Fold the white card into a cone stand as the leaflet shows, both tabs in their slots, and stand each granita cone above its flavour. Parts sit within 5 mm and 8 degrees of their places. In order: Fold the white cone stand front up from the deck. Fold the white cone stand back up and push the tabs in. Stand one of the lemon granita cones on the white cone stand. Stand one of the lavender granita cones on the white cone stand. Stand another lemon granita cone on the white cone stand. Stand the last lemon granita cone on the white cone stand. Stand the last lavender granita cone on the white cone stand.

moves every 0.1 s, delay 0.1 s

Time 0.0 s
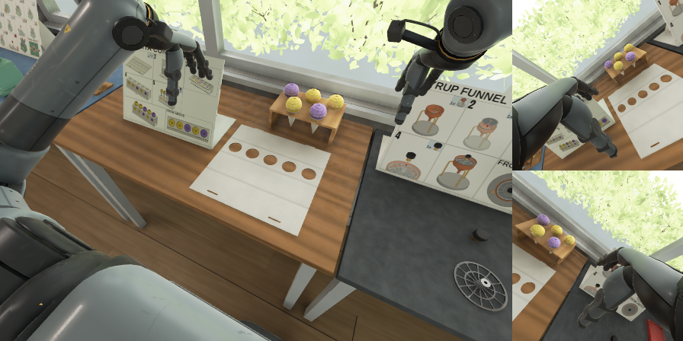C551 R578570352501600500545500589096t517487622i529606624m506607625r482607621e614538256 L466570367500600499455499411096t517513622i529394623m506393625r482393621e397572299

hold
R500497500 L500497500
R500490500e500491500 L500490500e500491500
R500482500e500482500 L500482500e500482500
R500478499e500478500 L500478499e500478500
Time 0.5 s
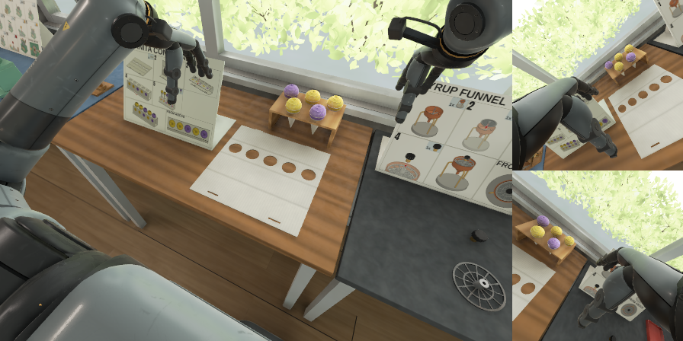C551 R578569352501600500545500589096t517487622i529606624m506607625r482607621e614538256 L466569367500600499455499411096t517513622i529394623m506393625r482393621e397572299

R500480499e500480500 L500480499e500480500
R500485500e500484500 L500485500e500484499
R500494500 L500494500
hold
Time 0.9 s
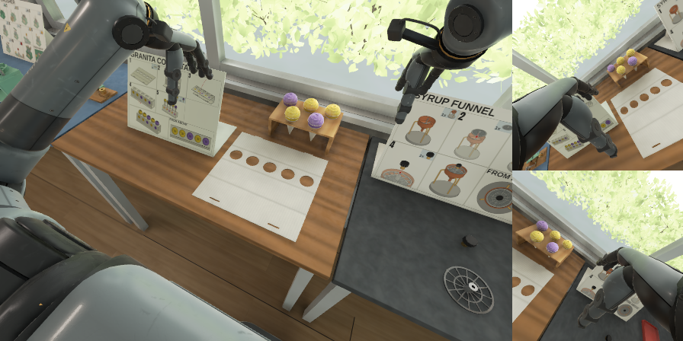C551 R578570352501600500545500589096t517487622i529606623m506607625r482607621e614538256 L466570367500600499455499411096t517513622i529394623m506393625r482393621e397572299

hold
hold
hold
B500500501
B500500505
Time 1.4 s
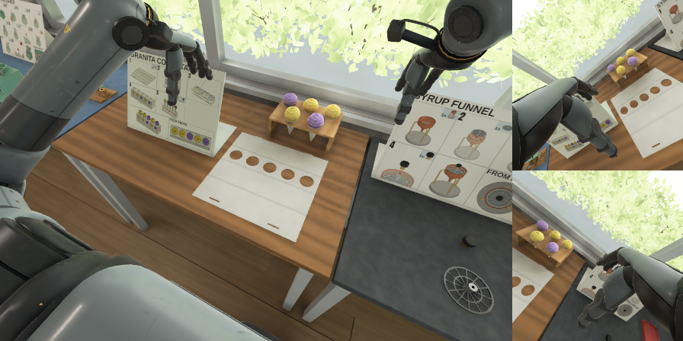C551 R578570352501600500545500589096t517487622i529606623m506607625r482607621e614538256 L466570367500600499455499411096t517513622i529394623m506393625r482393621e397572299

B500500514
R500500500 B500500525
R498500501 L498500500 B500500535
B500500543
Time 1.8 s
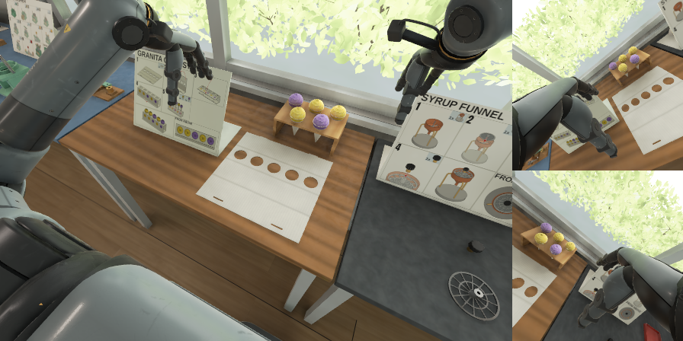C551 R578570352500600500545500589096t517487622i529606623m506607625r482607621e614538256 L466570367500600499455499411096t517513622i529394623m506393625r482393621e397572299

L498500500 B500500551
B500500557
B500500564
R499499500 L499500499 B500500570
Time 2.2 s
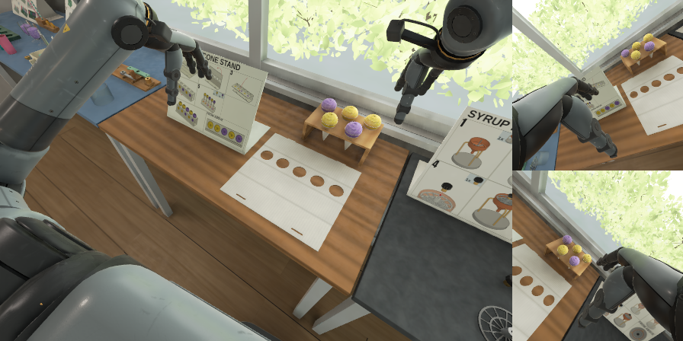C551 R578570352501600500545500589096t517487622i529606623m506607625r482607621e613538259 L465570367500600499455499411096t517513622i529394623m506393625r482393621e395572296

B500500575
B500500579
B500500581
B500500582
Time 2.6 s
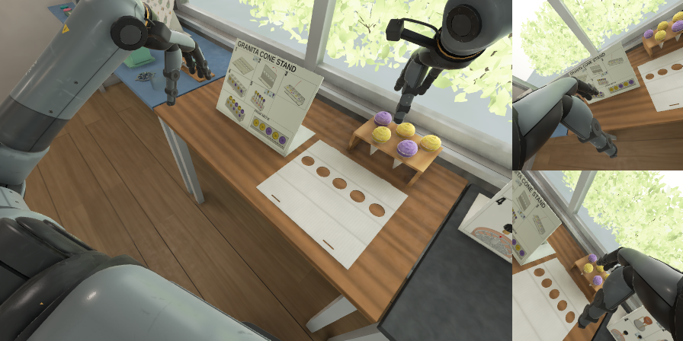C551 R578570353501600500545500589096t517487622i529606623m506607625r482607621e613538260 L465570367500600499455499411096t517513622i529394623m506393625r482393621e395573295

R500500499 L500499499 B500500583
B500500582
B500500580
B500500576
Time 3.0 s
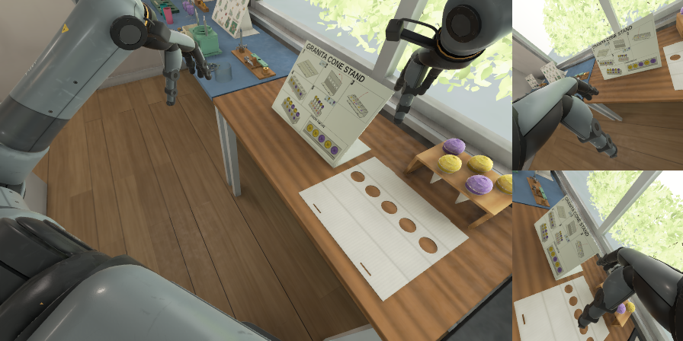C551 R578570353501600500545500589096t517487622i529606623m506607625r482607621e613538260 L465570367500600499455499411096t517513622i529394623m506393625r482393621e395573295

B500500573
B500500567
B500500561
L501500500 B500500553
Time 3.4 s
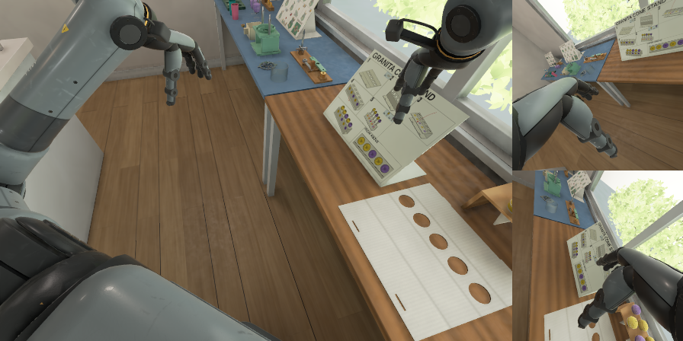C551 R578570353501600500545500589096t517487622i529606623m506607625r482607621e613538259 L465570367500600499455499411096t517513622i529394623m506393625r482393621e395573296

R501500499 B500500546
B500500538
R502500499 B500500528
L502499499 B500500519
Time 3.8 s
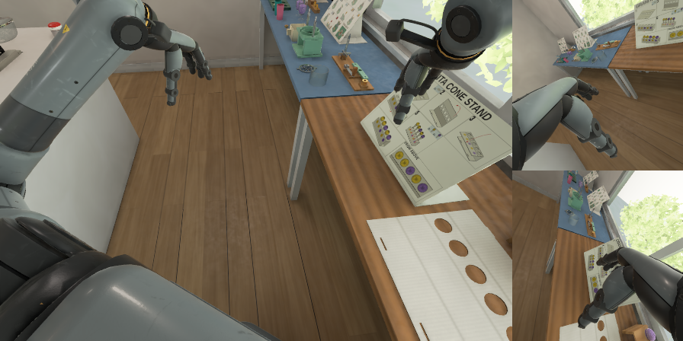C551 R578570352501600500545500589096t517487622i529606623m506607625r482607621e614538257 L465570367500600499455499411096t517513622i529394623m506393625r482393621e397573297

B500500509
R502500499 L502499500 B505500502
B517500499
B532500499
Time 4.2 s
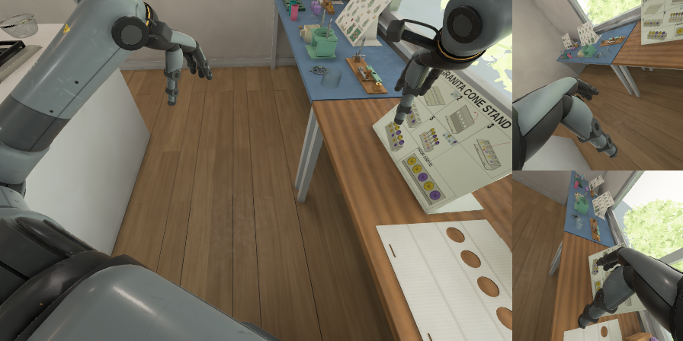C550 R578569352501600500545500589096t517487622i529606624m506607625r482607621e616538258 L466569367500600499455500411096t517513622i529394623m506393625r482393621e398572301

B544500499
L503504507 B551500499
B552500499
B547500499
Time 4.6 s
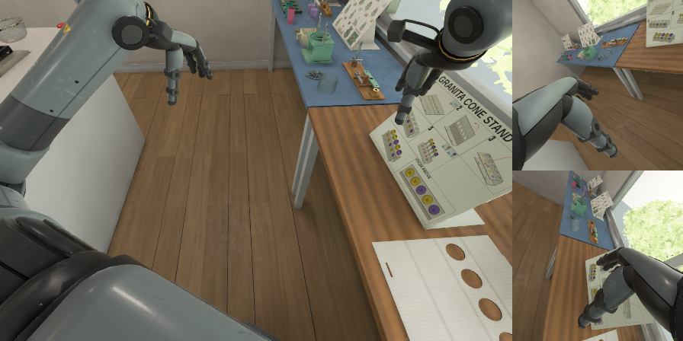C551 R578570352501600500545500589096t517487622i529606623m506607625r482607621e615538258 L466570367500600499455499411096t517513622i529394623m506393625r482393621e398572300

B537500499
B521500499
B507500497
B500500489
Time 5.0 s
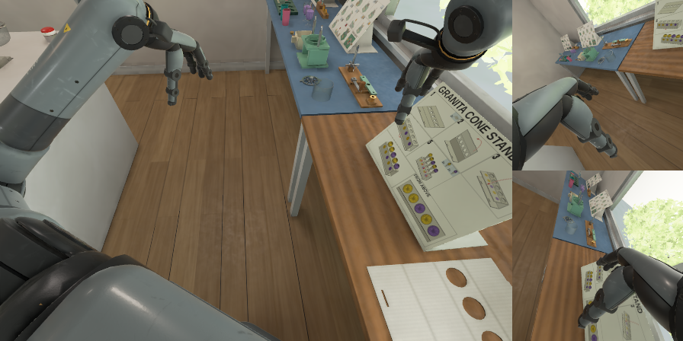C551 R578570352500600499545501589096t517487622i529606623m506607625r482607621e614538255 L465570367499600499455499411096t517513622i529394623m506393625r482393621e396572297

B499500476
R501499498 L501499499 B499500462
L505501502 B500500449
R505502501 B500500439
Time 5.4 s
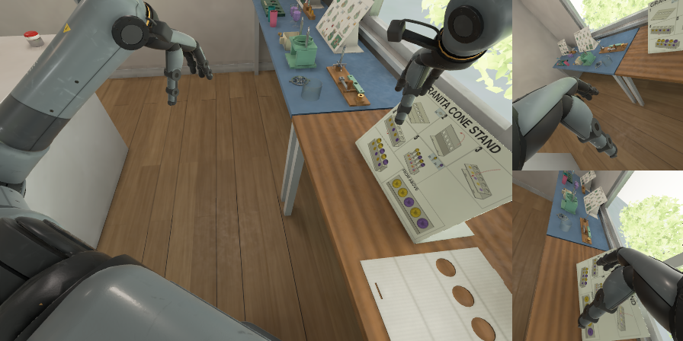C551 R578569352501600500545500589096t517487622i529606623m506607625r482607621e616538254 L466570367500600499455499411096t517513622i529394623m506393625r482393621e400572301

B500500432
L500499498 B500500427
L500499498 B500500424
B500500423
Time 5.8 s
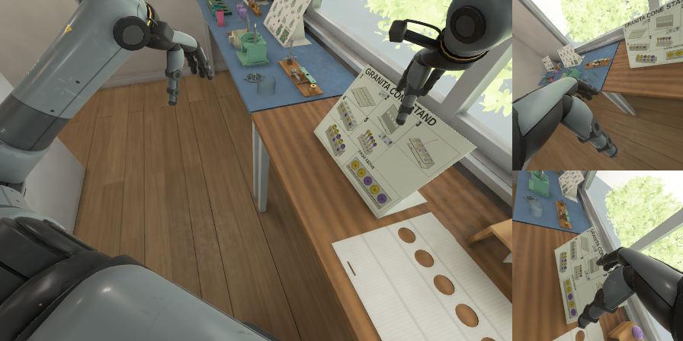C551 R579570352501600500545500589096t517487622i529606623m506607625r482607621e616538252 L466570367500600499455499411096t517513622i529394623m506393625r482393621e400572302

B500500425
B500500430
B500500436
L499499499 B500500446
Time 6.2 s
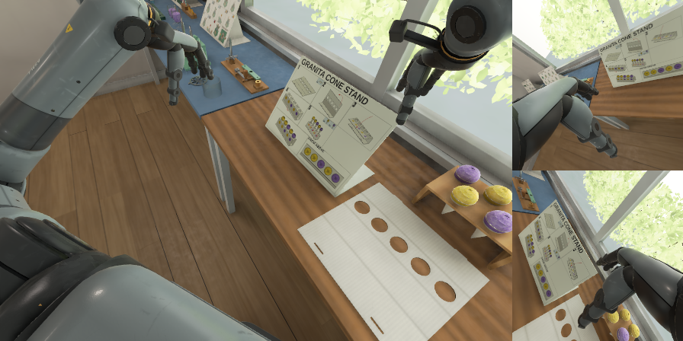C551 R579570352501600500545500589096t517487622i529606623m506607625r482607621e615538253 L466570367500600499455499411096t517513622i529394623m506393625r482393621e399572301

L498499499 B500500457
R498500501 L498500500 B500500469
B500500482
L498500500
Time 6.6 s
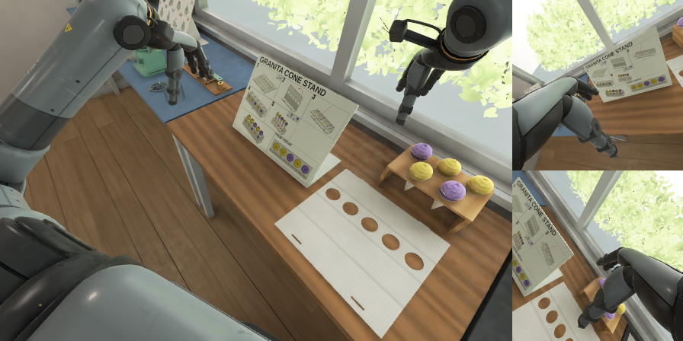C551 R578570352500600500545500589096t517487622i529606623m506607625r482607621e614538256 L466570367500600499455499411096t517513622i529394623m506393625r482393621e397572299

R498499500 L497500500
R498499500
hold
hold
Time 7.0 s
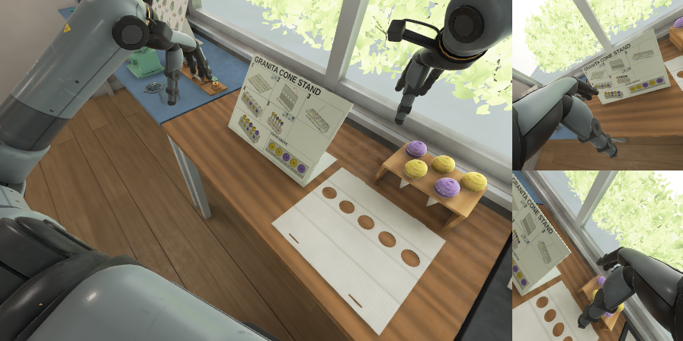C551 R578569352501600500545500589096t517487622i529606623m506607625r482607621e615538256 L466570367500600499455499411096t517513622i529394623m506393625r482393621e397572299

hold
hold
Lm500513500r500505501
Lm500539491r502527499
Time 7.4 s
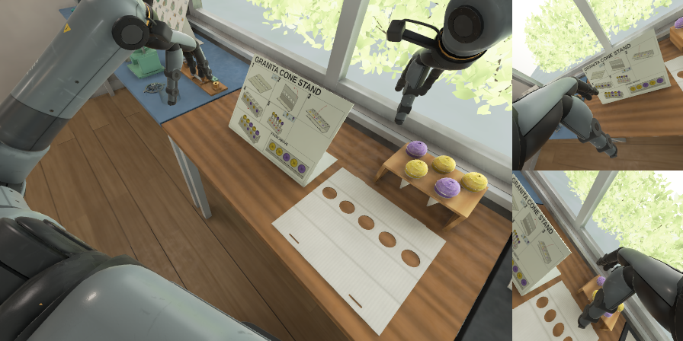C551 R578570352501600500545500589096t517487622i529606623m506607625r482607621e614538256 L466570367500600499455499411096t517513622i529394623m506393625r482393621e397572299

Li500501500m500556469r505559478
Lm500546455r504558453
Lm500523461r502535450
Lm500506480
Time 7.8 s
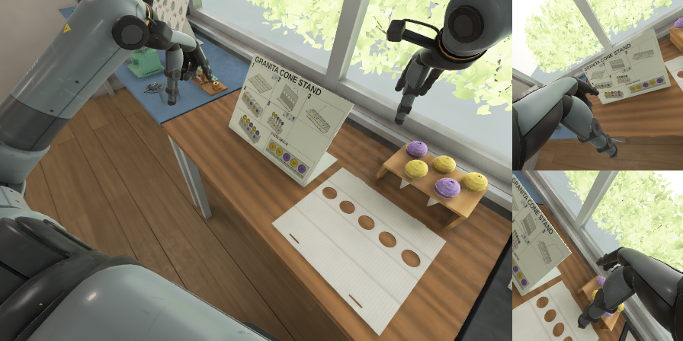C551 R578570352501600500545500589096t517487622i529606623m506607625r482607621e614538256 L466570367500600499455499411072t517513622i529395624m506453587r487457588e397572299

hold
Lm500500498r500500496
Rt502501501i500501499
Rt527518503i501510496m500506499r500502499
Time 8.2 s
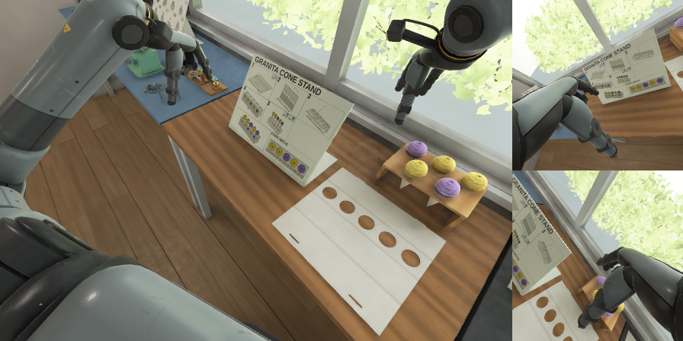C551 R578570352501600500545500589096t517487622i529606623m506607625r482607621e614538256 L466570367500600499455499411071t517513622i529395624m506456575r487460568e397572299

Rt554547493i502519490m500519496r499511496
Rt557575474i504531478m500529490r498524488
Rt526588456i503527478m500535481r497528483
Rt491572459m500523485r498519487
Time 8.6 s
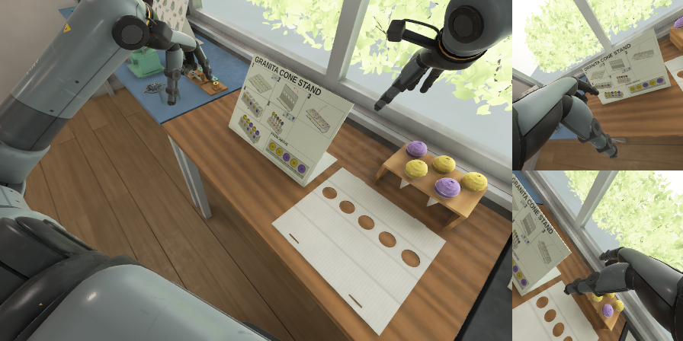C551 R578570352501600500545500589071t579544608i532631608m506632618r480624614e614538256 L466570367500600499455499411071t517513622i529395624m506456575r487460567e397572299

Rr499510492
Rt485515492i500499500m500504496r499505495
Ri498486510m500495503r500501499
Rt500498501i496464515m500474513r501486508
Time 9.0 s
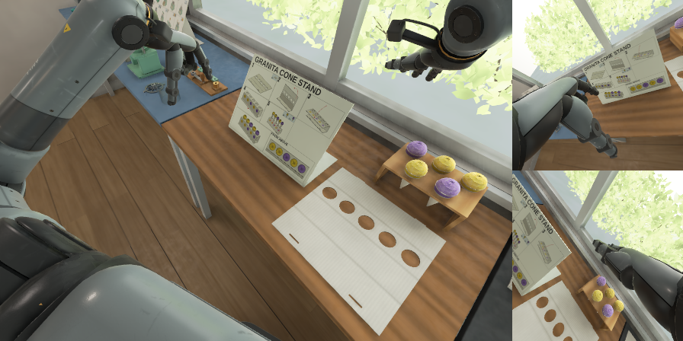C551 R578570352501600500545500589028t563600576i533640599m506649605r479640602e614538256 L466570367500600499455499411071t517513622i529395624m506456575r487460567e397572299

Rt503496503i495452506m500451511r504461513
Rt504496503i496457497m500449500r505451505
Rt503497503i498477494m500465495r504460497
Ri499491497m500485496r502477492
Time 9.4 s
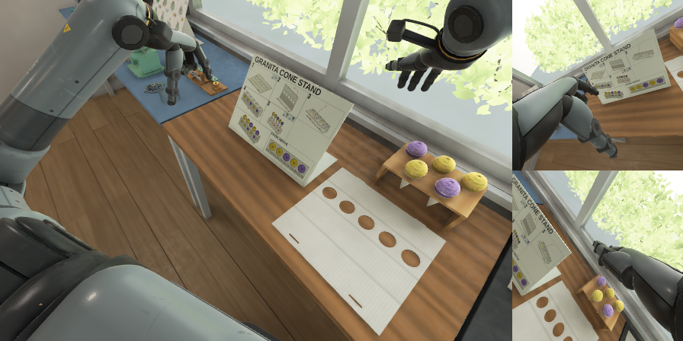C551 R578570352501600500545500589000t566596578i528587607m506595615r483594612e614538256 L466570367500600499455499411071t517513622i529395624m506456575r487460567e397572299

Ri500496498m500494497
Rm500497498
R503504498501501500500i500499499 L504501499500502500500t500496501i499509501
R510513495502503499500 L514503496500506500500t500490502i499515502
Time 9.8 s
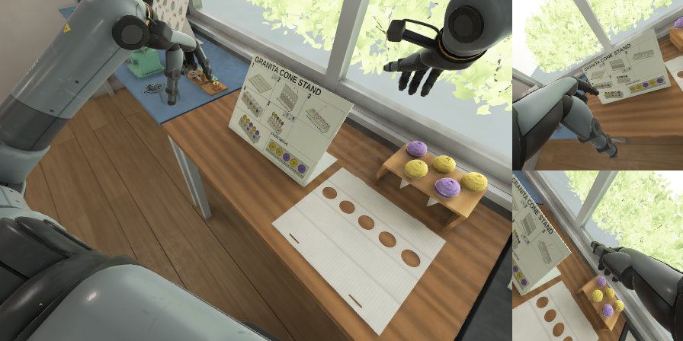C551 R578570352501600500545500589000t567595580i527581605m506585611r484580606e615538256 L466570367500600499455499411070t517513622i529395624m506456575r487460567e397572299

R518524492503506497500 L525504493500511500500t500489501i499515497
R525534489504509497500 L536506491500515500500t500488500i499513491
R529539487505510497500 L541507490500517500500t500489495i499512485
R530542486505510496500 L543508490501518500500t500487488i499511488
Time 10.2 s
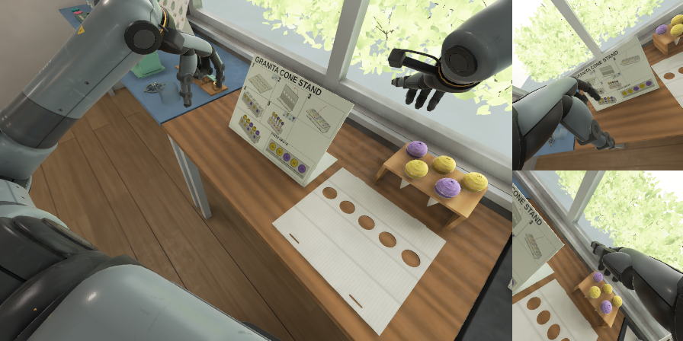C551 R587581348505600505554493584000t567595580i527581605m506585611r484579606e620543248 L478572364499600499440499420046t517499623i527416619m506456575r487460567e400570304

R530541486505511496500 L542508490501518499500t500488485i500504493
R529541486505511496500 L542508490500518499500t500491489i500503498
R529540486505510496500 L542508490500519500500t500497500i500505498r500500499
R529541486505510496500 L542508490500519500500t500502501i500501500r500499500
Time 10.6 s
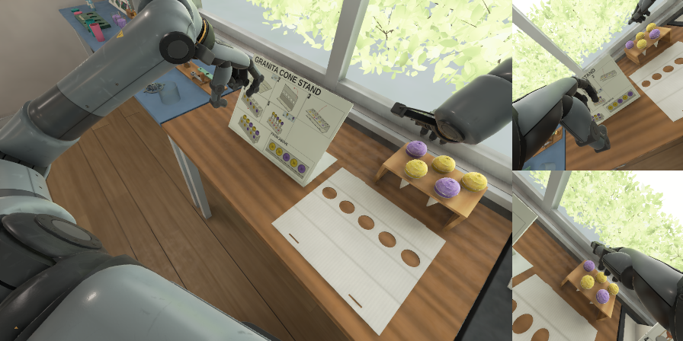C551 R600599342512599511565484574000t567595580i527581605m506585611r484579606e623548240 L496576360499600500421499439027t517484609i527424609m506456575r487460567e407569312

R529539487505510496500 L543508489500518499500t500500499i500501500
R523532489505508496500 L543508489500518499500t501492496i500506498m500500498r500500498
R517523492503506497500 L543508489500519499500t500499497i500499500m500501500r500501500
R508511496 L542508490500519499500t500497498i500501500r500501500
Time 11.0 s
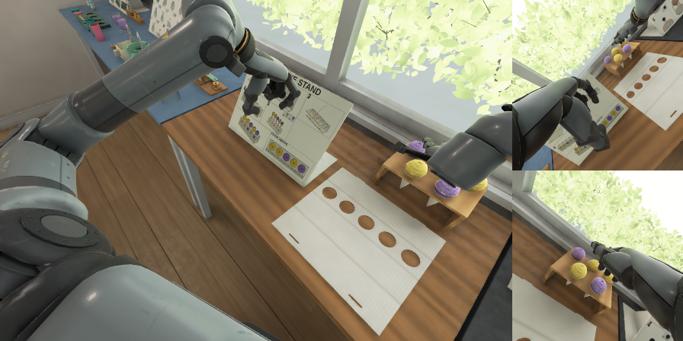C551 R611614337519597516573475563000t567595580i527581605m506585611r484579606e624553236 L514579355499600500407499463022t518481608i526429607m506456574r487460566e418571321

L542508490500518499500t499502500i500496502m500500501r500500501
L542508489500518499500t500501500
L541511489500518500500
L539516490501517500500i500499500
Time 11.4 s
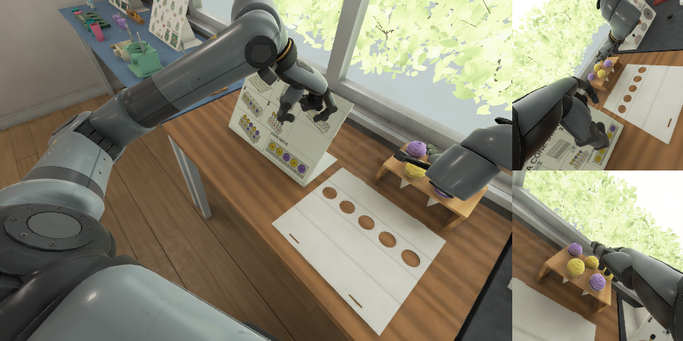C551 R612616337520597516574474562000t567595580i527581605m506585611r484579606e625553236 L532583351499600499401499490024t517482608i526426609m506456575r487460566e434573327

L536524491501516499500
L531534492500515499500
L528541493500514499500
L527545494500513499500
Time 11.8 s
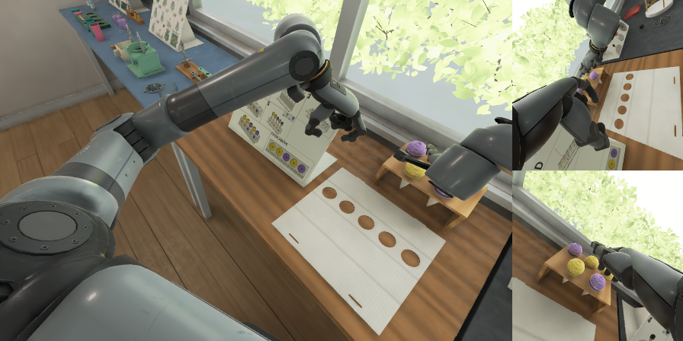C551 R612616337520597516574474562000t567595580i527581605m506585611r484579606e624553236 L547595347499600500401499514025t517483607i527425609m506456575r487460567e445578329

L527546493500514500500
L527546493500514500500
L528546493501514499500
L528546493501513499500
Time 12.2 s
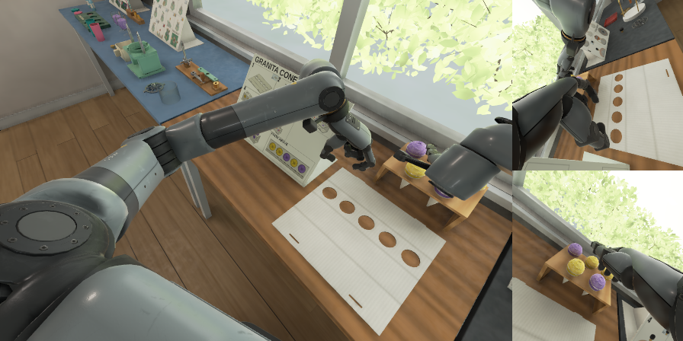C551 R612616337520597516574474562000t567595580i527581605m506585611r484579606e625553236 L559615344499600499406500534025t517483607i527425609m506456575r487460567e457583327

L527545493500513500500
L527545493500513500500
L527545494501512499500
L525543494501510499500
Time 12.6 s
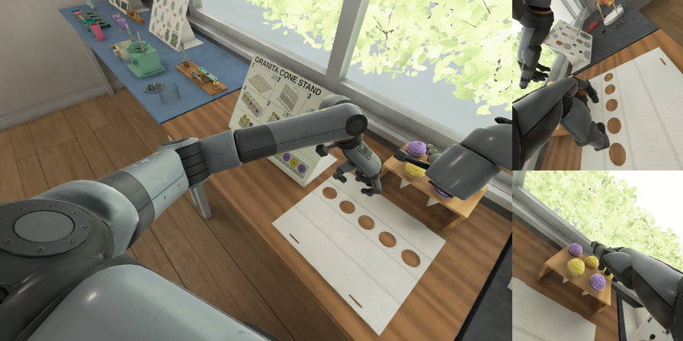C551 R612616337520597516574474562000t567595580i527581605m506585611r484579606e625553236 L571635341499600500415500552025t517483607i527425609m506456575r487460567e473586323

L522541494500507500500
L518538495
L514534497
L508525499501500499500
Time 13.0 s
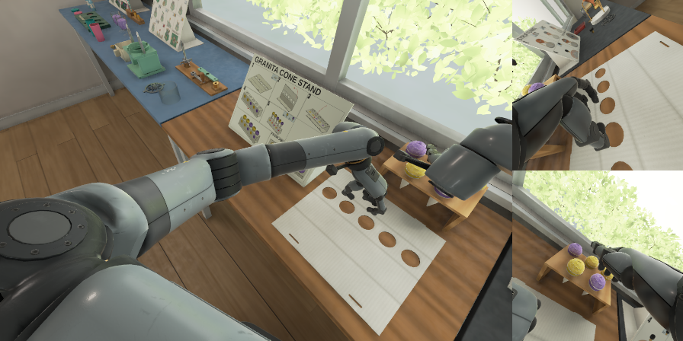C551 R612616337520597516574474562000t567595580i527581605m506585611r484579606e624553236 L579653339499600499419500559025t517483607i527425609m506456575r487460567e487587317

L504516499
L501507500
L500502500
hold
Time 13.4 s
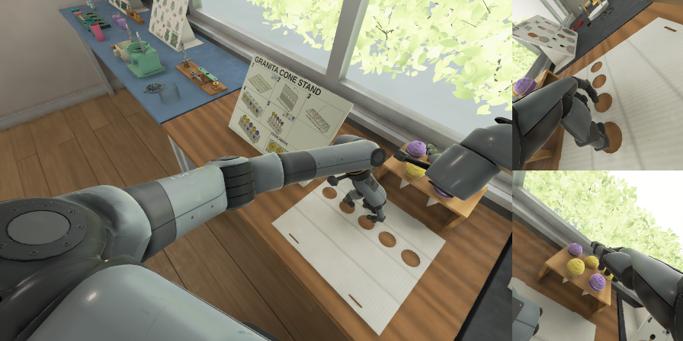C551 R612616337520597516574474562000t567595580i527581605m506585611r484579606e625553236 L581659339500600500419500559025t517483607i527425609m506456575r487460567e489588315

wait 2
L499501500
L499503500
L499504500
L500505499
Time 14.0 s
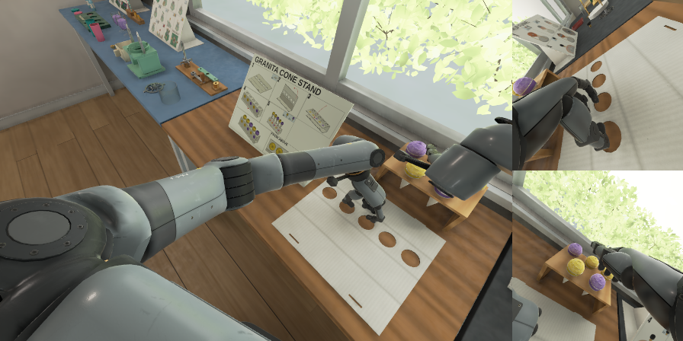C551 R612616337520597516574474562000t567595580i527581605m506585611r484579606e625553236 L581660339500600500419500559025t517483607i527425609m506456575r487460567e489588315

L500505499
L500505500
L500505500
L500505500
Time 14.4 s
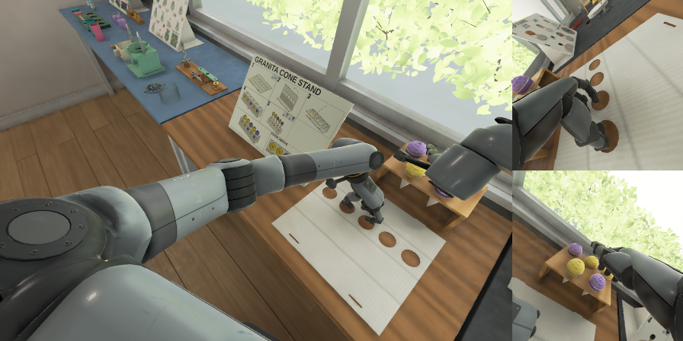C551 R612616337520597516574474562000t567595580i527581605m506585611r484579606e625553236 L581662339500600500419500559025t517483607i527425609m506456575r487460567e491588314

L500505500
L500504500
L500504500
L500506500
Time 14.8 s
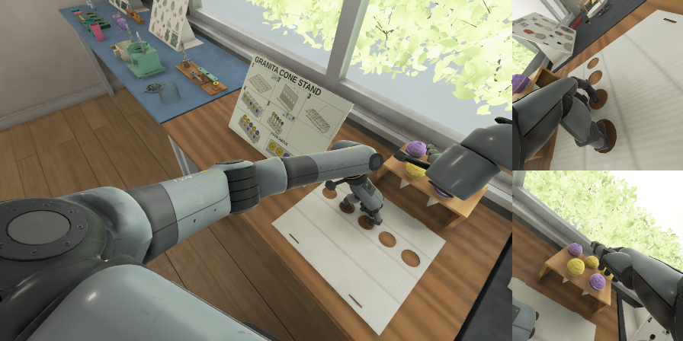C551 R612616337520597516574474562000t567595580i527581605m506585611r484579606e625553236 L581664339500600500419500559025t517483607i527426608m506456575r487460567e492588313

L500500500i500499501
L499499501
hold
hold
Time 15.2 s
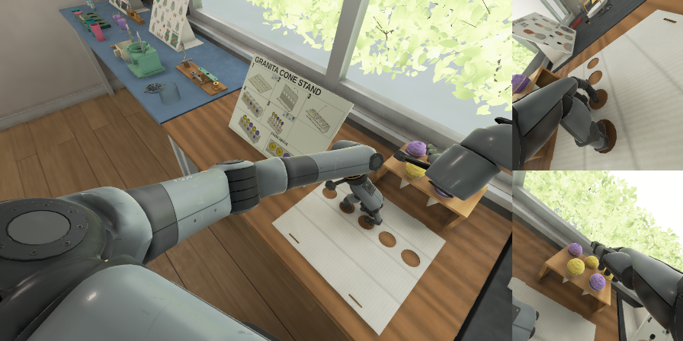C551 R612616337520597516574475562000t567595580i527581605m506585611r484579606e624553236 L581664339500600500419500559025t517483607i527425609m506456575r487460567e491588313

hold
hold
Lt500496500i500504500
Lt500495500i500505500
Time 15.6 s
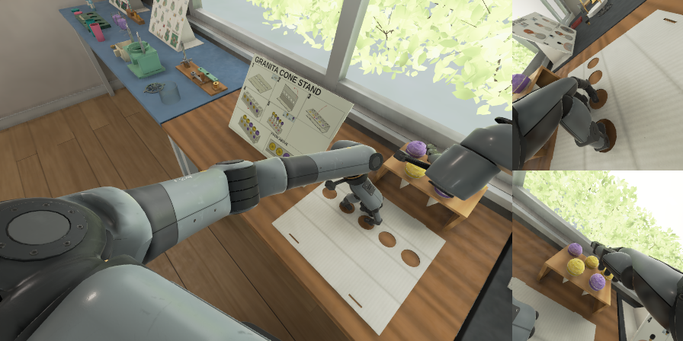C551 R612616337520597516574474562000t567595580i527581605m506585611r484579606e625553236 L581664339500600500419500559025t517482607i526426609m506456575r487460567e491588313

Li500505500
Lt500497500i500505500
Li500505500
Lt500498500i500505500
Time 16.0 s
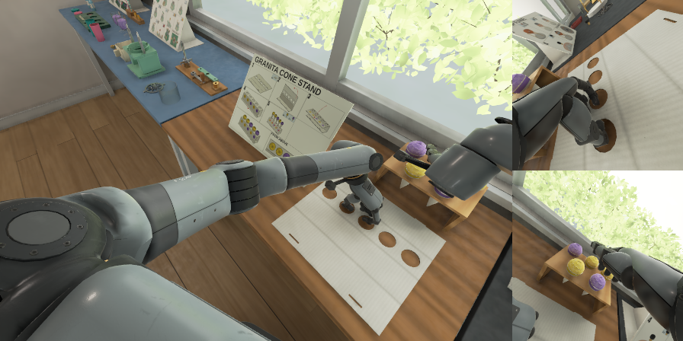C551 R612616337520597516574474562000t567595580i527581605m506585611r484579606e625553236 L581664339500600500419500559016t518477607i526432609m506456575r487460567e491588313

Lt500498500i500505500
Lt500497500i500505500
Lt500496500i500505500
Lt500496500i500505500
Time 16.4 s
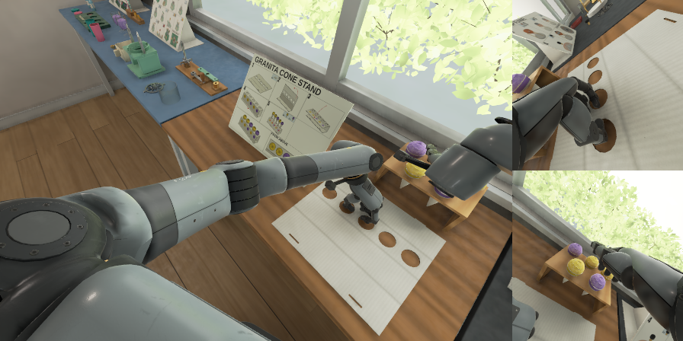C551 R612616337520597516574474562000t567595580i527581605m506585611r484579606e625553236 L581664339500600500419500559010t518474608i525439609m506456575r487460567e491588313

Lt500496500i500505500
Lt500499499i500501499
L500501500t500494497i499506496m500500498r500500498
L500502500t501489495i499511493m500500497r500500497
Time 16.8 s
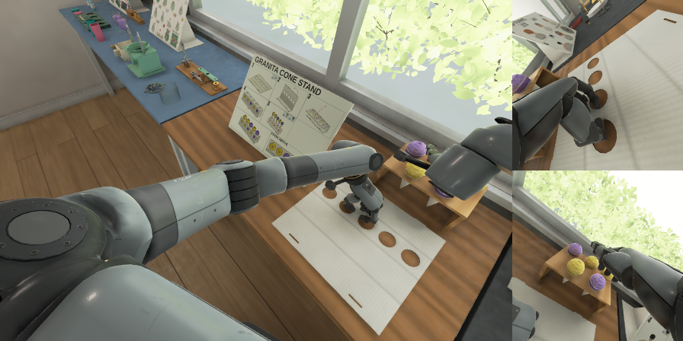C551 R612616337520597516574474562000t567595580i527581605m506585611r484579606e625553236 L581664339500600500419500559008t518473608i525439609m506456574r487460566e491588313

L500501500499500500500t501487495i499513493m500500497r500500497
Lt502486494i499514492m500500497r500500497
Lm500500497r500500497
Lm500500497r500500497
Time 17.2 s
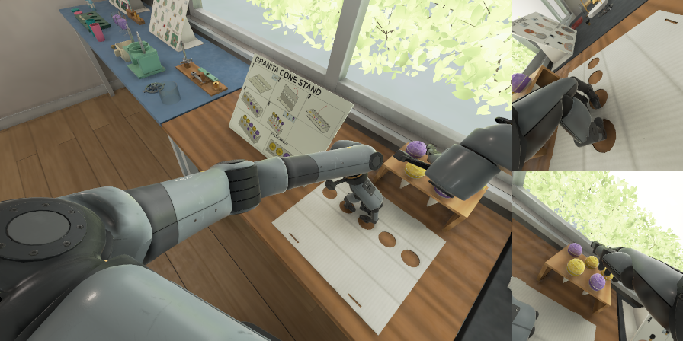C551 R612616337520597516574474562000t567595580i527581605m506585611r484579606e625553236 L581664339500600500419500559008t517472608i525439609m506456570r487460562e492588313

hold
Li499515492m500500497r500500497
hold
hold
L500499499501500499500m500500497r500499499
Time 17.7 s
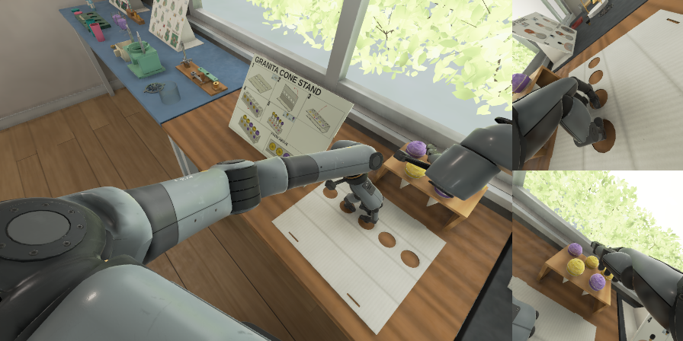C551 R612616337520597516574474562000t567595580i527581605m506585611r484579606e625553236 L581664339500600500419500559008t517472608i525439610m506456567r487460558e492588313

L500495499502500498500
L500490500503500497500
L498486499504500495500m500499499r500499499
L497483498505500493500
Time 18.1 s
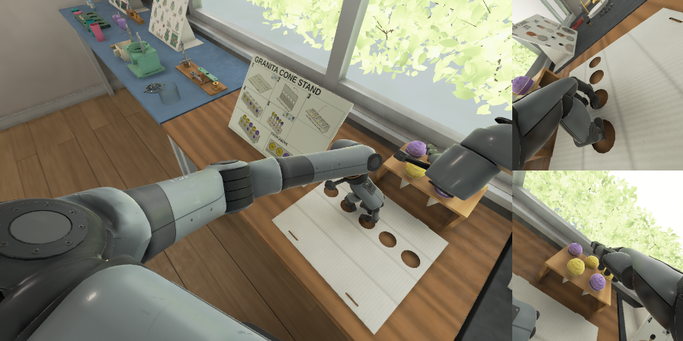C551 R612616337520597516574475562000t567595580i527581605m506585611r484579606e624553236 L581661339504600503419501559008t517472608i525440610m506456564r487459558e485591315

R498501501 L497480498507500492500
R494503504500501500500 L496478497507500491500
R491506506 L495477496508500490500
R489508507500501500500 L493476495508500489500
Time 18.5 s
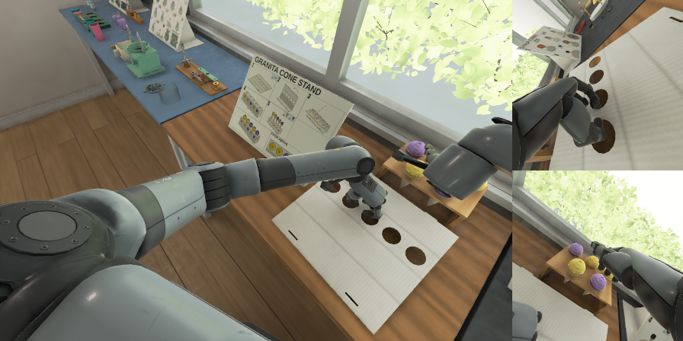C551 R611617338520597516575475562000t567595580i527581605m506585611r484579606e624554238 L580652338516598513419505559008t516472608i525440610m506455563r487458557e472595317

R489510505 L492476494508501489500
R490512501500501499500 L492477494508501490500
R492513497 L493479494507500491500
R494511496 L494483494506500493500
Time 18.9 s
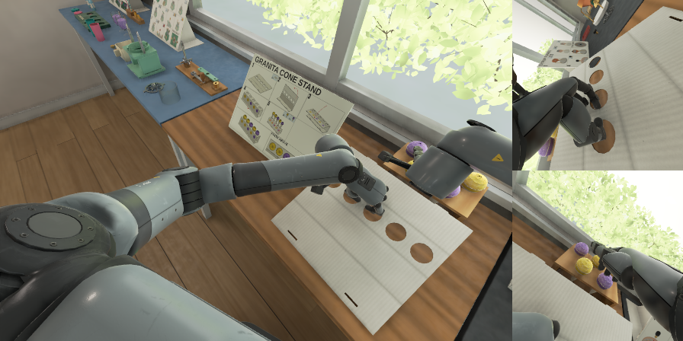C551 R607621339520597516575474561000t567595580i527581605m506585611r484579606e622557241 L578643336529593523421510560008t517472608i525440610m506455563r487458557e462597316

R496508497 L495488496504500495500
hold
R499501499
L500500500500500500500
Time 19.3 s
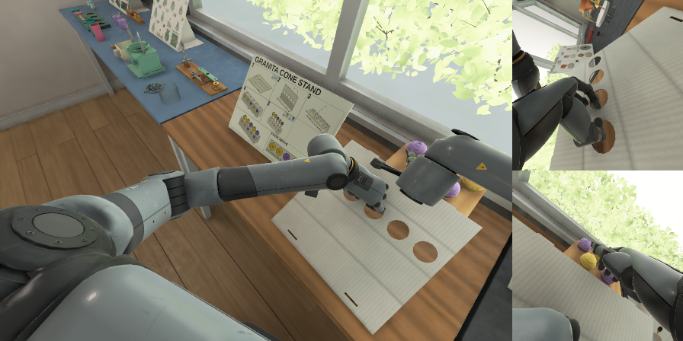C551 R605624338521597516575474561000t567595580i527581605m506585611r484579606e622558242 L576637335536589529422512561008t516472608i525440610m506455563r487458557e456599315

hold
hold
R499508500
R498517499501500501500 L500499500
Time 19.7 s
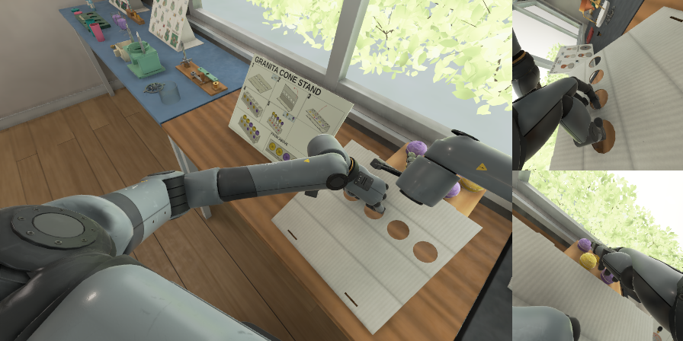C551 R605625338521597516575474561000t567595580i527581605m506585611r484579606e622559242 L576637335537588529422512561008t516472608i525440610m506455563r487458557e456599315

R495522496 L500499500
R491521493
R488516491 L501502501499500501500
R488513491 L502506502498500502500
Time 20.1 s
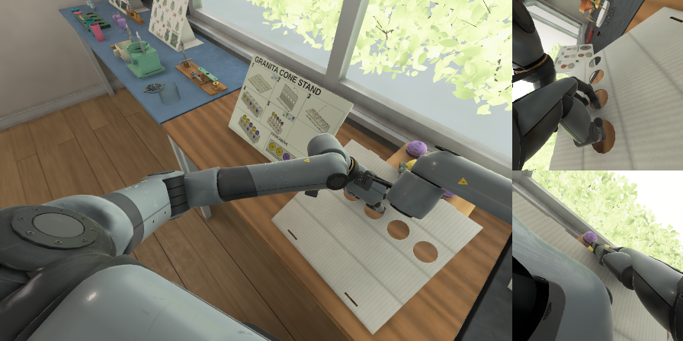C551 R601634336520597517575474560000t567595580i527581605m506585611r484579606e621563242 L576638335536589528421512561008t516472608i525440610m506455563r487458557e457599316

R493517495t501499500 L505512504496500505500
R501523500t501499500 L508518506495500507500
R504528504 L510520507494500508500t504486493i499514491r500499499
R504530505500500500500i500498500r500499499 L510521507494500508500
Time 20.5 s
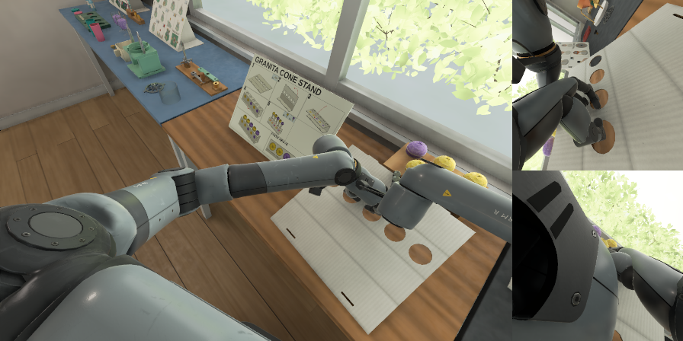C551 R602642336520597517576474560000t565596579i527583605m506585611r484580606e619567243 L578645336527594522421509560008t516472609i525440610m506455563r487458557e464597317

R503530504i500497500 L509521506494500507500
R502529503t502498500 L508521505494499507500
R500526503i500496500r500498500e492506511 L507520504494499507500
R499523502t503498500e493499514 L506520504495499506500
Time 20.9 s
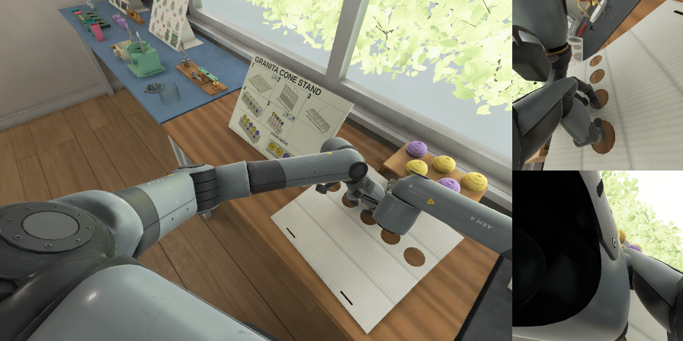C551 R604655337519597516576475559000t566595579i527583605m506585611r484580605e616572246 L580655338516598513420505560008t516472609i525440610m506455563r486457556e474595316

R497519501t501499500i500496499e493499513 L505518503496499505500
R496515500t501500500i500496499e494501509 L504515502496499504500
R495509499i500495499e496501506 L504513502497499503500
R494505498t502499500e497500505 L503512502498499502500
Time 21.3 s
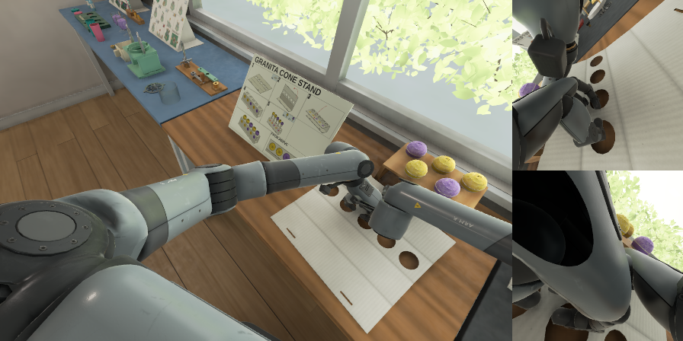C551 R605661338519597516576475559000t567595579i527582605m506585611r484579605e614571249 L580662338510599507420503559008t516472609i525440610m506455563r486457556e481593315

R492497497t500500501e499493506 L503509502500497499500
R490491496e501486507 L502508502503496495500
R487487494r500498500 L502506502506496491500t503486494i499514492
R486486492i499495499 L502506502508496488500
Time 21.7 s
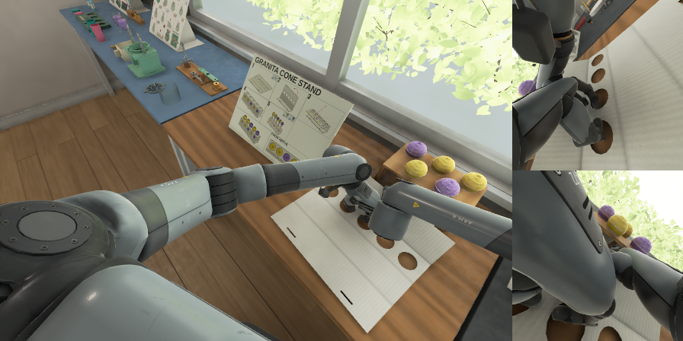C551 R603658336519597517576475559000t567595580i527582605m506585611r484579605e615567252 L581663339515598511418506556008t515472608i525440609m506455563r486457556e478596314

R485488491i499494499 L502504502510496486500
R486490491 L502503502511496485500
R485492491 L501502502511496484500
R484494490499499499500t500500499 L501502502510497483500
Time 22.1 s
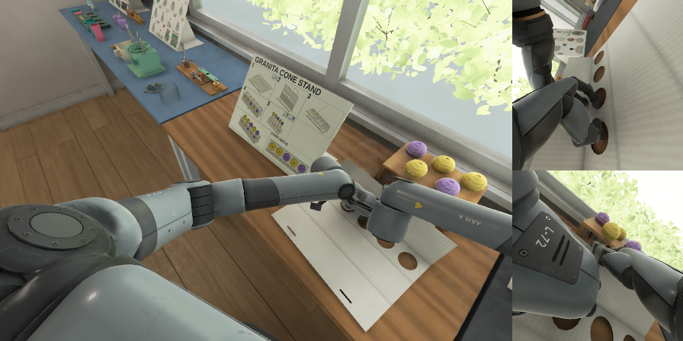C551 R598652333519597518576474559000t567595579i527583605m506585611r484579606e617564250 L581663339533590527417515554008t513472608i525440609m506455563r486457556e466603310

R483496488i499493498 L501502502510497483500
R483498488i499492498 L502501502510497485500
R484500488t501500501 L502501503508498487500
R485501489t500500501 L502501503506499491500
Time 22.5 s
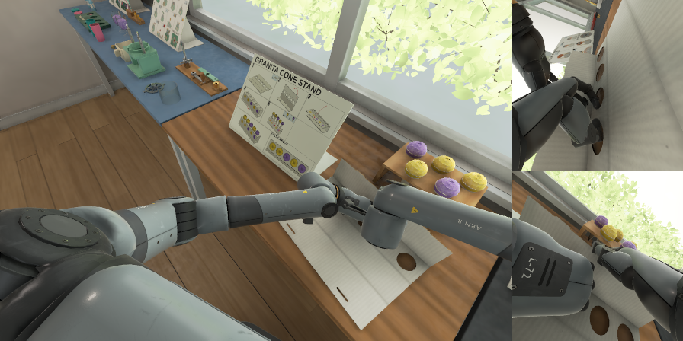C551 R592650329520596518576474560000t567595579i527581605m506585611r484578606e617564250 L581663339550577539419525554007t512471608i525440609m506455563r486457556e459608305

R492503494t500500501r500500499 L502501503502499497500
R501503501r500501500 L502501503497499503500
R509504507 L502500503492499509500
R514505511 L502500503490499513500t508487494
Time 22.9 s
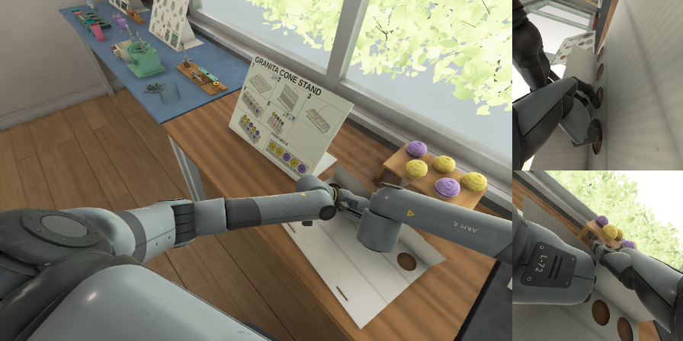C551 R592651329520596517576474560000t567595580i527578604m506585611r484578605e617564250 L582663339547580537418523553007t512471608i525440609m506455563r486457556e461608306

R515508512t498501499i500498500 L502500503489499514500
R513510511t498501499 L502500502488499514500
R513511510t501499500i500501500 L501500502488499515500
R513511510i500503501 L501500501488500515500
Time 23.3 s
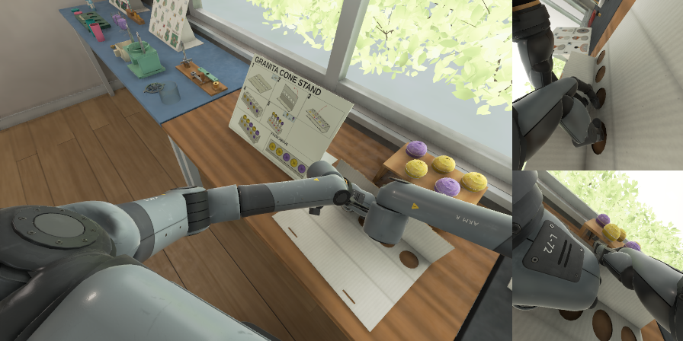C551 R598654334520597517576474560000t563597578i527576604m506585611r484578605e616565251 L582663339528593522414514550007t514472608i525440609m506455563r486457556e469602311

R514509510t504497501i500504501 L501501501488500515500
R514505510t504496502 L501501501488499514500
R513501510t504497501i500502500 L500501501490499513500
R511498509t502499501 L500501500492500510500
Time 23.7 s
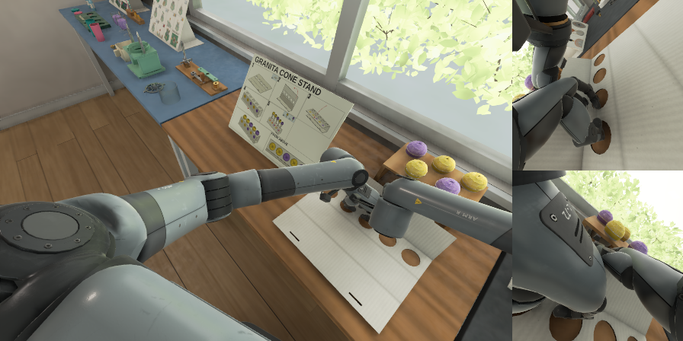C551 R604656338520597516576474560000t568594580i527580605m506585611r484578605e615565252 L581663339508599506412504548008t515472608i525440609m506455563r486457556e481595313

R506498505t500501500 L500501500495500506500
R502499502t498501499
Rt498501499
hold
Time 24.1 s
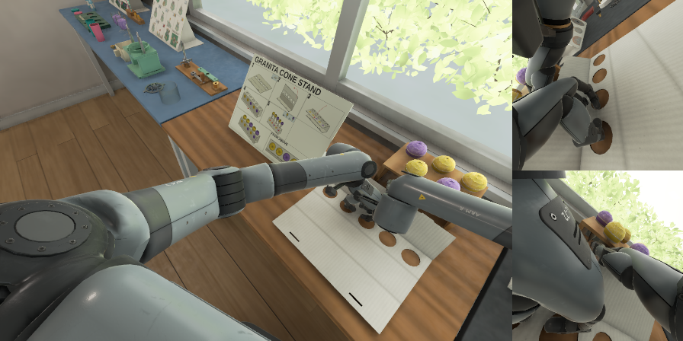C551 R606656339520597516576474560000t567595579i527581605m506585611r484578605e615565252 L581664339503600502412502548008t514472608i525440609m506455563r486457556e485593313

hold
Le497490510
L500500499e497480517
Le499476518
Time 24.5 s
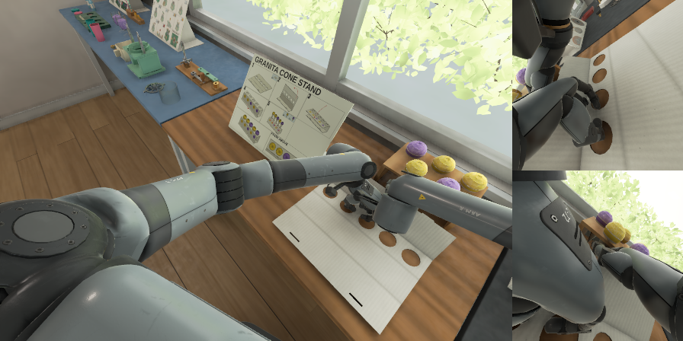C551 R606655339520597517575474560000t567595579i527581605m506585611r484578605e615565252 L581664339503600502412502548008t515472608i525440609m506455563r486457556e484589317

L500501500500500500500e502475516
Le505474514
Le507474511
Le510475508
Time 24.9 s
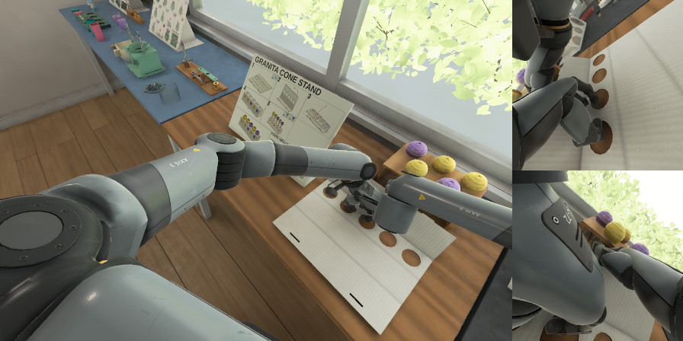C551 R606655339520597517575474560000t567595579i527581605m506585611r484578605e615565252 L581663339503600502412502548008t515472608i525440609m506455563r486457556e486578323

L499501500e511476505
Le514478503
L500501499e515480500
L500501499e516482498
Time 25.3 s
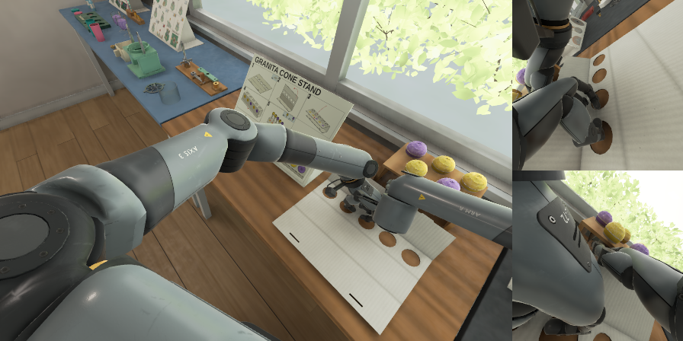C551 R606656339520597517576474560000t567595579i527581605m506585611r484578605e615565252 L581664339503600502412502547008t515472608i525440609m506455563r486457556e491568325

R500500500 Le517483496
Le517486495
Le516489494
Re501503498 Le513492493
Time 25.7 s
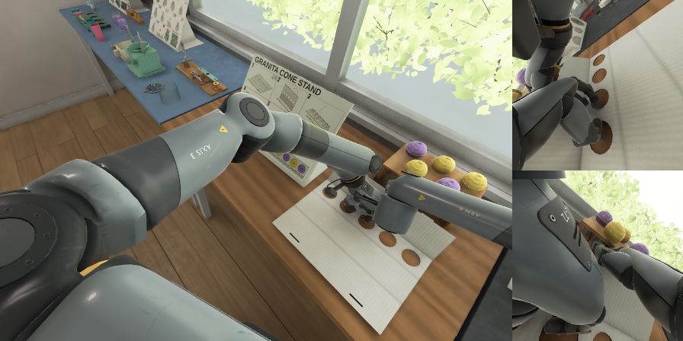C551 R606656339520597517576474560000t567595579i527581605m506585611r484578605e615565252 L581663339503600502412502547008t515472608i525440609m506455563r486457556e497561323

Re501508494
Re501513492
R500498501 Lt504490496i499510495
R502491502 Lt501497499i500503499
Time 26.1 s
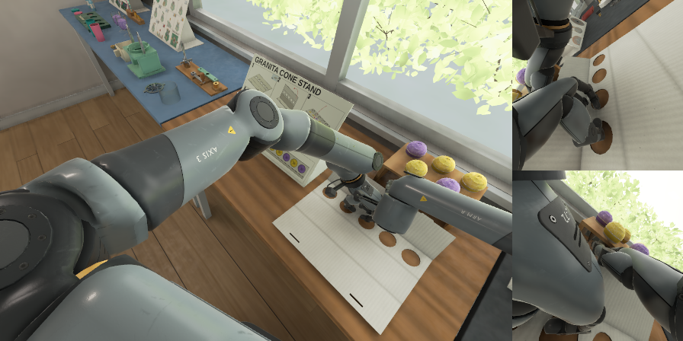C551 R606655339520597516576474560000t567595579i527581605m506585611r484578605e615569250 L581663339503600502412502547008t515472608i525440609m506455563r486457556e499560322

R505482504 Lt500501500i500499500
R506473505501499499500 Lt500502500i500498500
R505466505503499497500 Lt500503500i500497500e496505502
R502464502505499494500 Lt500504500i500497500
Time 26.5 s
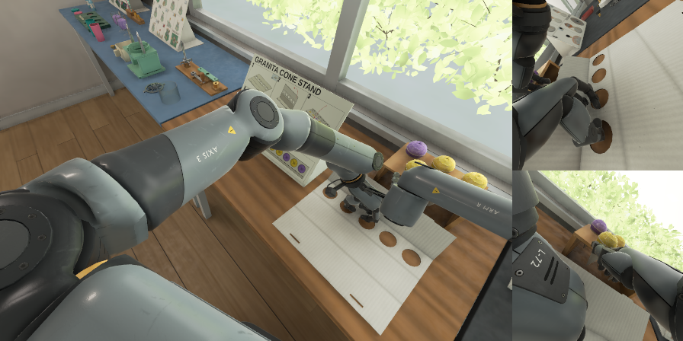C551 R608645341522596519574471560000t567595579i527581605m506585611r484578605e618563248 L581664339503600502412501548010t514473608i525438609m506455563r486457556e498560322

R500464501506500492500e506490493 Lt501507500i501493500m500501502r500501502
R499470499505500492500e504491496 Lt502511501i501488500m500500506r500502506
R500477499504500494500e502486501 L500498500t503513501i501489500m500500506r500503507
R500488500503500497500e500489503 L500495500t503510500i501491500m500500506r500502506
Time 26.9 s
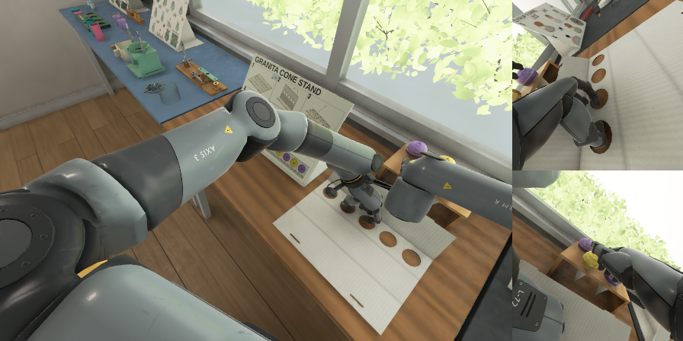C551 R608631342531591526570459558000t567595579i527581605m506585611r484578605e620557247 L581663339503600502412501547026t516484608i526427609m506455568r487459561e498561323

L499490499500501500500t501503499i500497500m500500505r500500505
L497483497501502499500t500496499m500501505e489485510
L494475496502503498500i500501500e480479515
L488469491504505496500i500501500r500500501e473472518
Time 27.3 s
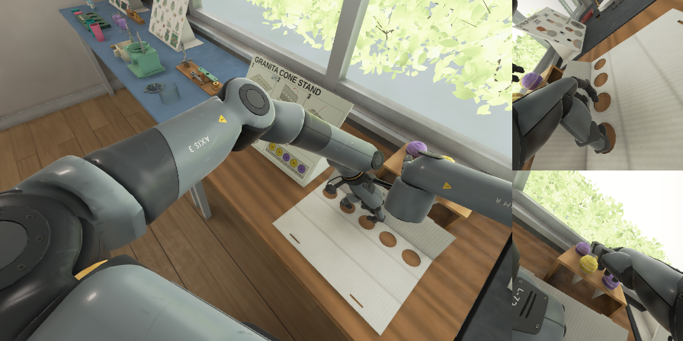C551 R608630341532591527570458557000t567595579i527581605m506585611r484578605e619556247 L580658338504600503413502549028t517485608i527424609m506456574r487460566e495557325

R499499500 L483466486506507495500e470465517
L482469485506508495500t500499500e475467512
L486477487505507496500e481474506
L493488493502504497500e490488503
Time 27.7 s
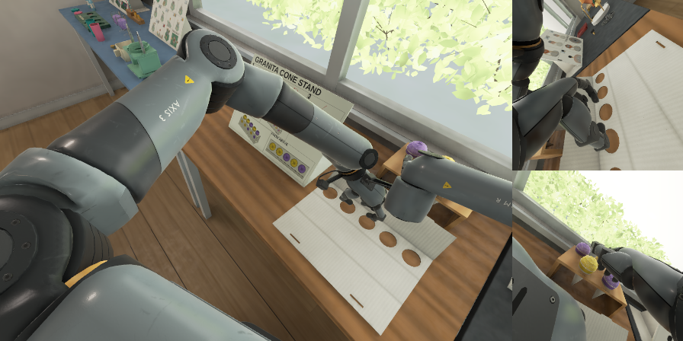C551 R608630342532591527570458557000t567595579i527581605m506585611r484578605e620557247 L574644333512599512419503559025t518483607i527425609m506456575r487460566e483540332

L498497498
hold
hold
hold
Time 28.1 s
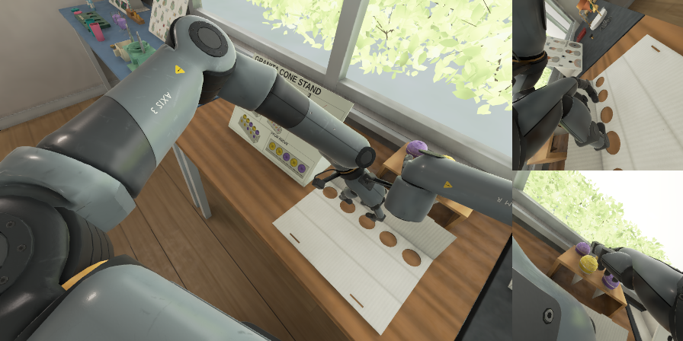C551 R608630341532591527570458557000t567595579i527581605m506585611r484578605e620556247 L573642332514598511420504559025t518482607i527425609m506456575r487460566e481539332

Rt511487508i501507504m500503501r500501500
Rt516449527i502524508m500514502r499510504
Rt492409538i503537505m500532501r498527506
Rt447389522i504539497m500534497r497539502
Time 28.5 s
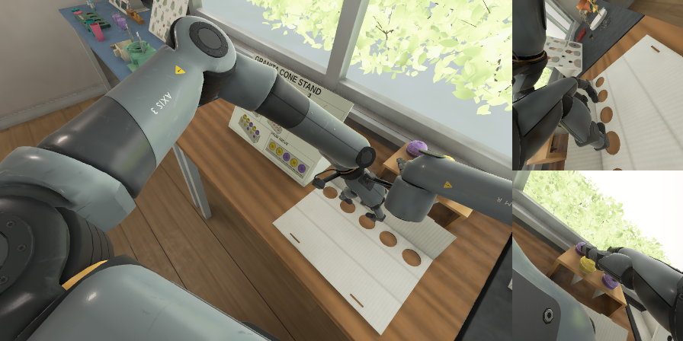C551 R608630342532591527570458557013t582566596i529597612m506594613r484585608e620556247 L573642332514598511420504559025t518482607i527425609m506456575r487460566e481539332

Rt441416503m500525496r496538495
Rt455454488i501512495m500517494r498521494
Rt482482489r499511495
Rt492493495i500501499r499506497
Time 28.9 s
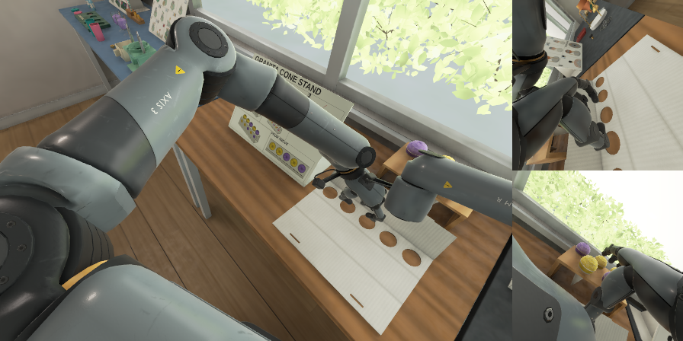C551 R608630342532591527570458557096t521465608i532630607m506629608r480627606e620556247 L573642332514598511420504559025t518482607i527425609m506456575r487460566e481539332

Lt502492501i499504502m500501495r500501496
Rm500501500r500502499 Lt502483499
Lt501483499i500504502m500501495r500501496
Lt501483497i500504501m500501496r500502497
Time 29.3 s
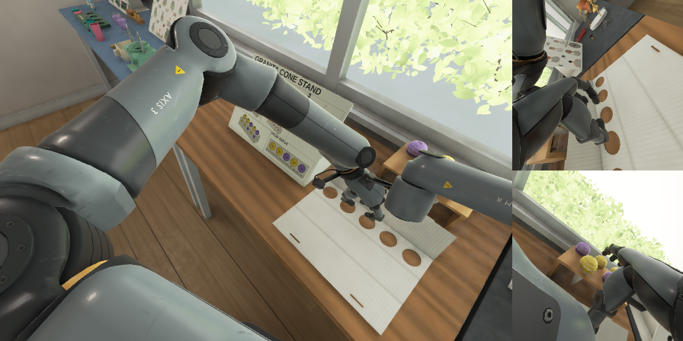C551 R608630342532591527570458557096t518463607i532630606m506631607r479631604e620556247 L573642332514598511420504559009t519469607i526428611m506457570r487461563e481539332

Lt502483496i500504501m500502496r500502497
Lt503484495i500503501m500502496
Lt503484494i500502502
Lt503485493i500500502
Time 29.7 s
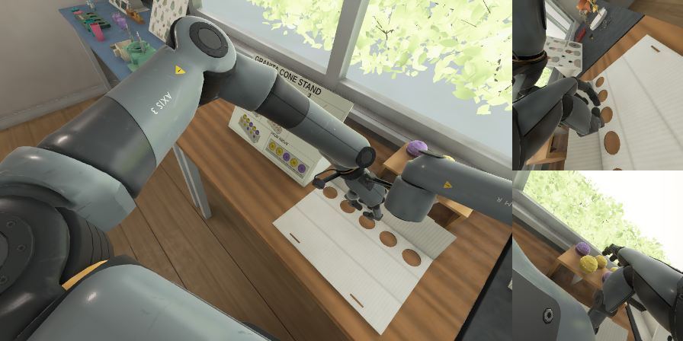C551 R608630342532591527570458557096t518463607i532630606m506631607r479631604e620556247 L573642332514598511420504559000t521451603i526432612m506459566r487463560e481539332

Lt503486492i500499502
Lt503486491i500498502
Lt503488492i500498502
Lt503489492i500498502
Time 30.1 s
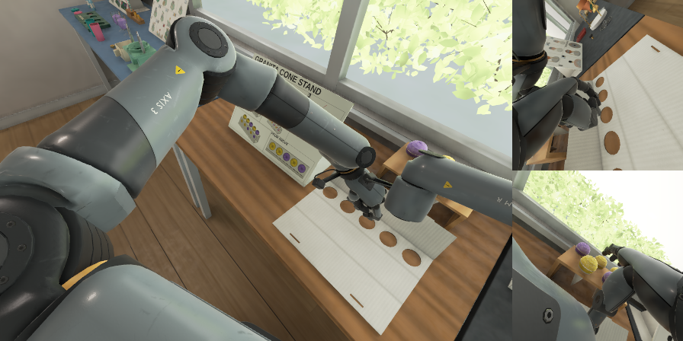C551 R608630342532591527570458557096t518463607i532630606m506631607r479631604e620556247 L573642332514598511420504559000t525433593i526430616m506459565r487463560e481539332

Lt502489492i500498502
R500499502500500499500 L497500500t502488492i500497503
R499495511501500498500e495496510 L489500502497497502500i500497502
R498490522503500496500e489491521 L479501504494493503500i500498502
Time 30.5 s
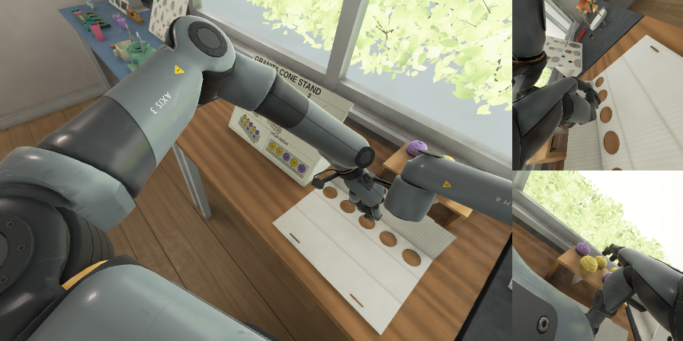C551 R608629344533590528570457557096t517463607i532630606m506631607r479631604e619556249 L571643333512599510419504558000t527423589i526423619m506459565r487463560e480539333

R496485534504500495500e484489528 L468503506491490504500t502495496i500500502e474501507
R496483540505500494500e480489531 L461504508490488505500i500501502e467503508
R496481543506500493500e476490532 L460503509489488506500t501495497i500500502
R496481543506499492500e473490532 L460503508489488506500i500500502e465506505
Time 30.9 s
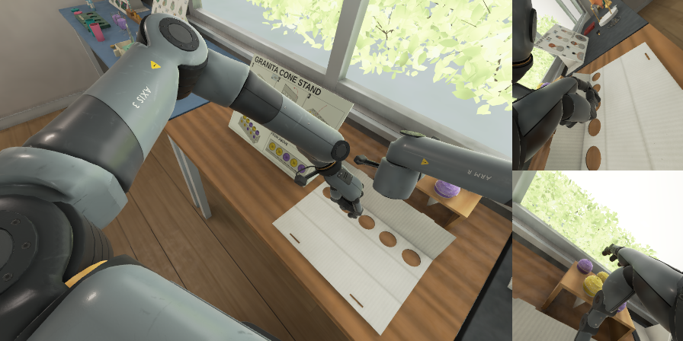C551 R608623360541585534565447554096t517463607i532630606m506631607r479631604e611552261 L556644335505600497410506543000t528422590i527417622m506459565r487463560e468540335

R497483541505499493500e471492530 L460504507489487505500t501496497i500500502e464506503
R498487538506500493500e468495529 L460504508488487505500i500500502
R499498531506500493500e467498526 L460503508488488506500t501497497i500500502e467506499
R500509523506500493500e468504522 L460504508489488506500i500499501e466506497
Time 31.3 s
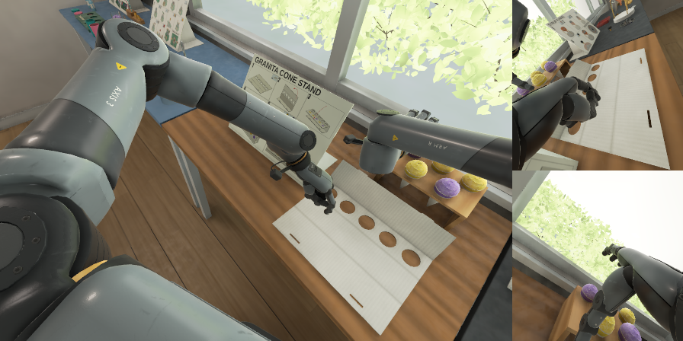C551 R607618377550577540559436549096t517463607i532630606m506631607r479631604e597549274 L538646338499598480403504524000t528421591i527411624m506459565r487463560e452542336

R501517513505500494500e473508517 L460504508489487506500i500499501e468504497
R501518504504499495500e479510511 L460504507489487506500i500498501e470506494
R502512500e489506505 L460504507489488505500e471507493
L463505507489489505500i500498501e475506493
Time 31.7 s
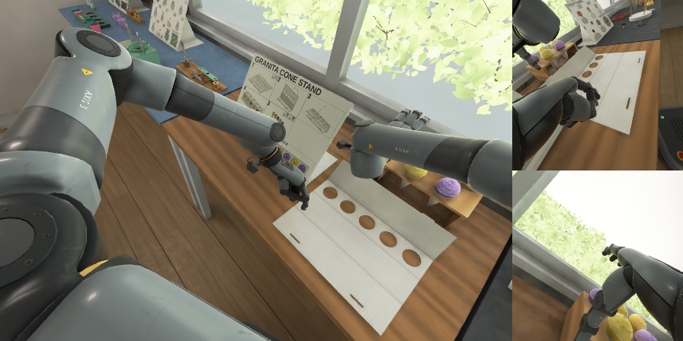C551 R608624380555571545554429546096t517463607i532630606m506631607r479631604e588552279 L520647340497593464400498505000t528420591i528406625m506459565r487463560e438544333

L471509505491491504500i500498501
L481513502494493503500i500497500e488511497
L492518500497496502500i500497500e495516498
L500520497i500496500
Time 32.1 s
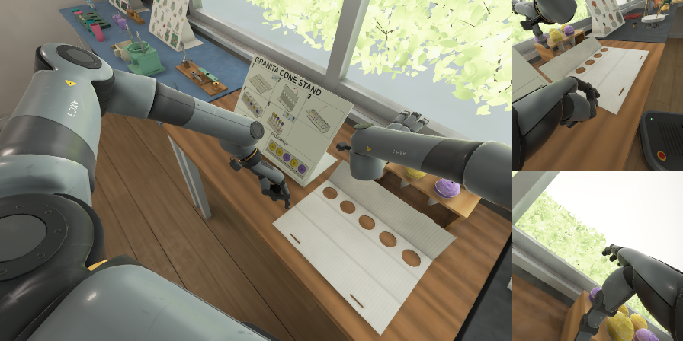C551 R608624380554571545554429546096t517463607i532630606m506631607r479631604e588552279 L511653341497589455400494495000t528420591i528401625m506459565r487463560e433549332

L503518496i500497500
L503514497i500496499
Li500495498
L500502500
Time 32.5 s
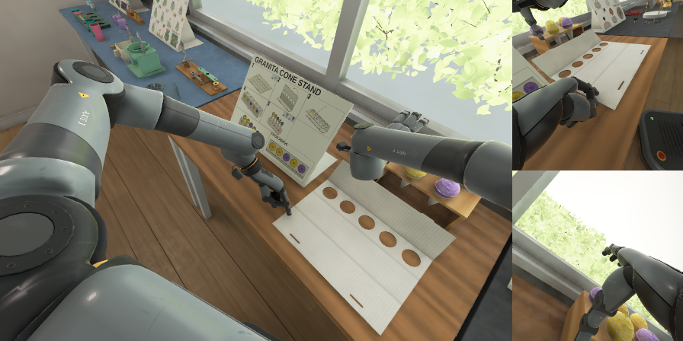C551 R608624380554571545554429546096t517463607i532630606m506631607r479631604e588552279 L512659340496589455400493495000t528420590i529394623m506459565r487463560e435553332

hold
hold
Li500501501
L500505499
L501509499i500501500
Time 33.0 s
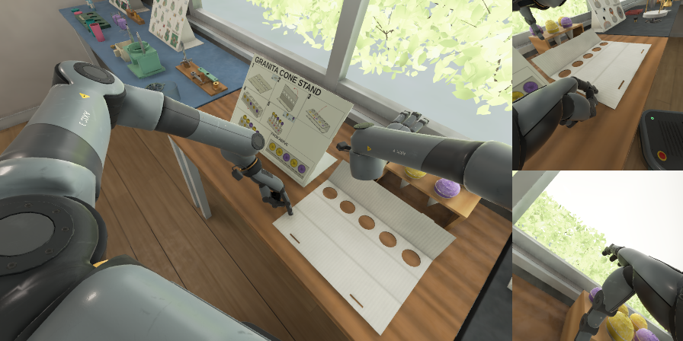C551 R608624380554571545554429546096t517463607i532630606m506631607r479631604e588552279 L512659340497589455400494495000t528419589i529391622m506459565r487463560e435554332

L501511499499500500500i500501500
L500510499
L499511499i499506502
Li499506503
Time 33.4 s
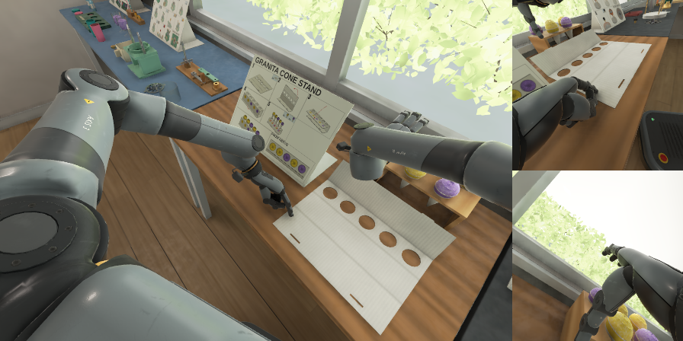C551 R608624380555571545554429546096t517463607i532630606m506631607r479631604e589553280 L513661340499589454400496495000t529419589i529390622m506459565r487463560e435557332

Li499506503
hold
R502504501 Lt500498498i499506502
R502514501500501501500e492506503 L500510499
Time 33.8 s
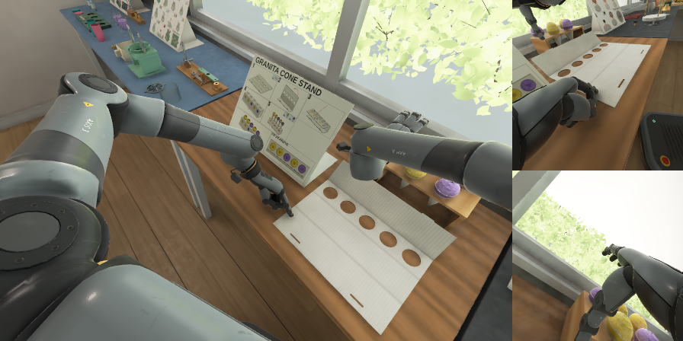C551 R608624380555571545554429546096t517463607i532630606m506631607r479631604e588553280 L513662340500589454400498495000t528420590i529391622m506459565r487463560e435558332

R501525502500501502500e485512505 L500512499i499505502
R499532502499500502500e481517506
R497532500498500502500e481515505 L499513499i500501501
R493525495498500503500e486507505 Li500501500
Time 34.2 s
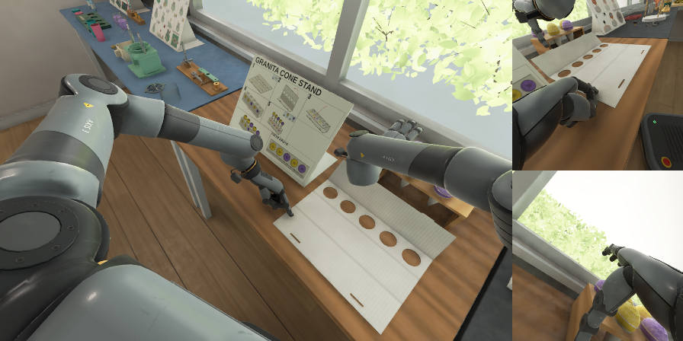C550 R608634380553572544556431546096t517463607i532630606m506631607r479631604e581559283 L513662341501589454400499495000t528420591i529391622m506459565r487463560e435559332

R489516491 L500513499i500499500
R487508489 Li500498499
R485507488 Li500497499
R485509488t499498497 L501513499i500497498
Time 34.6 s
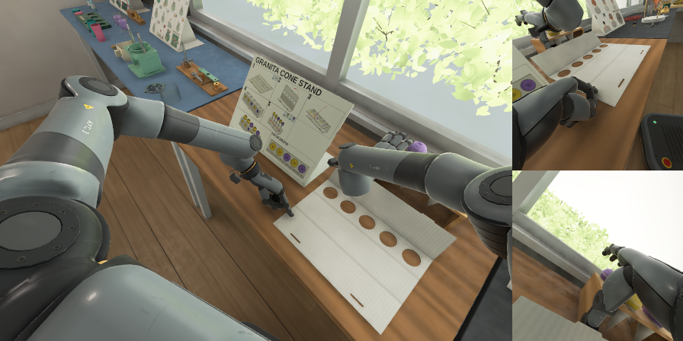C550 R602639376552574544557432547096t517465608i532630606m506631607r479631604e580558283 L513662341501589454400499495000t528420590i530390622m506459565r487463560e434559332

R485513489
R487513491500500499500t499497497 Li500499500
R488512491499500500500
R490506493498500502500t500494495 L502513499i500501500
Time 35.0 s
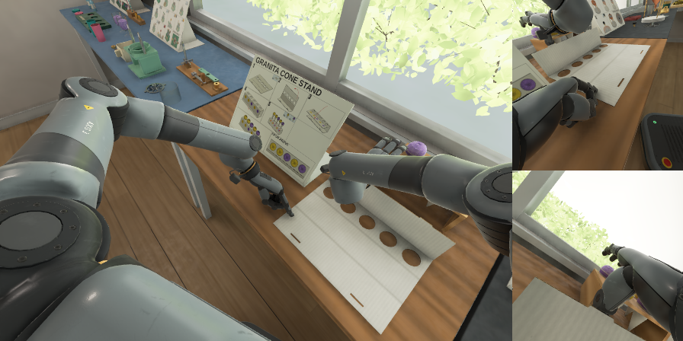C550 R598641372552574544557432546096t516467609i532630606m506631607r479631604e580558284 L513662341502589454400499495000t528420590i530388621m506459565r487463560e435559332

R494492497496500504500 Li499506502
R496485498495500506500t501496496 L502513499500499507500i499509503
R495484497494500507500 Li499506503
R493483496493500507500t501492494 Li499506503
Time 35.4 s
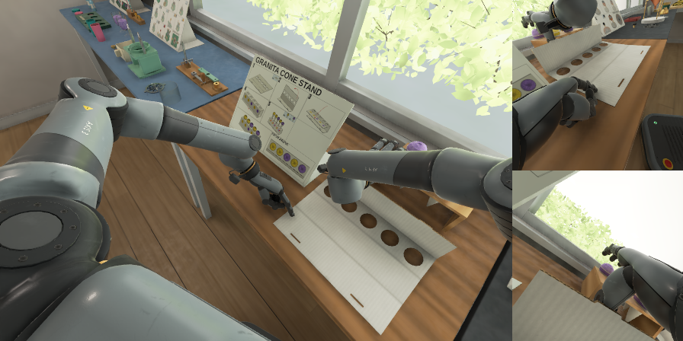C550 R594638369547579540561439550096t517467609i532630606m506631607r479631604e583549283 L513662341503589454400501495000t528418589i530389621m506459565r487463560e434560332

R491483495493499508500t500490492
R489484493493499508500t500489491
R488486492493500508500t500488489 Li499508503
R487488492493500508500t500487488 Li499509503
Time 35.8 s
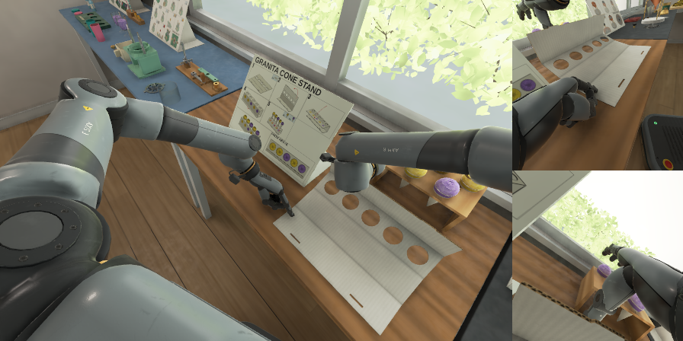C551 R590630366539586533566449555096t517468610i532630606m506631607r479631604e588540280 L513662341503589454400501495000t528419589i530389621m506459565r487463560e434560332

R485489491494499508500t500486487
R484491490494499507500t500486487 Li499506502
R484493489494500506500t500486488
R484495489495500505500t500488489
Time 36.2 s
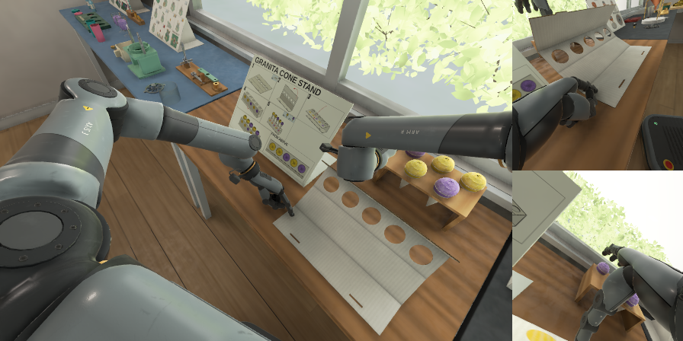C550 R585624361531592526571460558096t517464607i532630606m506631607r479631604e591533278 L513662341503589454400501495000t528419589i530389621m506459565r487463560e434560332

R484497490497499504500 Li499506503
R486500491498500502500 Li499506503
R489502493 Li499506503
R493504496499500500500
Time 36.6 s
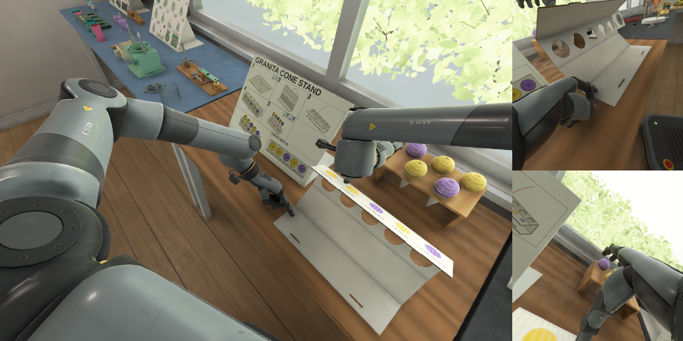C550 R579622357526594523573465559096t516463606i532630606m506631607r479631604e592530277 L513663341503589454400500495000t528419589i530388621m506459565r487463560e434560332

Li499508503
Rt501489490 L500514499
Li499508503
Li499506502
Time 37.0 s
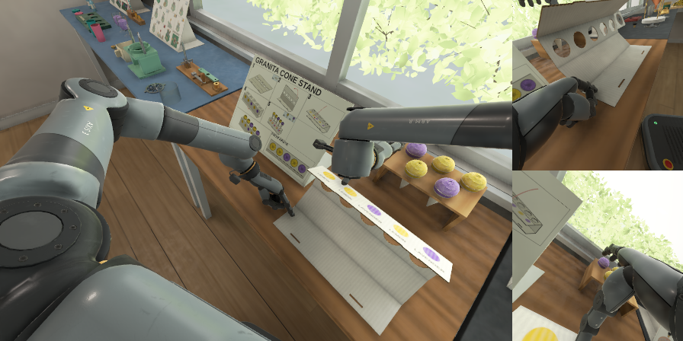C550 R578621356526594522573466560096t517463606i532630606m506631607r479631604e592530277 L513663341503589454400501495000t528419589i530388621m506459565r487463560e434560332

Rt502499499i499496504m500496505r500496505
Rt502500500 Li499506503
Ri499493506m500492506r501488507 Li499506503
Ri499491506m500489505r501488507 Li499506503
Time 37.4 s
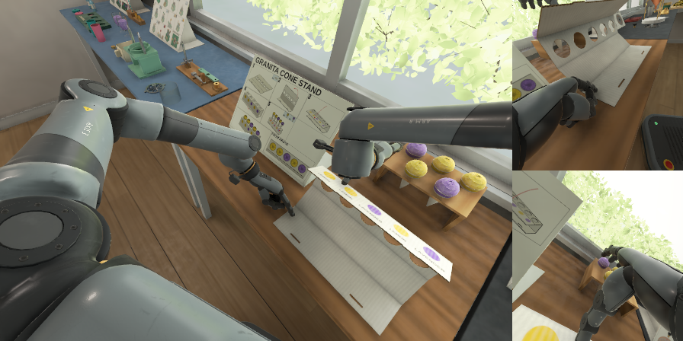C550 R579621356526594522573466560096t517465608i531625610m506627612r480625609e592530277 L513663341503589454400501495000t528419589i530387620m506459565r487463560e434560332

Ri499491506m500489505r501487506
Ri499490505m500490504r501487505 Li499508503
Ri499490505m500491504r501487504 Li499509503
Ri499490504m500491504r501488504
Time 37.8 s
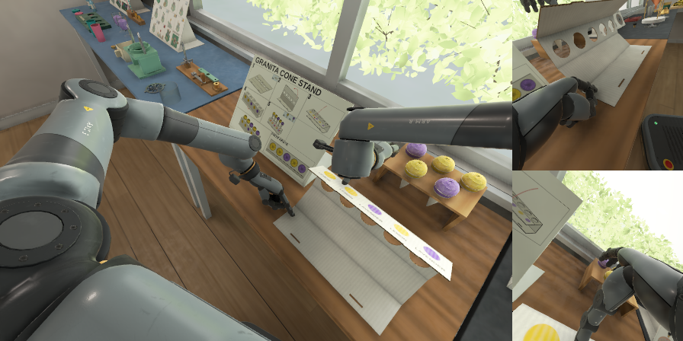C550 R579621356526594522573466560096t517466608i530613618m506613618r482608617e592530277 L513663341503589454400501495000t528419589i530387620m506459565r487463560e434560332

Ri499491504m500491504r501490503 Li499506503
Ri499491503m500491503r501490503
Ri499491503m500491503r501492502
Ri499491503m500490503 Li499506503
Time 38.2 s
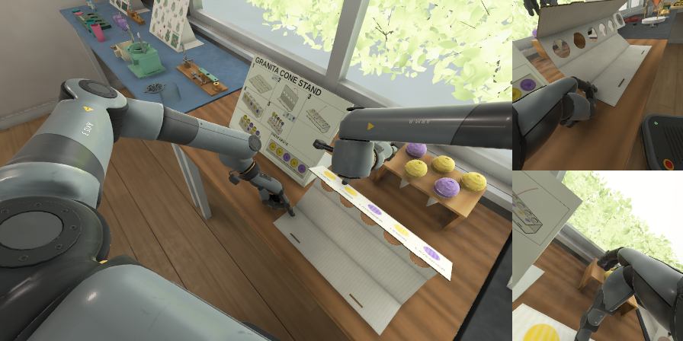C550 R579621356526594522573466560096t517466608i529601622m506602623r483595620e592530277 L513663341503589454400501495000t528419589i530386620m506459565r487463560e434560332

Ri499492503m500491502
Ri499494502 Li499508503
R498507501498500502500 L500514499i499509504
R496510499495500505500 Li499512504
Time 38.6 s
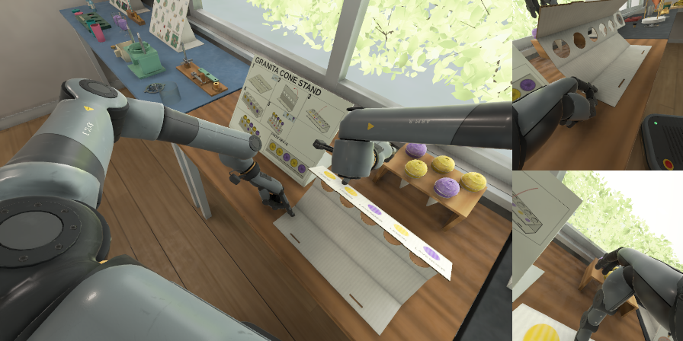C550 R578622356524595521573468560096t517466608i528593625m506593625r483593621e593530277 L513663341503589454400500495000t528419590i530388621m506459565r487463560e434560332

R494514498492500509500 Li498513505
R494516497490500511500 L499515499
R493518496490500512500 Li499511504
R493518496490500512500 Li498513505
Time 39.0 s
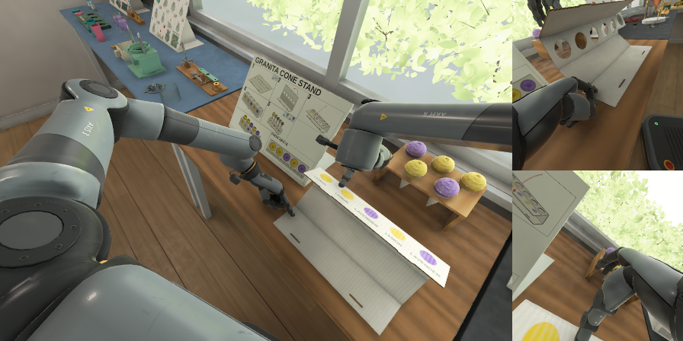C550 R575626353509599508577488563096t517465608i528593625m506593625r483593621e596533275 L513663341503589454400501495000t528419590i530389621m506459565r487463560e434560332

R492519496490500512500
R492518496491500512500 Li499511504
R492518495491499511500 Li499512504
R492519495491499511500
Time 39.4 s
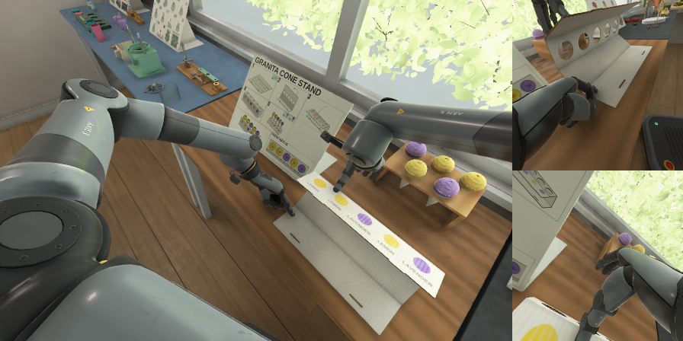C550 R572632350493600495577509563096t517464607i528593625m506593625r483593621e599537274 L513662341503589454400501495000t528419590i530389621m506459565r487463560e434560332

R492519496491500510500
R493518496492500510500 Li499512504
R492518496492500510500 Li499511504
R493519495492500510500 Li499509503
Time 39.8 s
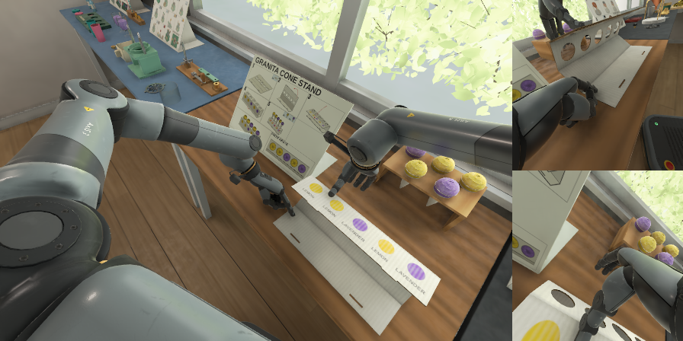C550 R567639347476595480573532561096t518463606i528593625m506593625r483593621e601545273 L513663341503589454400501495000t528419589i530388621m506459565r487463560e434560332

R493519495493500509500 Li499507503
R493519496493500509500 Li499506502
R493518496493500508500 Li499506503
R494518496493500508500 Li499508503
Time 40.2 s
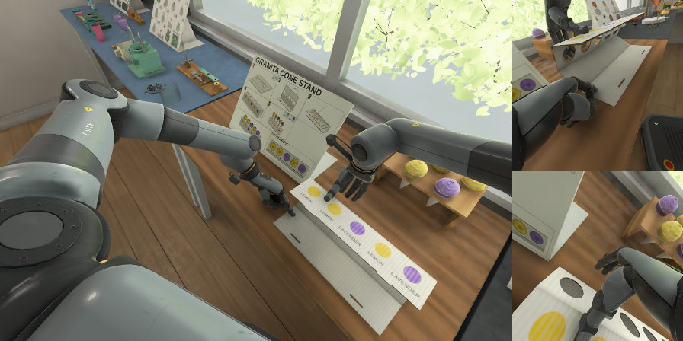C550 R563645343463588470568548556096t518463606i528593625m506593625r483593621e601553272 L513663341503589454400501495000t528419589i530387620m506459565r487463560e434560332

R494518495493500508500 Li499511504
R493517495494500508500 Li499510504
R495515497495500507500 Li499506503
R496514498495500505500
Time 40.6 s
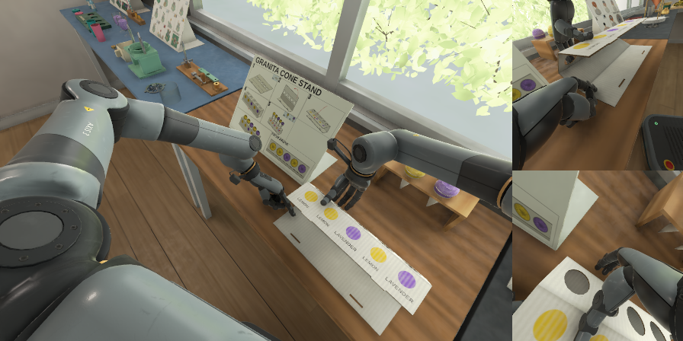C550 R560650341453579462561561551096t519463606i528593625m506593625r483593621e600560272 L513663341503589454400501495000t528419589i530386620m506459565r487463560e434560332

R498510499497500503500
R500506500 Li499507503
L500514499
hold
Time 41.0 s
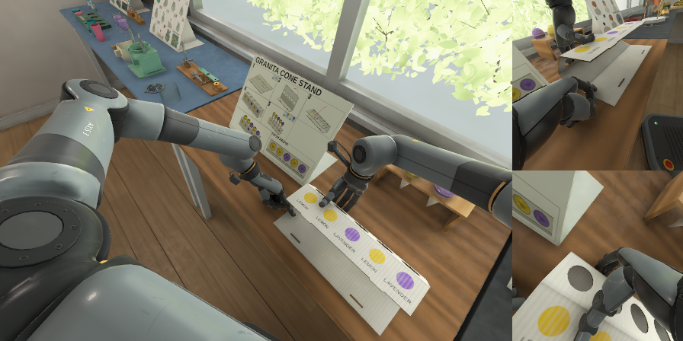C550 R559652340450577460559564549096t519463606i528593625m506593625r483593621e599562272 L513663341503589454400501495000t528419589i530385619m506459565r487463560e434560332

hold
R500501499500500499500
R497498495501500498500
R493496492502500497500
R489494489502500496500 L500514499
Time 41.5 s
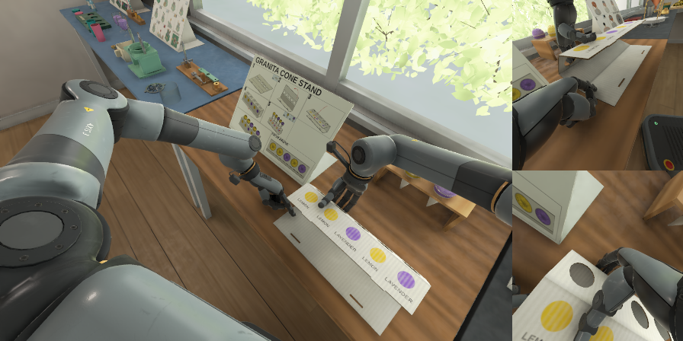C550 R557650338451578461560563549096t519463606i528593625m506593625r483593621e601559271 L513663341503589454400501495000t528419589i530385619m506459565r487463560e434560332

R487493488504500494500
R485495487505499493500i500498500
R483497487506499491500i500495500
R482500487508500489500i499493500
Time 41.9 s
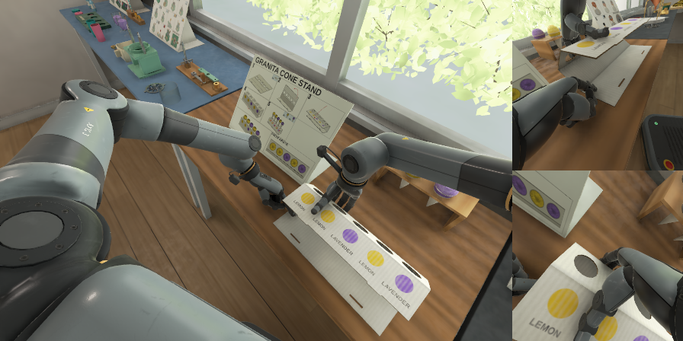C550 R552647333459585466566553554096t519463606i528597624m506593625r483593621e602552271 L513663341503589454400501495000t528419589i530385619m506459565r487463560e434560332

R482502487509500488500i499489501
R485503488510499487500i499489501
R488503491509499488500i499492502
R491504493507499490500
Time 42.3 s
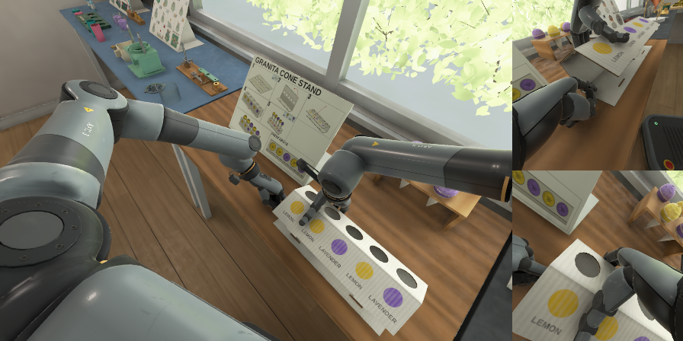C550 R546647329473594478573535559096t519463606i528592624m506593625r483593621e599546275 L513663341503589454400501495000t528419589i530385619m506459565r487463560e434560332

R495504496504499494500
hold
hold
hold
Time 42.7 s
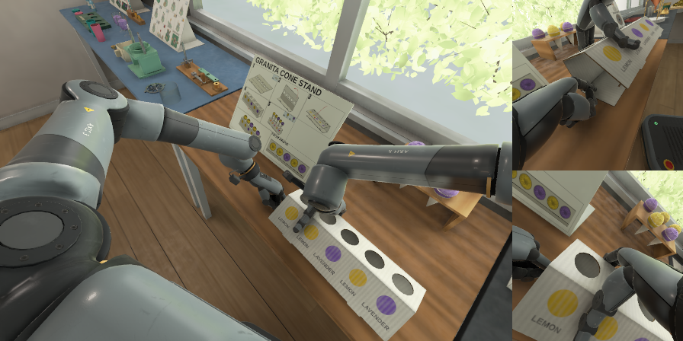C550 R544646327482597485575523562096t519463606i528592625m506593625r483593621e595544277 L513663341503589454400501495000t528419589i530385619m506459565r487463560e434560332

Rt500505506i500501500m500497500r500497500
Rt500507507
Ri500501500
Ri500499500m500496500r500496500
Ri500497500m500494500r501495500
Ri499495501m500492500r501493500
Ri499494501m500491500r501492501
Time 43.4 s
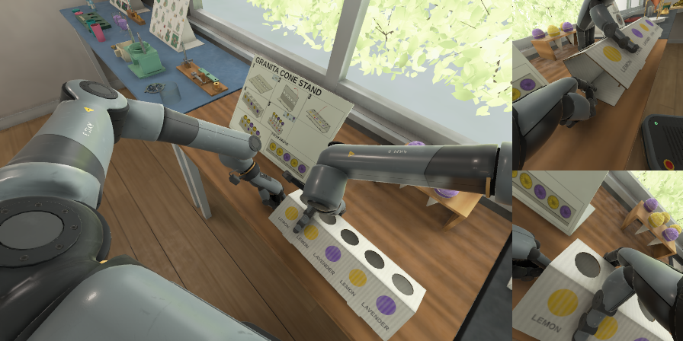C550 R544647327482597485575523562096t520467611i528593624m506591625r483591621e595544277 L513663341503589454400501495000t528419589i530385619m506459565r487463560e434560332

hold
hold
hold
Rt500504503i500502500m500501499r500501500
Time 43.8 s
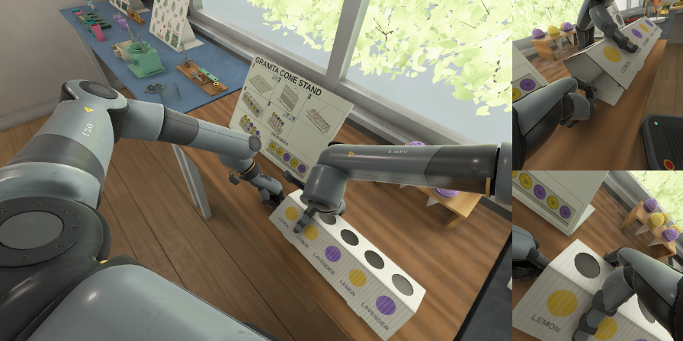C550 R544647327483597485575523562096t520466611i528591625m506589625r484589621e595544277 L513663341503589454400501495000t528419589i530385619m506459565r487463560e434560332

Rt500507505i500503500m500502499
Ri500504500m500502499r500499500
Ri500501500r500497500
Rt499503502i500496501m500497500r501494500
Rt500504502i499491501m500495501r501492500
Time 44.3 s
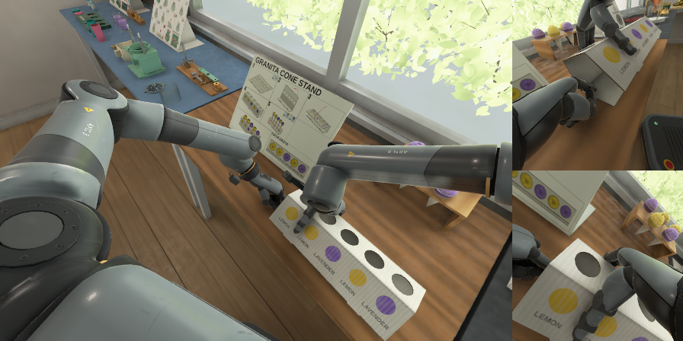C550 R544647327482597485575523562096t520472615i528597624m506593624r483592621e595544277 L513663341503589454400501495000t528419589i530385619m506459565r487463560e434560332

Ri499488501m500493501r501491500
hold
hold
hold
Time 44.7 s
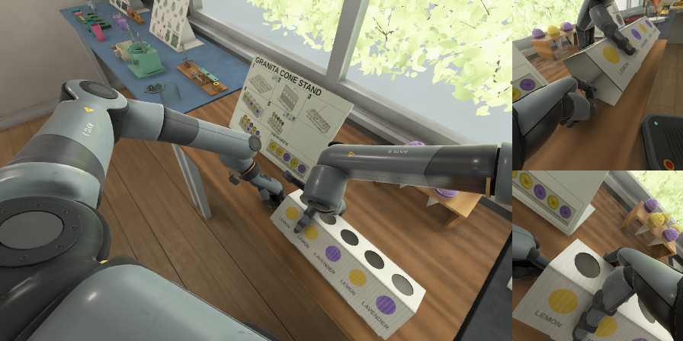C550 R544647327483597485575523562096t520471615i527590625m506590625r484589621e595544277 L513663341503589454400501495000t528419589i530385619m506459565r487463560e434560332

Rt499499500i500502500m500501500r500501500
Rt500502501i500503500m500502499
Ri500504500
Ri500501500m500500498r500497500
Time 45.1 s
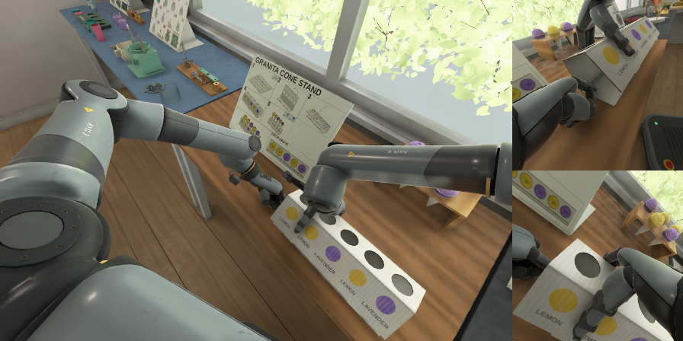C550 R544647327483597485575523562096t520473616i528593625m506592624r483591621e595544277 L513663341503589454400501495000t528419589i530385619m506459565r487463560e434560332

Ri500497500m500498499r500495500
Ri499493501m500496500r501493500
Ri499491501m500495501r501491500
hold
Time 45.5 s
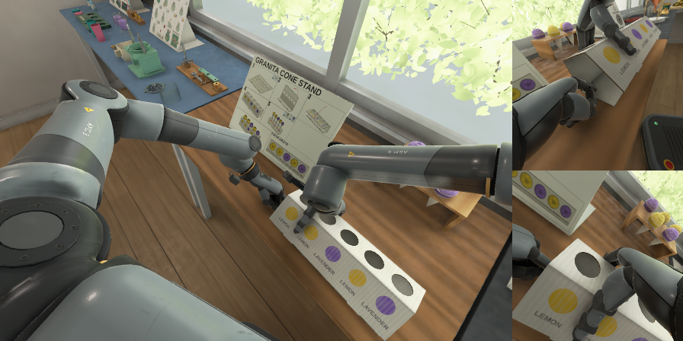C550 R544647327482597485575523562096t520471615i528592625m506591624r484590621e595544277 L513663341503589454400501495000t528419589i530385619m506459565r487463560e434560332

hold
Ri500502500m500500501r500500501
Ri500503500m500501501
Ri500503499
Rt500499499i500503499r500499499
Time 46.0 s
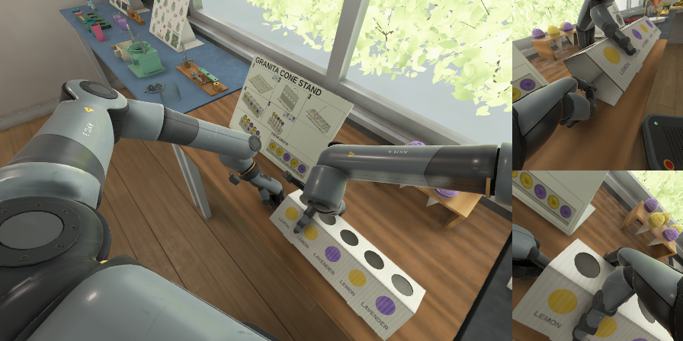C550 R544647327482597485575523562096t521472615i528594625m506592625r483591622e595544277 L513663341503589454400501495000t528419589i530385619m506459565r487463560e434560332

Rt500501501i500501499m500498500r500499498
Ri500499500m500496499r500499498
Ri500496501m500495499r500498499
Ri499494501m500494498r500496500
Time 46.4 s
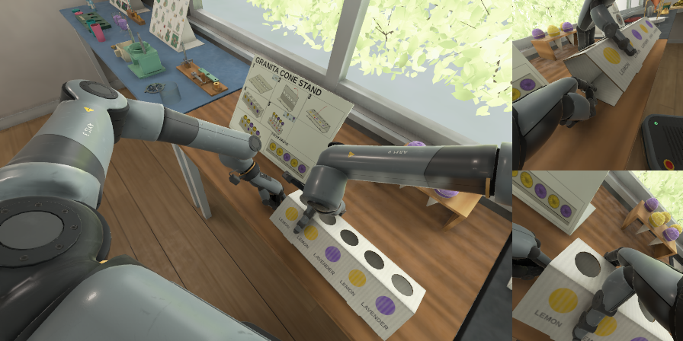C550 R544647327482597485575523562096t521473616i528594624m506592625r483592620e595544277 L513663341503589454400501495000t528419589i530385619m506459565r487463560e434560332

Ri499493502m500492499r501494501
Ri499493502m500492499r501493502
hold
hold
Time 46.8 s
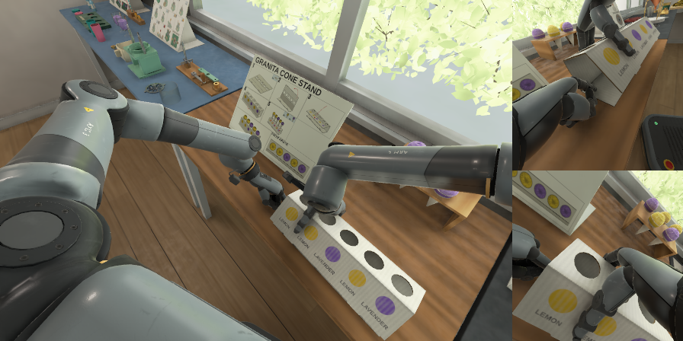C550 R544647327482597485575523562096t521473616i528591626m506589624r484589621e595544277 L513663341503589454400501495000t528419589i530385619m506459565r487463560e434560332

Rt500502501i500502499m500501501r500502499
Ri501505498m500502501r500503499
Ri501506498m500503502r500504498
Ri500503498m500501501
Ri500499499m500498500r500499500
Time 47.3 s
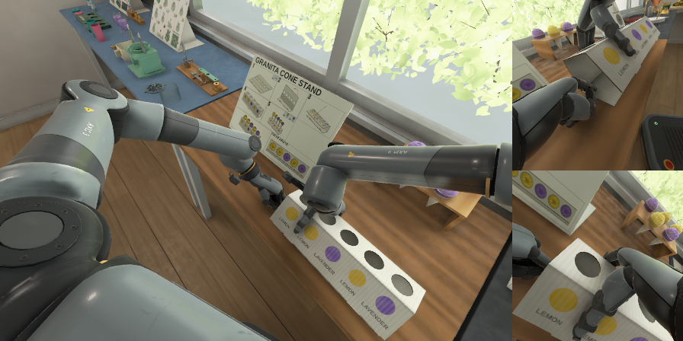C550 R544647327482597485575523562096t521474616i528597624m506593626r483593620e595544277 L513663341503589454400501495000t528419589i530385619m506459565r487463560e434560332

Rt500503501i499494501m500495498r500495501
Rt500506503i499494503m500494499r501493502
Ri499494502m500494498r501493503
Ri499494502m500492498r501493502
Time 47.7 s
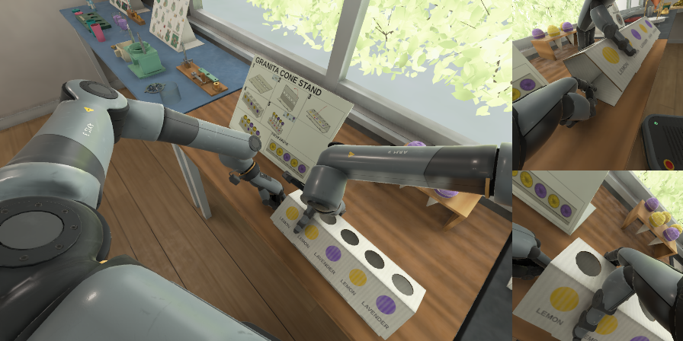C550 R544647327482597485575523562096t521473616i528595624m506592625r483591621e595544277 L513663341503589454400501495000t528419589i530385619m506459565r487463560e434560332

Ri499493502m500492499r501493501
hold
Rm500493500r500496499
hold
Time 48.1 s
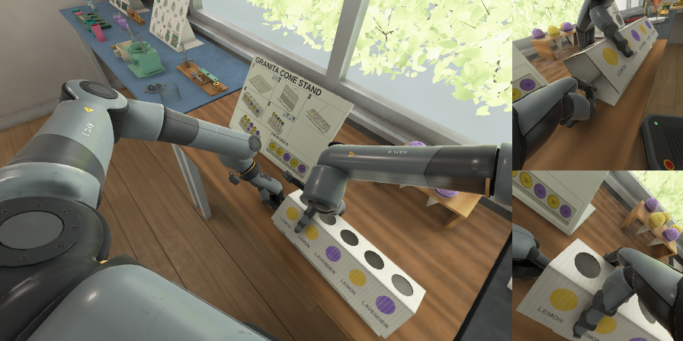C550 R544647327483597485575523562096t521476617i528593626m506589624r484589622e595544277 L513663341503589454400501495000t528419589i530385619m506459565r487463560e434560332

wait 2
Rt500508504i500502499m500499500r500500501
Rt501510504i501505498m500499500
Ri501506498m500499500r500499500
Ri500502499m500497500r500496499
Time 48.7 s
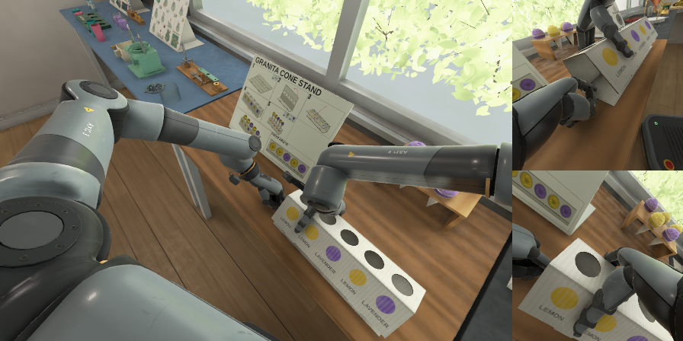C550 R544647327482597485575523562096t521479619i528599623m506592624r483592622e595544277 L513663341503589454400501495000t528419589i530385619m506459565r487463560e434560332

Rt500508503i499495500m500493499r500494499
Ri499490501m500490499r501492499
Rt500508503m500488499r501490500
hold
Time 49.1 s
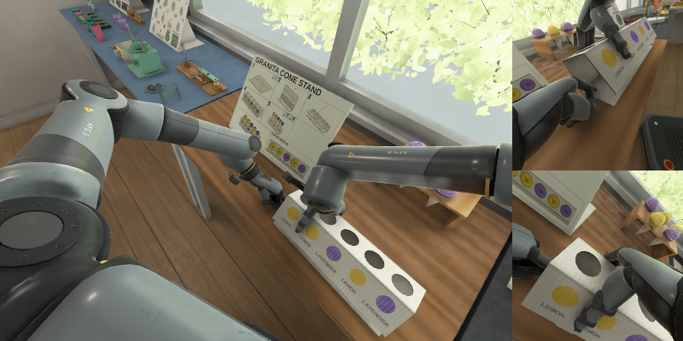C550 R544647327482597485575523562093t521482620i528592624m506590624r484590621e595544277 L513663341503589454400501495000t528419589i530385619m506459565r487463560e434560332

Rm500498500r500499501
Rt500509503i500499500r500499501
hold
Ri500497500m500495500r500496501
R500502502t501517504m500493501r501494500
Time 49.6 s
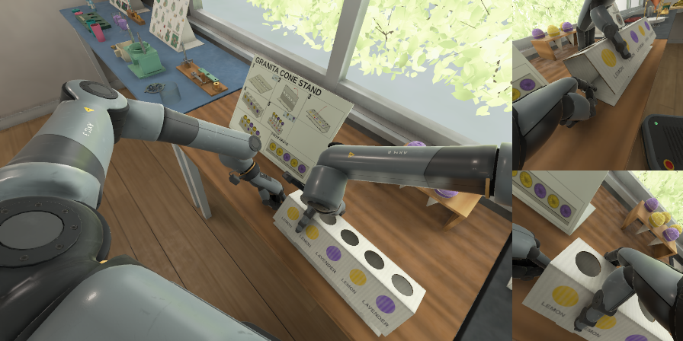C550 R544647327482597485575523562093t521483620i528593624m506592624r483591622e595544277 L513663341503589454400501495000t528419589i530385619m506459565r487463560e434560332

Rt502520504m500491501r501492500
Rm500489500r501491499
Rt501513502i500496501m500488499
Ri500495501r501491499
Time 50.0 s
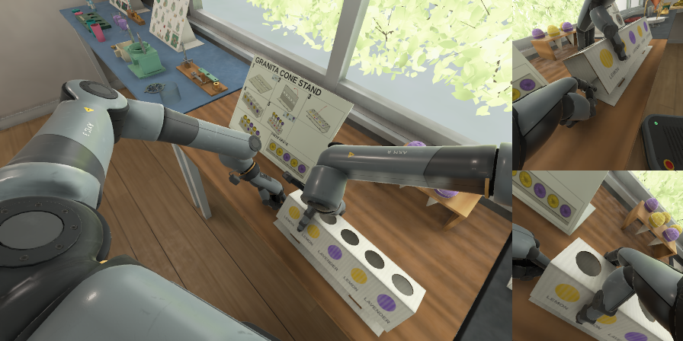C550 R544647327483597485575523562083t522491623i528592623m506590625r484590622e594544277 L513663341503589454400501495000t528419589i530385619m506459565r487463560e434560332

Rm500490498
Rm500491498
hold
hold
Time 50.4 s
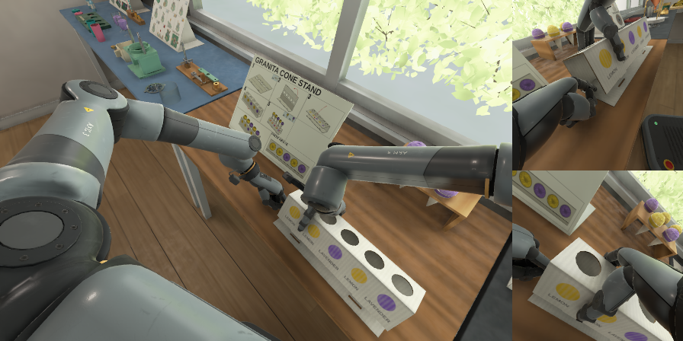C550 R544647327483597485575523562081t522492623i528591624m506589624r484589621e594544277 L513663341503589454400501495000t528419589i530385619m506459565r487463560e434560332

hold
R497501499502501497500
R495502498505501493500
R493502497507500490500
R492502496509500488500
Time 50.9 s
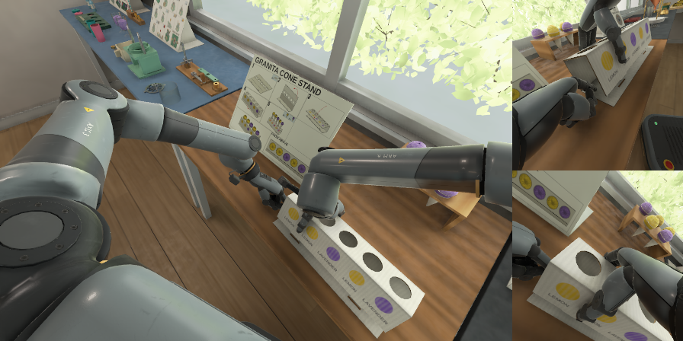C550 R543648326491599492577512563081t523492623i528591624m506589624r484588621e590543280 L513663340503589454400501495000t528419589i530385619m506459565r487463560e434560332

R493501497509500489500
R494500498507500491500
R496500500504500494500
R498499501
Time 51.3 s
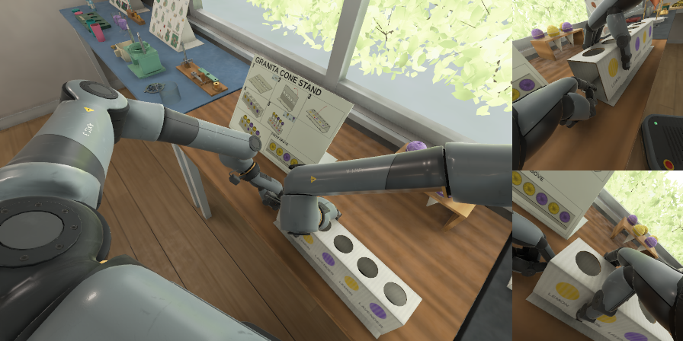C551 R542649324504600502577496564081t523492623i528591624m506588624r484588621e583544283 L513663340503589454400501496000t528418589i530384619m506459565r487463560e434560332

hold
hold
Rt500513501m500501500r500502501
Rt501520501m500502500r500504501
Rt502525500m500502500r500504501
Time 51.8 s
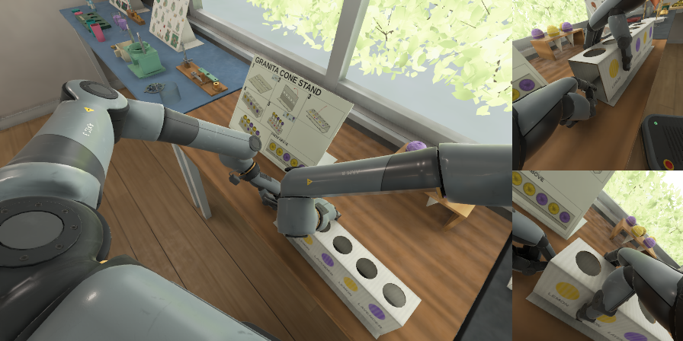C550 R541649324504600502577496564079t523495623i528591624m506590624r484590622e582544283 L513663340503589454400501496000t528418589i530384619m506459565r487463560e434560332

Rt502527500
Rt502525500m500497501r500499499
Rt502520501m500495501r500497499
hold
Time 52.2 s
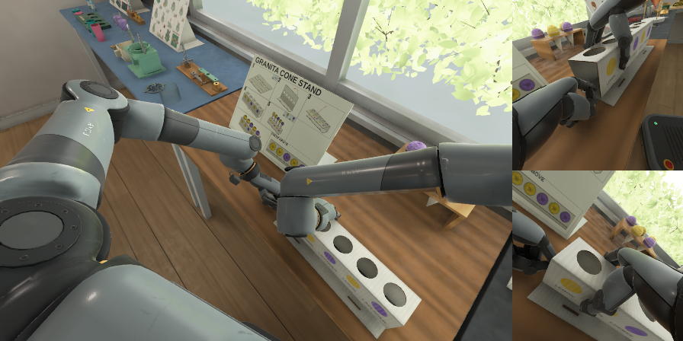C550 R541649324504600501577496564069t523507624i528594623m506592625r483592622e582544283 L513663341503589454400501495000t528418589i530384619m506459565r487463560e434560332

Rt499491500m500497499r500497500
Rt498485498m500495498r500495500
Rt498485497r501493500
Rt499495499m500494498r501492500
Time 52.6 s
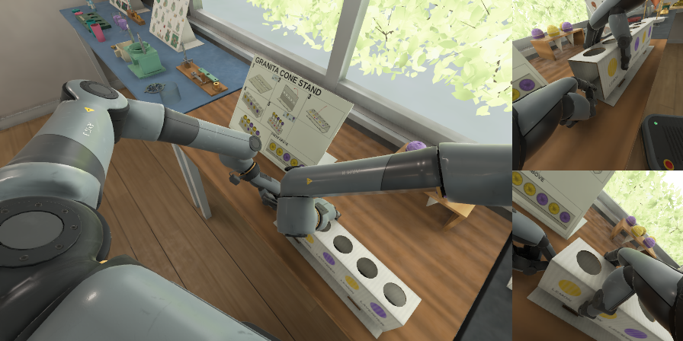C550 R541648324504600502577496563083t522491622i528591624m506590624r484590622e582544283 L513663340503589454400501495000t528418589i530384619m506459565r487463560e434560332

Rt500506501m500493499
Rt501513503
hold
hold
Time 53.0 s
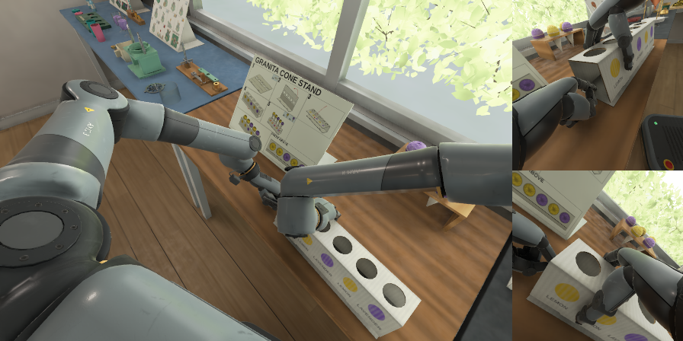C550 R542648324504600502577495564083t522491622i528590624m506589624r484588622e582544283 L513663340503589454400501496000t528418589i530384619m506459565r487463560e434560332

hold
R499500502502500498500
R497501501503500496500
R496502500504500495500
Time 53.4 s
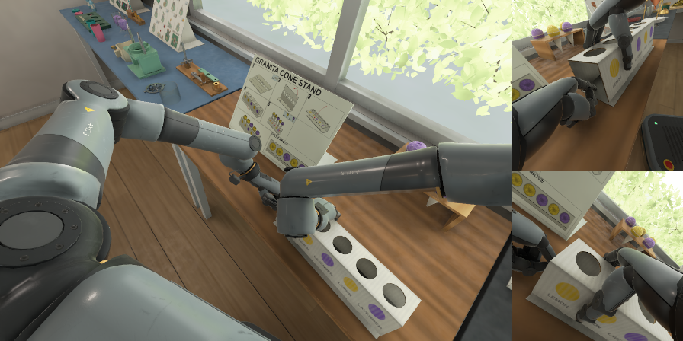C550 R541648324505600503577494564082t523491622i528590624m506589624r484588622e582544284 L513663340503589454400501496000t528418589i530384619m506459565r487463560e434560332

R497501500504500495500
R498501501
R499501502501500498500
hold
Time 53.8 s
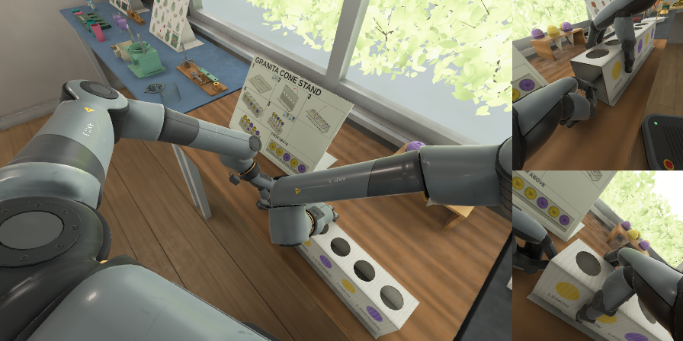C550 R541649324511599507576487563082t523491622i528590624m506589624r484588622e578545285 L513663341503589454400501496000t528418589i530384619m506459565r487463560e434561332

hold
R499501501
R499501501501500498500
R498501501502501497500
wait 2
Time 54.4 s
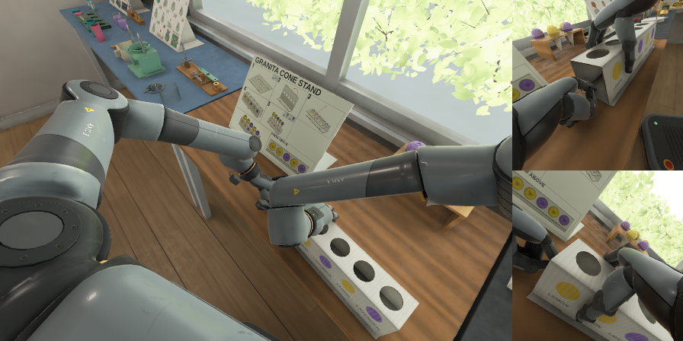C550 R540649324512599508577486562082t522491623i528590624m506589624r484588622e577545285 L513663340503589454400501496000t528418589i530384619m506459565r487463560e434561332

hold
Rt502519501m500500501r500502500
Rm500501502r500503499
Rr500503499
R501501503501500498500t501512501i499493501m500497501r500500499 Li499509504
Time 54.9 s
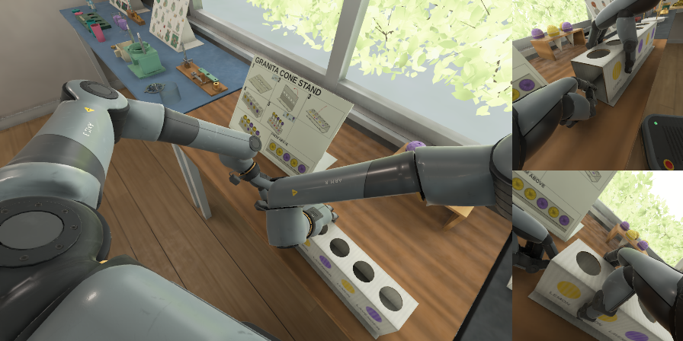C550 R540649323512599508577486563078t523497623i528592624m506591625r484591622e577545285 L513663341503589454400501495000t528418589i530384619m506459565r487463560e434561332

Rt501510500m500495500r500498500
Rt501512500i499492501m500494499 L499514500
hold
R500501502
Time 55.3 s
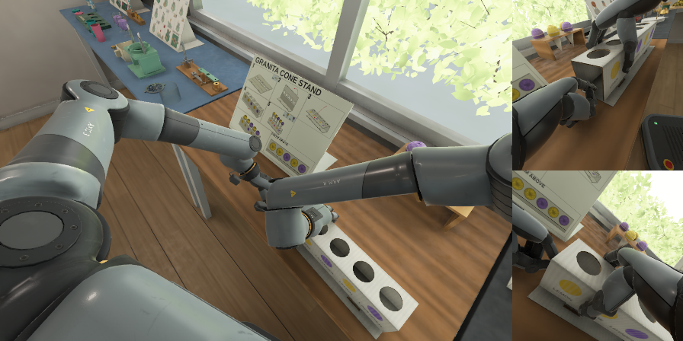C550 R540649324513599509577484562073t522501623i528591624m506589625r484590621e576545286 L513663341503589454400501496000t528418589i530384619m506459565r487463560e434561332

Rm500499499r500498501
Rm500499498
Rm500499498r500497502
Rm500498498r500496501
Rt499492500i500499500m500497499
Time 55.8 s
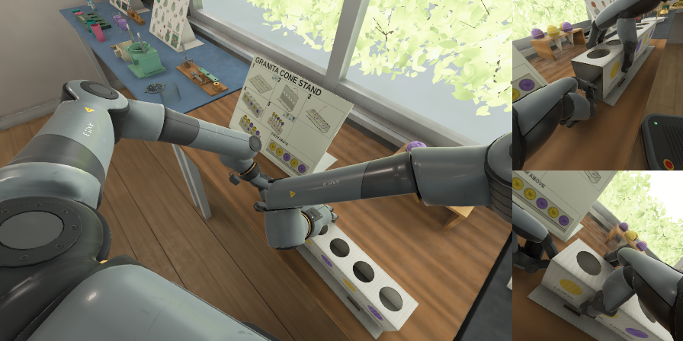C550 R540649324513599509577484562072t522502623i528591624m506590623r484589623e576545286 L513663341503589454400501496000t528418589i530384619m506459565r487463560e434561332

Rt499489500i500500501m500496500r500496499
Ri500499500m500495502r500497499
Rt499493499i500499500m500494503r500499498
R500501502t499495499
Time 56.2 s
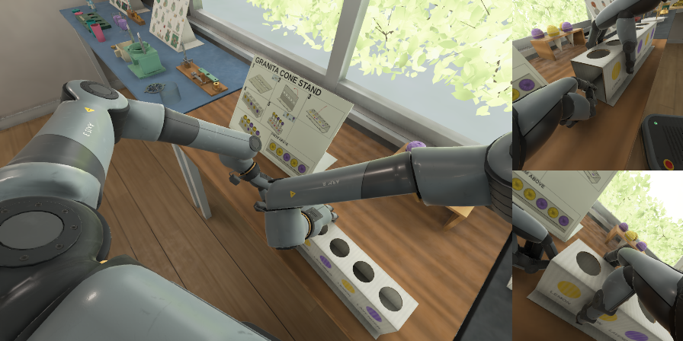C550 R540649324514599509576484562088t521487622i528593624m506589625r484589622e576545286 L513663341503589454400501496000t528418589i530384619m506459565r487463560e434561332

Rt500501500m500494501
Rt501509502m500493499
hold
Rt501509502m500502498r500500502
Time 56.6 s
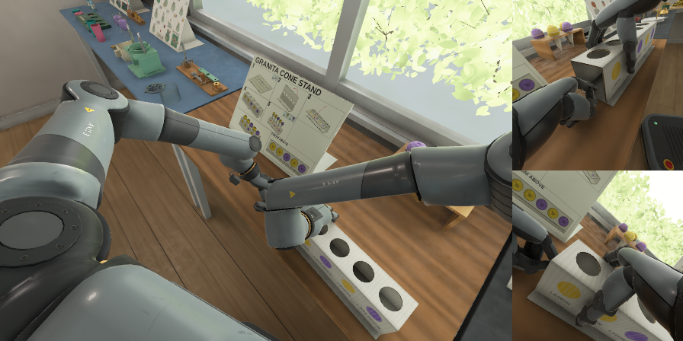C550 R540649324514599510576483562084t522490622i528593624m506588626r484589621e576545286 L513663341503589454400501496000t528418589i530384619m506459565r487463560e434561332

Rt501508501m500504497r500498502
Rt501507501m500505497r500497502
Rm500502497
Rt500501501m500498500r500496501
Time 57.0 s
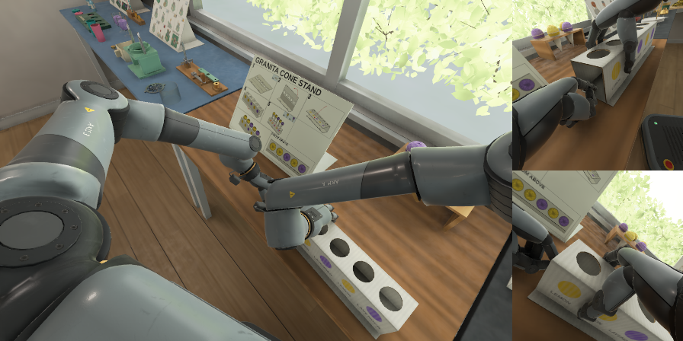C550 R540649324514599509576483562082t522495623i528593624m506592622r484589623e576545286 L513663341503589454400501496000t528418589i530384619m506459565r487463560e434561332

Rt500499500m500498501r500497500
Ri500499500m500500501r500499500 L499510501
R501501502t500501500i500501500m500502500r500501500 L499506501
R501500502t501500500i500502500m500503500r500502500 L499504501i499509504
R501499502t500499500i500502500m500503500r500503500 L498503502i499508504
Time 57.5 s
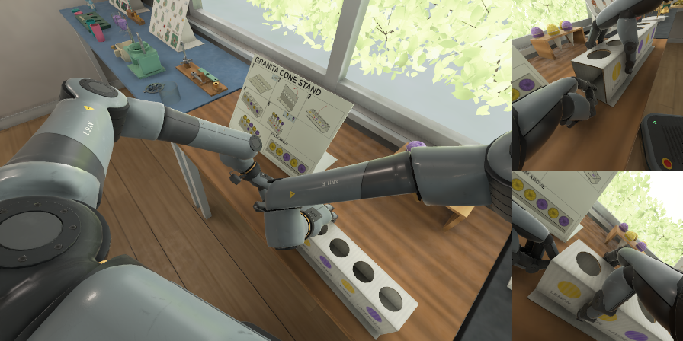C551 R540649323513599509576484563084t522493623i528595624m506593623r484590623e576545285 L513662340501589454400499495000t528418589i530385619m506459565r487463560e434559332

R501498502t500498500i500503500m500504500r500503500 L497501502
R501496501t499496500i501507500m500507500r499506500 L496498504
R501492501t497492498i501510500m500511501r499510499 L493494509
R500486501t495486494i501513497m500514499r498517496 L489488514
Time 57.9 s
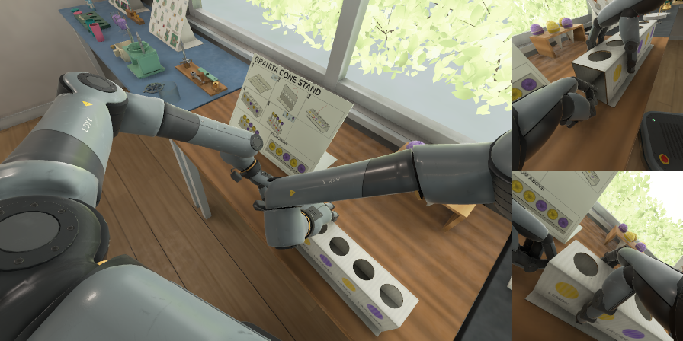C551 R540646323514599509576484562096t521487622i529603624m506601623r483597623e576543284 L511661341498589454400495495000t528419590i530389621m506459565r487463560e434557331

R500475500t495483490i501513493m500516495r498520492 L487482518i499504502e496487500
R500464499t497487493i501512492m500514493r499513494 L485477521
R500458499t499496498i501508494r499509495 L485470522
R499457499t500500501i501505497r499505497 L487465522
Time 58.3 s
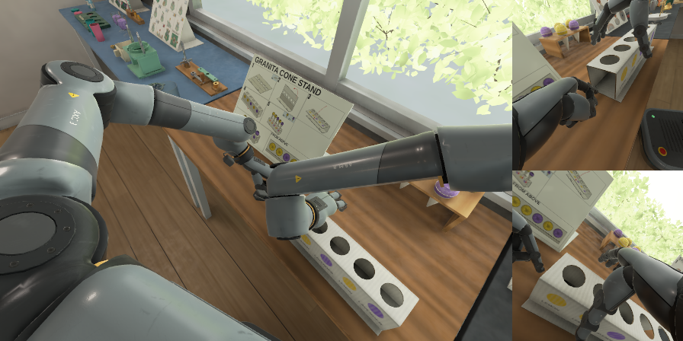C551 R540632323513599509576484562096t517472614i530617616m506619617r481616615e579533282 L505651350497589454400494494000t528419590i529391622m506459565r487463560e430551331

R500462500 L487463525
R500470500t500499499e504488494 L487463529e497485499
R500484500t500497498e502489496 L486463533e501486500
L486463535
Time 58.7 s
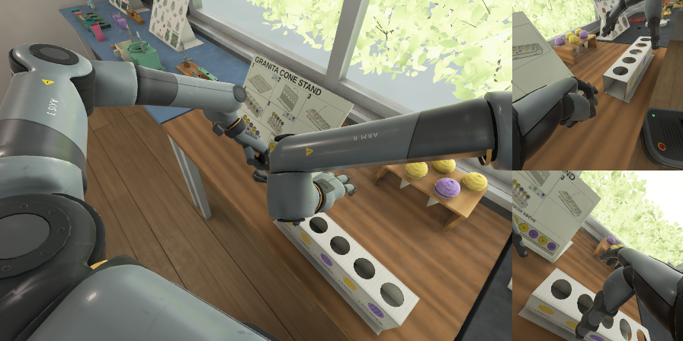C551 R540620323514599509577483562096t517475617i531619616m506620616r481620613e582526280 L500637361497589454400494495000t528419590i529391622m506459565r487463560e428546330

L486464536
L486466534
R500500500 L488470529
L492477522
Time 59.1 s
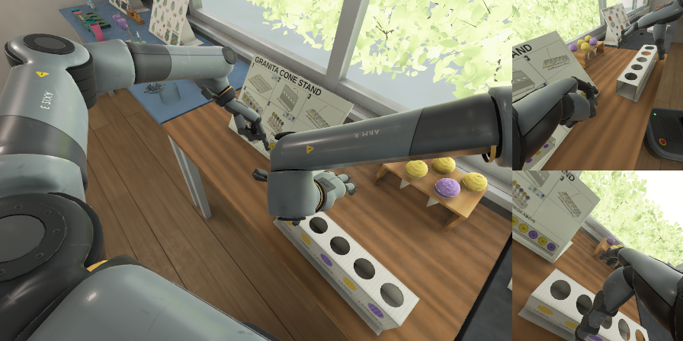C551 R540620323514599509576484562096t517474616i531619616m506620616r481620613e582525279 L493620377497589454400494494000t528419590i529391622m506459565r487463560e431543331

L496488512e504503501
L499496504
L499500500
hold
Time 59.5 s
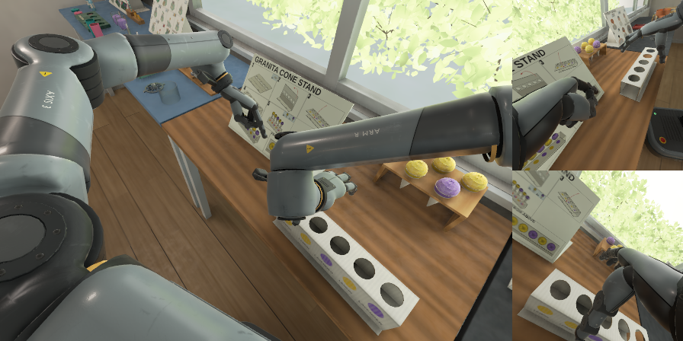C551 R540619323514599509576484562096t517474616i531619616m506620616r481620613e582524279 L492616380497589454400494495000t528419590i529391622m506459565r487463560e432543331

hold
Rt500501501i500498502m500499501r500499500
Rt500505503i499494504m500496503r502481504
Rt500510504i499490506m500492505r505439493
R500500500t500511505i499489506m500489507r506427467
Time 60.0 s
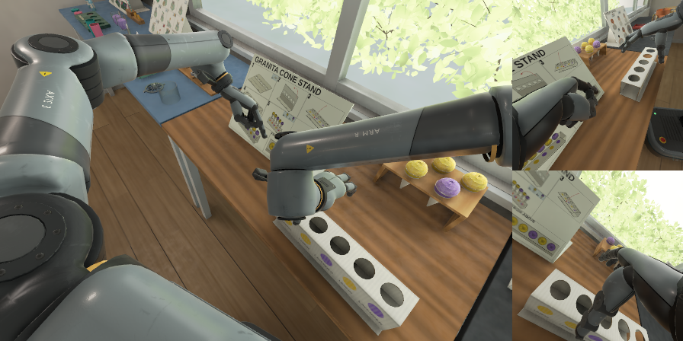C551 R540619323514599509576484562096t517479618i530614620m506616619r483593617e582524279 L492617380497589454400494495000t528419590i529391622m506459565r487463560e431543331

Rm500491505r504447451
Rr501480462
hold
Rr500499494
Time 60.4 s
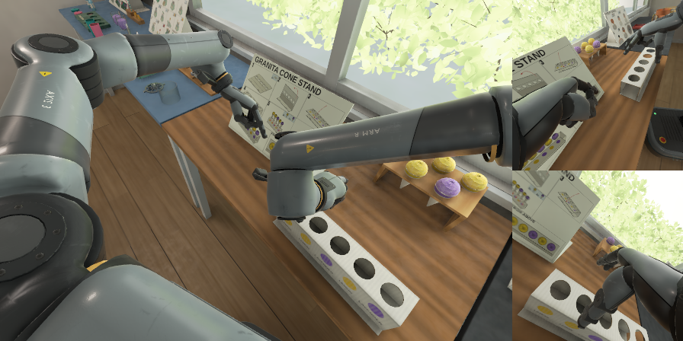C551 R540619323514599509576484562096t517487622i529606623m506607624r487540569e582525279 L492617380497589454400494495000t528419590i529391622m506459565r487463560e431543331

Rr500500498
R504500502t500510501i500497501m500495500
R516499507499500501500t500511501i499491501m500490500
R529498514499501502500t499509501i499489501m500487500
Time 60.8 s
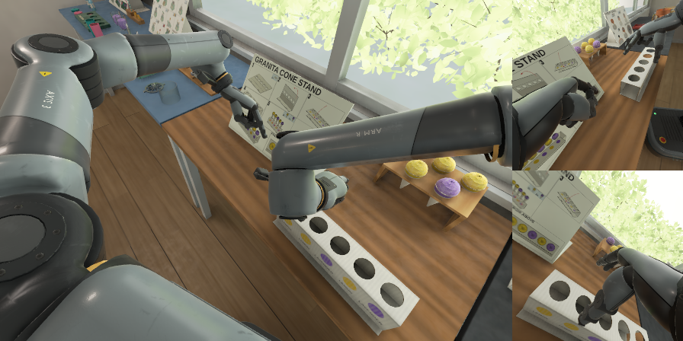C551 R543619325513599509577484562091t517495623i529602625m506602624r487540567e584524278 L492617380497589454400494495000t528419590i529391622m506459565r487463560e432543331

R541498519499502502500t499505500i499495500m500494500
R548497522499502502500i500496500m500495500
R551497524499502503500t500507501i500498501m500498501r500500499
R551497524499502503500t500501500i500497500m500498500
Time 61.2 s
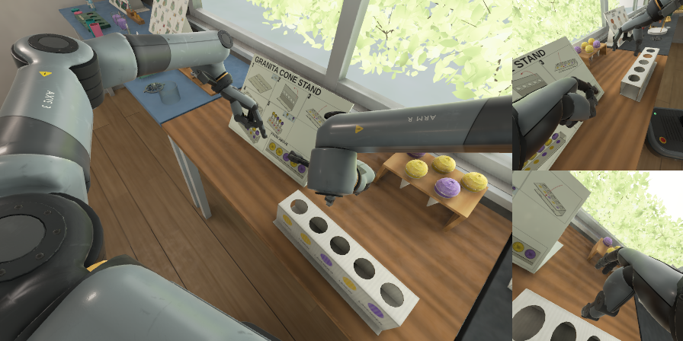C551 R562618334510599506579488560077t517501623i528594625m506594624r487540567e595523271 L492617380497589454400494495000t528419590i529391622m506459565r487463560e431543331

R550496524498502503500
R550496524498502503500t500498500 L500500500
R551497524499502503500r500500501
R551497524
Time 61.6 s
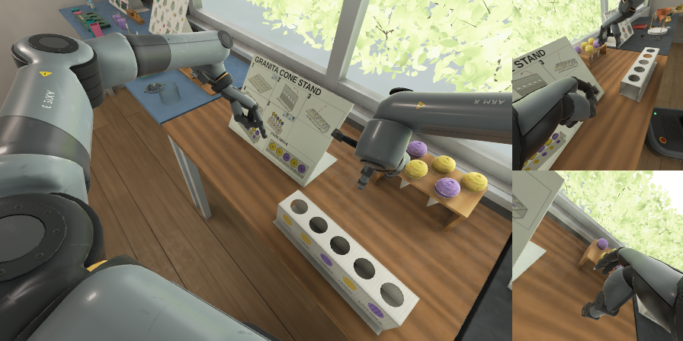C551 R584617344506600503581494558076t516500624i528593625m506593624r487540566e604525265 L492617380497589454400494495000t528419590i529391622m506459565r487463560e432543331

R550496524499501502500
R549496524499502503500
R550497524499502503500
R549499523499502502500
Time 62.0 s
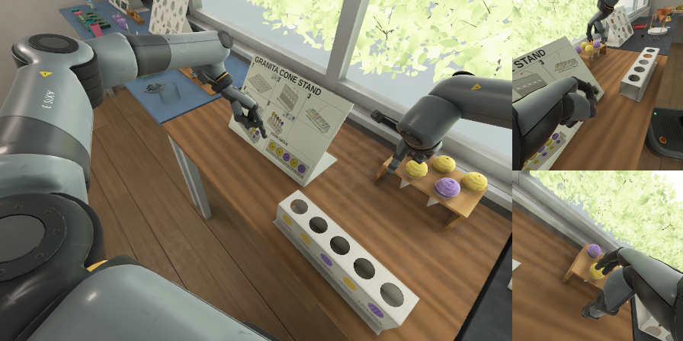C551 R606616354502600500583498556076t517500624i528593625m506593624r487540567e608530263 L492617380497589454400494495000t528419590i529391622m506459565r487463560e432543331

R542503520500501502500
R535508517
R525512512
R514512508501501500500
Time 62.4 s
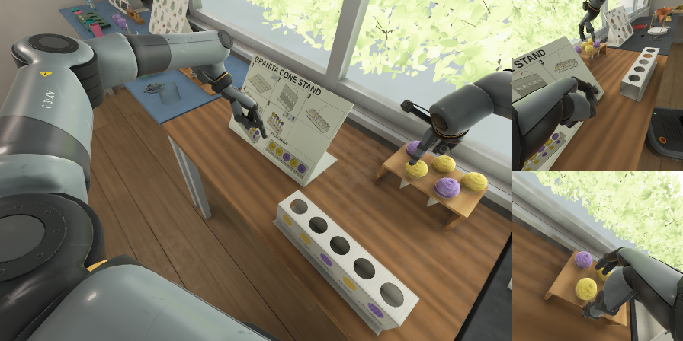C551 R621619361500600499583500556076t517500624i528593625m506593624r487540567e607537265 L492617380497589454400494495000t528419590i529391622m506459565r487463560e431543331

hold
R500502501
hold
hold
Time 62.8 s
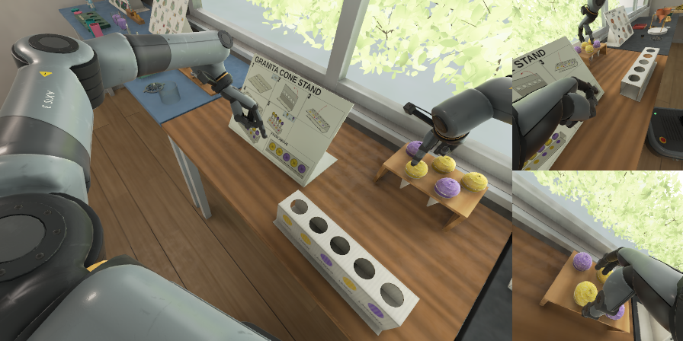C551 R623621362500600500584500555076t517500624i528593625m506593624r487540567e607539266 L492617380497589454400494495000t528419590i529391622m506459565r487463560e432543331

R500506499
R501514499
R501521499
R500523499
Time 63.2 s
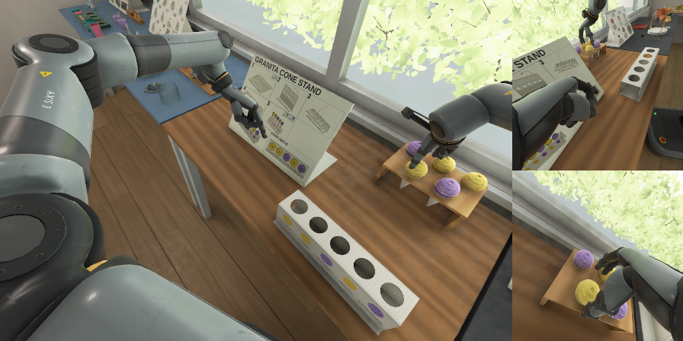C551 R623625362500600500584500555076t517500624i528593625m506593624r487540567e607540266 L492617380497589454400494495000t528419590i529391622m506459565r487463560e432543331

R499522499
R500519499
R500513500
R500508500
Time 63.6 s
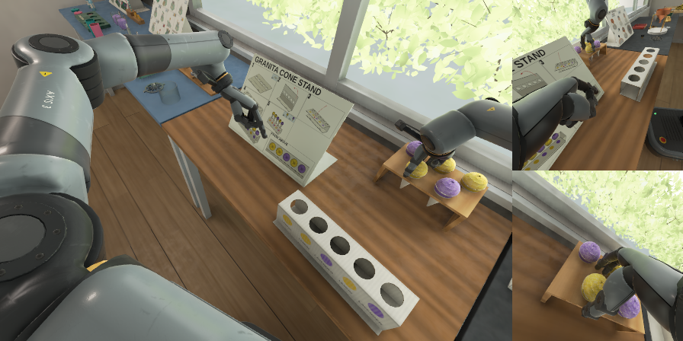C551 R623634362500600500584500555076t517500624i528593625m506593624r487540567e605546268 L492617380497589454400494495000t528419590i529391622m506459565r487463560e432543331

R500504500
R500501499
hold
hold
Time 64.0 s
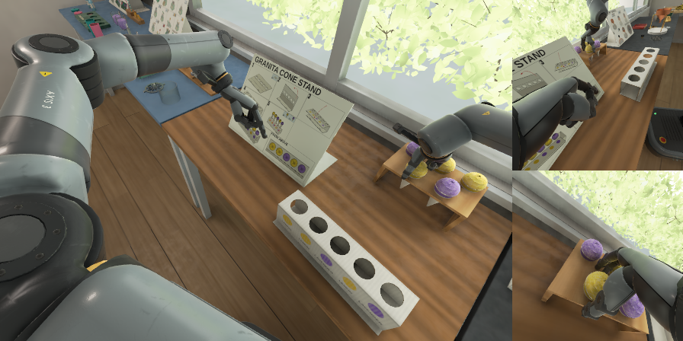C551 R623635362500600500584500555076t517500624i528593625m506593624r487540567e605547268 L492617380497589454400494495000t528419590i529391622m506459565r487463560e432543331

Rt500502500i500497500m500497500
Rt500508500i499492500m500491500
Rt500512500i499488500m500488500
Rt500511500i499488500m500488500
Rt500511500i499488500m500488500
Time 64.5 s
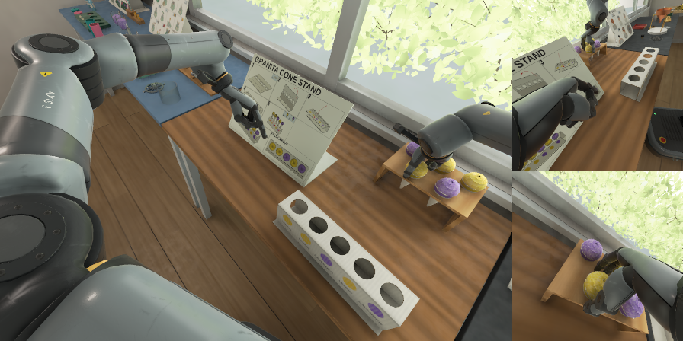C551 R623635362500600500584500555057t517509624i527583625m506583624r487540567e605547268 L492617380497589454400494495000t528419590i529391622m506459565r487463560e432543331

Rt500510500i499490500m500493500
Rt500501500i500500499m500500499r500500499
Rt501505499i500500499m500499499r500500497
Rt501507499i500499499m500498499
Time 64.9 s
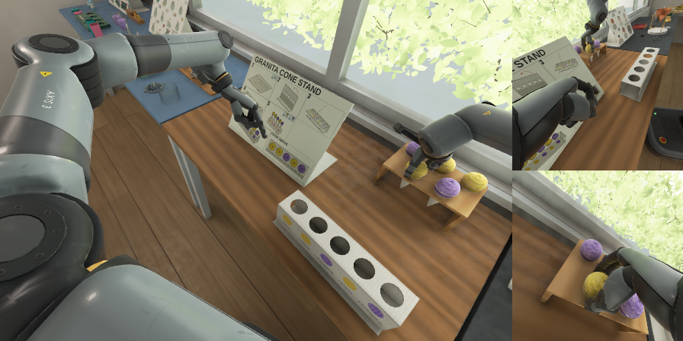C551 R623635362500600500584500555051t516512624i526579624m506580624r487540566e605547268 L492617380497589454400494495000t528419590i529391622m506459565r487463560e432543331

Rt501508499i500496500m500495499r500500497
Ri500494500r500500497
Rm500494500r500500497
Rr500500497
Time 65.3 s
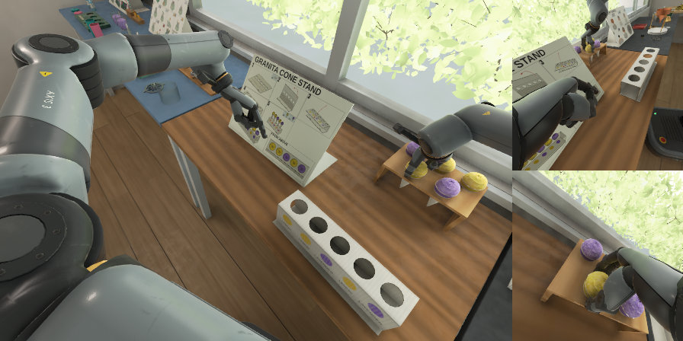C551 R623635361500600500584500555049t517513623i526578625m506579624r487540562e605547268 L492617380497589454400494495000t528419590i529391622m506459565r487463560e431543331

R500498500r500500497
R499492500
R499484500t500508500i500496500r500501497
R500473500
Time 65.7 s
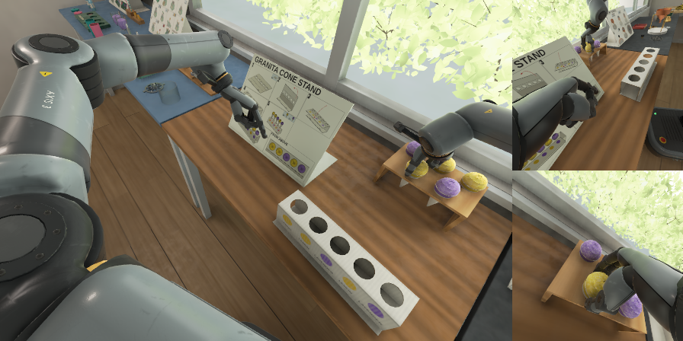C551 R623632362500600500584500555049t517512623i526577625m506579625r487541559e605545267 L492617380497589454400494495000t528419590i529391622m506459565r487463560e431543331

R499464500499500500500
R497457499r500501499
R490458497
R478467492
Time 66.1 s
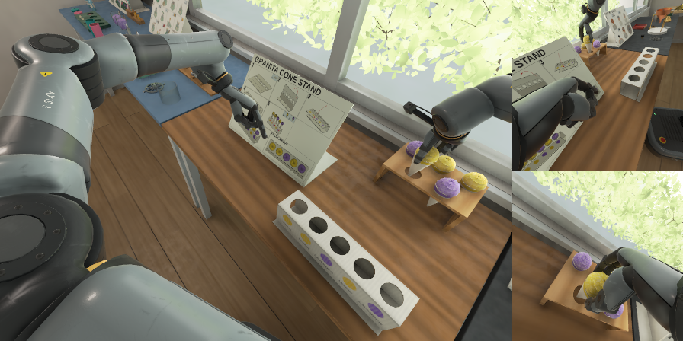C551 R621615361500600500584500555049t517513624i526578625m506579625r487542557e608535264 L492617380497589454400494495000t528419590i529391622m506459565r487463560e431543331

R466479488e499476495
R456489486500501500500
R451496484499502500500
R449501483499502500500
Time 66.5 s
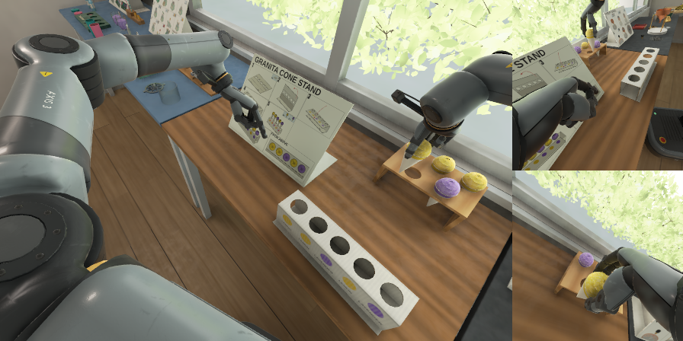C551 R606609357500600501584499554049t517513624i526578625m506579625r487542557e607528263 L492617380497589454400494495000t528419590i529391622m506459565r487463560e432543331

R449501483
R450501483499501500500
R450500483499502500500
R449500483
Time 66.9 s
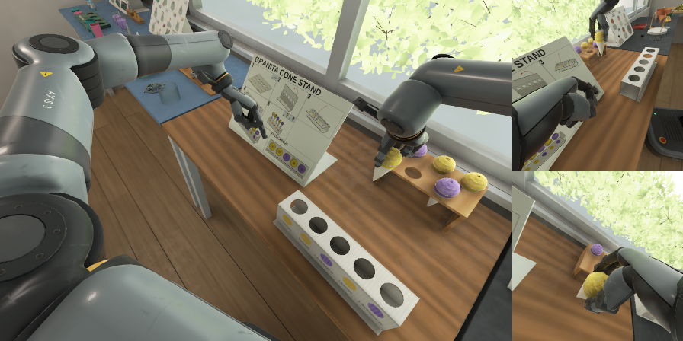C551 R582610349501600500586499552049t517513624i526577625m506579625r487542557e602523266 L492617380497589454400494495000t528419590i529391622m506459565r487463560e432543331

R448500484499501501500
R449500484499502501500
R450500484
R451500483500501500500
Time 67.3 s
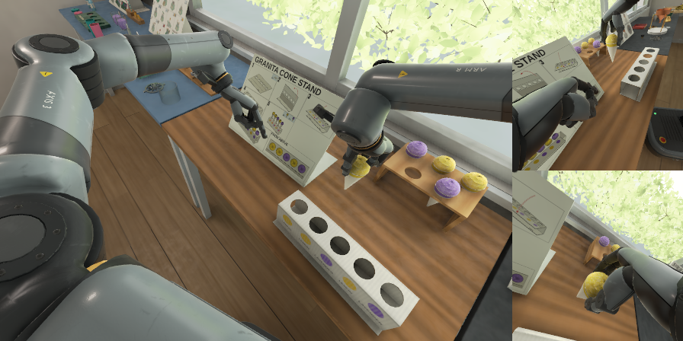C551 R560609342500600500587500550049t517513624i526577625m506579625r487542557e594522272 L492617380497589454400494495000t528419590i529391622m506459565r487463560e432543331

R450500483500501500500
R451501484
R453502485500501500500
R462504487499501500500
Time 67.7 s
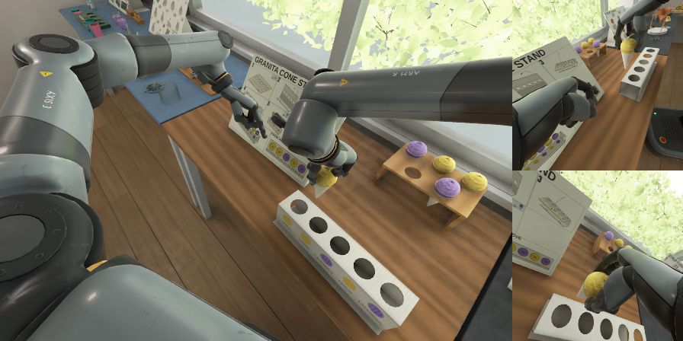C551 R539610335500600500588500548049t517513624i526577625m506579625r487542557e582522278 L492617380497589454400494495000t528419590i529391622m506459565r487463560e432543331

R474505491
R487503496
hold
hold
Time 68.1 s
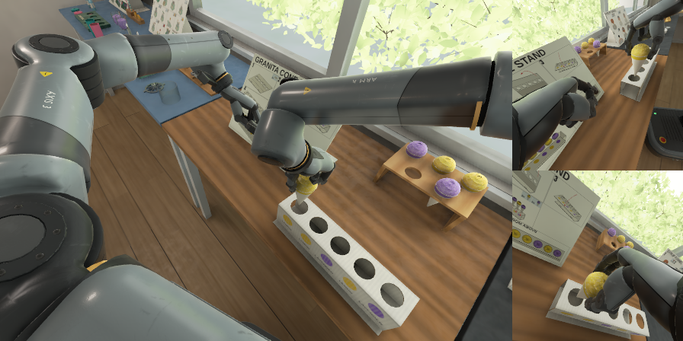C551 R532611333500600499588500548049t517513624i526577625m506579625r487542557e578523281 L492617380497589454400494495000t528419590i529391622m506459565r487463560e432543331

hold
R500507499
R500515499501500500500
R501522499
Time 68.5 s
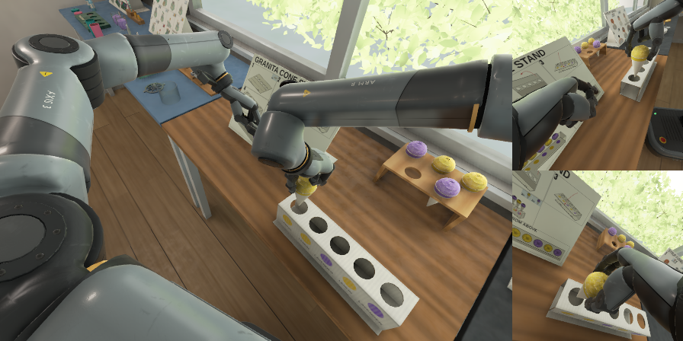C551 R532615333500600500588500548049t517513624i526577625m506579625r487542557e577525281 L492617380497589454400494495000t528419590i529391622m506459565r487463560e432543331

R501526500
R501528500
R500527500
R500525499
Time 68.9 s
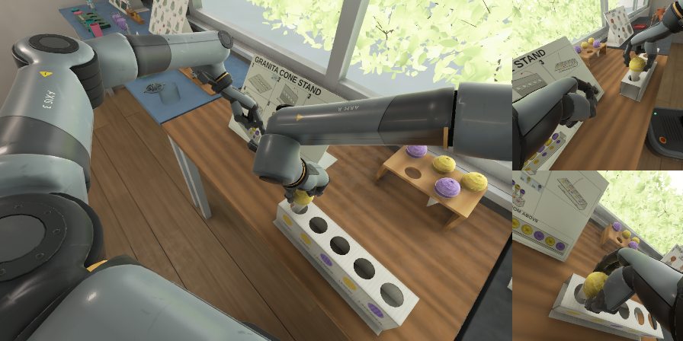C551 R532626332500600500588500548049t517513624i526577625m506579625r487542557e575532283 L492617380497589454400494495000t528419590i529391622m506459565r487463560e432543331

R500521500
R500516500
R500512500
R500508500
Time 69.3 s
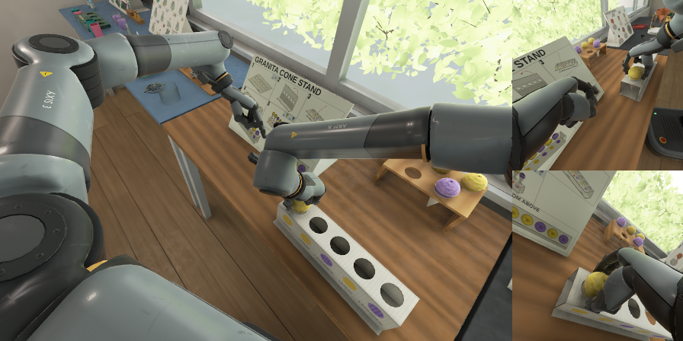C551 R532634333500600500588500548049t517513624i526577625m506579625r487542557e574536285 L492617380497589454400494495000t528419590i529391622m506459565r487463560e432543331

R500505499
R500503499
hold
hold
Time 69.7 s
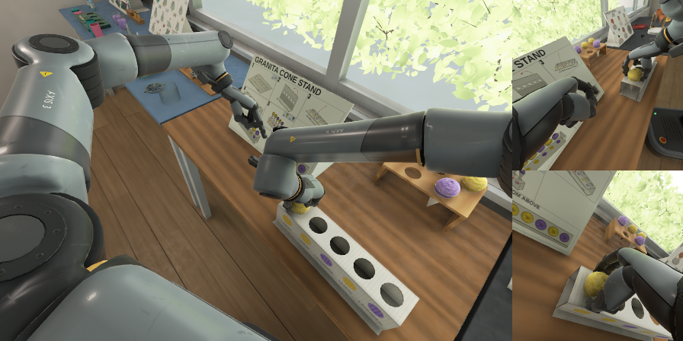C551 R532635332500600500588500548049t517513624i526578625m506579625r487542557e573537285 L492617380497589454400494495000t528419590i529391622m506459565r487463560e432543331

hold
Rt500504500i500498500m500497499
Rt500499500i500499500m500499500
Ri500501500m500501500
Rt500498500i500502500m500502500
Rt500498500i500503500m500503500
Rt500497500i500503500m500503500
Rt500492500i501509500m500508500r500499504
Rt500490500i501513500m500512500r500499505
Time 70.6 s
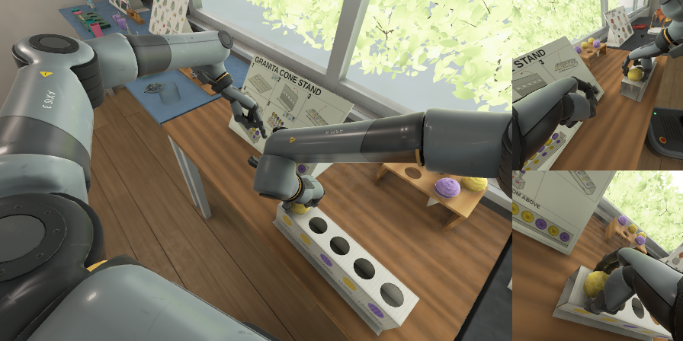C551 R532636332500600500588500548056t516509624i527581625m506582625r487542557e573537285 L492617380497589454400494495000t528419590i529391622m506459565r487463560e432543331

Rm500509500r500499505
Rt500496500r500499505
Ri500501500r500499505
hold
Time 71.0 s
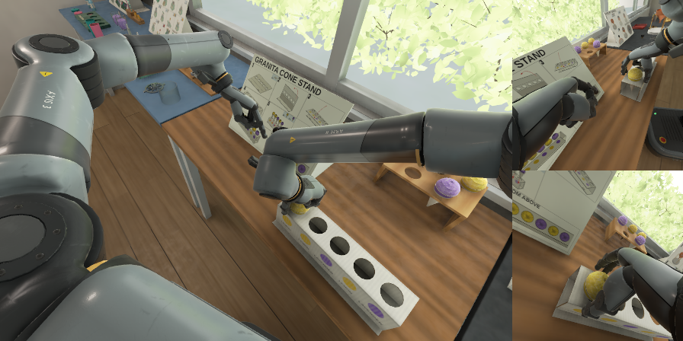C551 R532636332500600500588500548076t516500624i528593625m506593625r487540564e573537285 L492617380497589454400494495000t528419590i529391622m506459565r487463560e432543331

R500499500
R500498500
R500493500
R500484500
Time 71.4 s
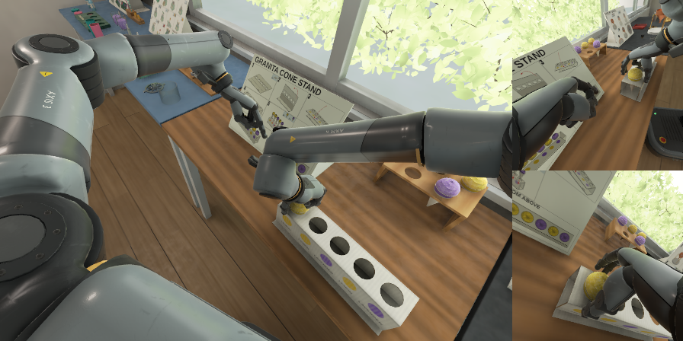C551 R532635332500600500588500548076t516500624i528593625m506593625r487540566e574537285 L492617380497589454400494495000t528419590i529391622m506459565r487463560e432543331

R502475500
R506468500
R517470501500499500500
R531480503500498500500
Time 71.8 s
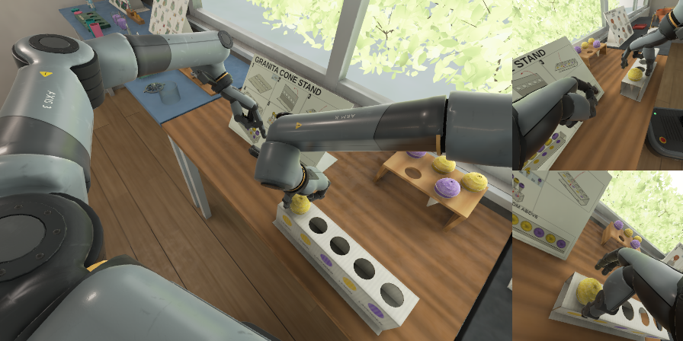C551 R533625333500600500588500548076t516500624i528593625m506593625r487540566e576531283 L492617380497589454400494495000t528419590i529391622m506459565r487463560e432543331

R544489505500497500500
R551494506500496500500
R554497506500496500500
R555498506500496500500
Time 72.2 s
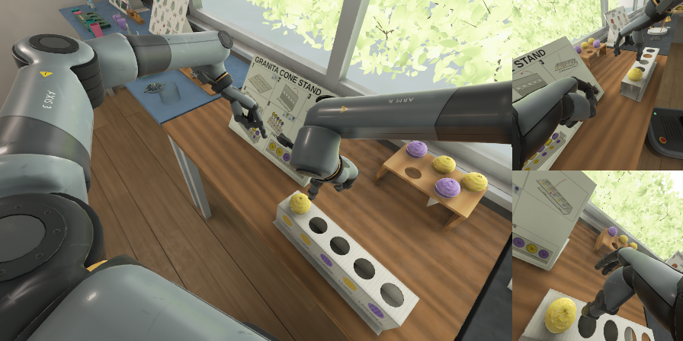C551 R553619335500600500585500553076t516500624i528593625m506593625r487540566e593524273 L492617380497589454400494495000t528419590i529391622m506459565r487463560e432543331

R554497506500496500500
R554496507500496500500
R554497506500496500500e523496476
R554497506500496500500e520497477
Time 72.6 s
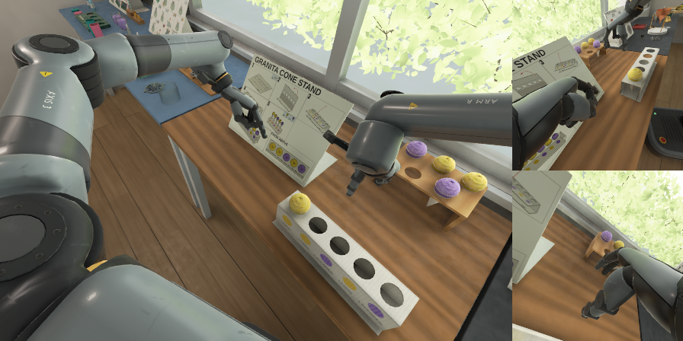C551 R577618337500600500582500558076t516500624i528593625m506593625r487540566e605522263 L492617380497589454400494495000t528419590i529391622m506459565r487463560e432543331

R554497506500497500500
R554497506500497500500
R554497506500496500500
R554497506501496500500
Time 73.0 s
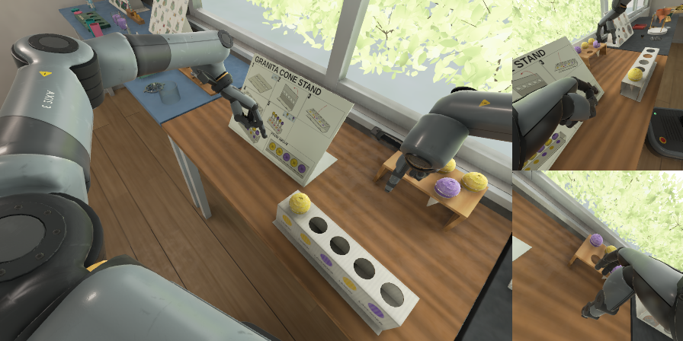C551 R600617340500600500578501562076t516500624i528593625m506593625r487540566e613523253 L492617380497589454400494495000t528419590i529391622m506459565r487463560e432543331

R554497506501496500500
R554497507501496500500
R550500506500497500500
R544505505500498499500
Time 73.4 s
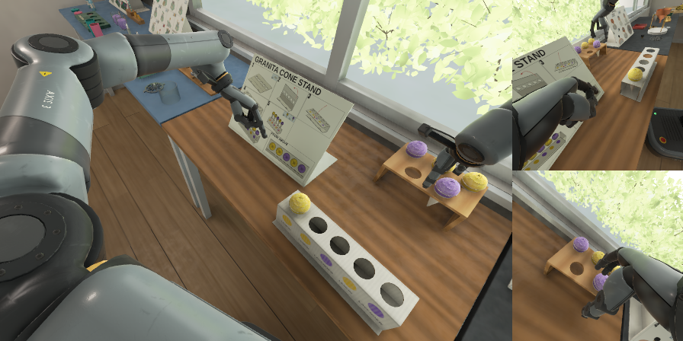C551 R623616343499600500574501567076t516500624i528593625m506593625r487540566e617527247 L492616381497589454400494495000t528419590i529391622m506459565r487463560e431543331

R534509504501498499500
R524512503501499500500
R514510501
R505505500
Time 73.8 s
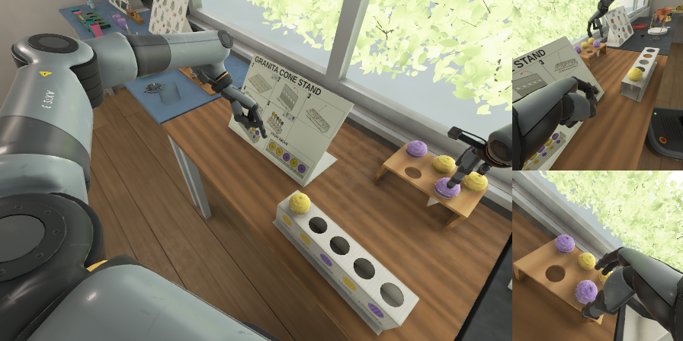C551 R637620344500600500573501569076t516500624i528593625m506593625r487540566e619532247 L492617380497589454400494495000t528419590i529391622m506459565r487463560e431543331

hold
hold
hold
hold
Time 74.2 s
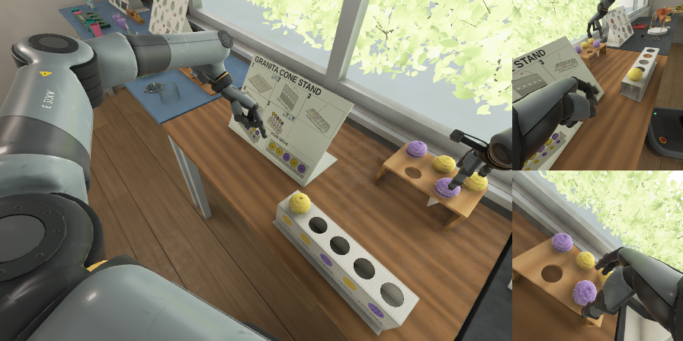C551 R637621344500600500573500569076t516500624i528593625m506593625r487540566e619532247 L492617380497589454400494495000t528419590i529391622m506459565r487463560e432543331

R500507500
R500514500
R500520499e497505507
R500523499e497507508
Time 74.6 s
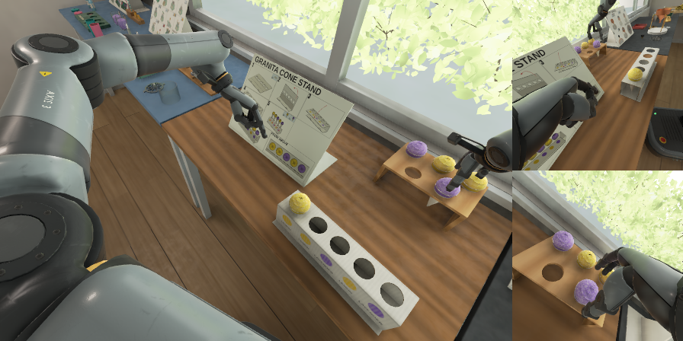C551 R637625344500600500573500568076t516500624i528593625m506593625r487540566e618534249 L492617380497589454400494495000t528419590i529391622m506459565r487463560e432543331

R500521500
R500518500
R500513500
R500508500
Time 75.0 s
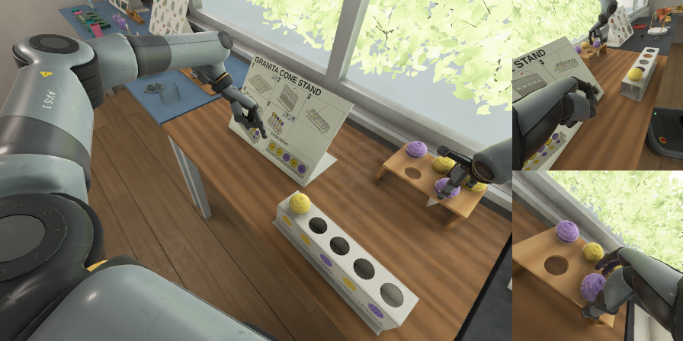C551 R637634344500600500573500569076t516500624i528593625m506593625r487540566e617538252 L492617380497589454400494495000t528419590i529391622m506459565r487463560e432543331

R500504500
hold
hold
Rt501501500i500499500m500498500
Rt501507500i499494500m500492500
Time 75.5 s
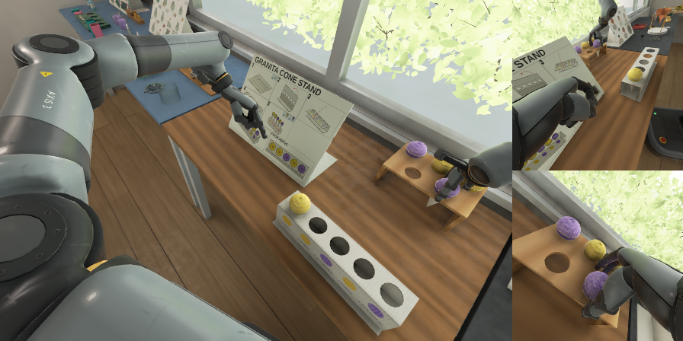C551 R637635344500600500573500569076t516500624i528593625m506592625r487540566e617539252 L492617380497589454400494495000t528419590i529391622m506459565r487463560e432543331

Rt500510500i499490500m500488500
Rt500510500i499490500m500488500
Rt500510500i499490500m500488500
Rt500509500i499490500
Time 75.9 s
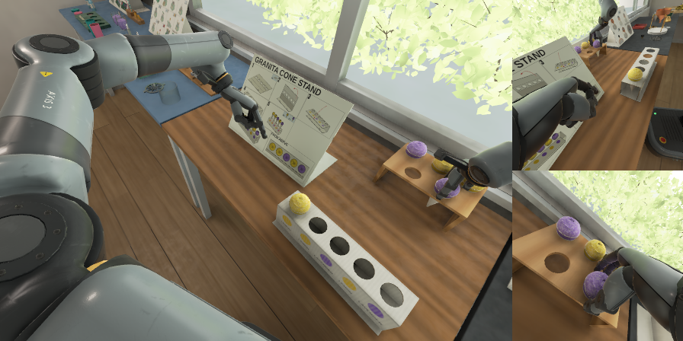C551 R637635344500600500573500569053t517511624i527581625m506579625r487540566e617539252 L492617380497589454400494495000t528419590i529391622m506459565r487463560e432543331

Rt500499499m500498499
R499500499t500501499i500501499m500497498
Rt501506499i500501499m500496498r500500497
hold
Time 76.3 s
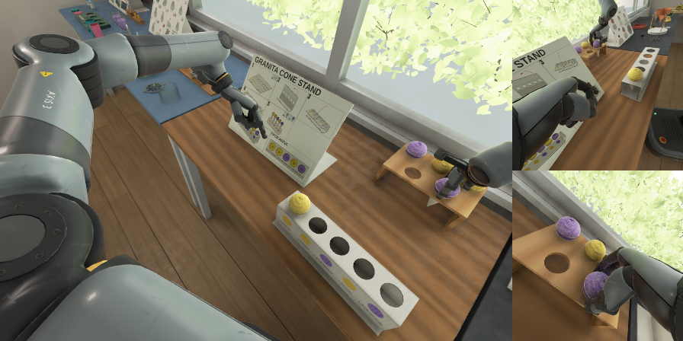C551 R637635344500600500573500568051t517512623i526579625m506578624r487540566e617539252 L492617380497589454400494495000t528419590i529391622m506459565r487463560e431543331

Rt500508500i500496500m500493499r500500497
Rr500500497
Rr500500497
Rr500500497
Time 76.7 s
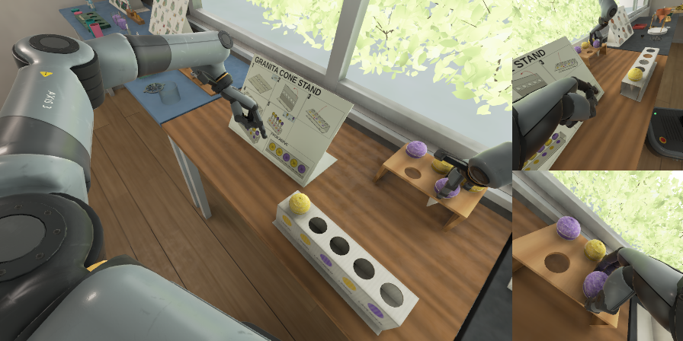C551 R637635344500600500573500569049t517513624i526578625m506578625r487540561e617539252 L492617380497589454400494495000t528419590i529391622m506459565r487463560e432543331

Rr500500497
R500498499
R500492499
R499483499r500501498
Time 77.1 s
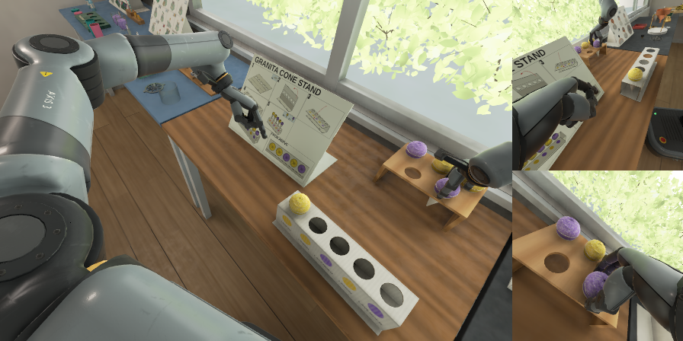C551 R637634344500600500573500569049t517512624i526578625m506578625r487540559e617538251 L492617380497589454400494495000t528419590i529391622m506459565r487463560e431543331

R499470499
R499460499
R494455497t500508499r500502499
R487457494
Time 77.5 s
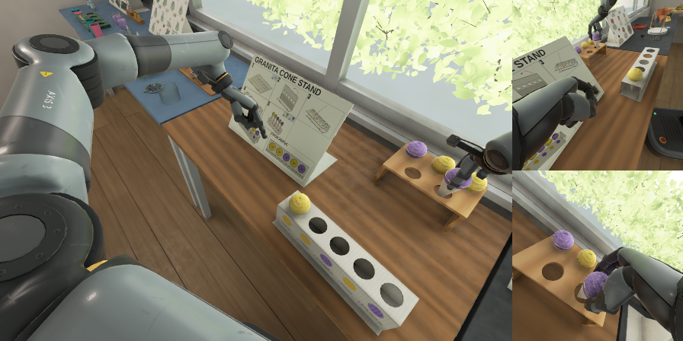C551 R636619343500600500573500568049t517512624i526578625m506578625r487542557e619530246 L492617380497589454400494495000t528419590i529391622m506459565r487463560e432543331

R473469488
R460483482499501500500
R453494478499502500500
R450499476
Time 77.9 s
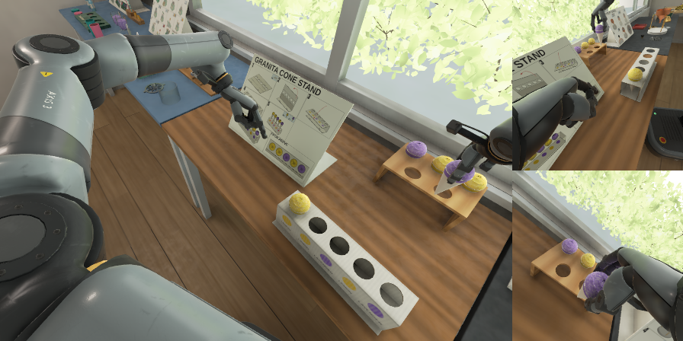C551 R621610336500600500574500567049t517512623i526578625m506578625r486543556e619522241 L492617380497589454400494495000t528419590i529391622m506459565r487463560e432543331

R449501475499502500500e495486499
R449501476
R448501476499502500500
R448501476
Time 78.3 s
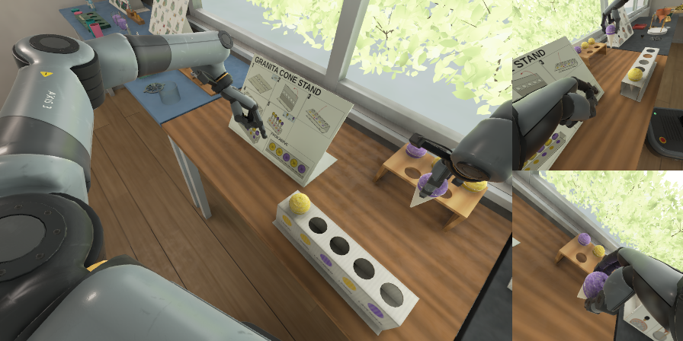C551 R599610326500600500576499565049t517512623i526578625m506578625r486543556e617517241 L492617380497589454400494495000t528419590i529391622m506459565r487463560e432543331

R449501476499501500500
R449501476499502500500
R448501476e485493521
R449501476500501500500e482493524
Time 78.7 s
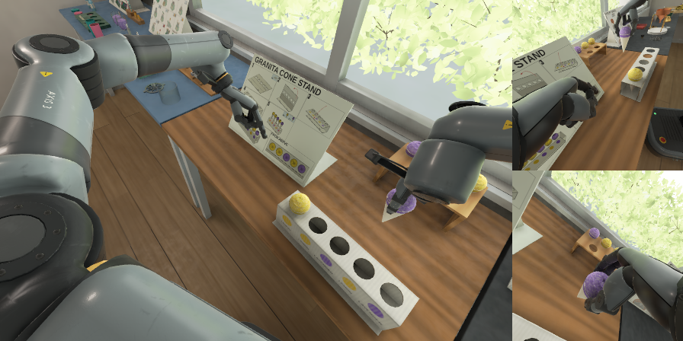C551 R577610316500600500577500564049t517512623i526578625m506578625r486543556e612514248 L492617380497589454400494495000t528419590i529391622m506459565r487463560e431543331

R450501477500502500500
R453502478
R461504481
R472505486
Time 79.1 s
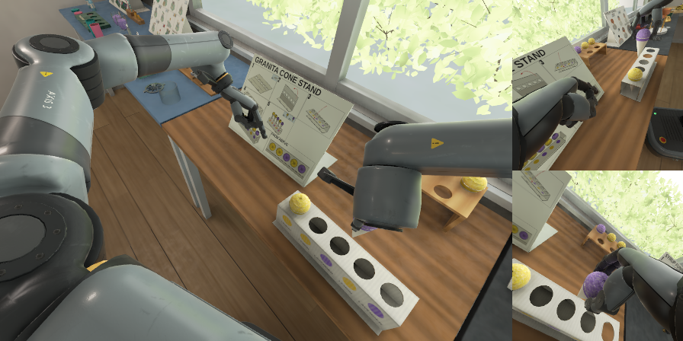C551 R557611307501600501578499562049t517512623i526578625m506578625r486543556e604514259 L492617380497589454400494495000t528419590i529391622m506459565r487463560e432543331

R485504492
hold
hold
hold
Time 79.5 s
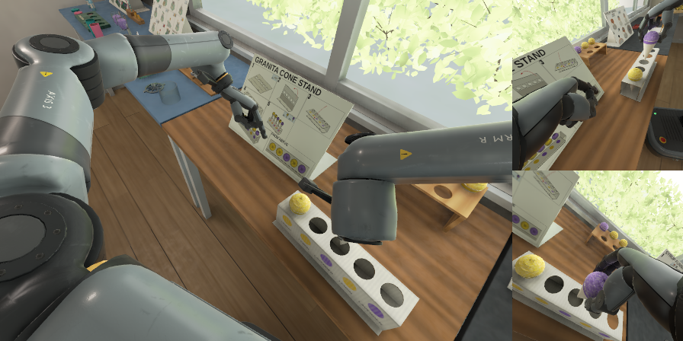C551 R553612305500600500578499562049t517512623i526578625m506578625r486543556e602514262 L492617380497589454400494495000t528419590i529391622m506459565r487463560e432543331

hold
R500507500
R500515500
R500522500499501500500
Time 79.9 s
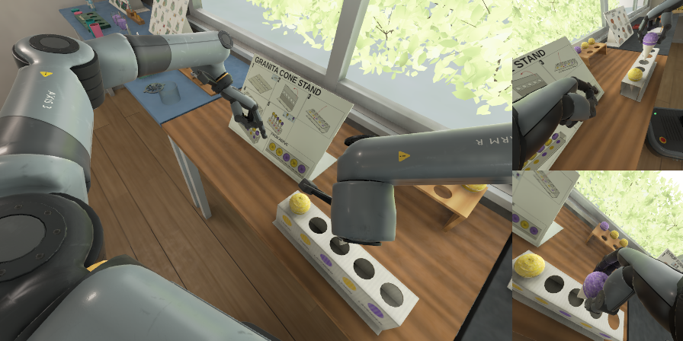C551 R554615305500600500578500562049t517512623i526578625m506578625r486543556e601516263 L492617380497589454400494495000t528419590i529391622m506459565r487463560e432543331

R500525500
R500527500
R500527500
R500525500
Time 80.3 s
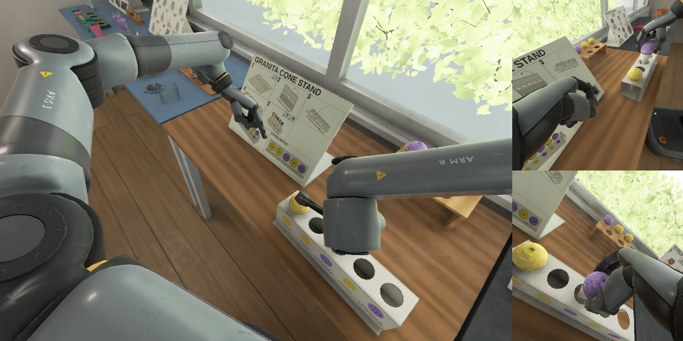C551 R554627305500600499579500562049t517512623i526578625m506578625r486543556e599524268 L492617380497589454400494495000t528419590i529391622m506459565r487463560e432543331

R500521500
R501516499
R500511499
R500507500
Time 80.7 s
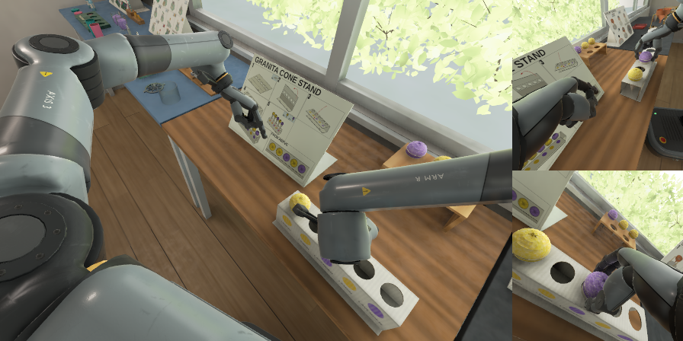C551 R554634305500600499579500562049t517512623i526578625m506578625r486543556e598529271 L492617380497589454400494495000t528419590i529391622m506459565r487463560e432543331

R500505500
R500503500
hold
hold
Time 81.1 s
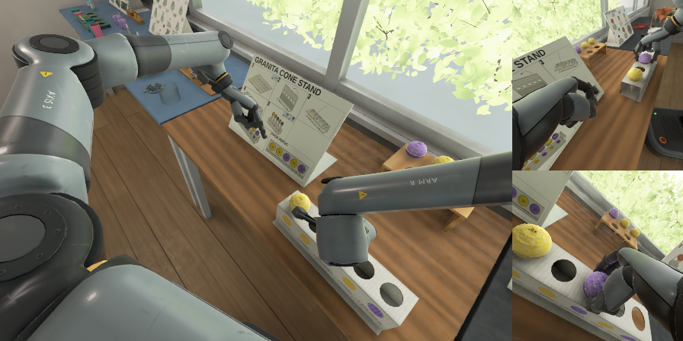C551 R554636305500600500579500562049t517512623i526578625m506578625r486543556e598530272 L492617380497589454400494495000t528419590i529391622m506459565r487463560e432543331

Rt500506500i500498500m500495499
Rt500502500i500499500m500498500
Rt500499500i500501500m500501500
Rt500499500
Rt500498500i500502500m500502500
Rt500498500i500503500m500502500
Rt500495500i501507500m500507500r500499502
Rt500490500i501512500m500512500r500499505
Ri501511500m500511500r500499505
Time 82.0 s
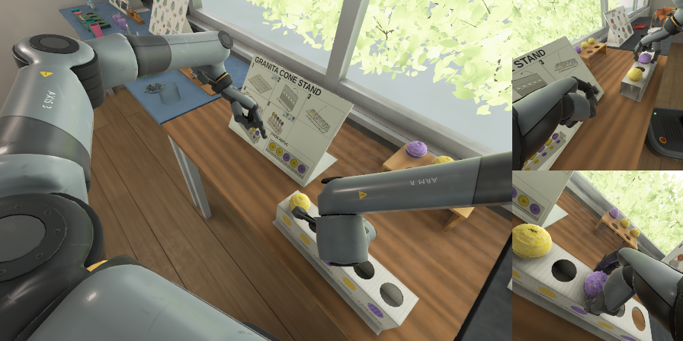C551 R554636305500600500579500562057t516509623i527582625m506582625r486543557e598530272 L492617380497589454400494495000t528419590i529391622m506459565r487463560e432543331

Rt500495500r500499505
Rr500499505
Rr500499505
hold
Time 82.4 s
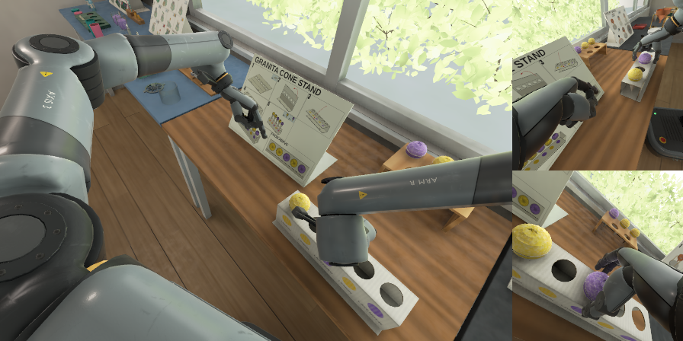C551 R554636305500600500579500562076t516500623i528593625m506592625r487541564e598530272 L492617380497589454400494495000t528419590i529391622m506459565r487463560e432543331

R500499499
R500496499
R500487500
R501478500
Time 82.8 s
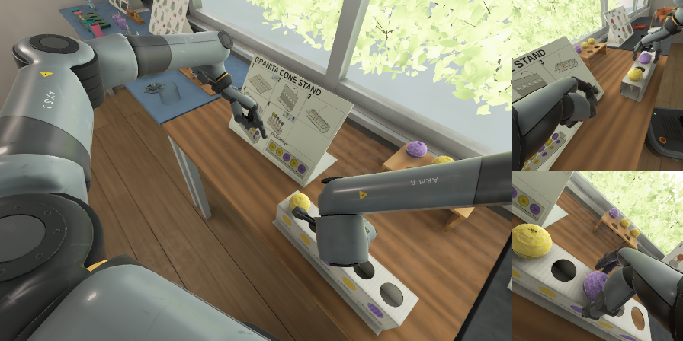C551 R554634305500600500579500562076t516500623i528593625m506593625r487540567e598528271 L492617380497589454400494495000t528419590i529391622m506459565r487463560e432543331

R505470502
R510467507501499500500
R522475515501499499500
R534486523501499498500
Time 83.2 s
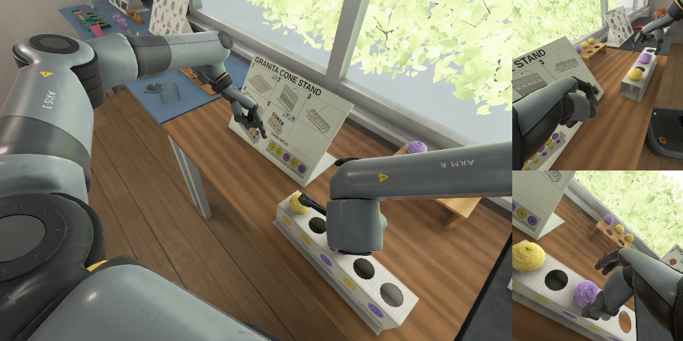C551 R557622307500600501578499563076t516500623i528593625m506593625r487541567e603520264 L492617380497589454400494495000t528419590i529391622m506459565r487463560e432543331

R543493528501499498500
R546496530502499499500e513496481
R546497531502499499500
R546496531502498498500
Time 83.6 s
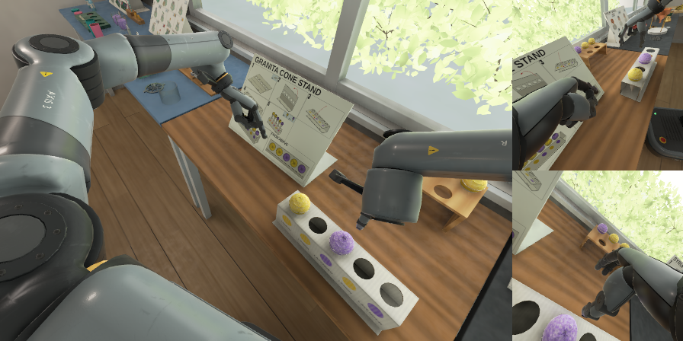C551 R575619319503600502577496564076t516500623i528593625m506593625r487541567e609518255 L492617380497589454400494495000t528419590i529391622m506459565r487463560e431543331

R546496530502498497500
R546496531503499498500
R546497531503499498500
R546498531503499498500
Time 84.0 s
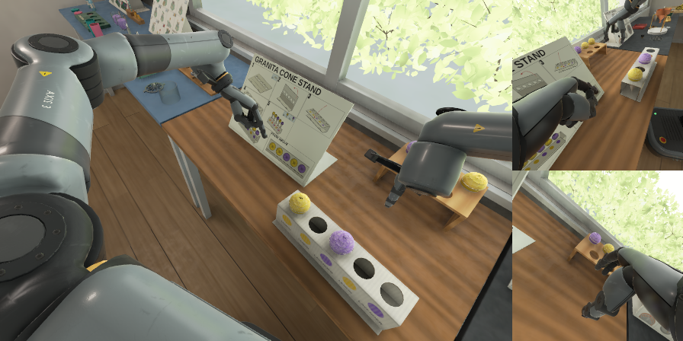C551 R595617333506600505575492565076t516500623i528593625m506593625r487541567e612520252 L492616380497589454400494495000t528419590i529391622m506459565r487463560e432543331

R545497530503499498500
R546496530502499498500
R546496531502499498500e499509507
R546497531503499498500
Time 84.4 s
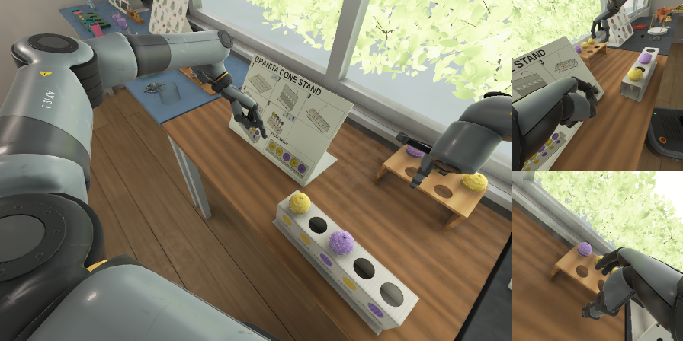C551 R616616346509599507574488566076t516500623i528593625m506593625r487541567e613524253 L492617380497589454400494495000t528419590i529391622m506459565r487463560e431543331

R545497531503498498500
R544498530503498498500
R539503528503499498500
R533508524
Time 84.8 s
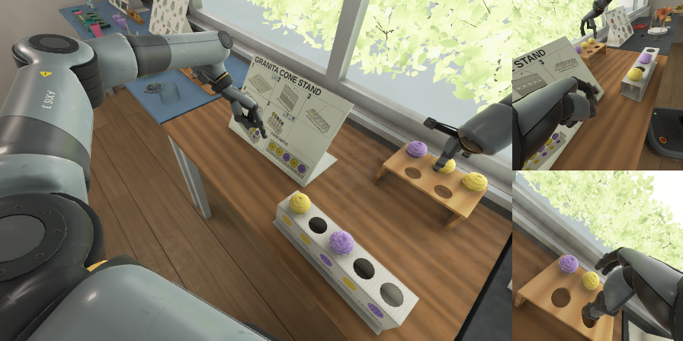C551 R636615359512599511572484568076t516500623i528593625m506593625r487541567e612533258 L492617380497589454400494495000t528419590i529391622m506459565r487463560e431543331

R524512517
R516512512
R507508506
hold
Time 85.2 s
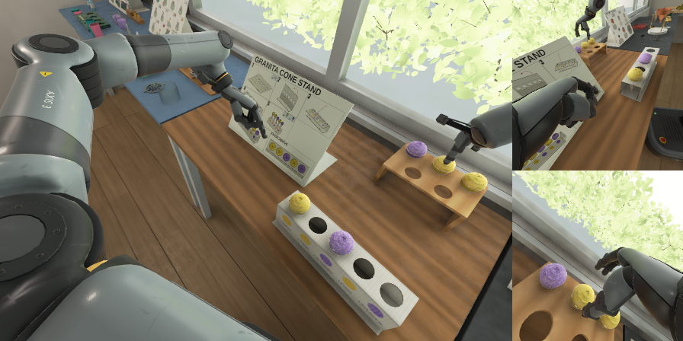C551 R645620366512599511572484568076t516500623i528593625m506593625r487541567e610542263 L492617380497589454400494495000t528419590i529391622m506459565r487463560e431543331

hold
hold
hold
hold
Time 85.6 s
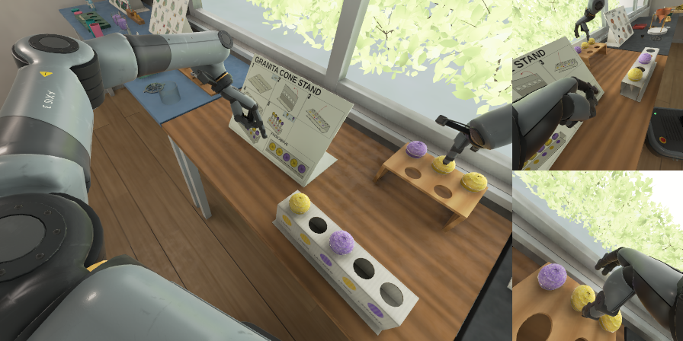C551 R645620366512599512572483567076t516500623i528593625m506593625r487541567e610541263 L492617380497589454400494495000t528419590i529391622m506459565r487463560e432543331

R500507500
R500514499500500499500
R500521498
R501523499
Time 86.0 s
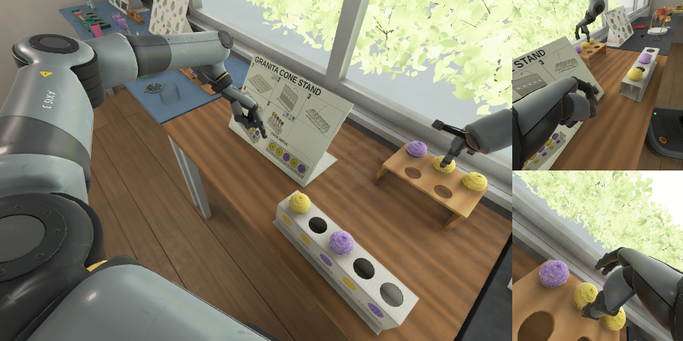C551 R645624366513598512572483568076t516500623i528593625m506593625r487541567e609543263 L492617380497589454400494495000t528419590i529391622m506459565r487463560e432543331

R500522500
R500518500
R500513500
R500508500
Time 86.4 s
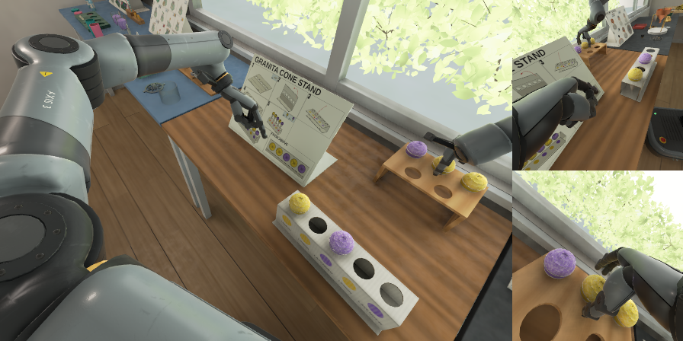C551 R645634365513598512572483568076t516500623i528593625m506593625r487541567e607550265 L492617380497589454400494495000t528419590i529391622m506459565r487463560e431543331

R500504500
hold
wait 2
Rt501507500i500495500m500495500
Rt501512500i499490500m500489500
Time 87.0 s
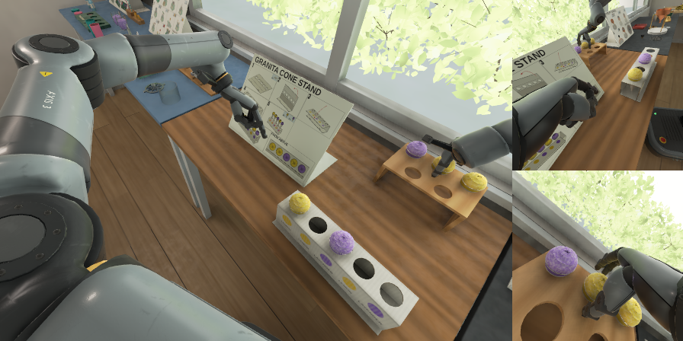C551 R646634366513598512572483568076t516501623i528593625m506593625r487541567e607550266 L492617381497589454400494495000t528419590i529391622m506459565r487463560e432543331

Rt501513501i499489500m500488500
Rt500512500i499489500m500488500
Rt500511500i499489500m500488500
Rt500499500i500501500m500499500
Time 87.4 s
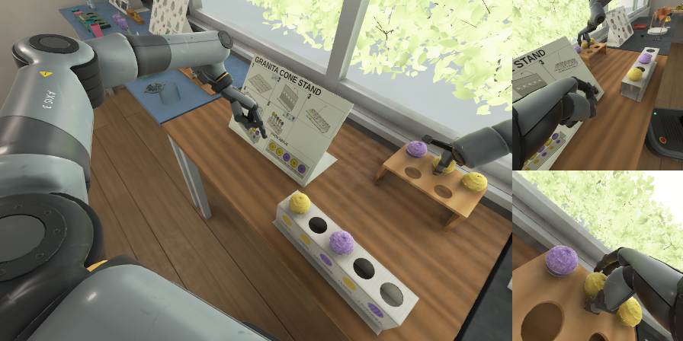C551 R645635365513598512572483568051t517512624i527580625m506580625r487541567e607550266 L492617380497589454400494495000t528419590i529391622m506459565r487463560e432543331

Rt500502500i500501500m500498499r500500499
Rt500506499i500500499m500497498r500500497
Ri500498499
Rt500508500i500496500m500494499r500500497
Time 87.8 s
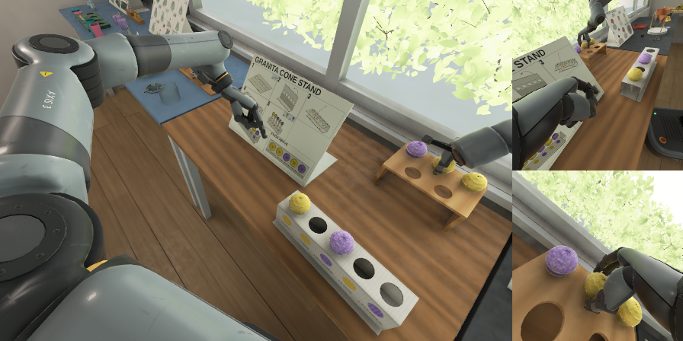C551 R645635365513598512572483568051t517512623i527579624m506580625r487541564e607550266 L492617380497589454400494495000t528419590i529391622m506459565r487463560e432543331

Rt500508500i500496500r500500497
Rr500500497
Rm500494499r500500497
R500496499r500500497
R500489499
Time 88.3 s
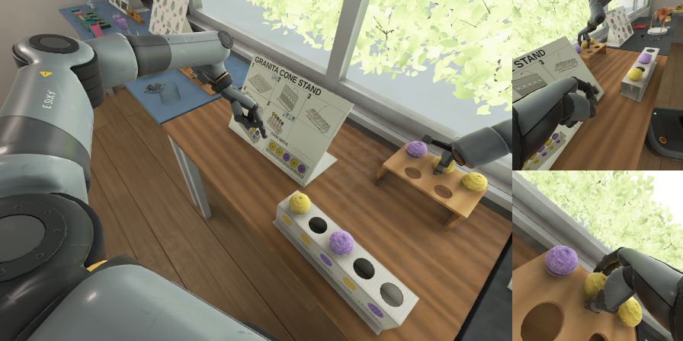C551 R645635365513598512572483568050t517513624i526578625m506579625r487541560e607550266 L492617380497589454400494495000t528419590i529391622m506459565r487463560e432543331

R500477499r500501498
R500465499
R497457498
R493454496r500501499
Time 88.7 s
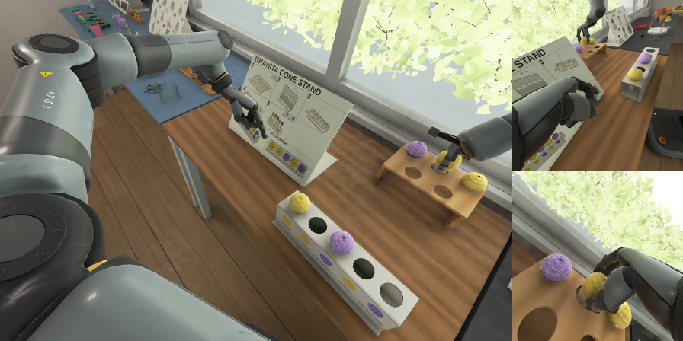C551 R645624365513598512572482567050t517512624i526578625m506579625r487542558e610541262 L492617380497589454400494495000t528419590i529391622m506459565r487463560e431543331

R483462491
R469475485
R458488481500501501500
R452496478e498474492
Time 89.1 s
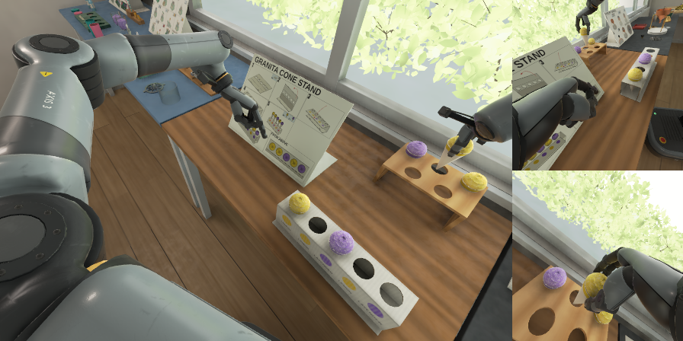C551 R636610361513598513572482567050t517512624i526578625m506579625r486542557e612528256 L492617380497589454400494495000t528419590i529391622m506459565r487463560e431543331

R449500477499501500500
R449501476499502500500
R450501476499502500500
R449501476
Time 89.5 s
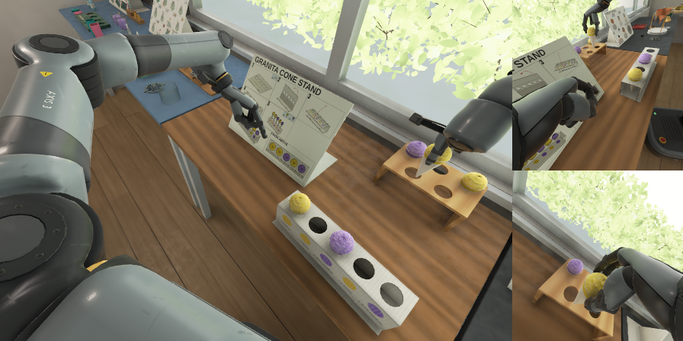C551 R615609351513598513573482565050t517512624i526578625m506579625r486542557e611520254 L492617380497589454400494495000t528419590i529391622m506459565r487463560e432543331

R449501477499501500500
R449501477
R449501477499501500500
R449501476499502500500
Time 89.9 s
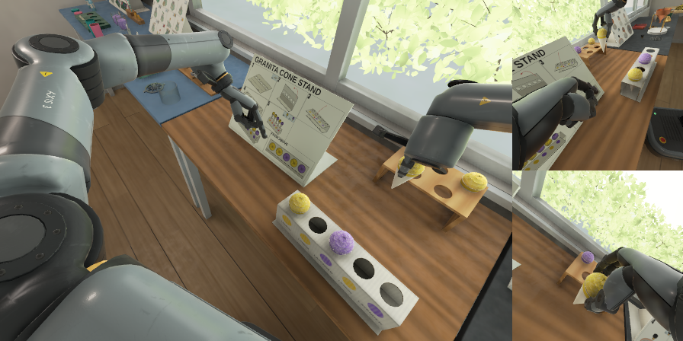C551 R593609341513598513574482565050t517512624i526578625m506579625r486542557e607516257 L492617380497589454400494495000t528419590i529391622m506459565r487463560e432543331

R449501477
R449502477499501500500
R449501477499501500500
R450500476499501500500e475496520
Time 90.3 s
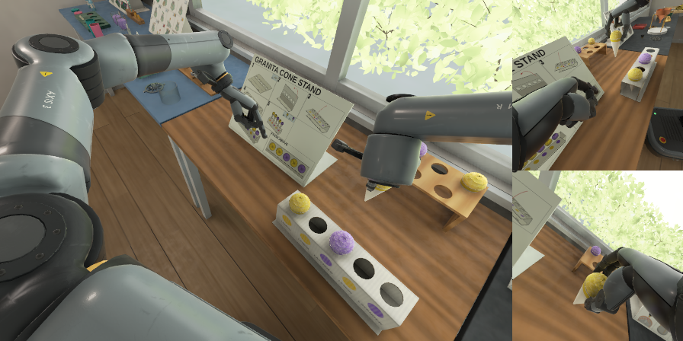C551 R571609331514598512575482563050t517512624i526578625m506579625r486542557e599514264 L492617380497589454400494495000t528419590i529391622m506459565r487463560e432543331

R450501477
R451502478499501500500
R458503480
R468504485t501508499
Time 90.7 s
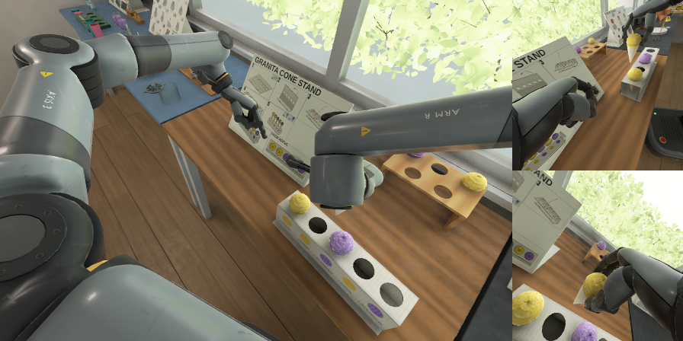C551 R550610322514598511576482562050t517512624i526578625m506579625r486542557e588515273 L492617380497589454400494495000t528419590i529391622m506459565r487463560e432543331

R480505491
R492503496
R499500499
hold
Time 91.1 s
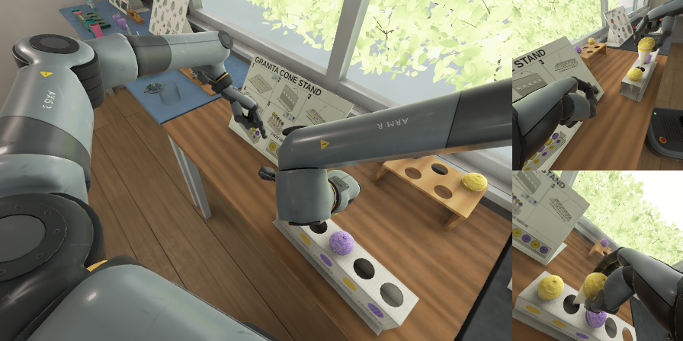C551 R543611318514598511576482562050t517513624i526578625m506579625r486542557e584516275 L492617380497589454400494495000t528419590i529391622m506459565r487463560e432543331

hold
R500509500
R499518500
R499526501500501501500
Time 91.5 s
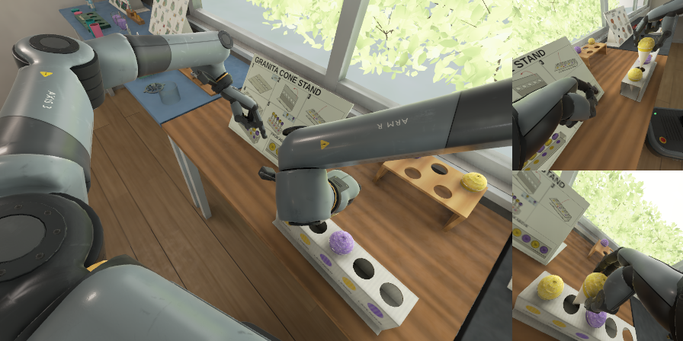C551 R543614318514598511576482562050t517513624i526578625m506579625r486542557e583518277 L492617381497589454400494495000t528419590i529391622m506459565r487463560e432543331

R500530501
R500531500
R500529499
R500524499
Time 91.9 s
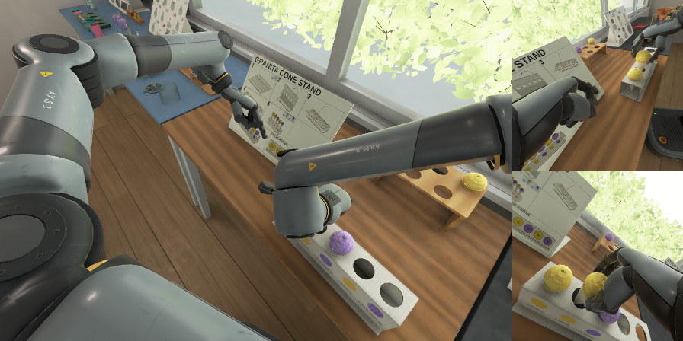C551 R542625319513599511577483562050t517513624i526578625m506579625r486542557e581525280 L492617380497589454400494495000t528419590i529391622m506459565r487463560e432543331

R500519500
R500512500
R500508500
hold
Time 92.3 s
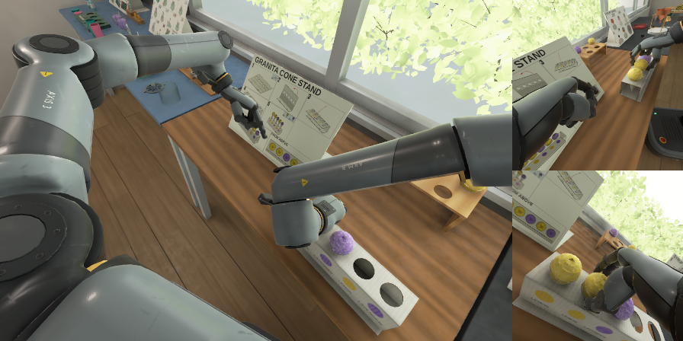C551 R542634319513599511577483561050t517513624i526578625m506579625r486542557e579531282 L492617380497589454400494495000t528419590i529391622m506459565r487463560e432543331

hold
hold
Rt500504500i500498500m500497500
Rt499500500i500499500m500499500
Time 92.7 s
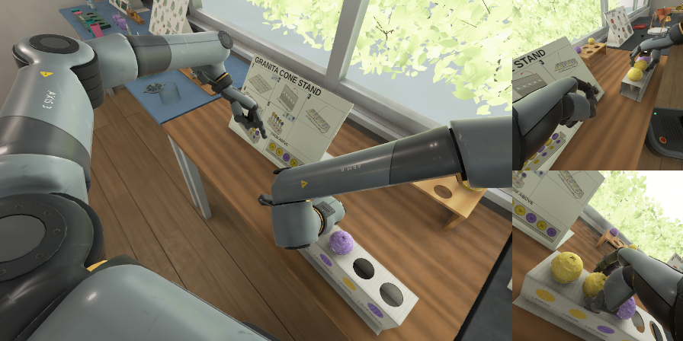C551 R542634319513599511577483562050t517513623i526579625m506579625r486542557e579531282 L492617380497589454400494495000t528419590i529391622m506459565r487463560e432543331

Rt500499500i500501500m500501500
Rt500498500i500502500m500502500
Rt500497500i500503500m500502500
Rt500496500i500503500m500503500
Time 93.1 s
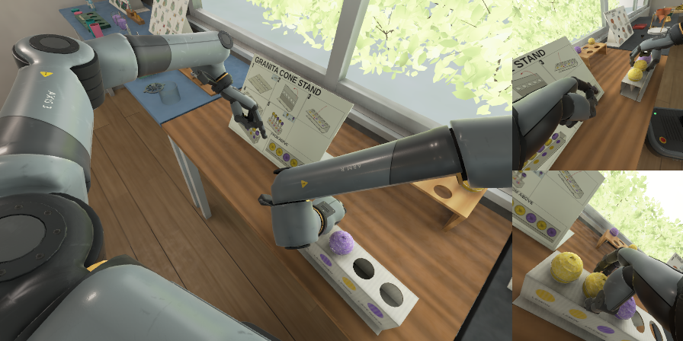C551 R542634319513599511577483561053t517512623i527581625m506582625r486542557e579531282 L492617380497589454400494495000t528419590i529391622m506459565r487463560e432543331

Rt500490500i501508500m500508500r500499504
Rt500485500i501511500m500511500r500499505
Rt500484499m500509499r500499505
Rt500494500r500499505
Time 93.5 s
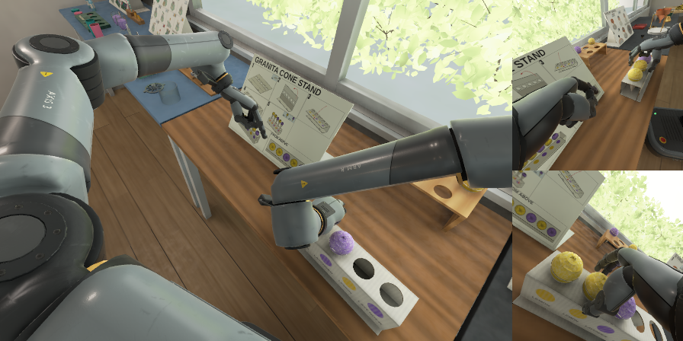C551 R542635319513599511577483562077t517498623i528591625m506592625r487541562e579531282 L492617380497589454400494495000t528419590i529391622m506459565r487463560e432543331

Rt500501500r500499505
Rt500504500
Rt500503500
R501499500
R500493500
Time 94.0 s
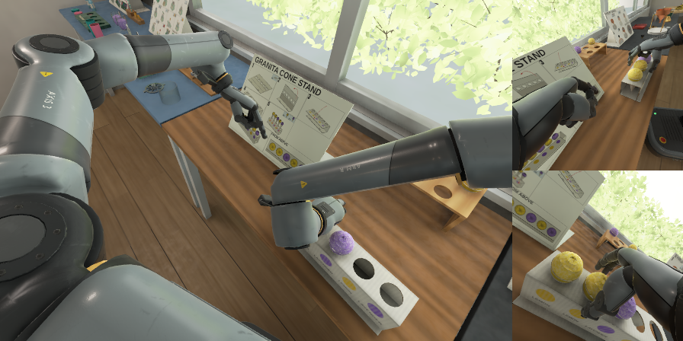C551 R542634319513599511577483562077t517500623i528593625m506593624r487540567e579531282 L492617380497589454400494495000t528419590i529391622m506459565r487463560e432543331

R500483499
R503475500
R509470502
R520473505
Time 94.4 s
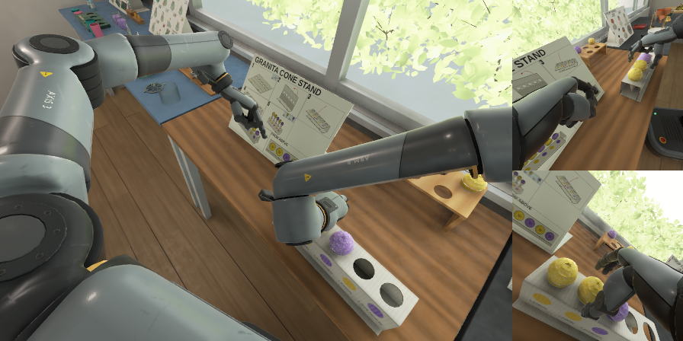C551 R543626319513599511577483561076t517500623i528593625m506593624r487540567e582524279 L492617380497589454400494495000t528419590i529391622m506459565r487463560e432543331

R534482509499499501500
R546492512498499502500
R552495515498499502500
R553497514499499502500
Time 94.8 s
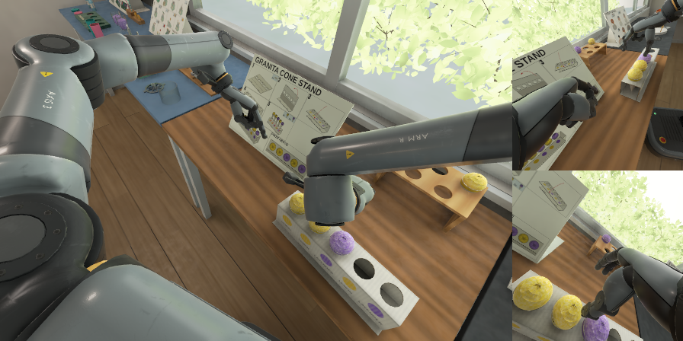C551 R559620323511599509577486563076t517500623i528593625m506593624r487540567e596518269 L492617380497589454400494495000t528419590i529391622m506459565r487463560e432543331

R553497514499499502500
R553497515499499501500
R553496515499499501500
R553497514499499502500
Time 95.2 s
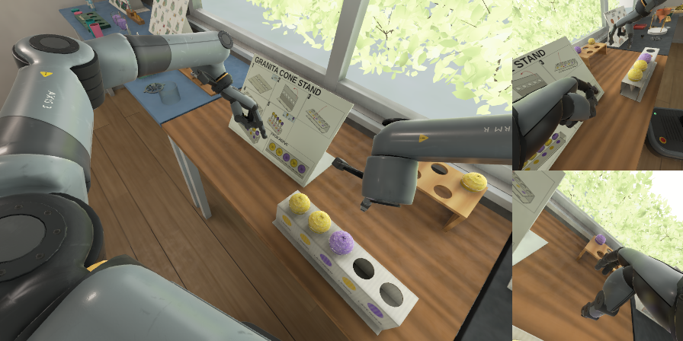C551 R579619329509599508576488564076t517500623i528593625m506593624r487540567e604517260 L492617380497589454400494495000t528419590i529391622m506459565r487463560e432543331

R553497514499499502500
R554497514499499502500
R554496515499499502500
R553497515499499501500
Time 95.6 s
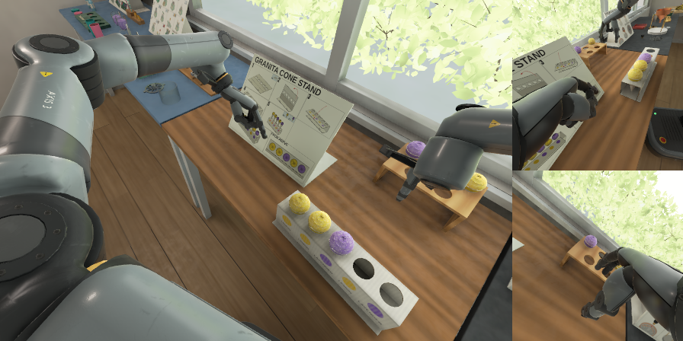C551 R605617335505600505575493566076t517500623i528593625m506593624r487540567e613519250 L492617380497589454400494495000t528419590i529391622m506459565r487463560e432543331

R553497515499499501500
R553496515499499502500
R553496514499499502500
R553497514499498501500
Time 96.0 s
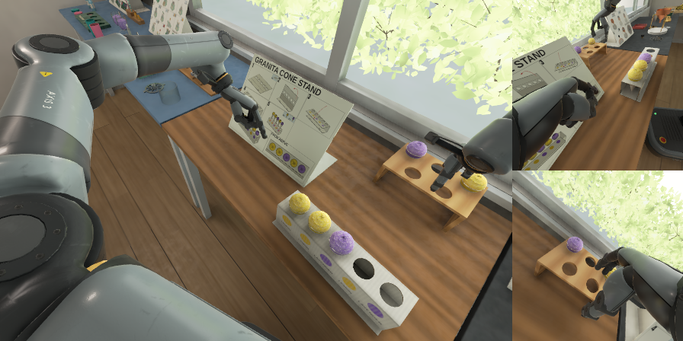C551 R628616342503600502574496567076t517500623i528593625m506593624r487540567e617525247 L492617380497589454400494495000t528419590i529391622m506459565r487463560e432543331

R552497515499498501500
R549500514500499502500
R544505512
R534510510500500500500
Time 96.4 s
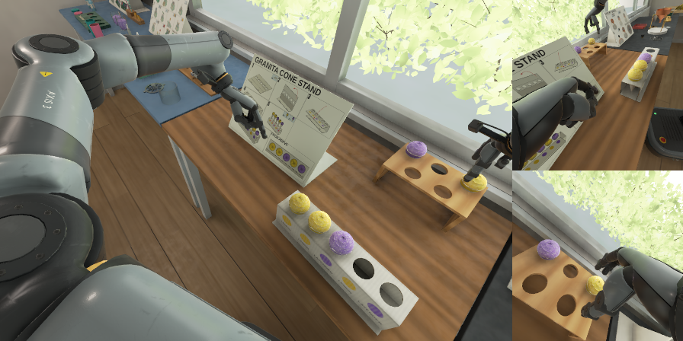C551 R650616347500600500573499568076t517500623i528593625m506593624r487540567e618535250 L492617380497589454400494495000t528419590i529391622m506459565r487463560e432543331

R523513507
R511511504
R503505502
R500500501
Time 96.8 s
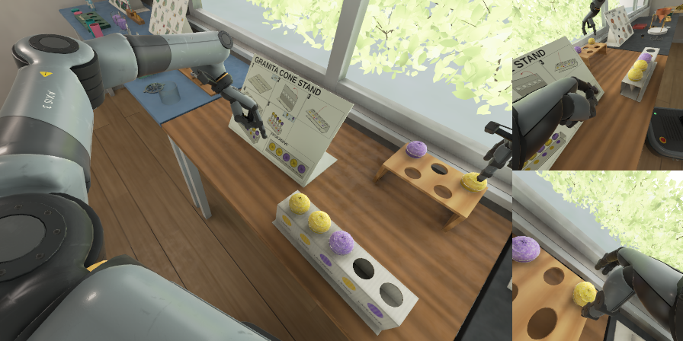C551 R659621349501600500573500568076t517500623i528593625m506593624r487540567e617542253 L492617380497589454400494495000t528419590i529391622m506459565r487463560e431543331

hold
hold
R499508499
R499515498500499501500
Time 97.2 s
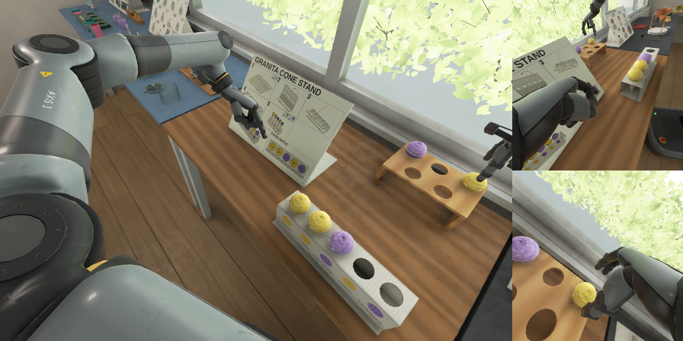C551 R659621350501600500573499568076t517500623i528593625m506593624r487540567e617542253 L492617380497589454400494495000t528419590i529391622m506459565r487463560e432543331

R499522498
R500523499
R500523499
R500519500
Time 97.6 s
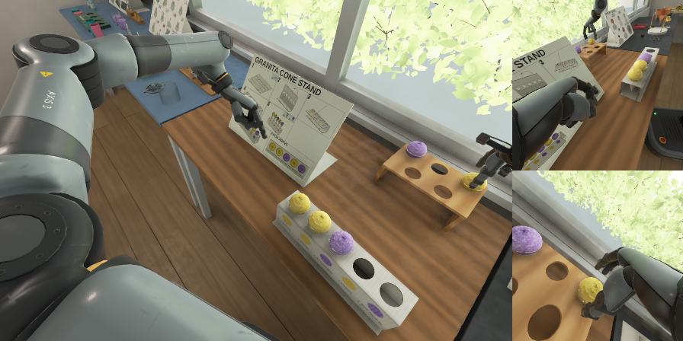C551 R659630349500600500572500569076t517500623i528593625m506593624r487540567e616548254 L492617380497589454400494495000t528419590i529391622m506459565r487463560e432543331

R500514500
R500508500
R500504500
hold
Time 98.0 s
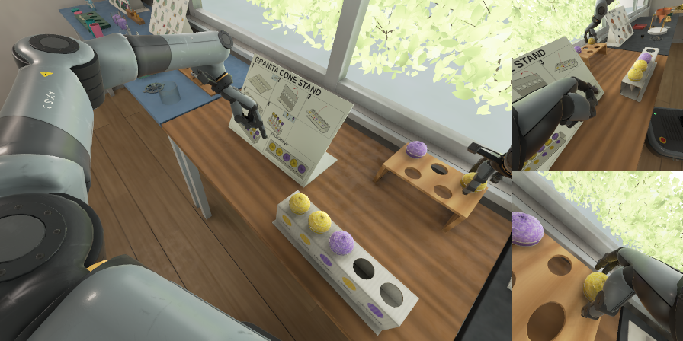C551 R659635349500600500572500569076t517500623i528593625m506593624r487540567e615551255 L492617380497589454400494495000t528419590i529391622m506459565r487463560e432543331

hold
hold
Rt500507500i500495500m500494500
R500500499t500512500i499489500m500488500
Rt500513500i499489500m500488500
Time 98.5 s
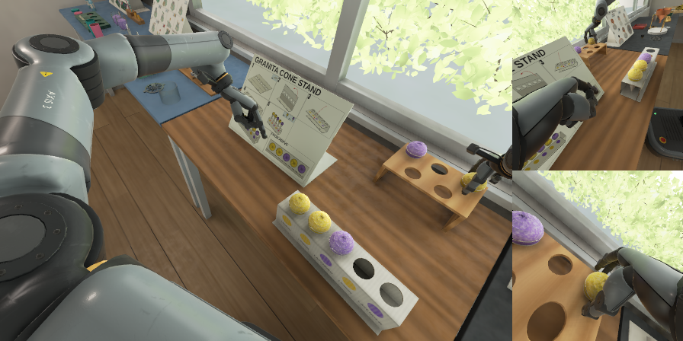C551 R659636349500600500572500569065t517506623i527587625m506588624r487540567e615551255 L492617380497589454400494495000t528419590i529391622m506459565r487463560e432543331

Rt500512500i499489500m500488500
Rt500510500i499488500m500488500
Rt500499500i500501500m500500499
Rt500504499i500501499m500500499r500500499
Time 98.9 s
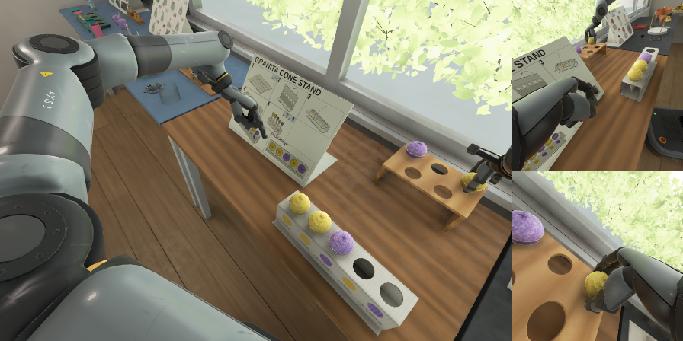C551 R659636349500600500572500569050t517512624i526578625m506579625r487540567e615551255 L492617380497589454400494495000t528419590i529391622m506459565r487463560e432543331

Rt500507499i500501499m500499499r500500497
Ri500498500
Rt500507500i500495500m500495500r500500497
Rm500494500r500500497
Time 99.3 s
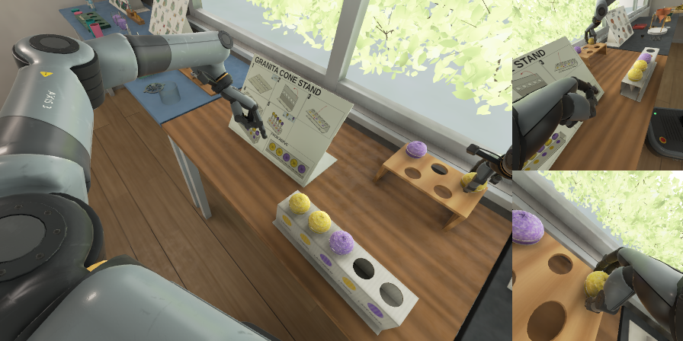C551 R659636349500600500572500569049t517514623i526579625m506581624r487540563e616551255 L492617380497589454400494495000t528419590i529391622m506459565r487463560e432543331

Rt501508500r500500497
Rm500495499r500500497
R500495500r500500497
R500488500500501500500
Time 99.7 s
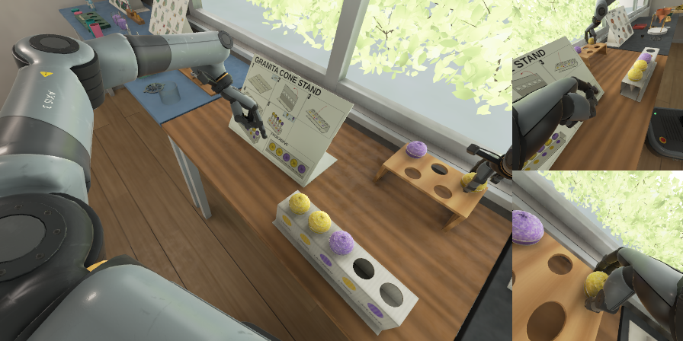C551 R659636349500600500572500569049t517514624i526578625m506580625r487540560e615551255 L492617380497589454400494495000t528419590i529391622m506459565r487463560e432543331

R500478500t500508499r500501498
R499468500
R498459499e504473492
R494455496r500501499e504468490
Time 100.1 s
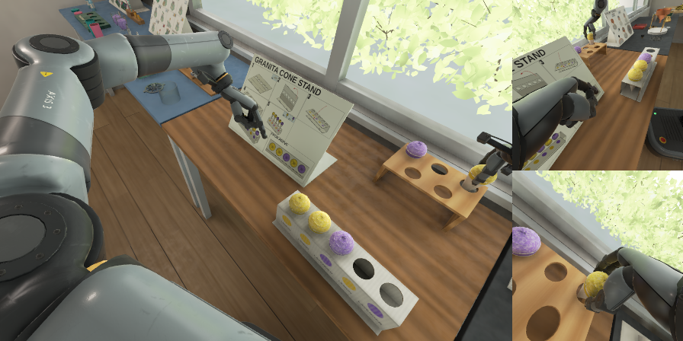C551 R659622349500600500573500568049t517514624i526578625m506580625r487541558e617542252 L492617380497589454400494495000t528419590i529391622m506459565r487463560e431543331

R485461490
R473473483499501500500
R463485477
R457494473
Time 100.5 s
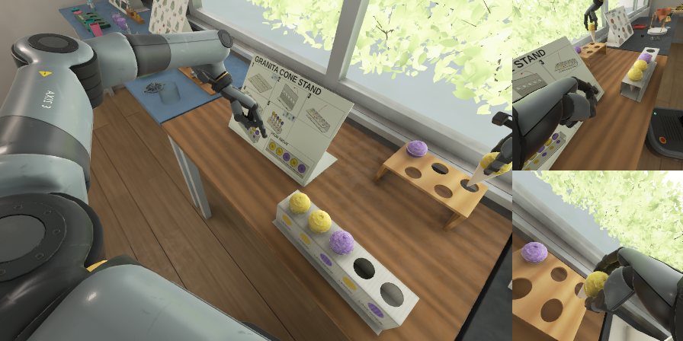C551 R648609343500600501574499568049t517514623i526578625m506580625r487542557e619527244 L492616380497589454400494495000t528419590i529391622m506459565r487463560e431543331

R454499471499501500500
R452501471
R452501471499501501500
R453501471499502501500
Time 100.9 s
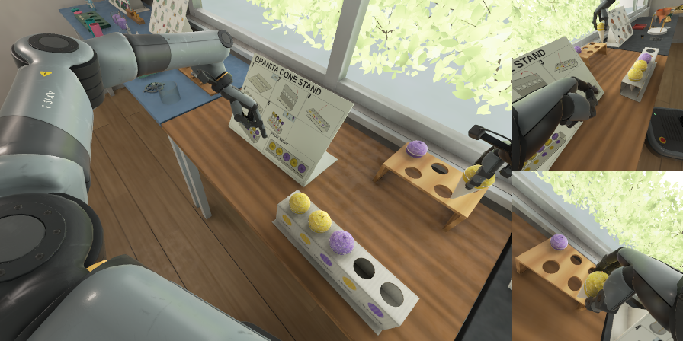C551 R628609330500600501574499567049t517514623i526578625m506580625r487542557e620519235 L492616380497589454400494495000t528419590i529391622m506459565r487463560e432543331

R453501472e498487491
R453501471499501500500e497488494
R453501471499501500500e497490496
R453501471
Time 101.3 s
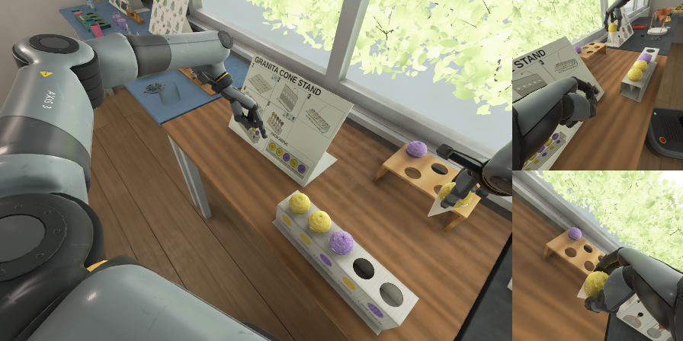C551 R608610318500600501576499565049t517514623i526578625m506580625r487542557e619514232 L492617380497589454400494495000t528419590i529391622m506459565r487463560e432543331

R453500472499501500500
R453501471
R453501472499501500500
R453500472499502501500e490492516
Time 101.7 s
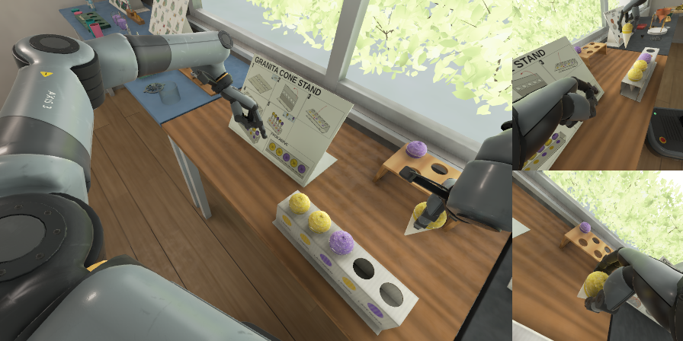C551 R588610306501600501577499564049t517514623i526578625m506580625r487542557e617512234 L492617380497589454400494495000t528419590i529391622m506459565r487463560e432543331

R453501472
R454501472499501500500
R461503476
R470505481
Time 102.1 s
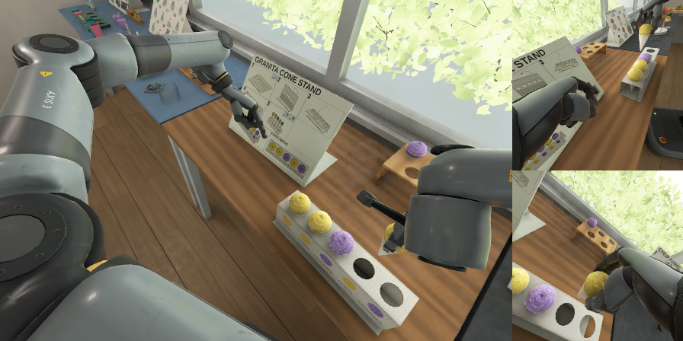C551 R569610295500600501578499562049t517514623i526578625m506580625r487542557e612509244 L492617380497589454400494495000t528419590i529391622m506459565r487463560e432543331

R481505488
R492503495
hold
hold
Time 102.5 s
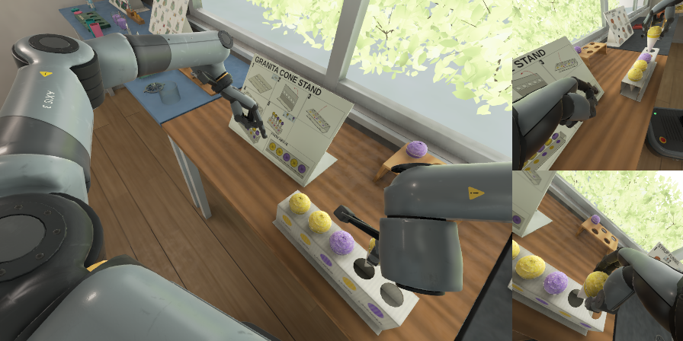C551 R564611292500600500578500563049t517514623i526578625m506580625r487542557e609510248 L492617380497589454400494495000t528419590i529391622m506459565r487463560e432543331

hold
R500507500
R501515500
R501522499
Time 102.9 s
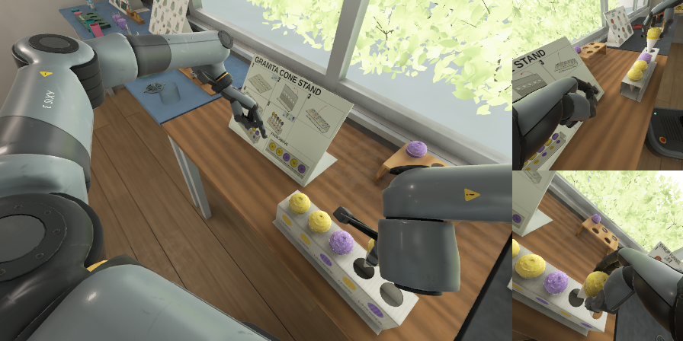C551 R564614292500600500578500563049t517514623i526578625m506580625r487542557e609512250 L492617381497589454400494495000t528419590i529391622m506459565r487463560e432543331

R501526499
R501528499
R500527499
R500524500
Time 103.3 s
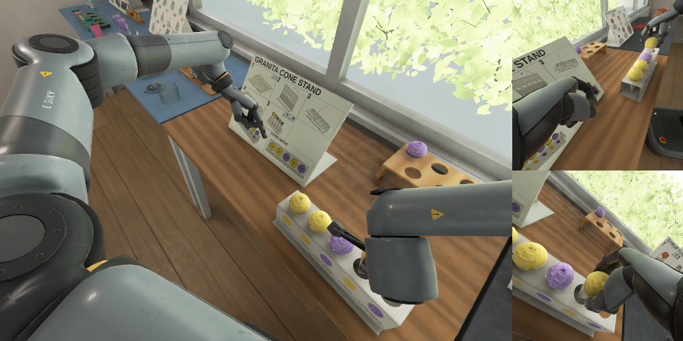C551 R565625291500600500578500563049t517514623i526578625m506580625r487542557e608517256 L492617380497589454400494495000t528419590i529391622m506459565r487463560e431543331

R500521500
R500517500e494510511
R500512499e495507508
R500507500
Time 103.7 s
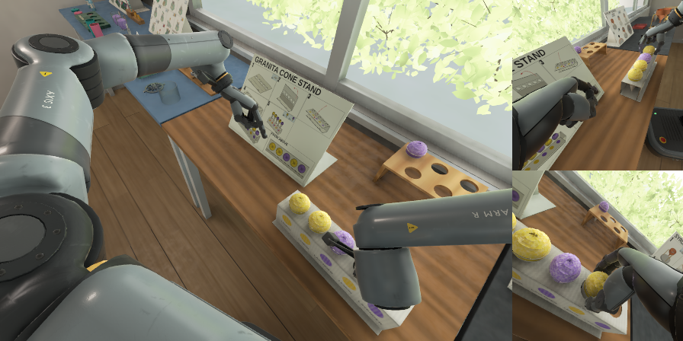C551 R564634291500600500578500563049t517514623i526578625m506580625r487542557e606524262 L492617380497589454400494495000t528419590i529391622m506459565r487463560e431543331

R500505500
R501503500
hold
hold
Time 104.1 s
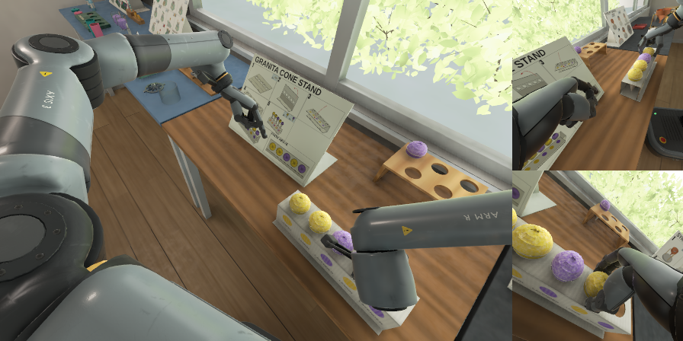C551 R565635292500600500578500563049t517514623i526578625m506579625r487542557e606525263 L492617380497589454400494495000t528419590i529391622m506459565r487463560e432543331

hold
R500501499t500504500i500498500m500498500
Rt500499500i500499500m500499500
Ri500501500m500501500
R500500500t500498500i500502500m500502500
Rt500498500i500503500m500503500
Rt500497500i500503500m500503500
Rt500492500i501509500m500508500r500499504
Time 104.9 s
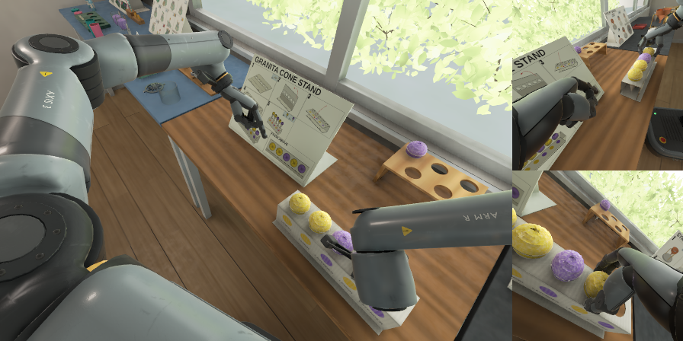C551 R565635291500600500578500563055t517510624i527581625m506582625r487542557e606525263 L492617380497589454400494495000t528419590i529391622m506459565r487463560e432543331

Rt500490500i501512500m500511500r500498506
Rr500498506
Rr500499505
Rm500501500r500500504
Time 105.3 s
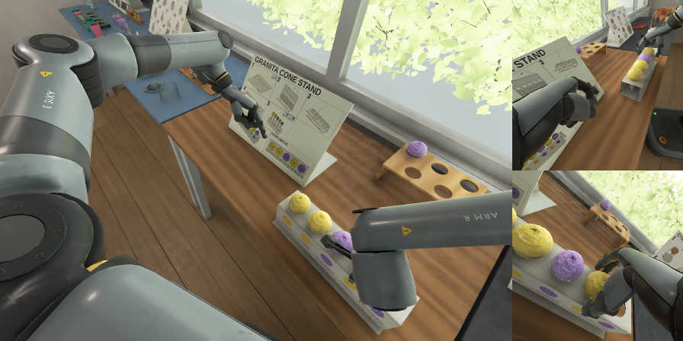C551 R564635291500600500578500563075t517501624i528593625m506593625r487540564e606525263 L492617380497589454400494495000t528419590i529391622m506459565r487463560e432543331

hold
hold
R500499500
R500494499
R500486499
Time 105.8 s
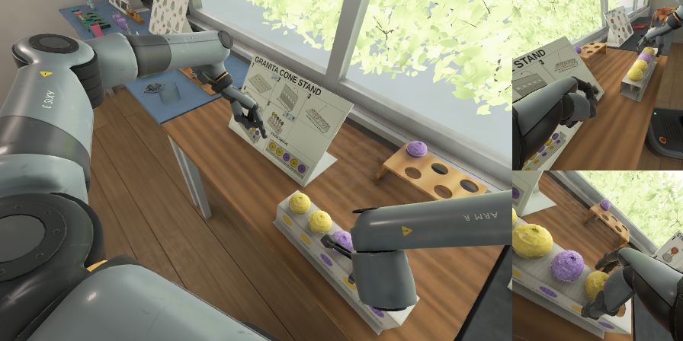C551 R564635291500600500578500563076t517500623i528593625m506593625r487540566e606525262 L492617380497589454400494495000t528419590i529391622m506459565r487463560e432543331

R501476501
R503468504
R508468511500499499500
R516476522500498499500
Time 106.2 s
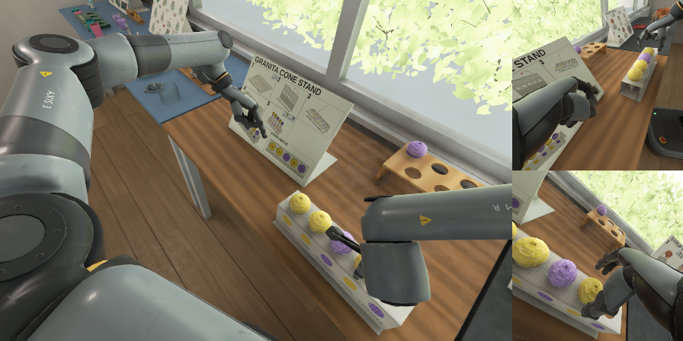C551 R566624293500600500578500563076t517500623i528593625m506593625r487540566e608516255 L492617380497589454400494495000t528419590i529391622m506459565r487463560e432543331

R523483532501498499500
R529488539502497499500
R531491542502496498500
R531492541502496498500
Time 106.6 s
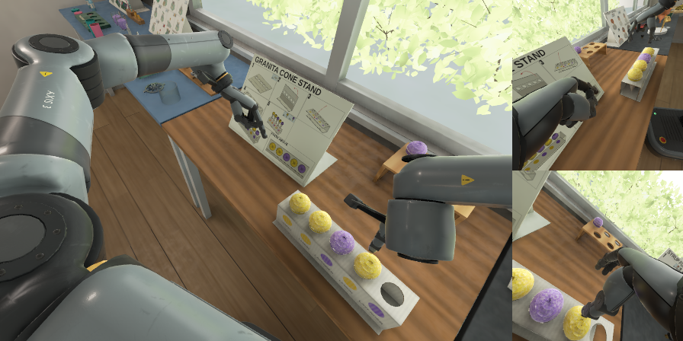C551 R576617307502600502575497566076t517500623i528593625m506593625r487540566e611513248 L492617380497589454400494495000t528419590i529391622m506459565r487463560e432543331

R531491541502497498500e501500498
R531491542502497499500
R530491542503496499500
R531491542503496498500
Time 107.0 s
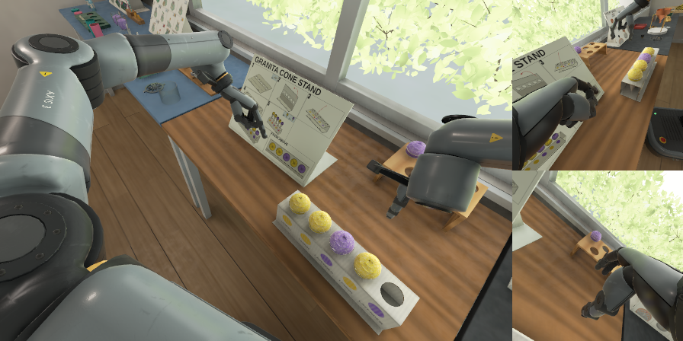C551 R590614325504600504572494570076t517500623i528593625m506593625r487540566e612514248 L492617380497589454400494495000t528419590i529391622m506459565r487463560e432543331

R531491542503497498500
R530491542502497498500
R531491542502496498500e496507512
R531491542503496498500
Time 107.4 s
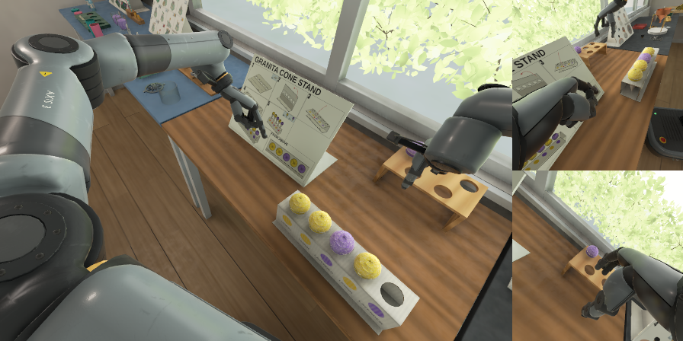C551 R603610344507600507567490573076t517500623i528593625m506593625r487540566e611518252 L492617380497589454400494495000t528419590i529391622m506459565r487463560e431543331

R530492542503497499500
R530492542503497499500
R531492542503496498500
R530492541503496498500
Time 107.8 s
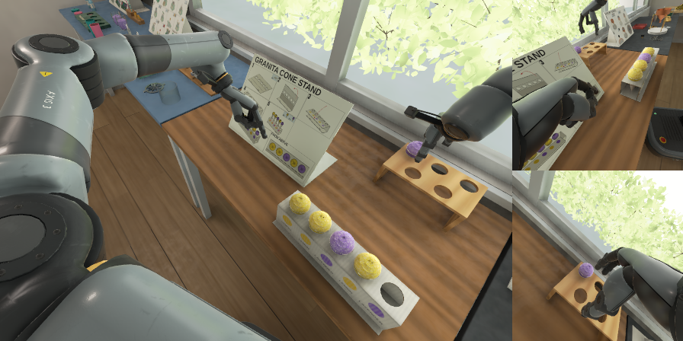C551 R617606362509599510563487576076t517500623i528593625m506593625r487540566e609525259 L492617380497589454400494495000t528419590i529391622m506459565r487463560e432543331

R528495539503497499500
R525501535502498499500
R520507529502498499500
R514511521
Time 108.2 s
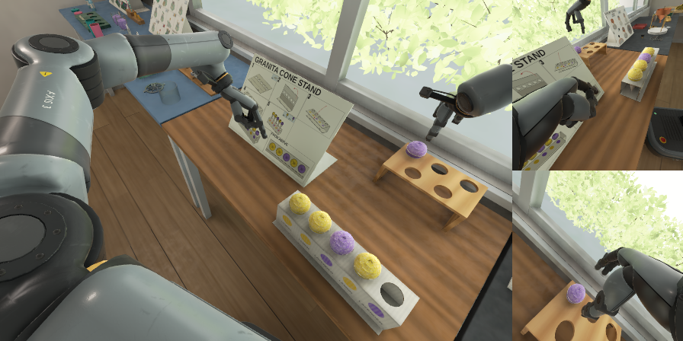C551 R629605378510599512560484579076t517500623i528593625m506593625r487540566e604538268 L492617380497589454400494495000t528419590i529391622m506459565r487463560e431543331

R508509512
R502505504
hold
hold
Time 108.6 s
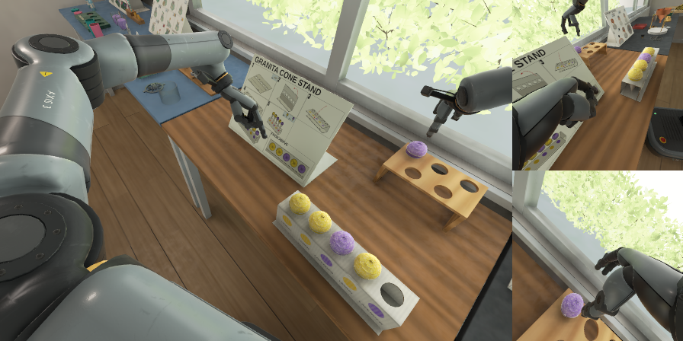C551 R632608382510599513559483579076t517500623i528593625m506593625r487540566e601543271 L492617380497589454400494495000t528419590i529391622m506459565r487463560e432543331

hold
R500503500 L500502500
R500509500e499508501 L500509500e500509500
R499518500e499517501 L500518500e500519500
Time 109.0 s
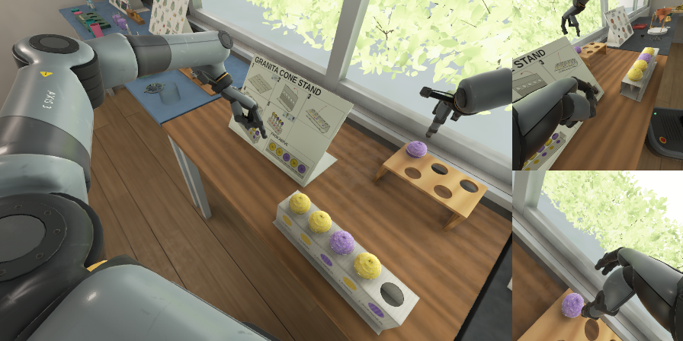C551 R632609382510598514559483579076t517500623i528593625m506593625r487540566e601544271 L492617381497589454400494495000t528419590i529391622m506459565r487463560e432544331

R499523500e499523501 L500523500e499524500
R500523500e500523500 L500522501e499523500
R500520500e500521500 L500520500e500520500
R500513499e500515500 L500513499e499513500
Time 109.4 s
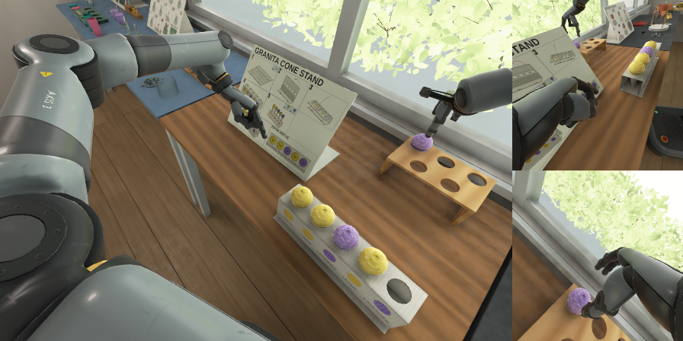C551 R632608382510599514559483579076t517500623i528593625m506593625r487540566e601544271 L492617380497589454400494495000t528419590i529391622m506459565r487463560e432544331

Le499505499
hold
hold
hold
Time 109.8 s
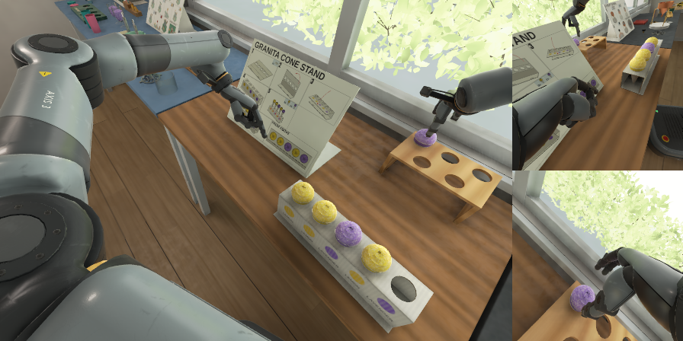C551 R632608382510598514559483579076t517500623i528593625m506593625r487540566e601542271 L492617380497589454400494495000t528419590i529391622m506459565r487463560e431543331

hold
R501507500
R501514499
R501520499
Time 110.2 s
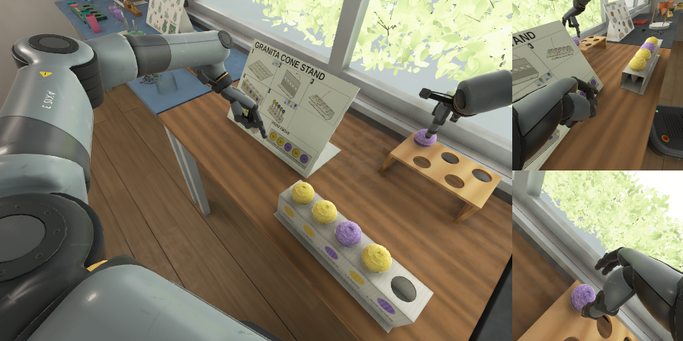C551 R632610382510599514559483579076t517500623i528593625m506593625r487540566e601543271 L492617380497589454400494495000t528419590i529391622m506459565r487463560e432543331

R501522499
R501522500
R500518500
R500513500
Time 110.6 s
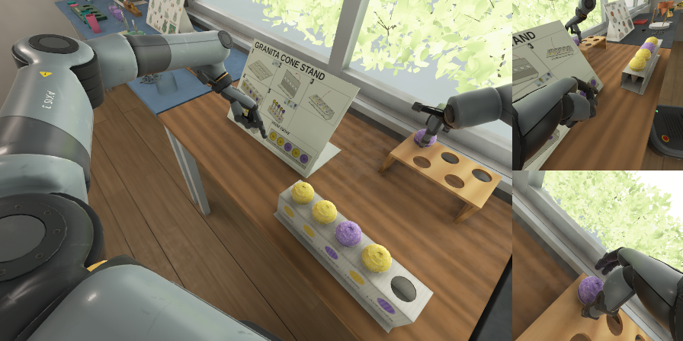C551 R633620382510599514559483579076t517500623i528593625m506593625r487540566e599550272 L492617380497589454400494495000t528419590i529391622m506459565r487463560e431543331

R500508500
R500504499
hold
hold
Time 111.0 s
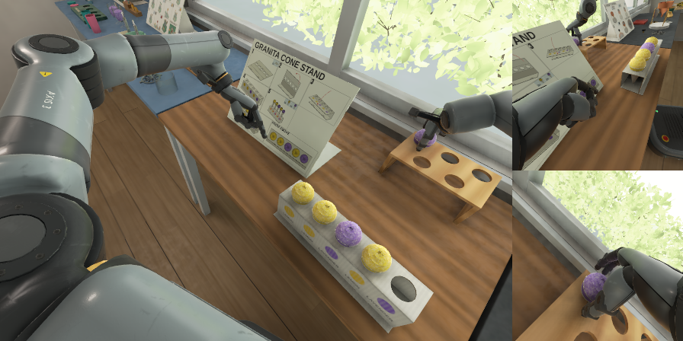C551 R633622382510599514559483579076t517501624i528593625m506593625r487540566e599551273 L492617380497589454400494495000t528419590i529391622m506459565r487463560e432543331

R500501500
Rt500503500i500497500m500497500
Rt500509500i499492500m500492500
Rt500512500i499488500m500488500
Rt500512500i499488500m500488500
Rt500511500i499488500m500488500
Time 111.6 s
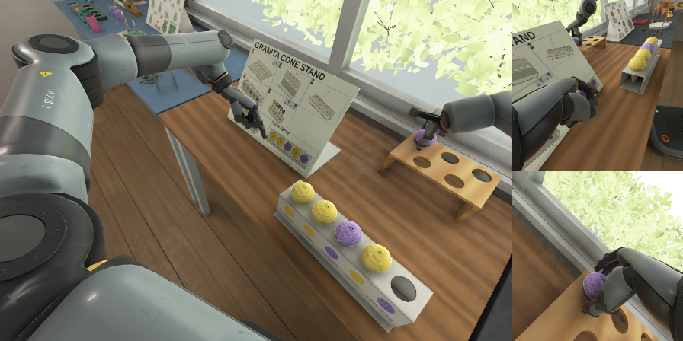C551 R632622382510599514559483579057t517510624i527583625m506583625r487540566e599551273 L492617380497589454400494495000t528419590i529391622m506459565r487463560e432543331

Rt500499500i500496500m500495500
Rt500503500i500501500m500500499r500500499
Rt500507500i500500499m500500499r500500497
hold
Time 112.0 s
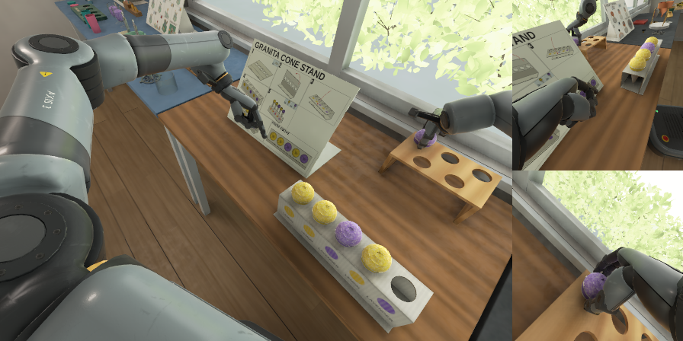C551 R632622382510599514559483579052t517511624i527579625m506580625r487540565e599551273 L492617380497589454400494495000t528419590i529391622m506459565r487463560e432543331

Rt501509499i500496499m500496499r500500497
Rm500495499r500500497
Ri500496500
Rr500500497
R500499500t500508500
R500493500r500501497
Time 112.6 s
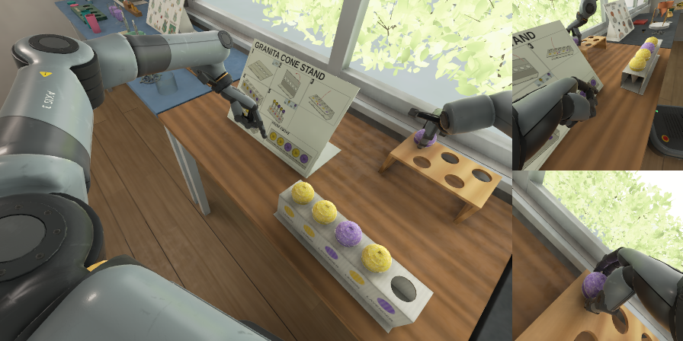C551 R632622382510599514559483579051t517512623i526579624m506579624r487540561e599551273 L492617380497589454400494495000t528419590i529391622m506459565r487463560e432543331

R500484500
R500473500
R499464499r500501499
R498457496
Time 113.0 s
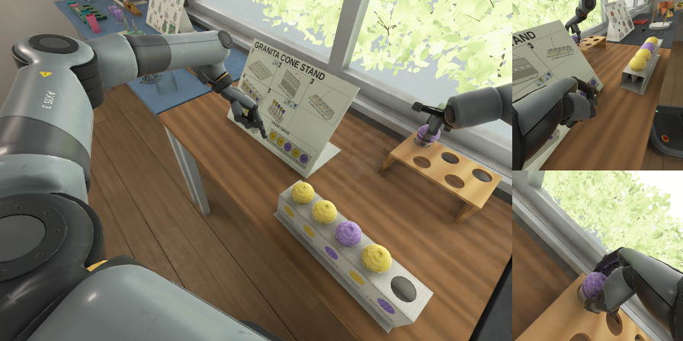C551 R632614382510598514559483579051t517512624i526579624m506579624r487541558e601544271 L492617380497589454400494495000t528419590i529391622m506459565r487463560e431543331

R495456491
R489465480500503500500
R483478468500507500500
R478490459499510500500
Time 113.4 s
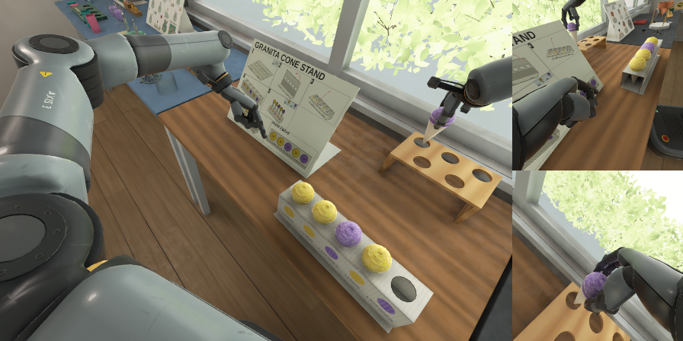C551 R629598376511598514561482577050t517512624i526579624m506579624r487542557e607528263 L492617380497589454400494495000t528419590i529391622m506459565r487463560e431543331

R475497454499512501500
R474501453499514501500e501468480
R474501453499514500500
R474501453498514500500
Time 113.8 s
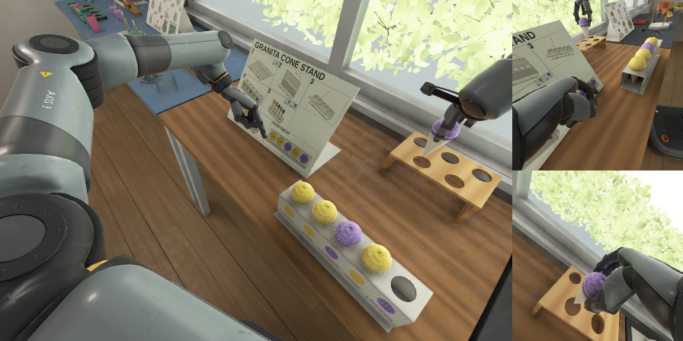C551 R619596357513598513574482564051t517512624i526579624m506579624r487542557e608514254 L492617380497589454400494495000t528419590i529391622m506459565r487463560e431543331

R474501453498514500500
R475502453498513500500
R475502452499513500500
R475501453499514500500
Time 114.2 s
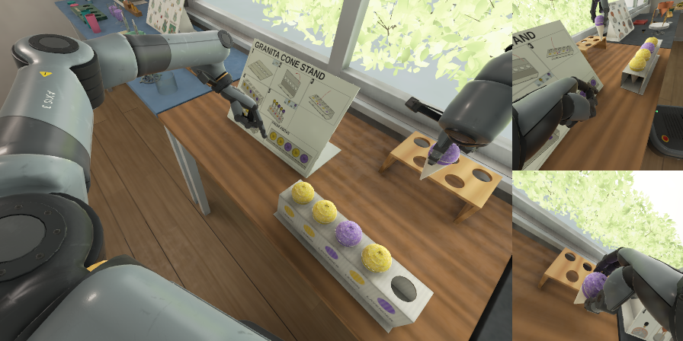C551 R608596337515598510585482549050t517512624i526579624m506579624r487542557e609508247 L492617380497589454400494495000t528419590i529391622m506459565r487463560e432543331

R474501453498514500500
R473501453498514500500e495490497
R474501453499514500500e495490498
R474501454499513500500e495493499
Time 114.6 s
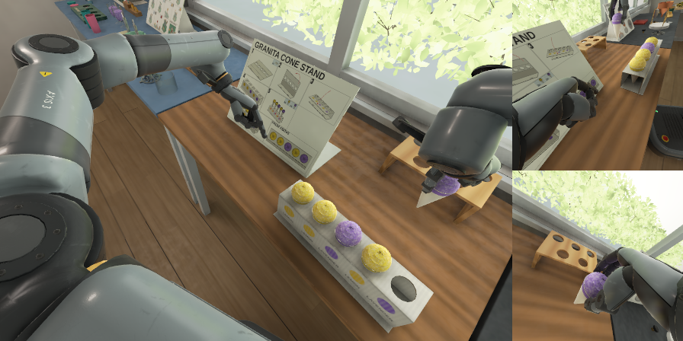C551 R597596317517598507593482531050t517512624i526579624m506579624r487542557e607504245 L492617380497589454400494495000t528419590i529391622m506459565r487463560e431543331

R474501454499513501500e495495501
R474501453498514501500e495496503
R474501453498514500500e494497506
R475502454499513500500e494498507
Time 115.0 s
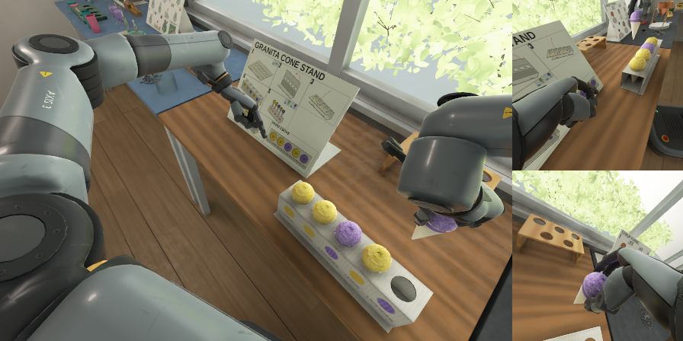C551 R586596297517598503598483512050t517512624i526579624m506579624r487542557e605502245 L492617380497589454400494495000t528419590i529391622m506459565r487463560e431543331

R476502457499511500500e494499508
R481504465499508500500e494500509
R487506475
R492505486
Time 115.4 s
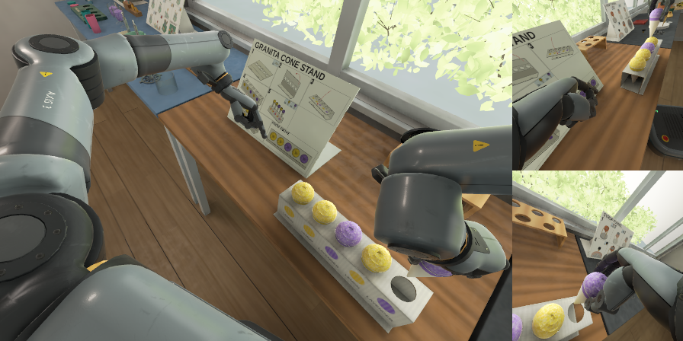C551 R577598280518598501598482498050t517512624i526579624m506579624r487542557e603501249 L492617380497589454400494495000t528419590i529391622m506459565r487463560e432543331

hold
hold
hold
R500508500499501500500
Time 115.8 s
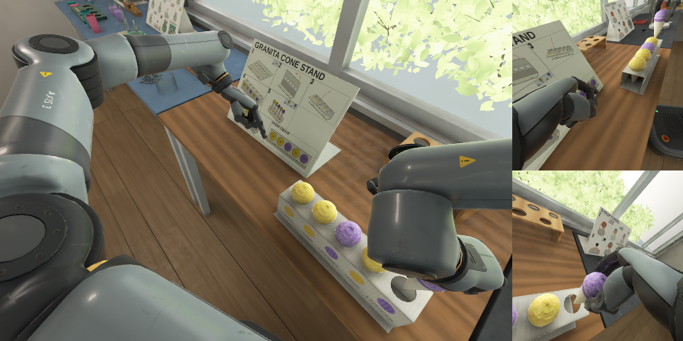C551 R575599278518598500598482498050t517512624i526579624m506579624r487542557e603502249 L492617380497589454400494495000t528419590i529391622m506459565r487463560e431543331

R501518500
R501526501
R501530501
R501532500
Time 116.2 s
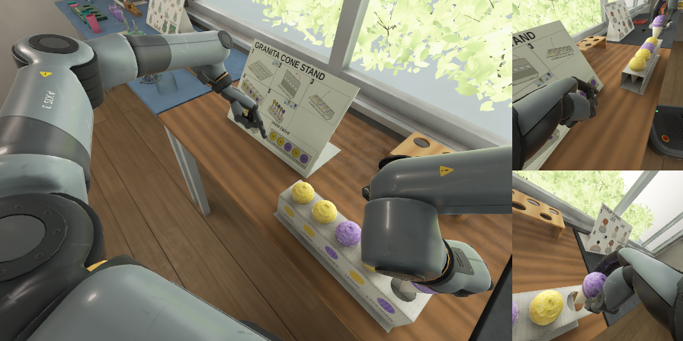C551 R576607278518598499598482498050t517512624i526579624m506579624r487542557e602508257 L492617380497589454400494495000t528419590i529391622m506459565r487463560e431543331

R500530500
R500524499t502508499m500497500r500501499
R500517499
R500512499
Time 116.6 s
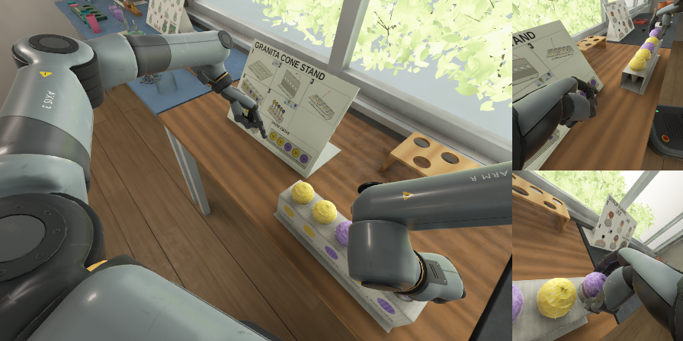C551 R576619278518598499598482498050t517512624i526579624m506579625r486543557e600515264 L492617380497589454400494495000t528419590i529391622m506459565r487463560e431543331

R499508500
hold
R500501500
R500501500
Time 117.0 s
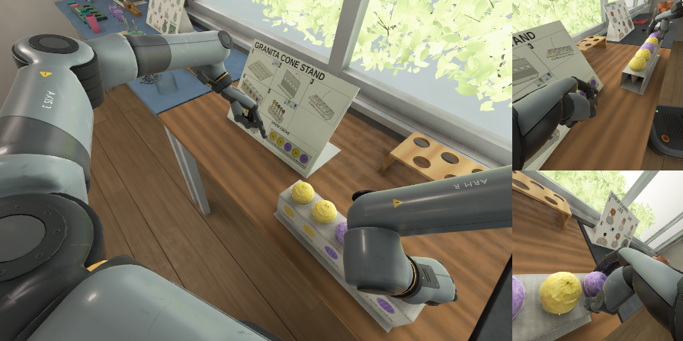C551 R576622278518598499598482498050t518513623i527580624m506580625r486543556e600517265 L492617381497589454400494495000t528419590i529391622m506459565r487463560e431543331

Rt500506500i500495500m500495499
R500500500
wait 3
Rt499506500i500496500
Rt500502500i500498500m500498500
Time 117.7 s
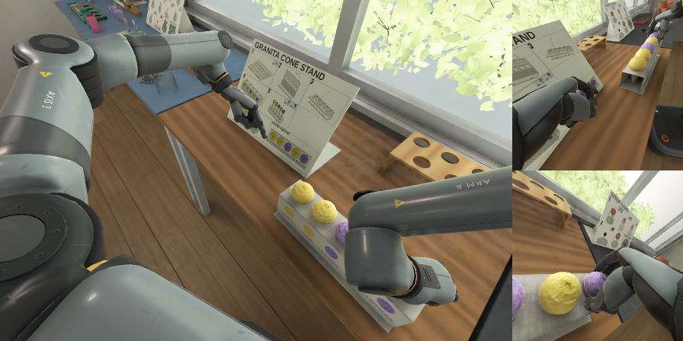C551 R576622278517598499598483498050t518513624i527580625m506580625r486543556e600517265 L492617380497589454400494495000t528419590i529391622m506459565r487463560e432543331

Rt500499500i500501500m500501500
Ri500501500m500501500
Rt500498500i500502500m500502500
R500501501t500497500i500502500m500502500
Rt500494500i500505500m500505500r500500501
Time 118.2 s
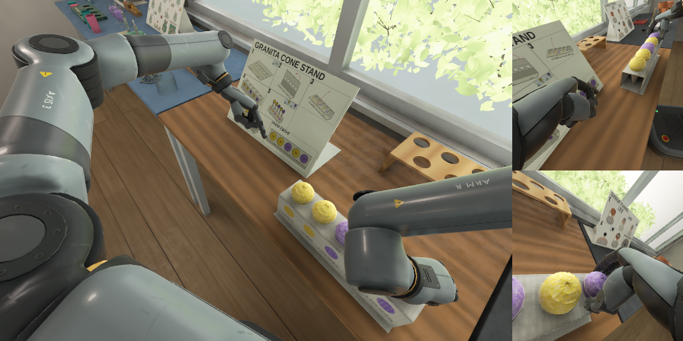C551 R576622278517598499598483498053t518512623i527582625m506582625r486543556e600517265 L492617380497589454400494495000t528419590i529391622m506459565r487463560e432543331

R500501500t500487500i501509500m500510500r500499505
Rt500483500i501509500m500510500
Rt500483499r500499505
Rt499485498m500502499r500499505
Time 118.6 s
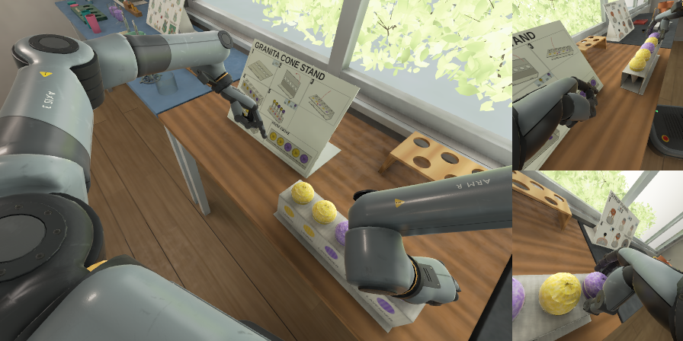C551 R576621278517599499598483498071t517504624i528591625m506592625r487542561e600516264 L492617380497589454400494495000t528419590i529391622m506459565r487463560e431543331

Rt499489498
Rr500499504
hold
R500500500t500503500
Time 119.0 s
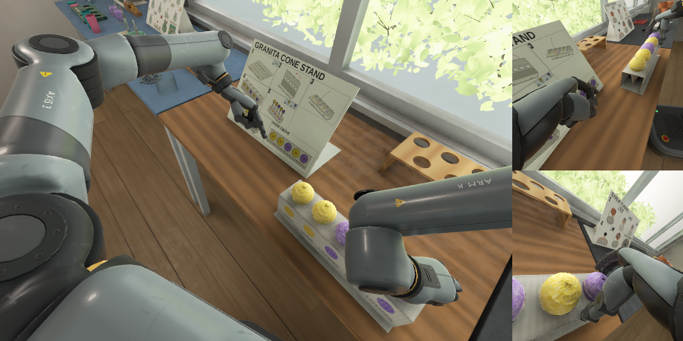C551 R576622278517599499599483498084t516492622i528592625m506593624r487541566e600517265 L492617380497589454400494495000t528419590i529391622m506459565r487463560e432543331

R500494500t500506501
R500488500500500500500t500507501
R500478500t500505501
R500469500
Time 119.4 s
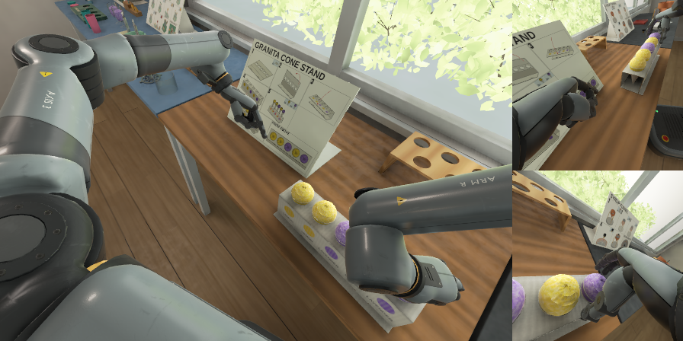C551 R576618278517598499598483498078t517498623i528592625m506593624r487540567e601513261 L492617380497589454400494495000t528419590i529391622m506459565r487463560e432543331

R503464502
R507462504
R511462508
R514463512
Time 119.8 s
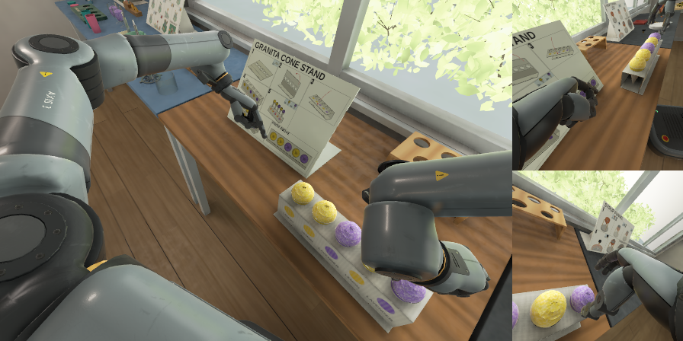C551 R578602279517599499598483498076t517500624i528592625m506593624r487540567e605503249 L492617380497589454400494495000t528419590i529391622m506459565r487463560e432543331

R514468512
R512475509
R507485506
hold
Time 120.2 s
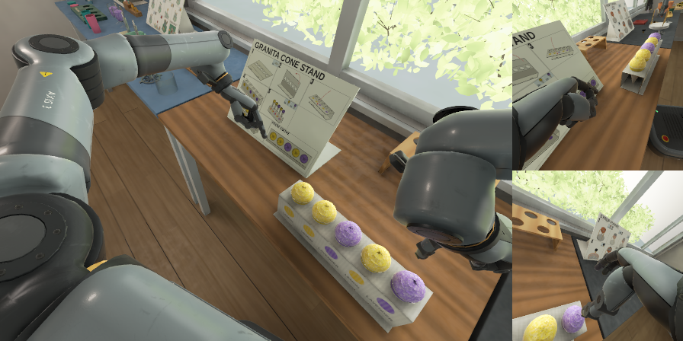C551 R583591284517599499598483497076t517500624i528592625m506593624r487540567e607500240 L492617380497589454400494495000t528419590i529391622m506459565r487463560e431543331

hold
hold
hold
hold
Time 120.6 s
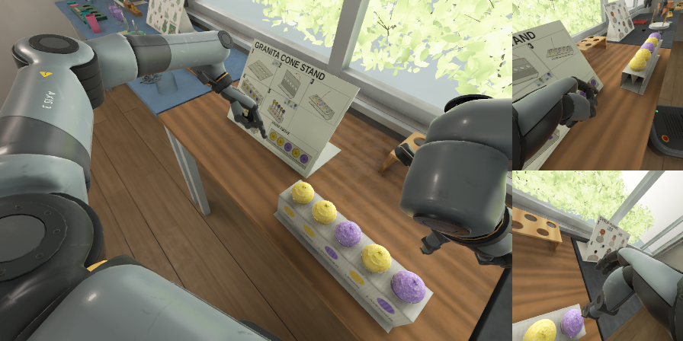C551 R583589284517598499598483497076t517500624i528592625m506593624r487540567e607500239 L492617380497589454400494495000t528419590i529391622m506459565r487463560e432543331

hold
hold
hold
hold
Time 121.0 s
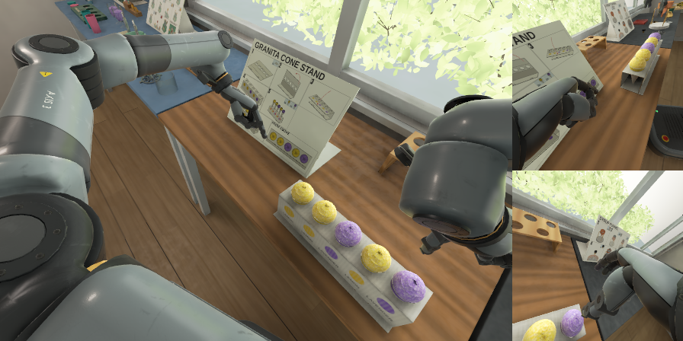C551 R583589284517598499598483497076t517500624i528592625m506593624r487540567e607500239 L492617380497589454400494495000t528419590i529391622m506459565r487463560e432543331

hold
hold
hold
hold
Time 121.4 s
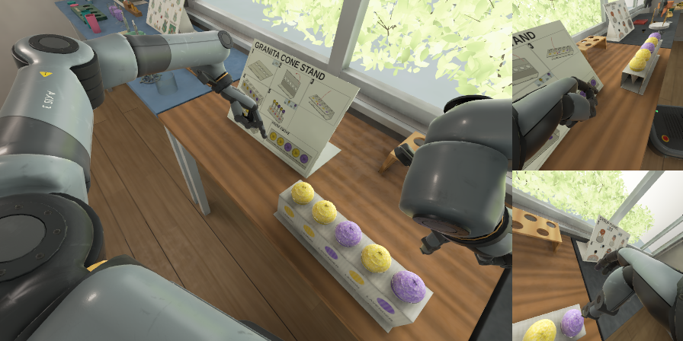C551 R583589284517598499598483497076t517500624i528592625m506593624r487540567e607500239 L492617380497589454400494495000t528419590i529391622m506459565r487463560e432543331

done
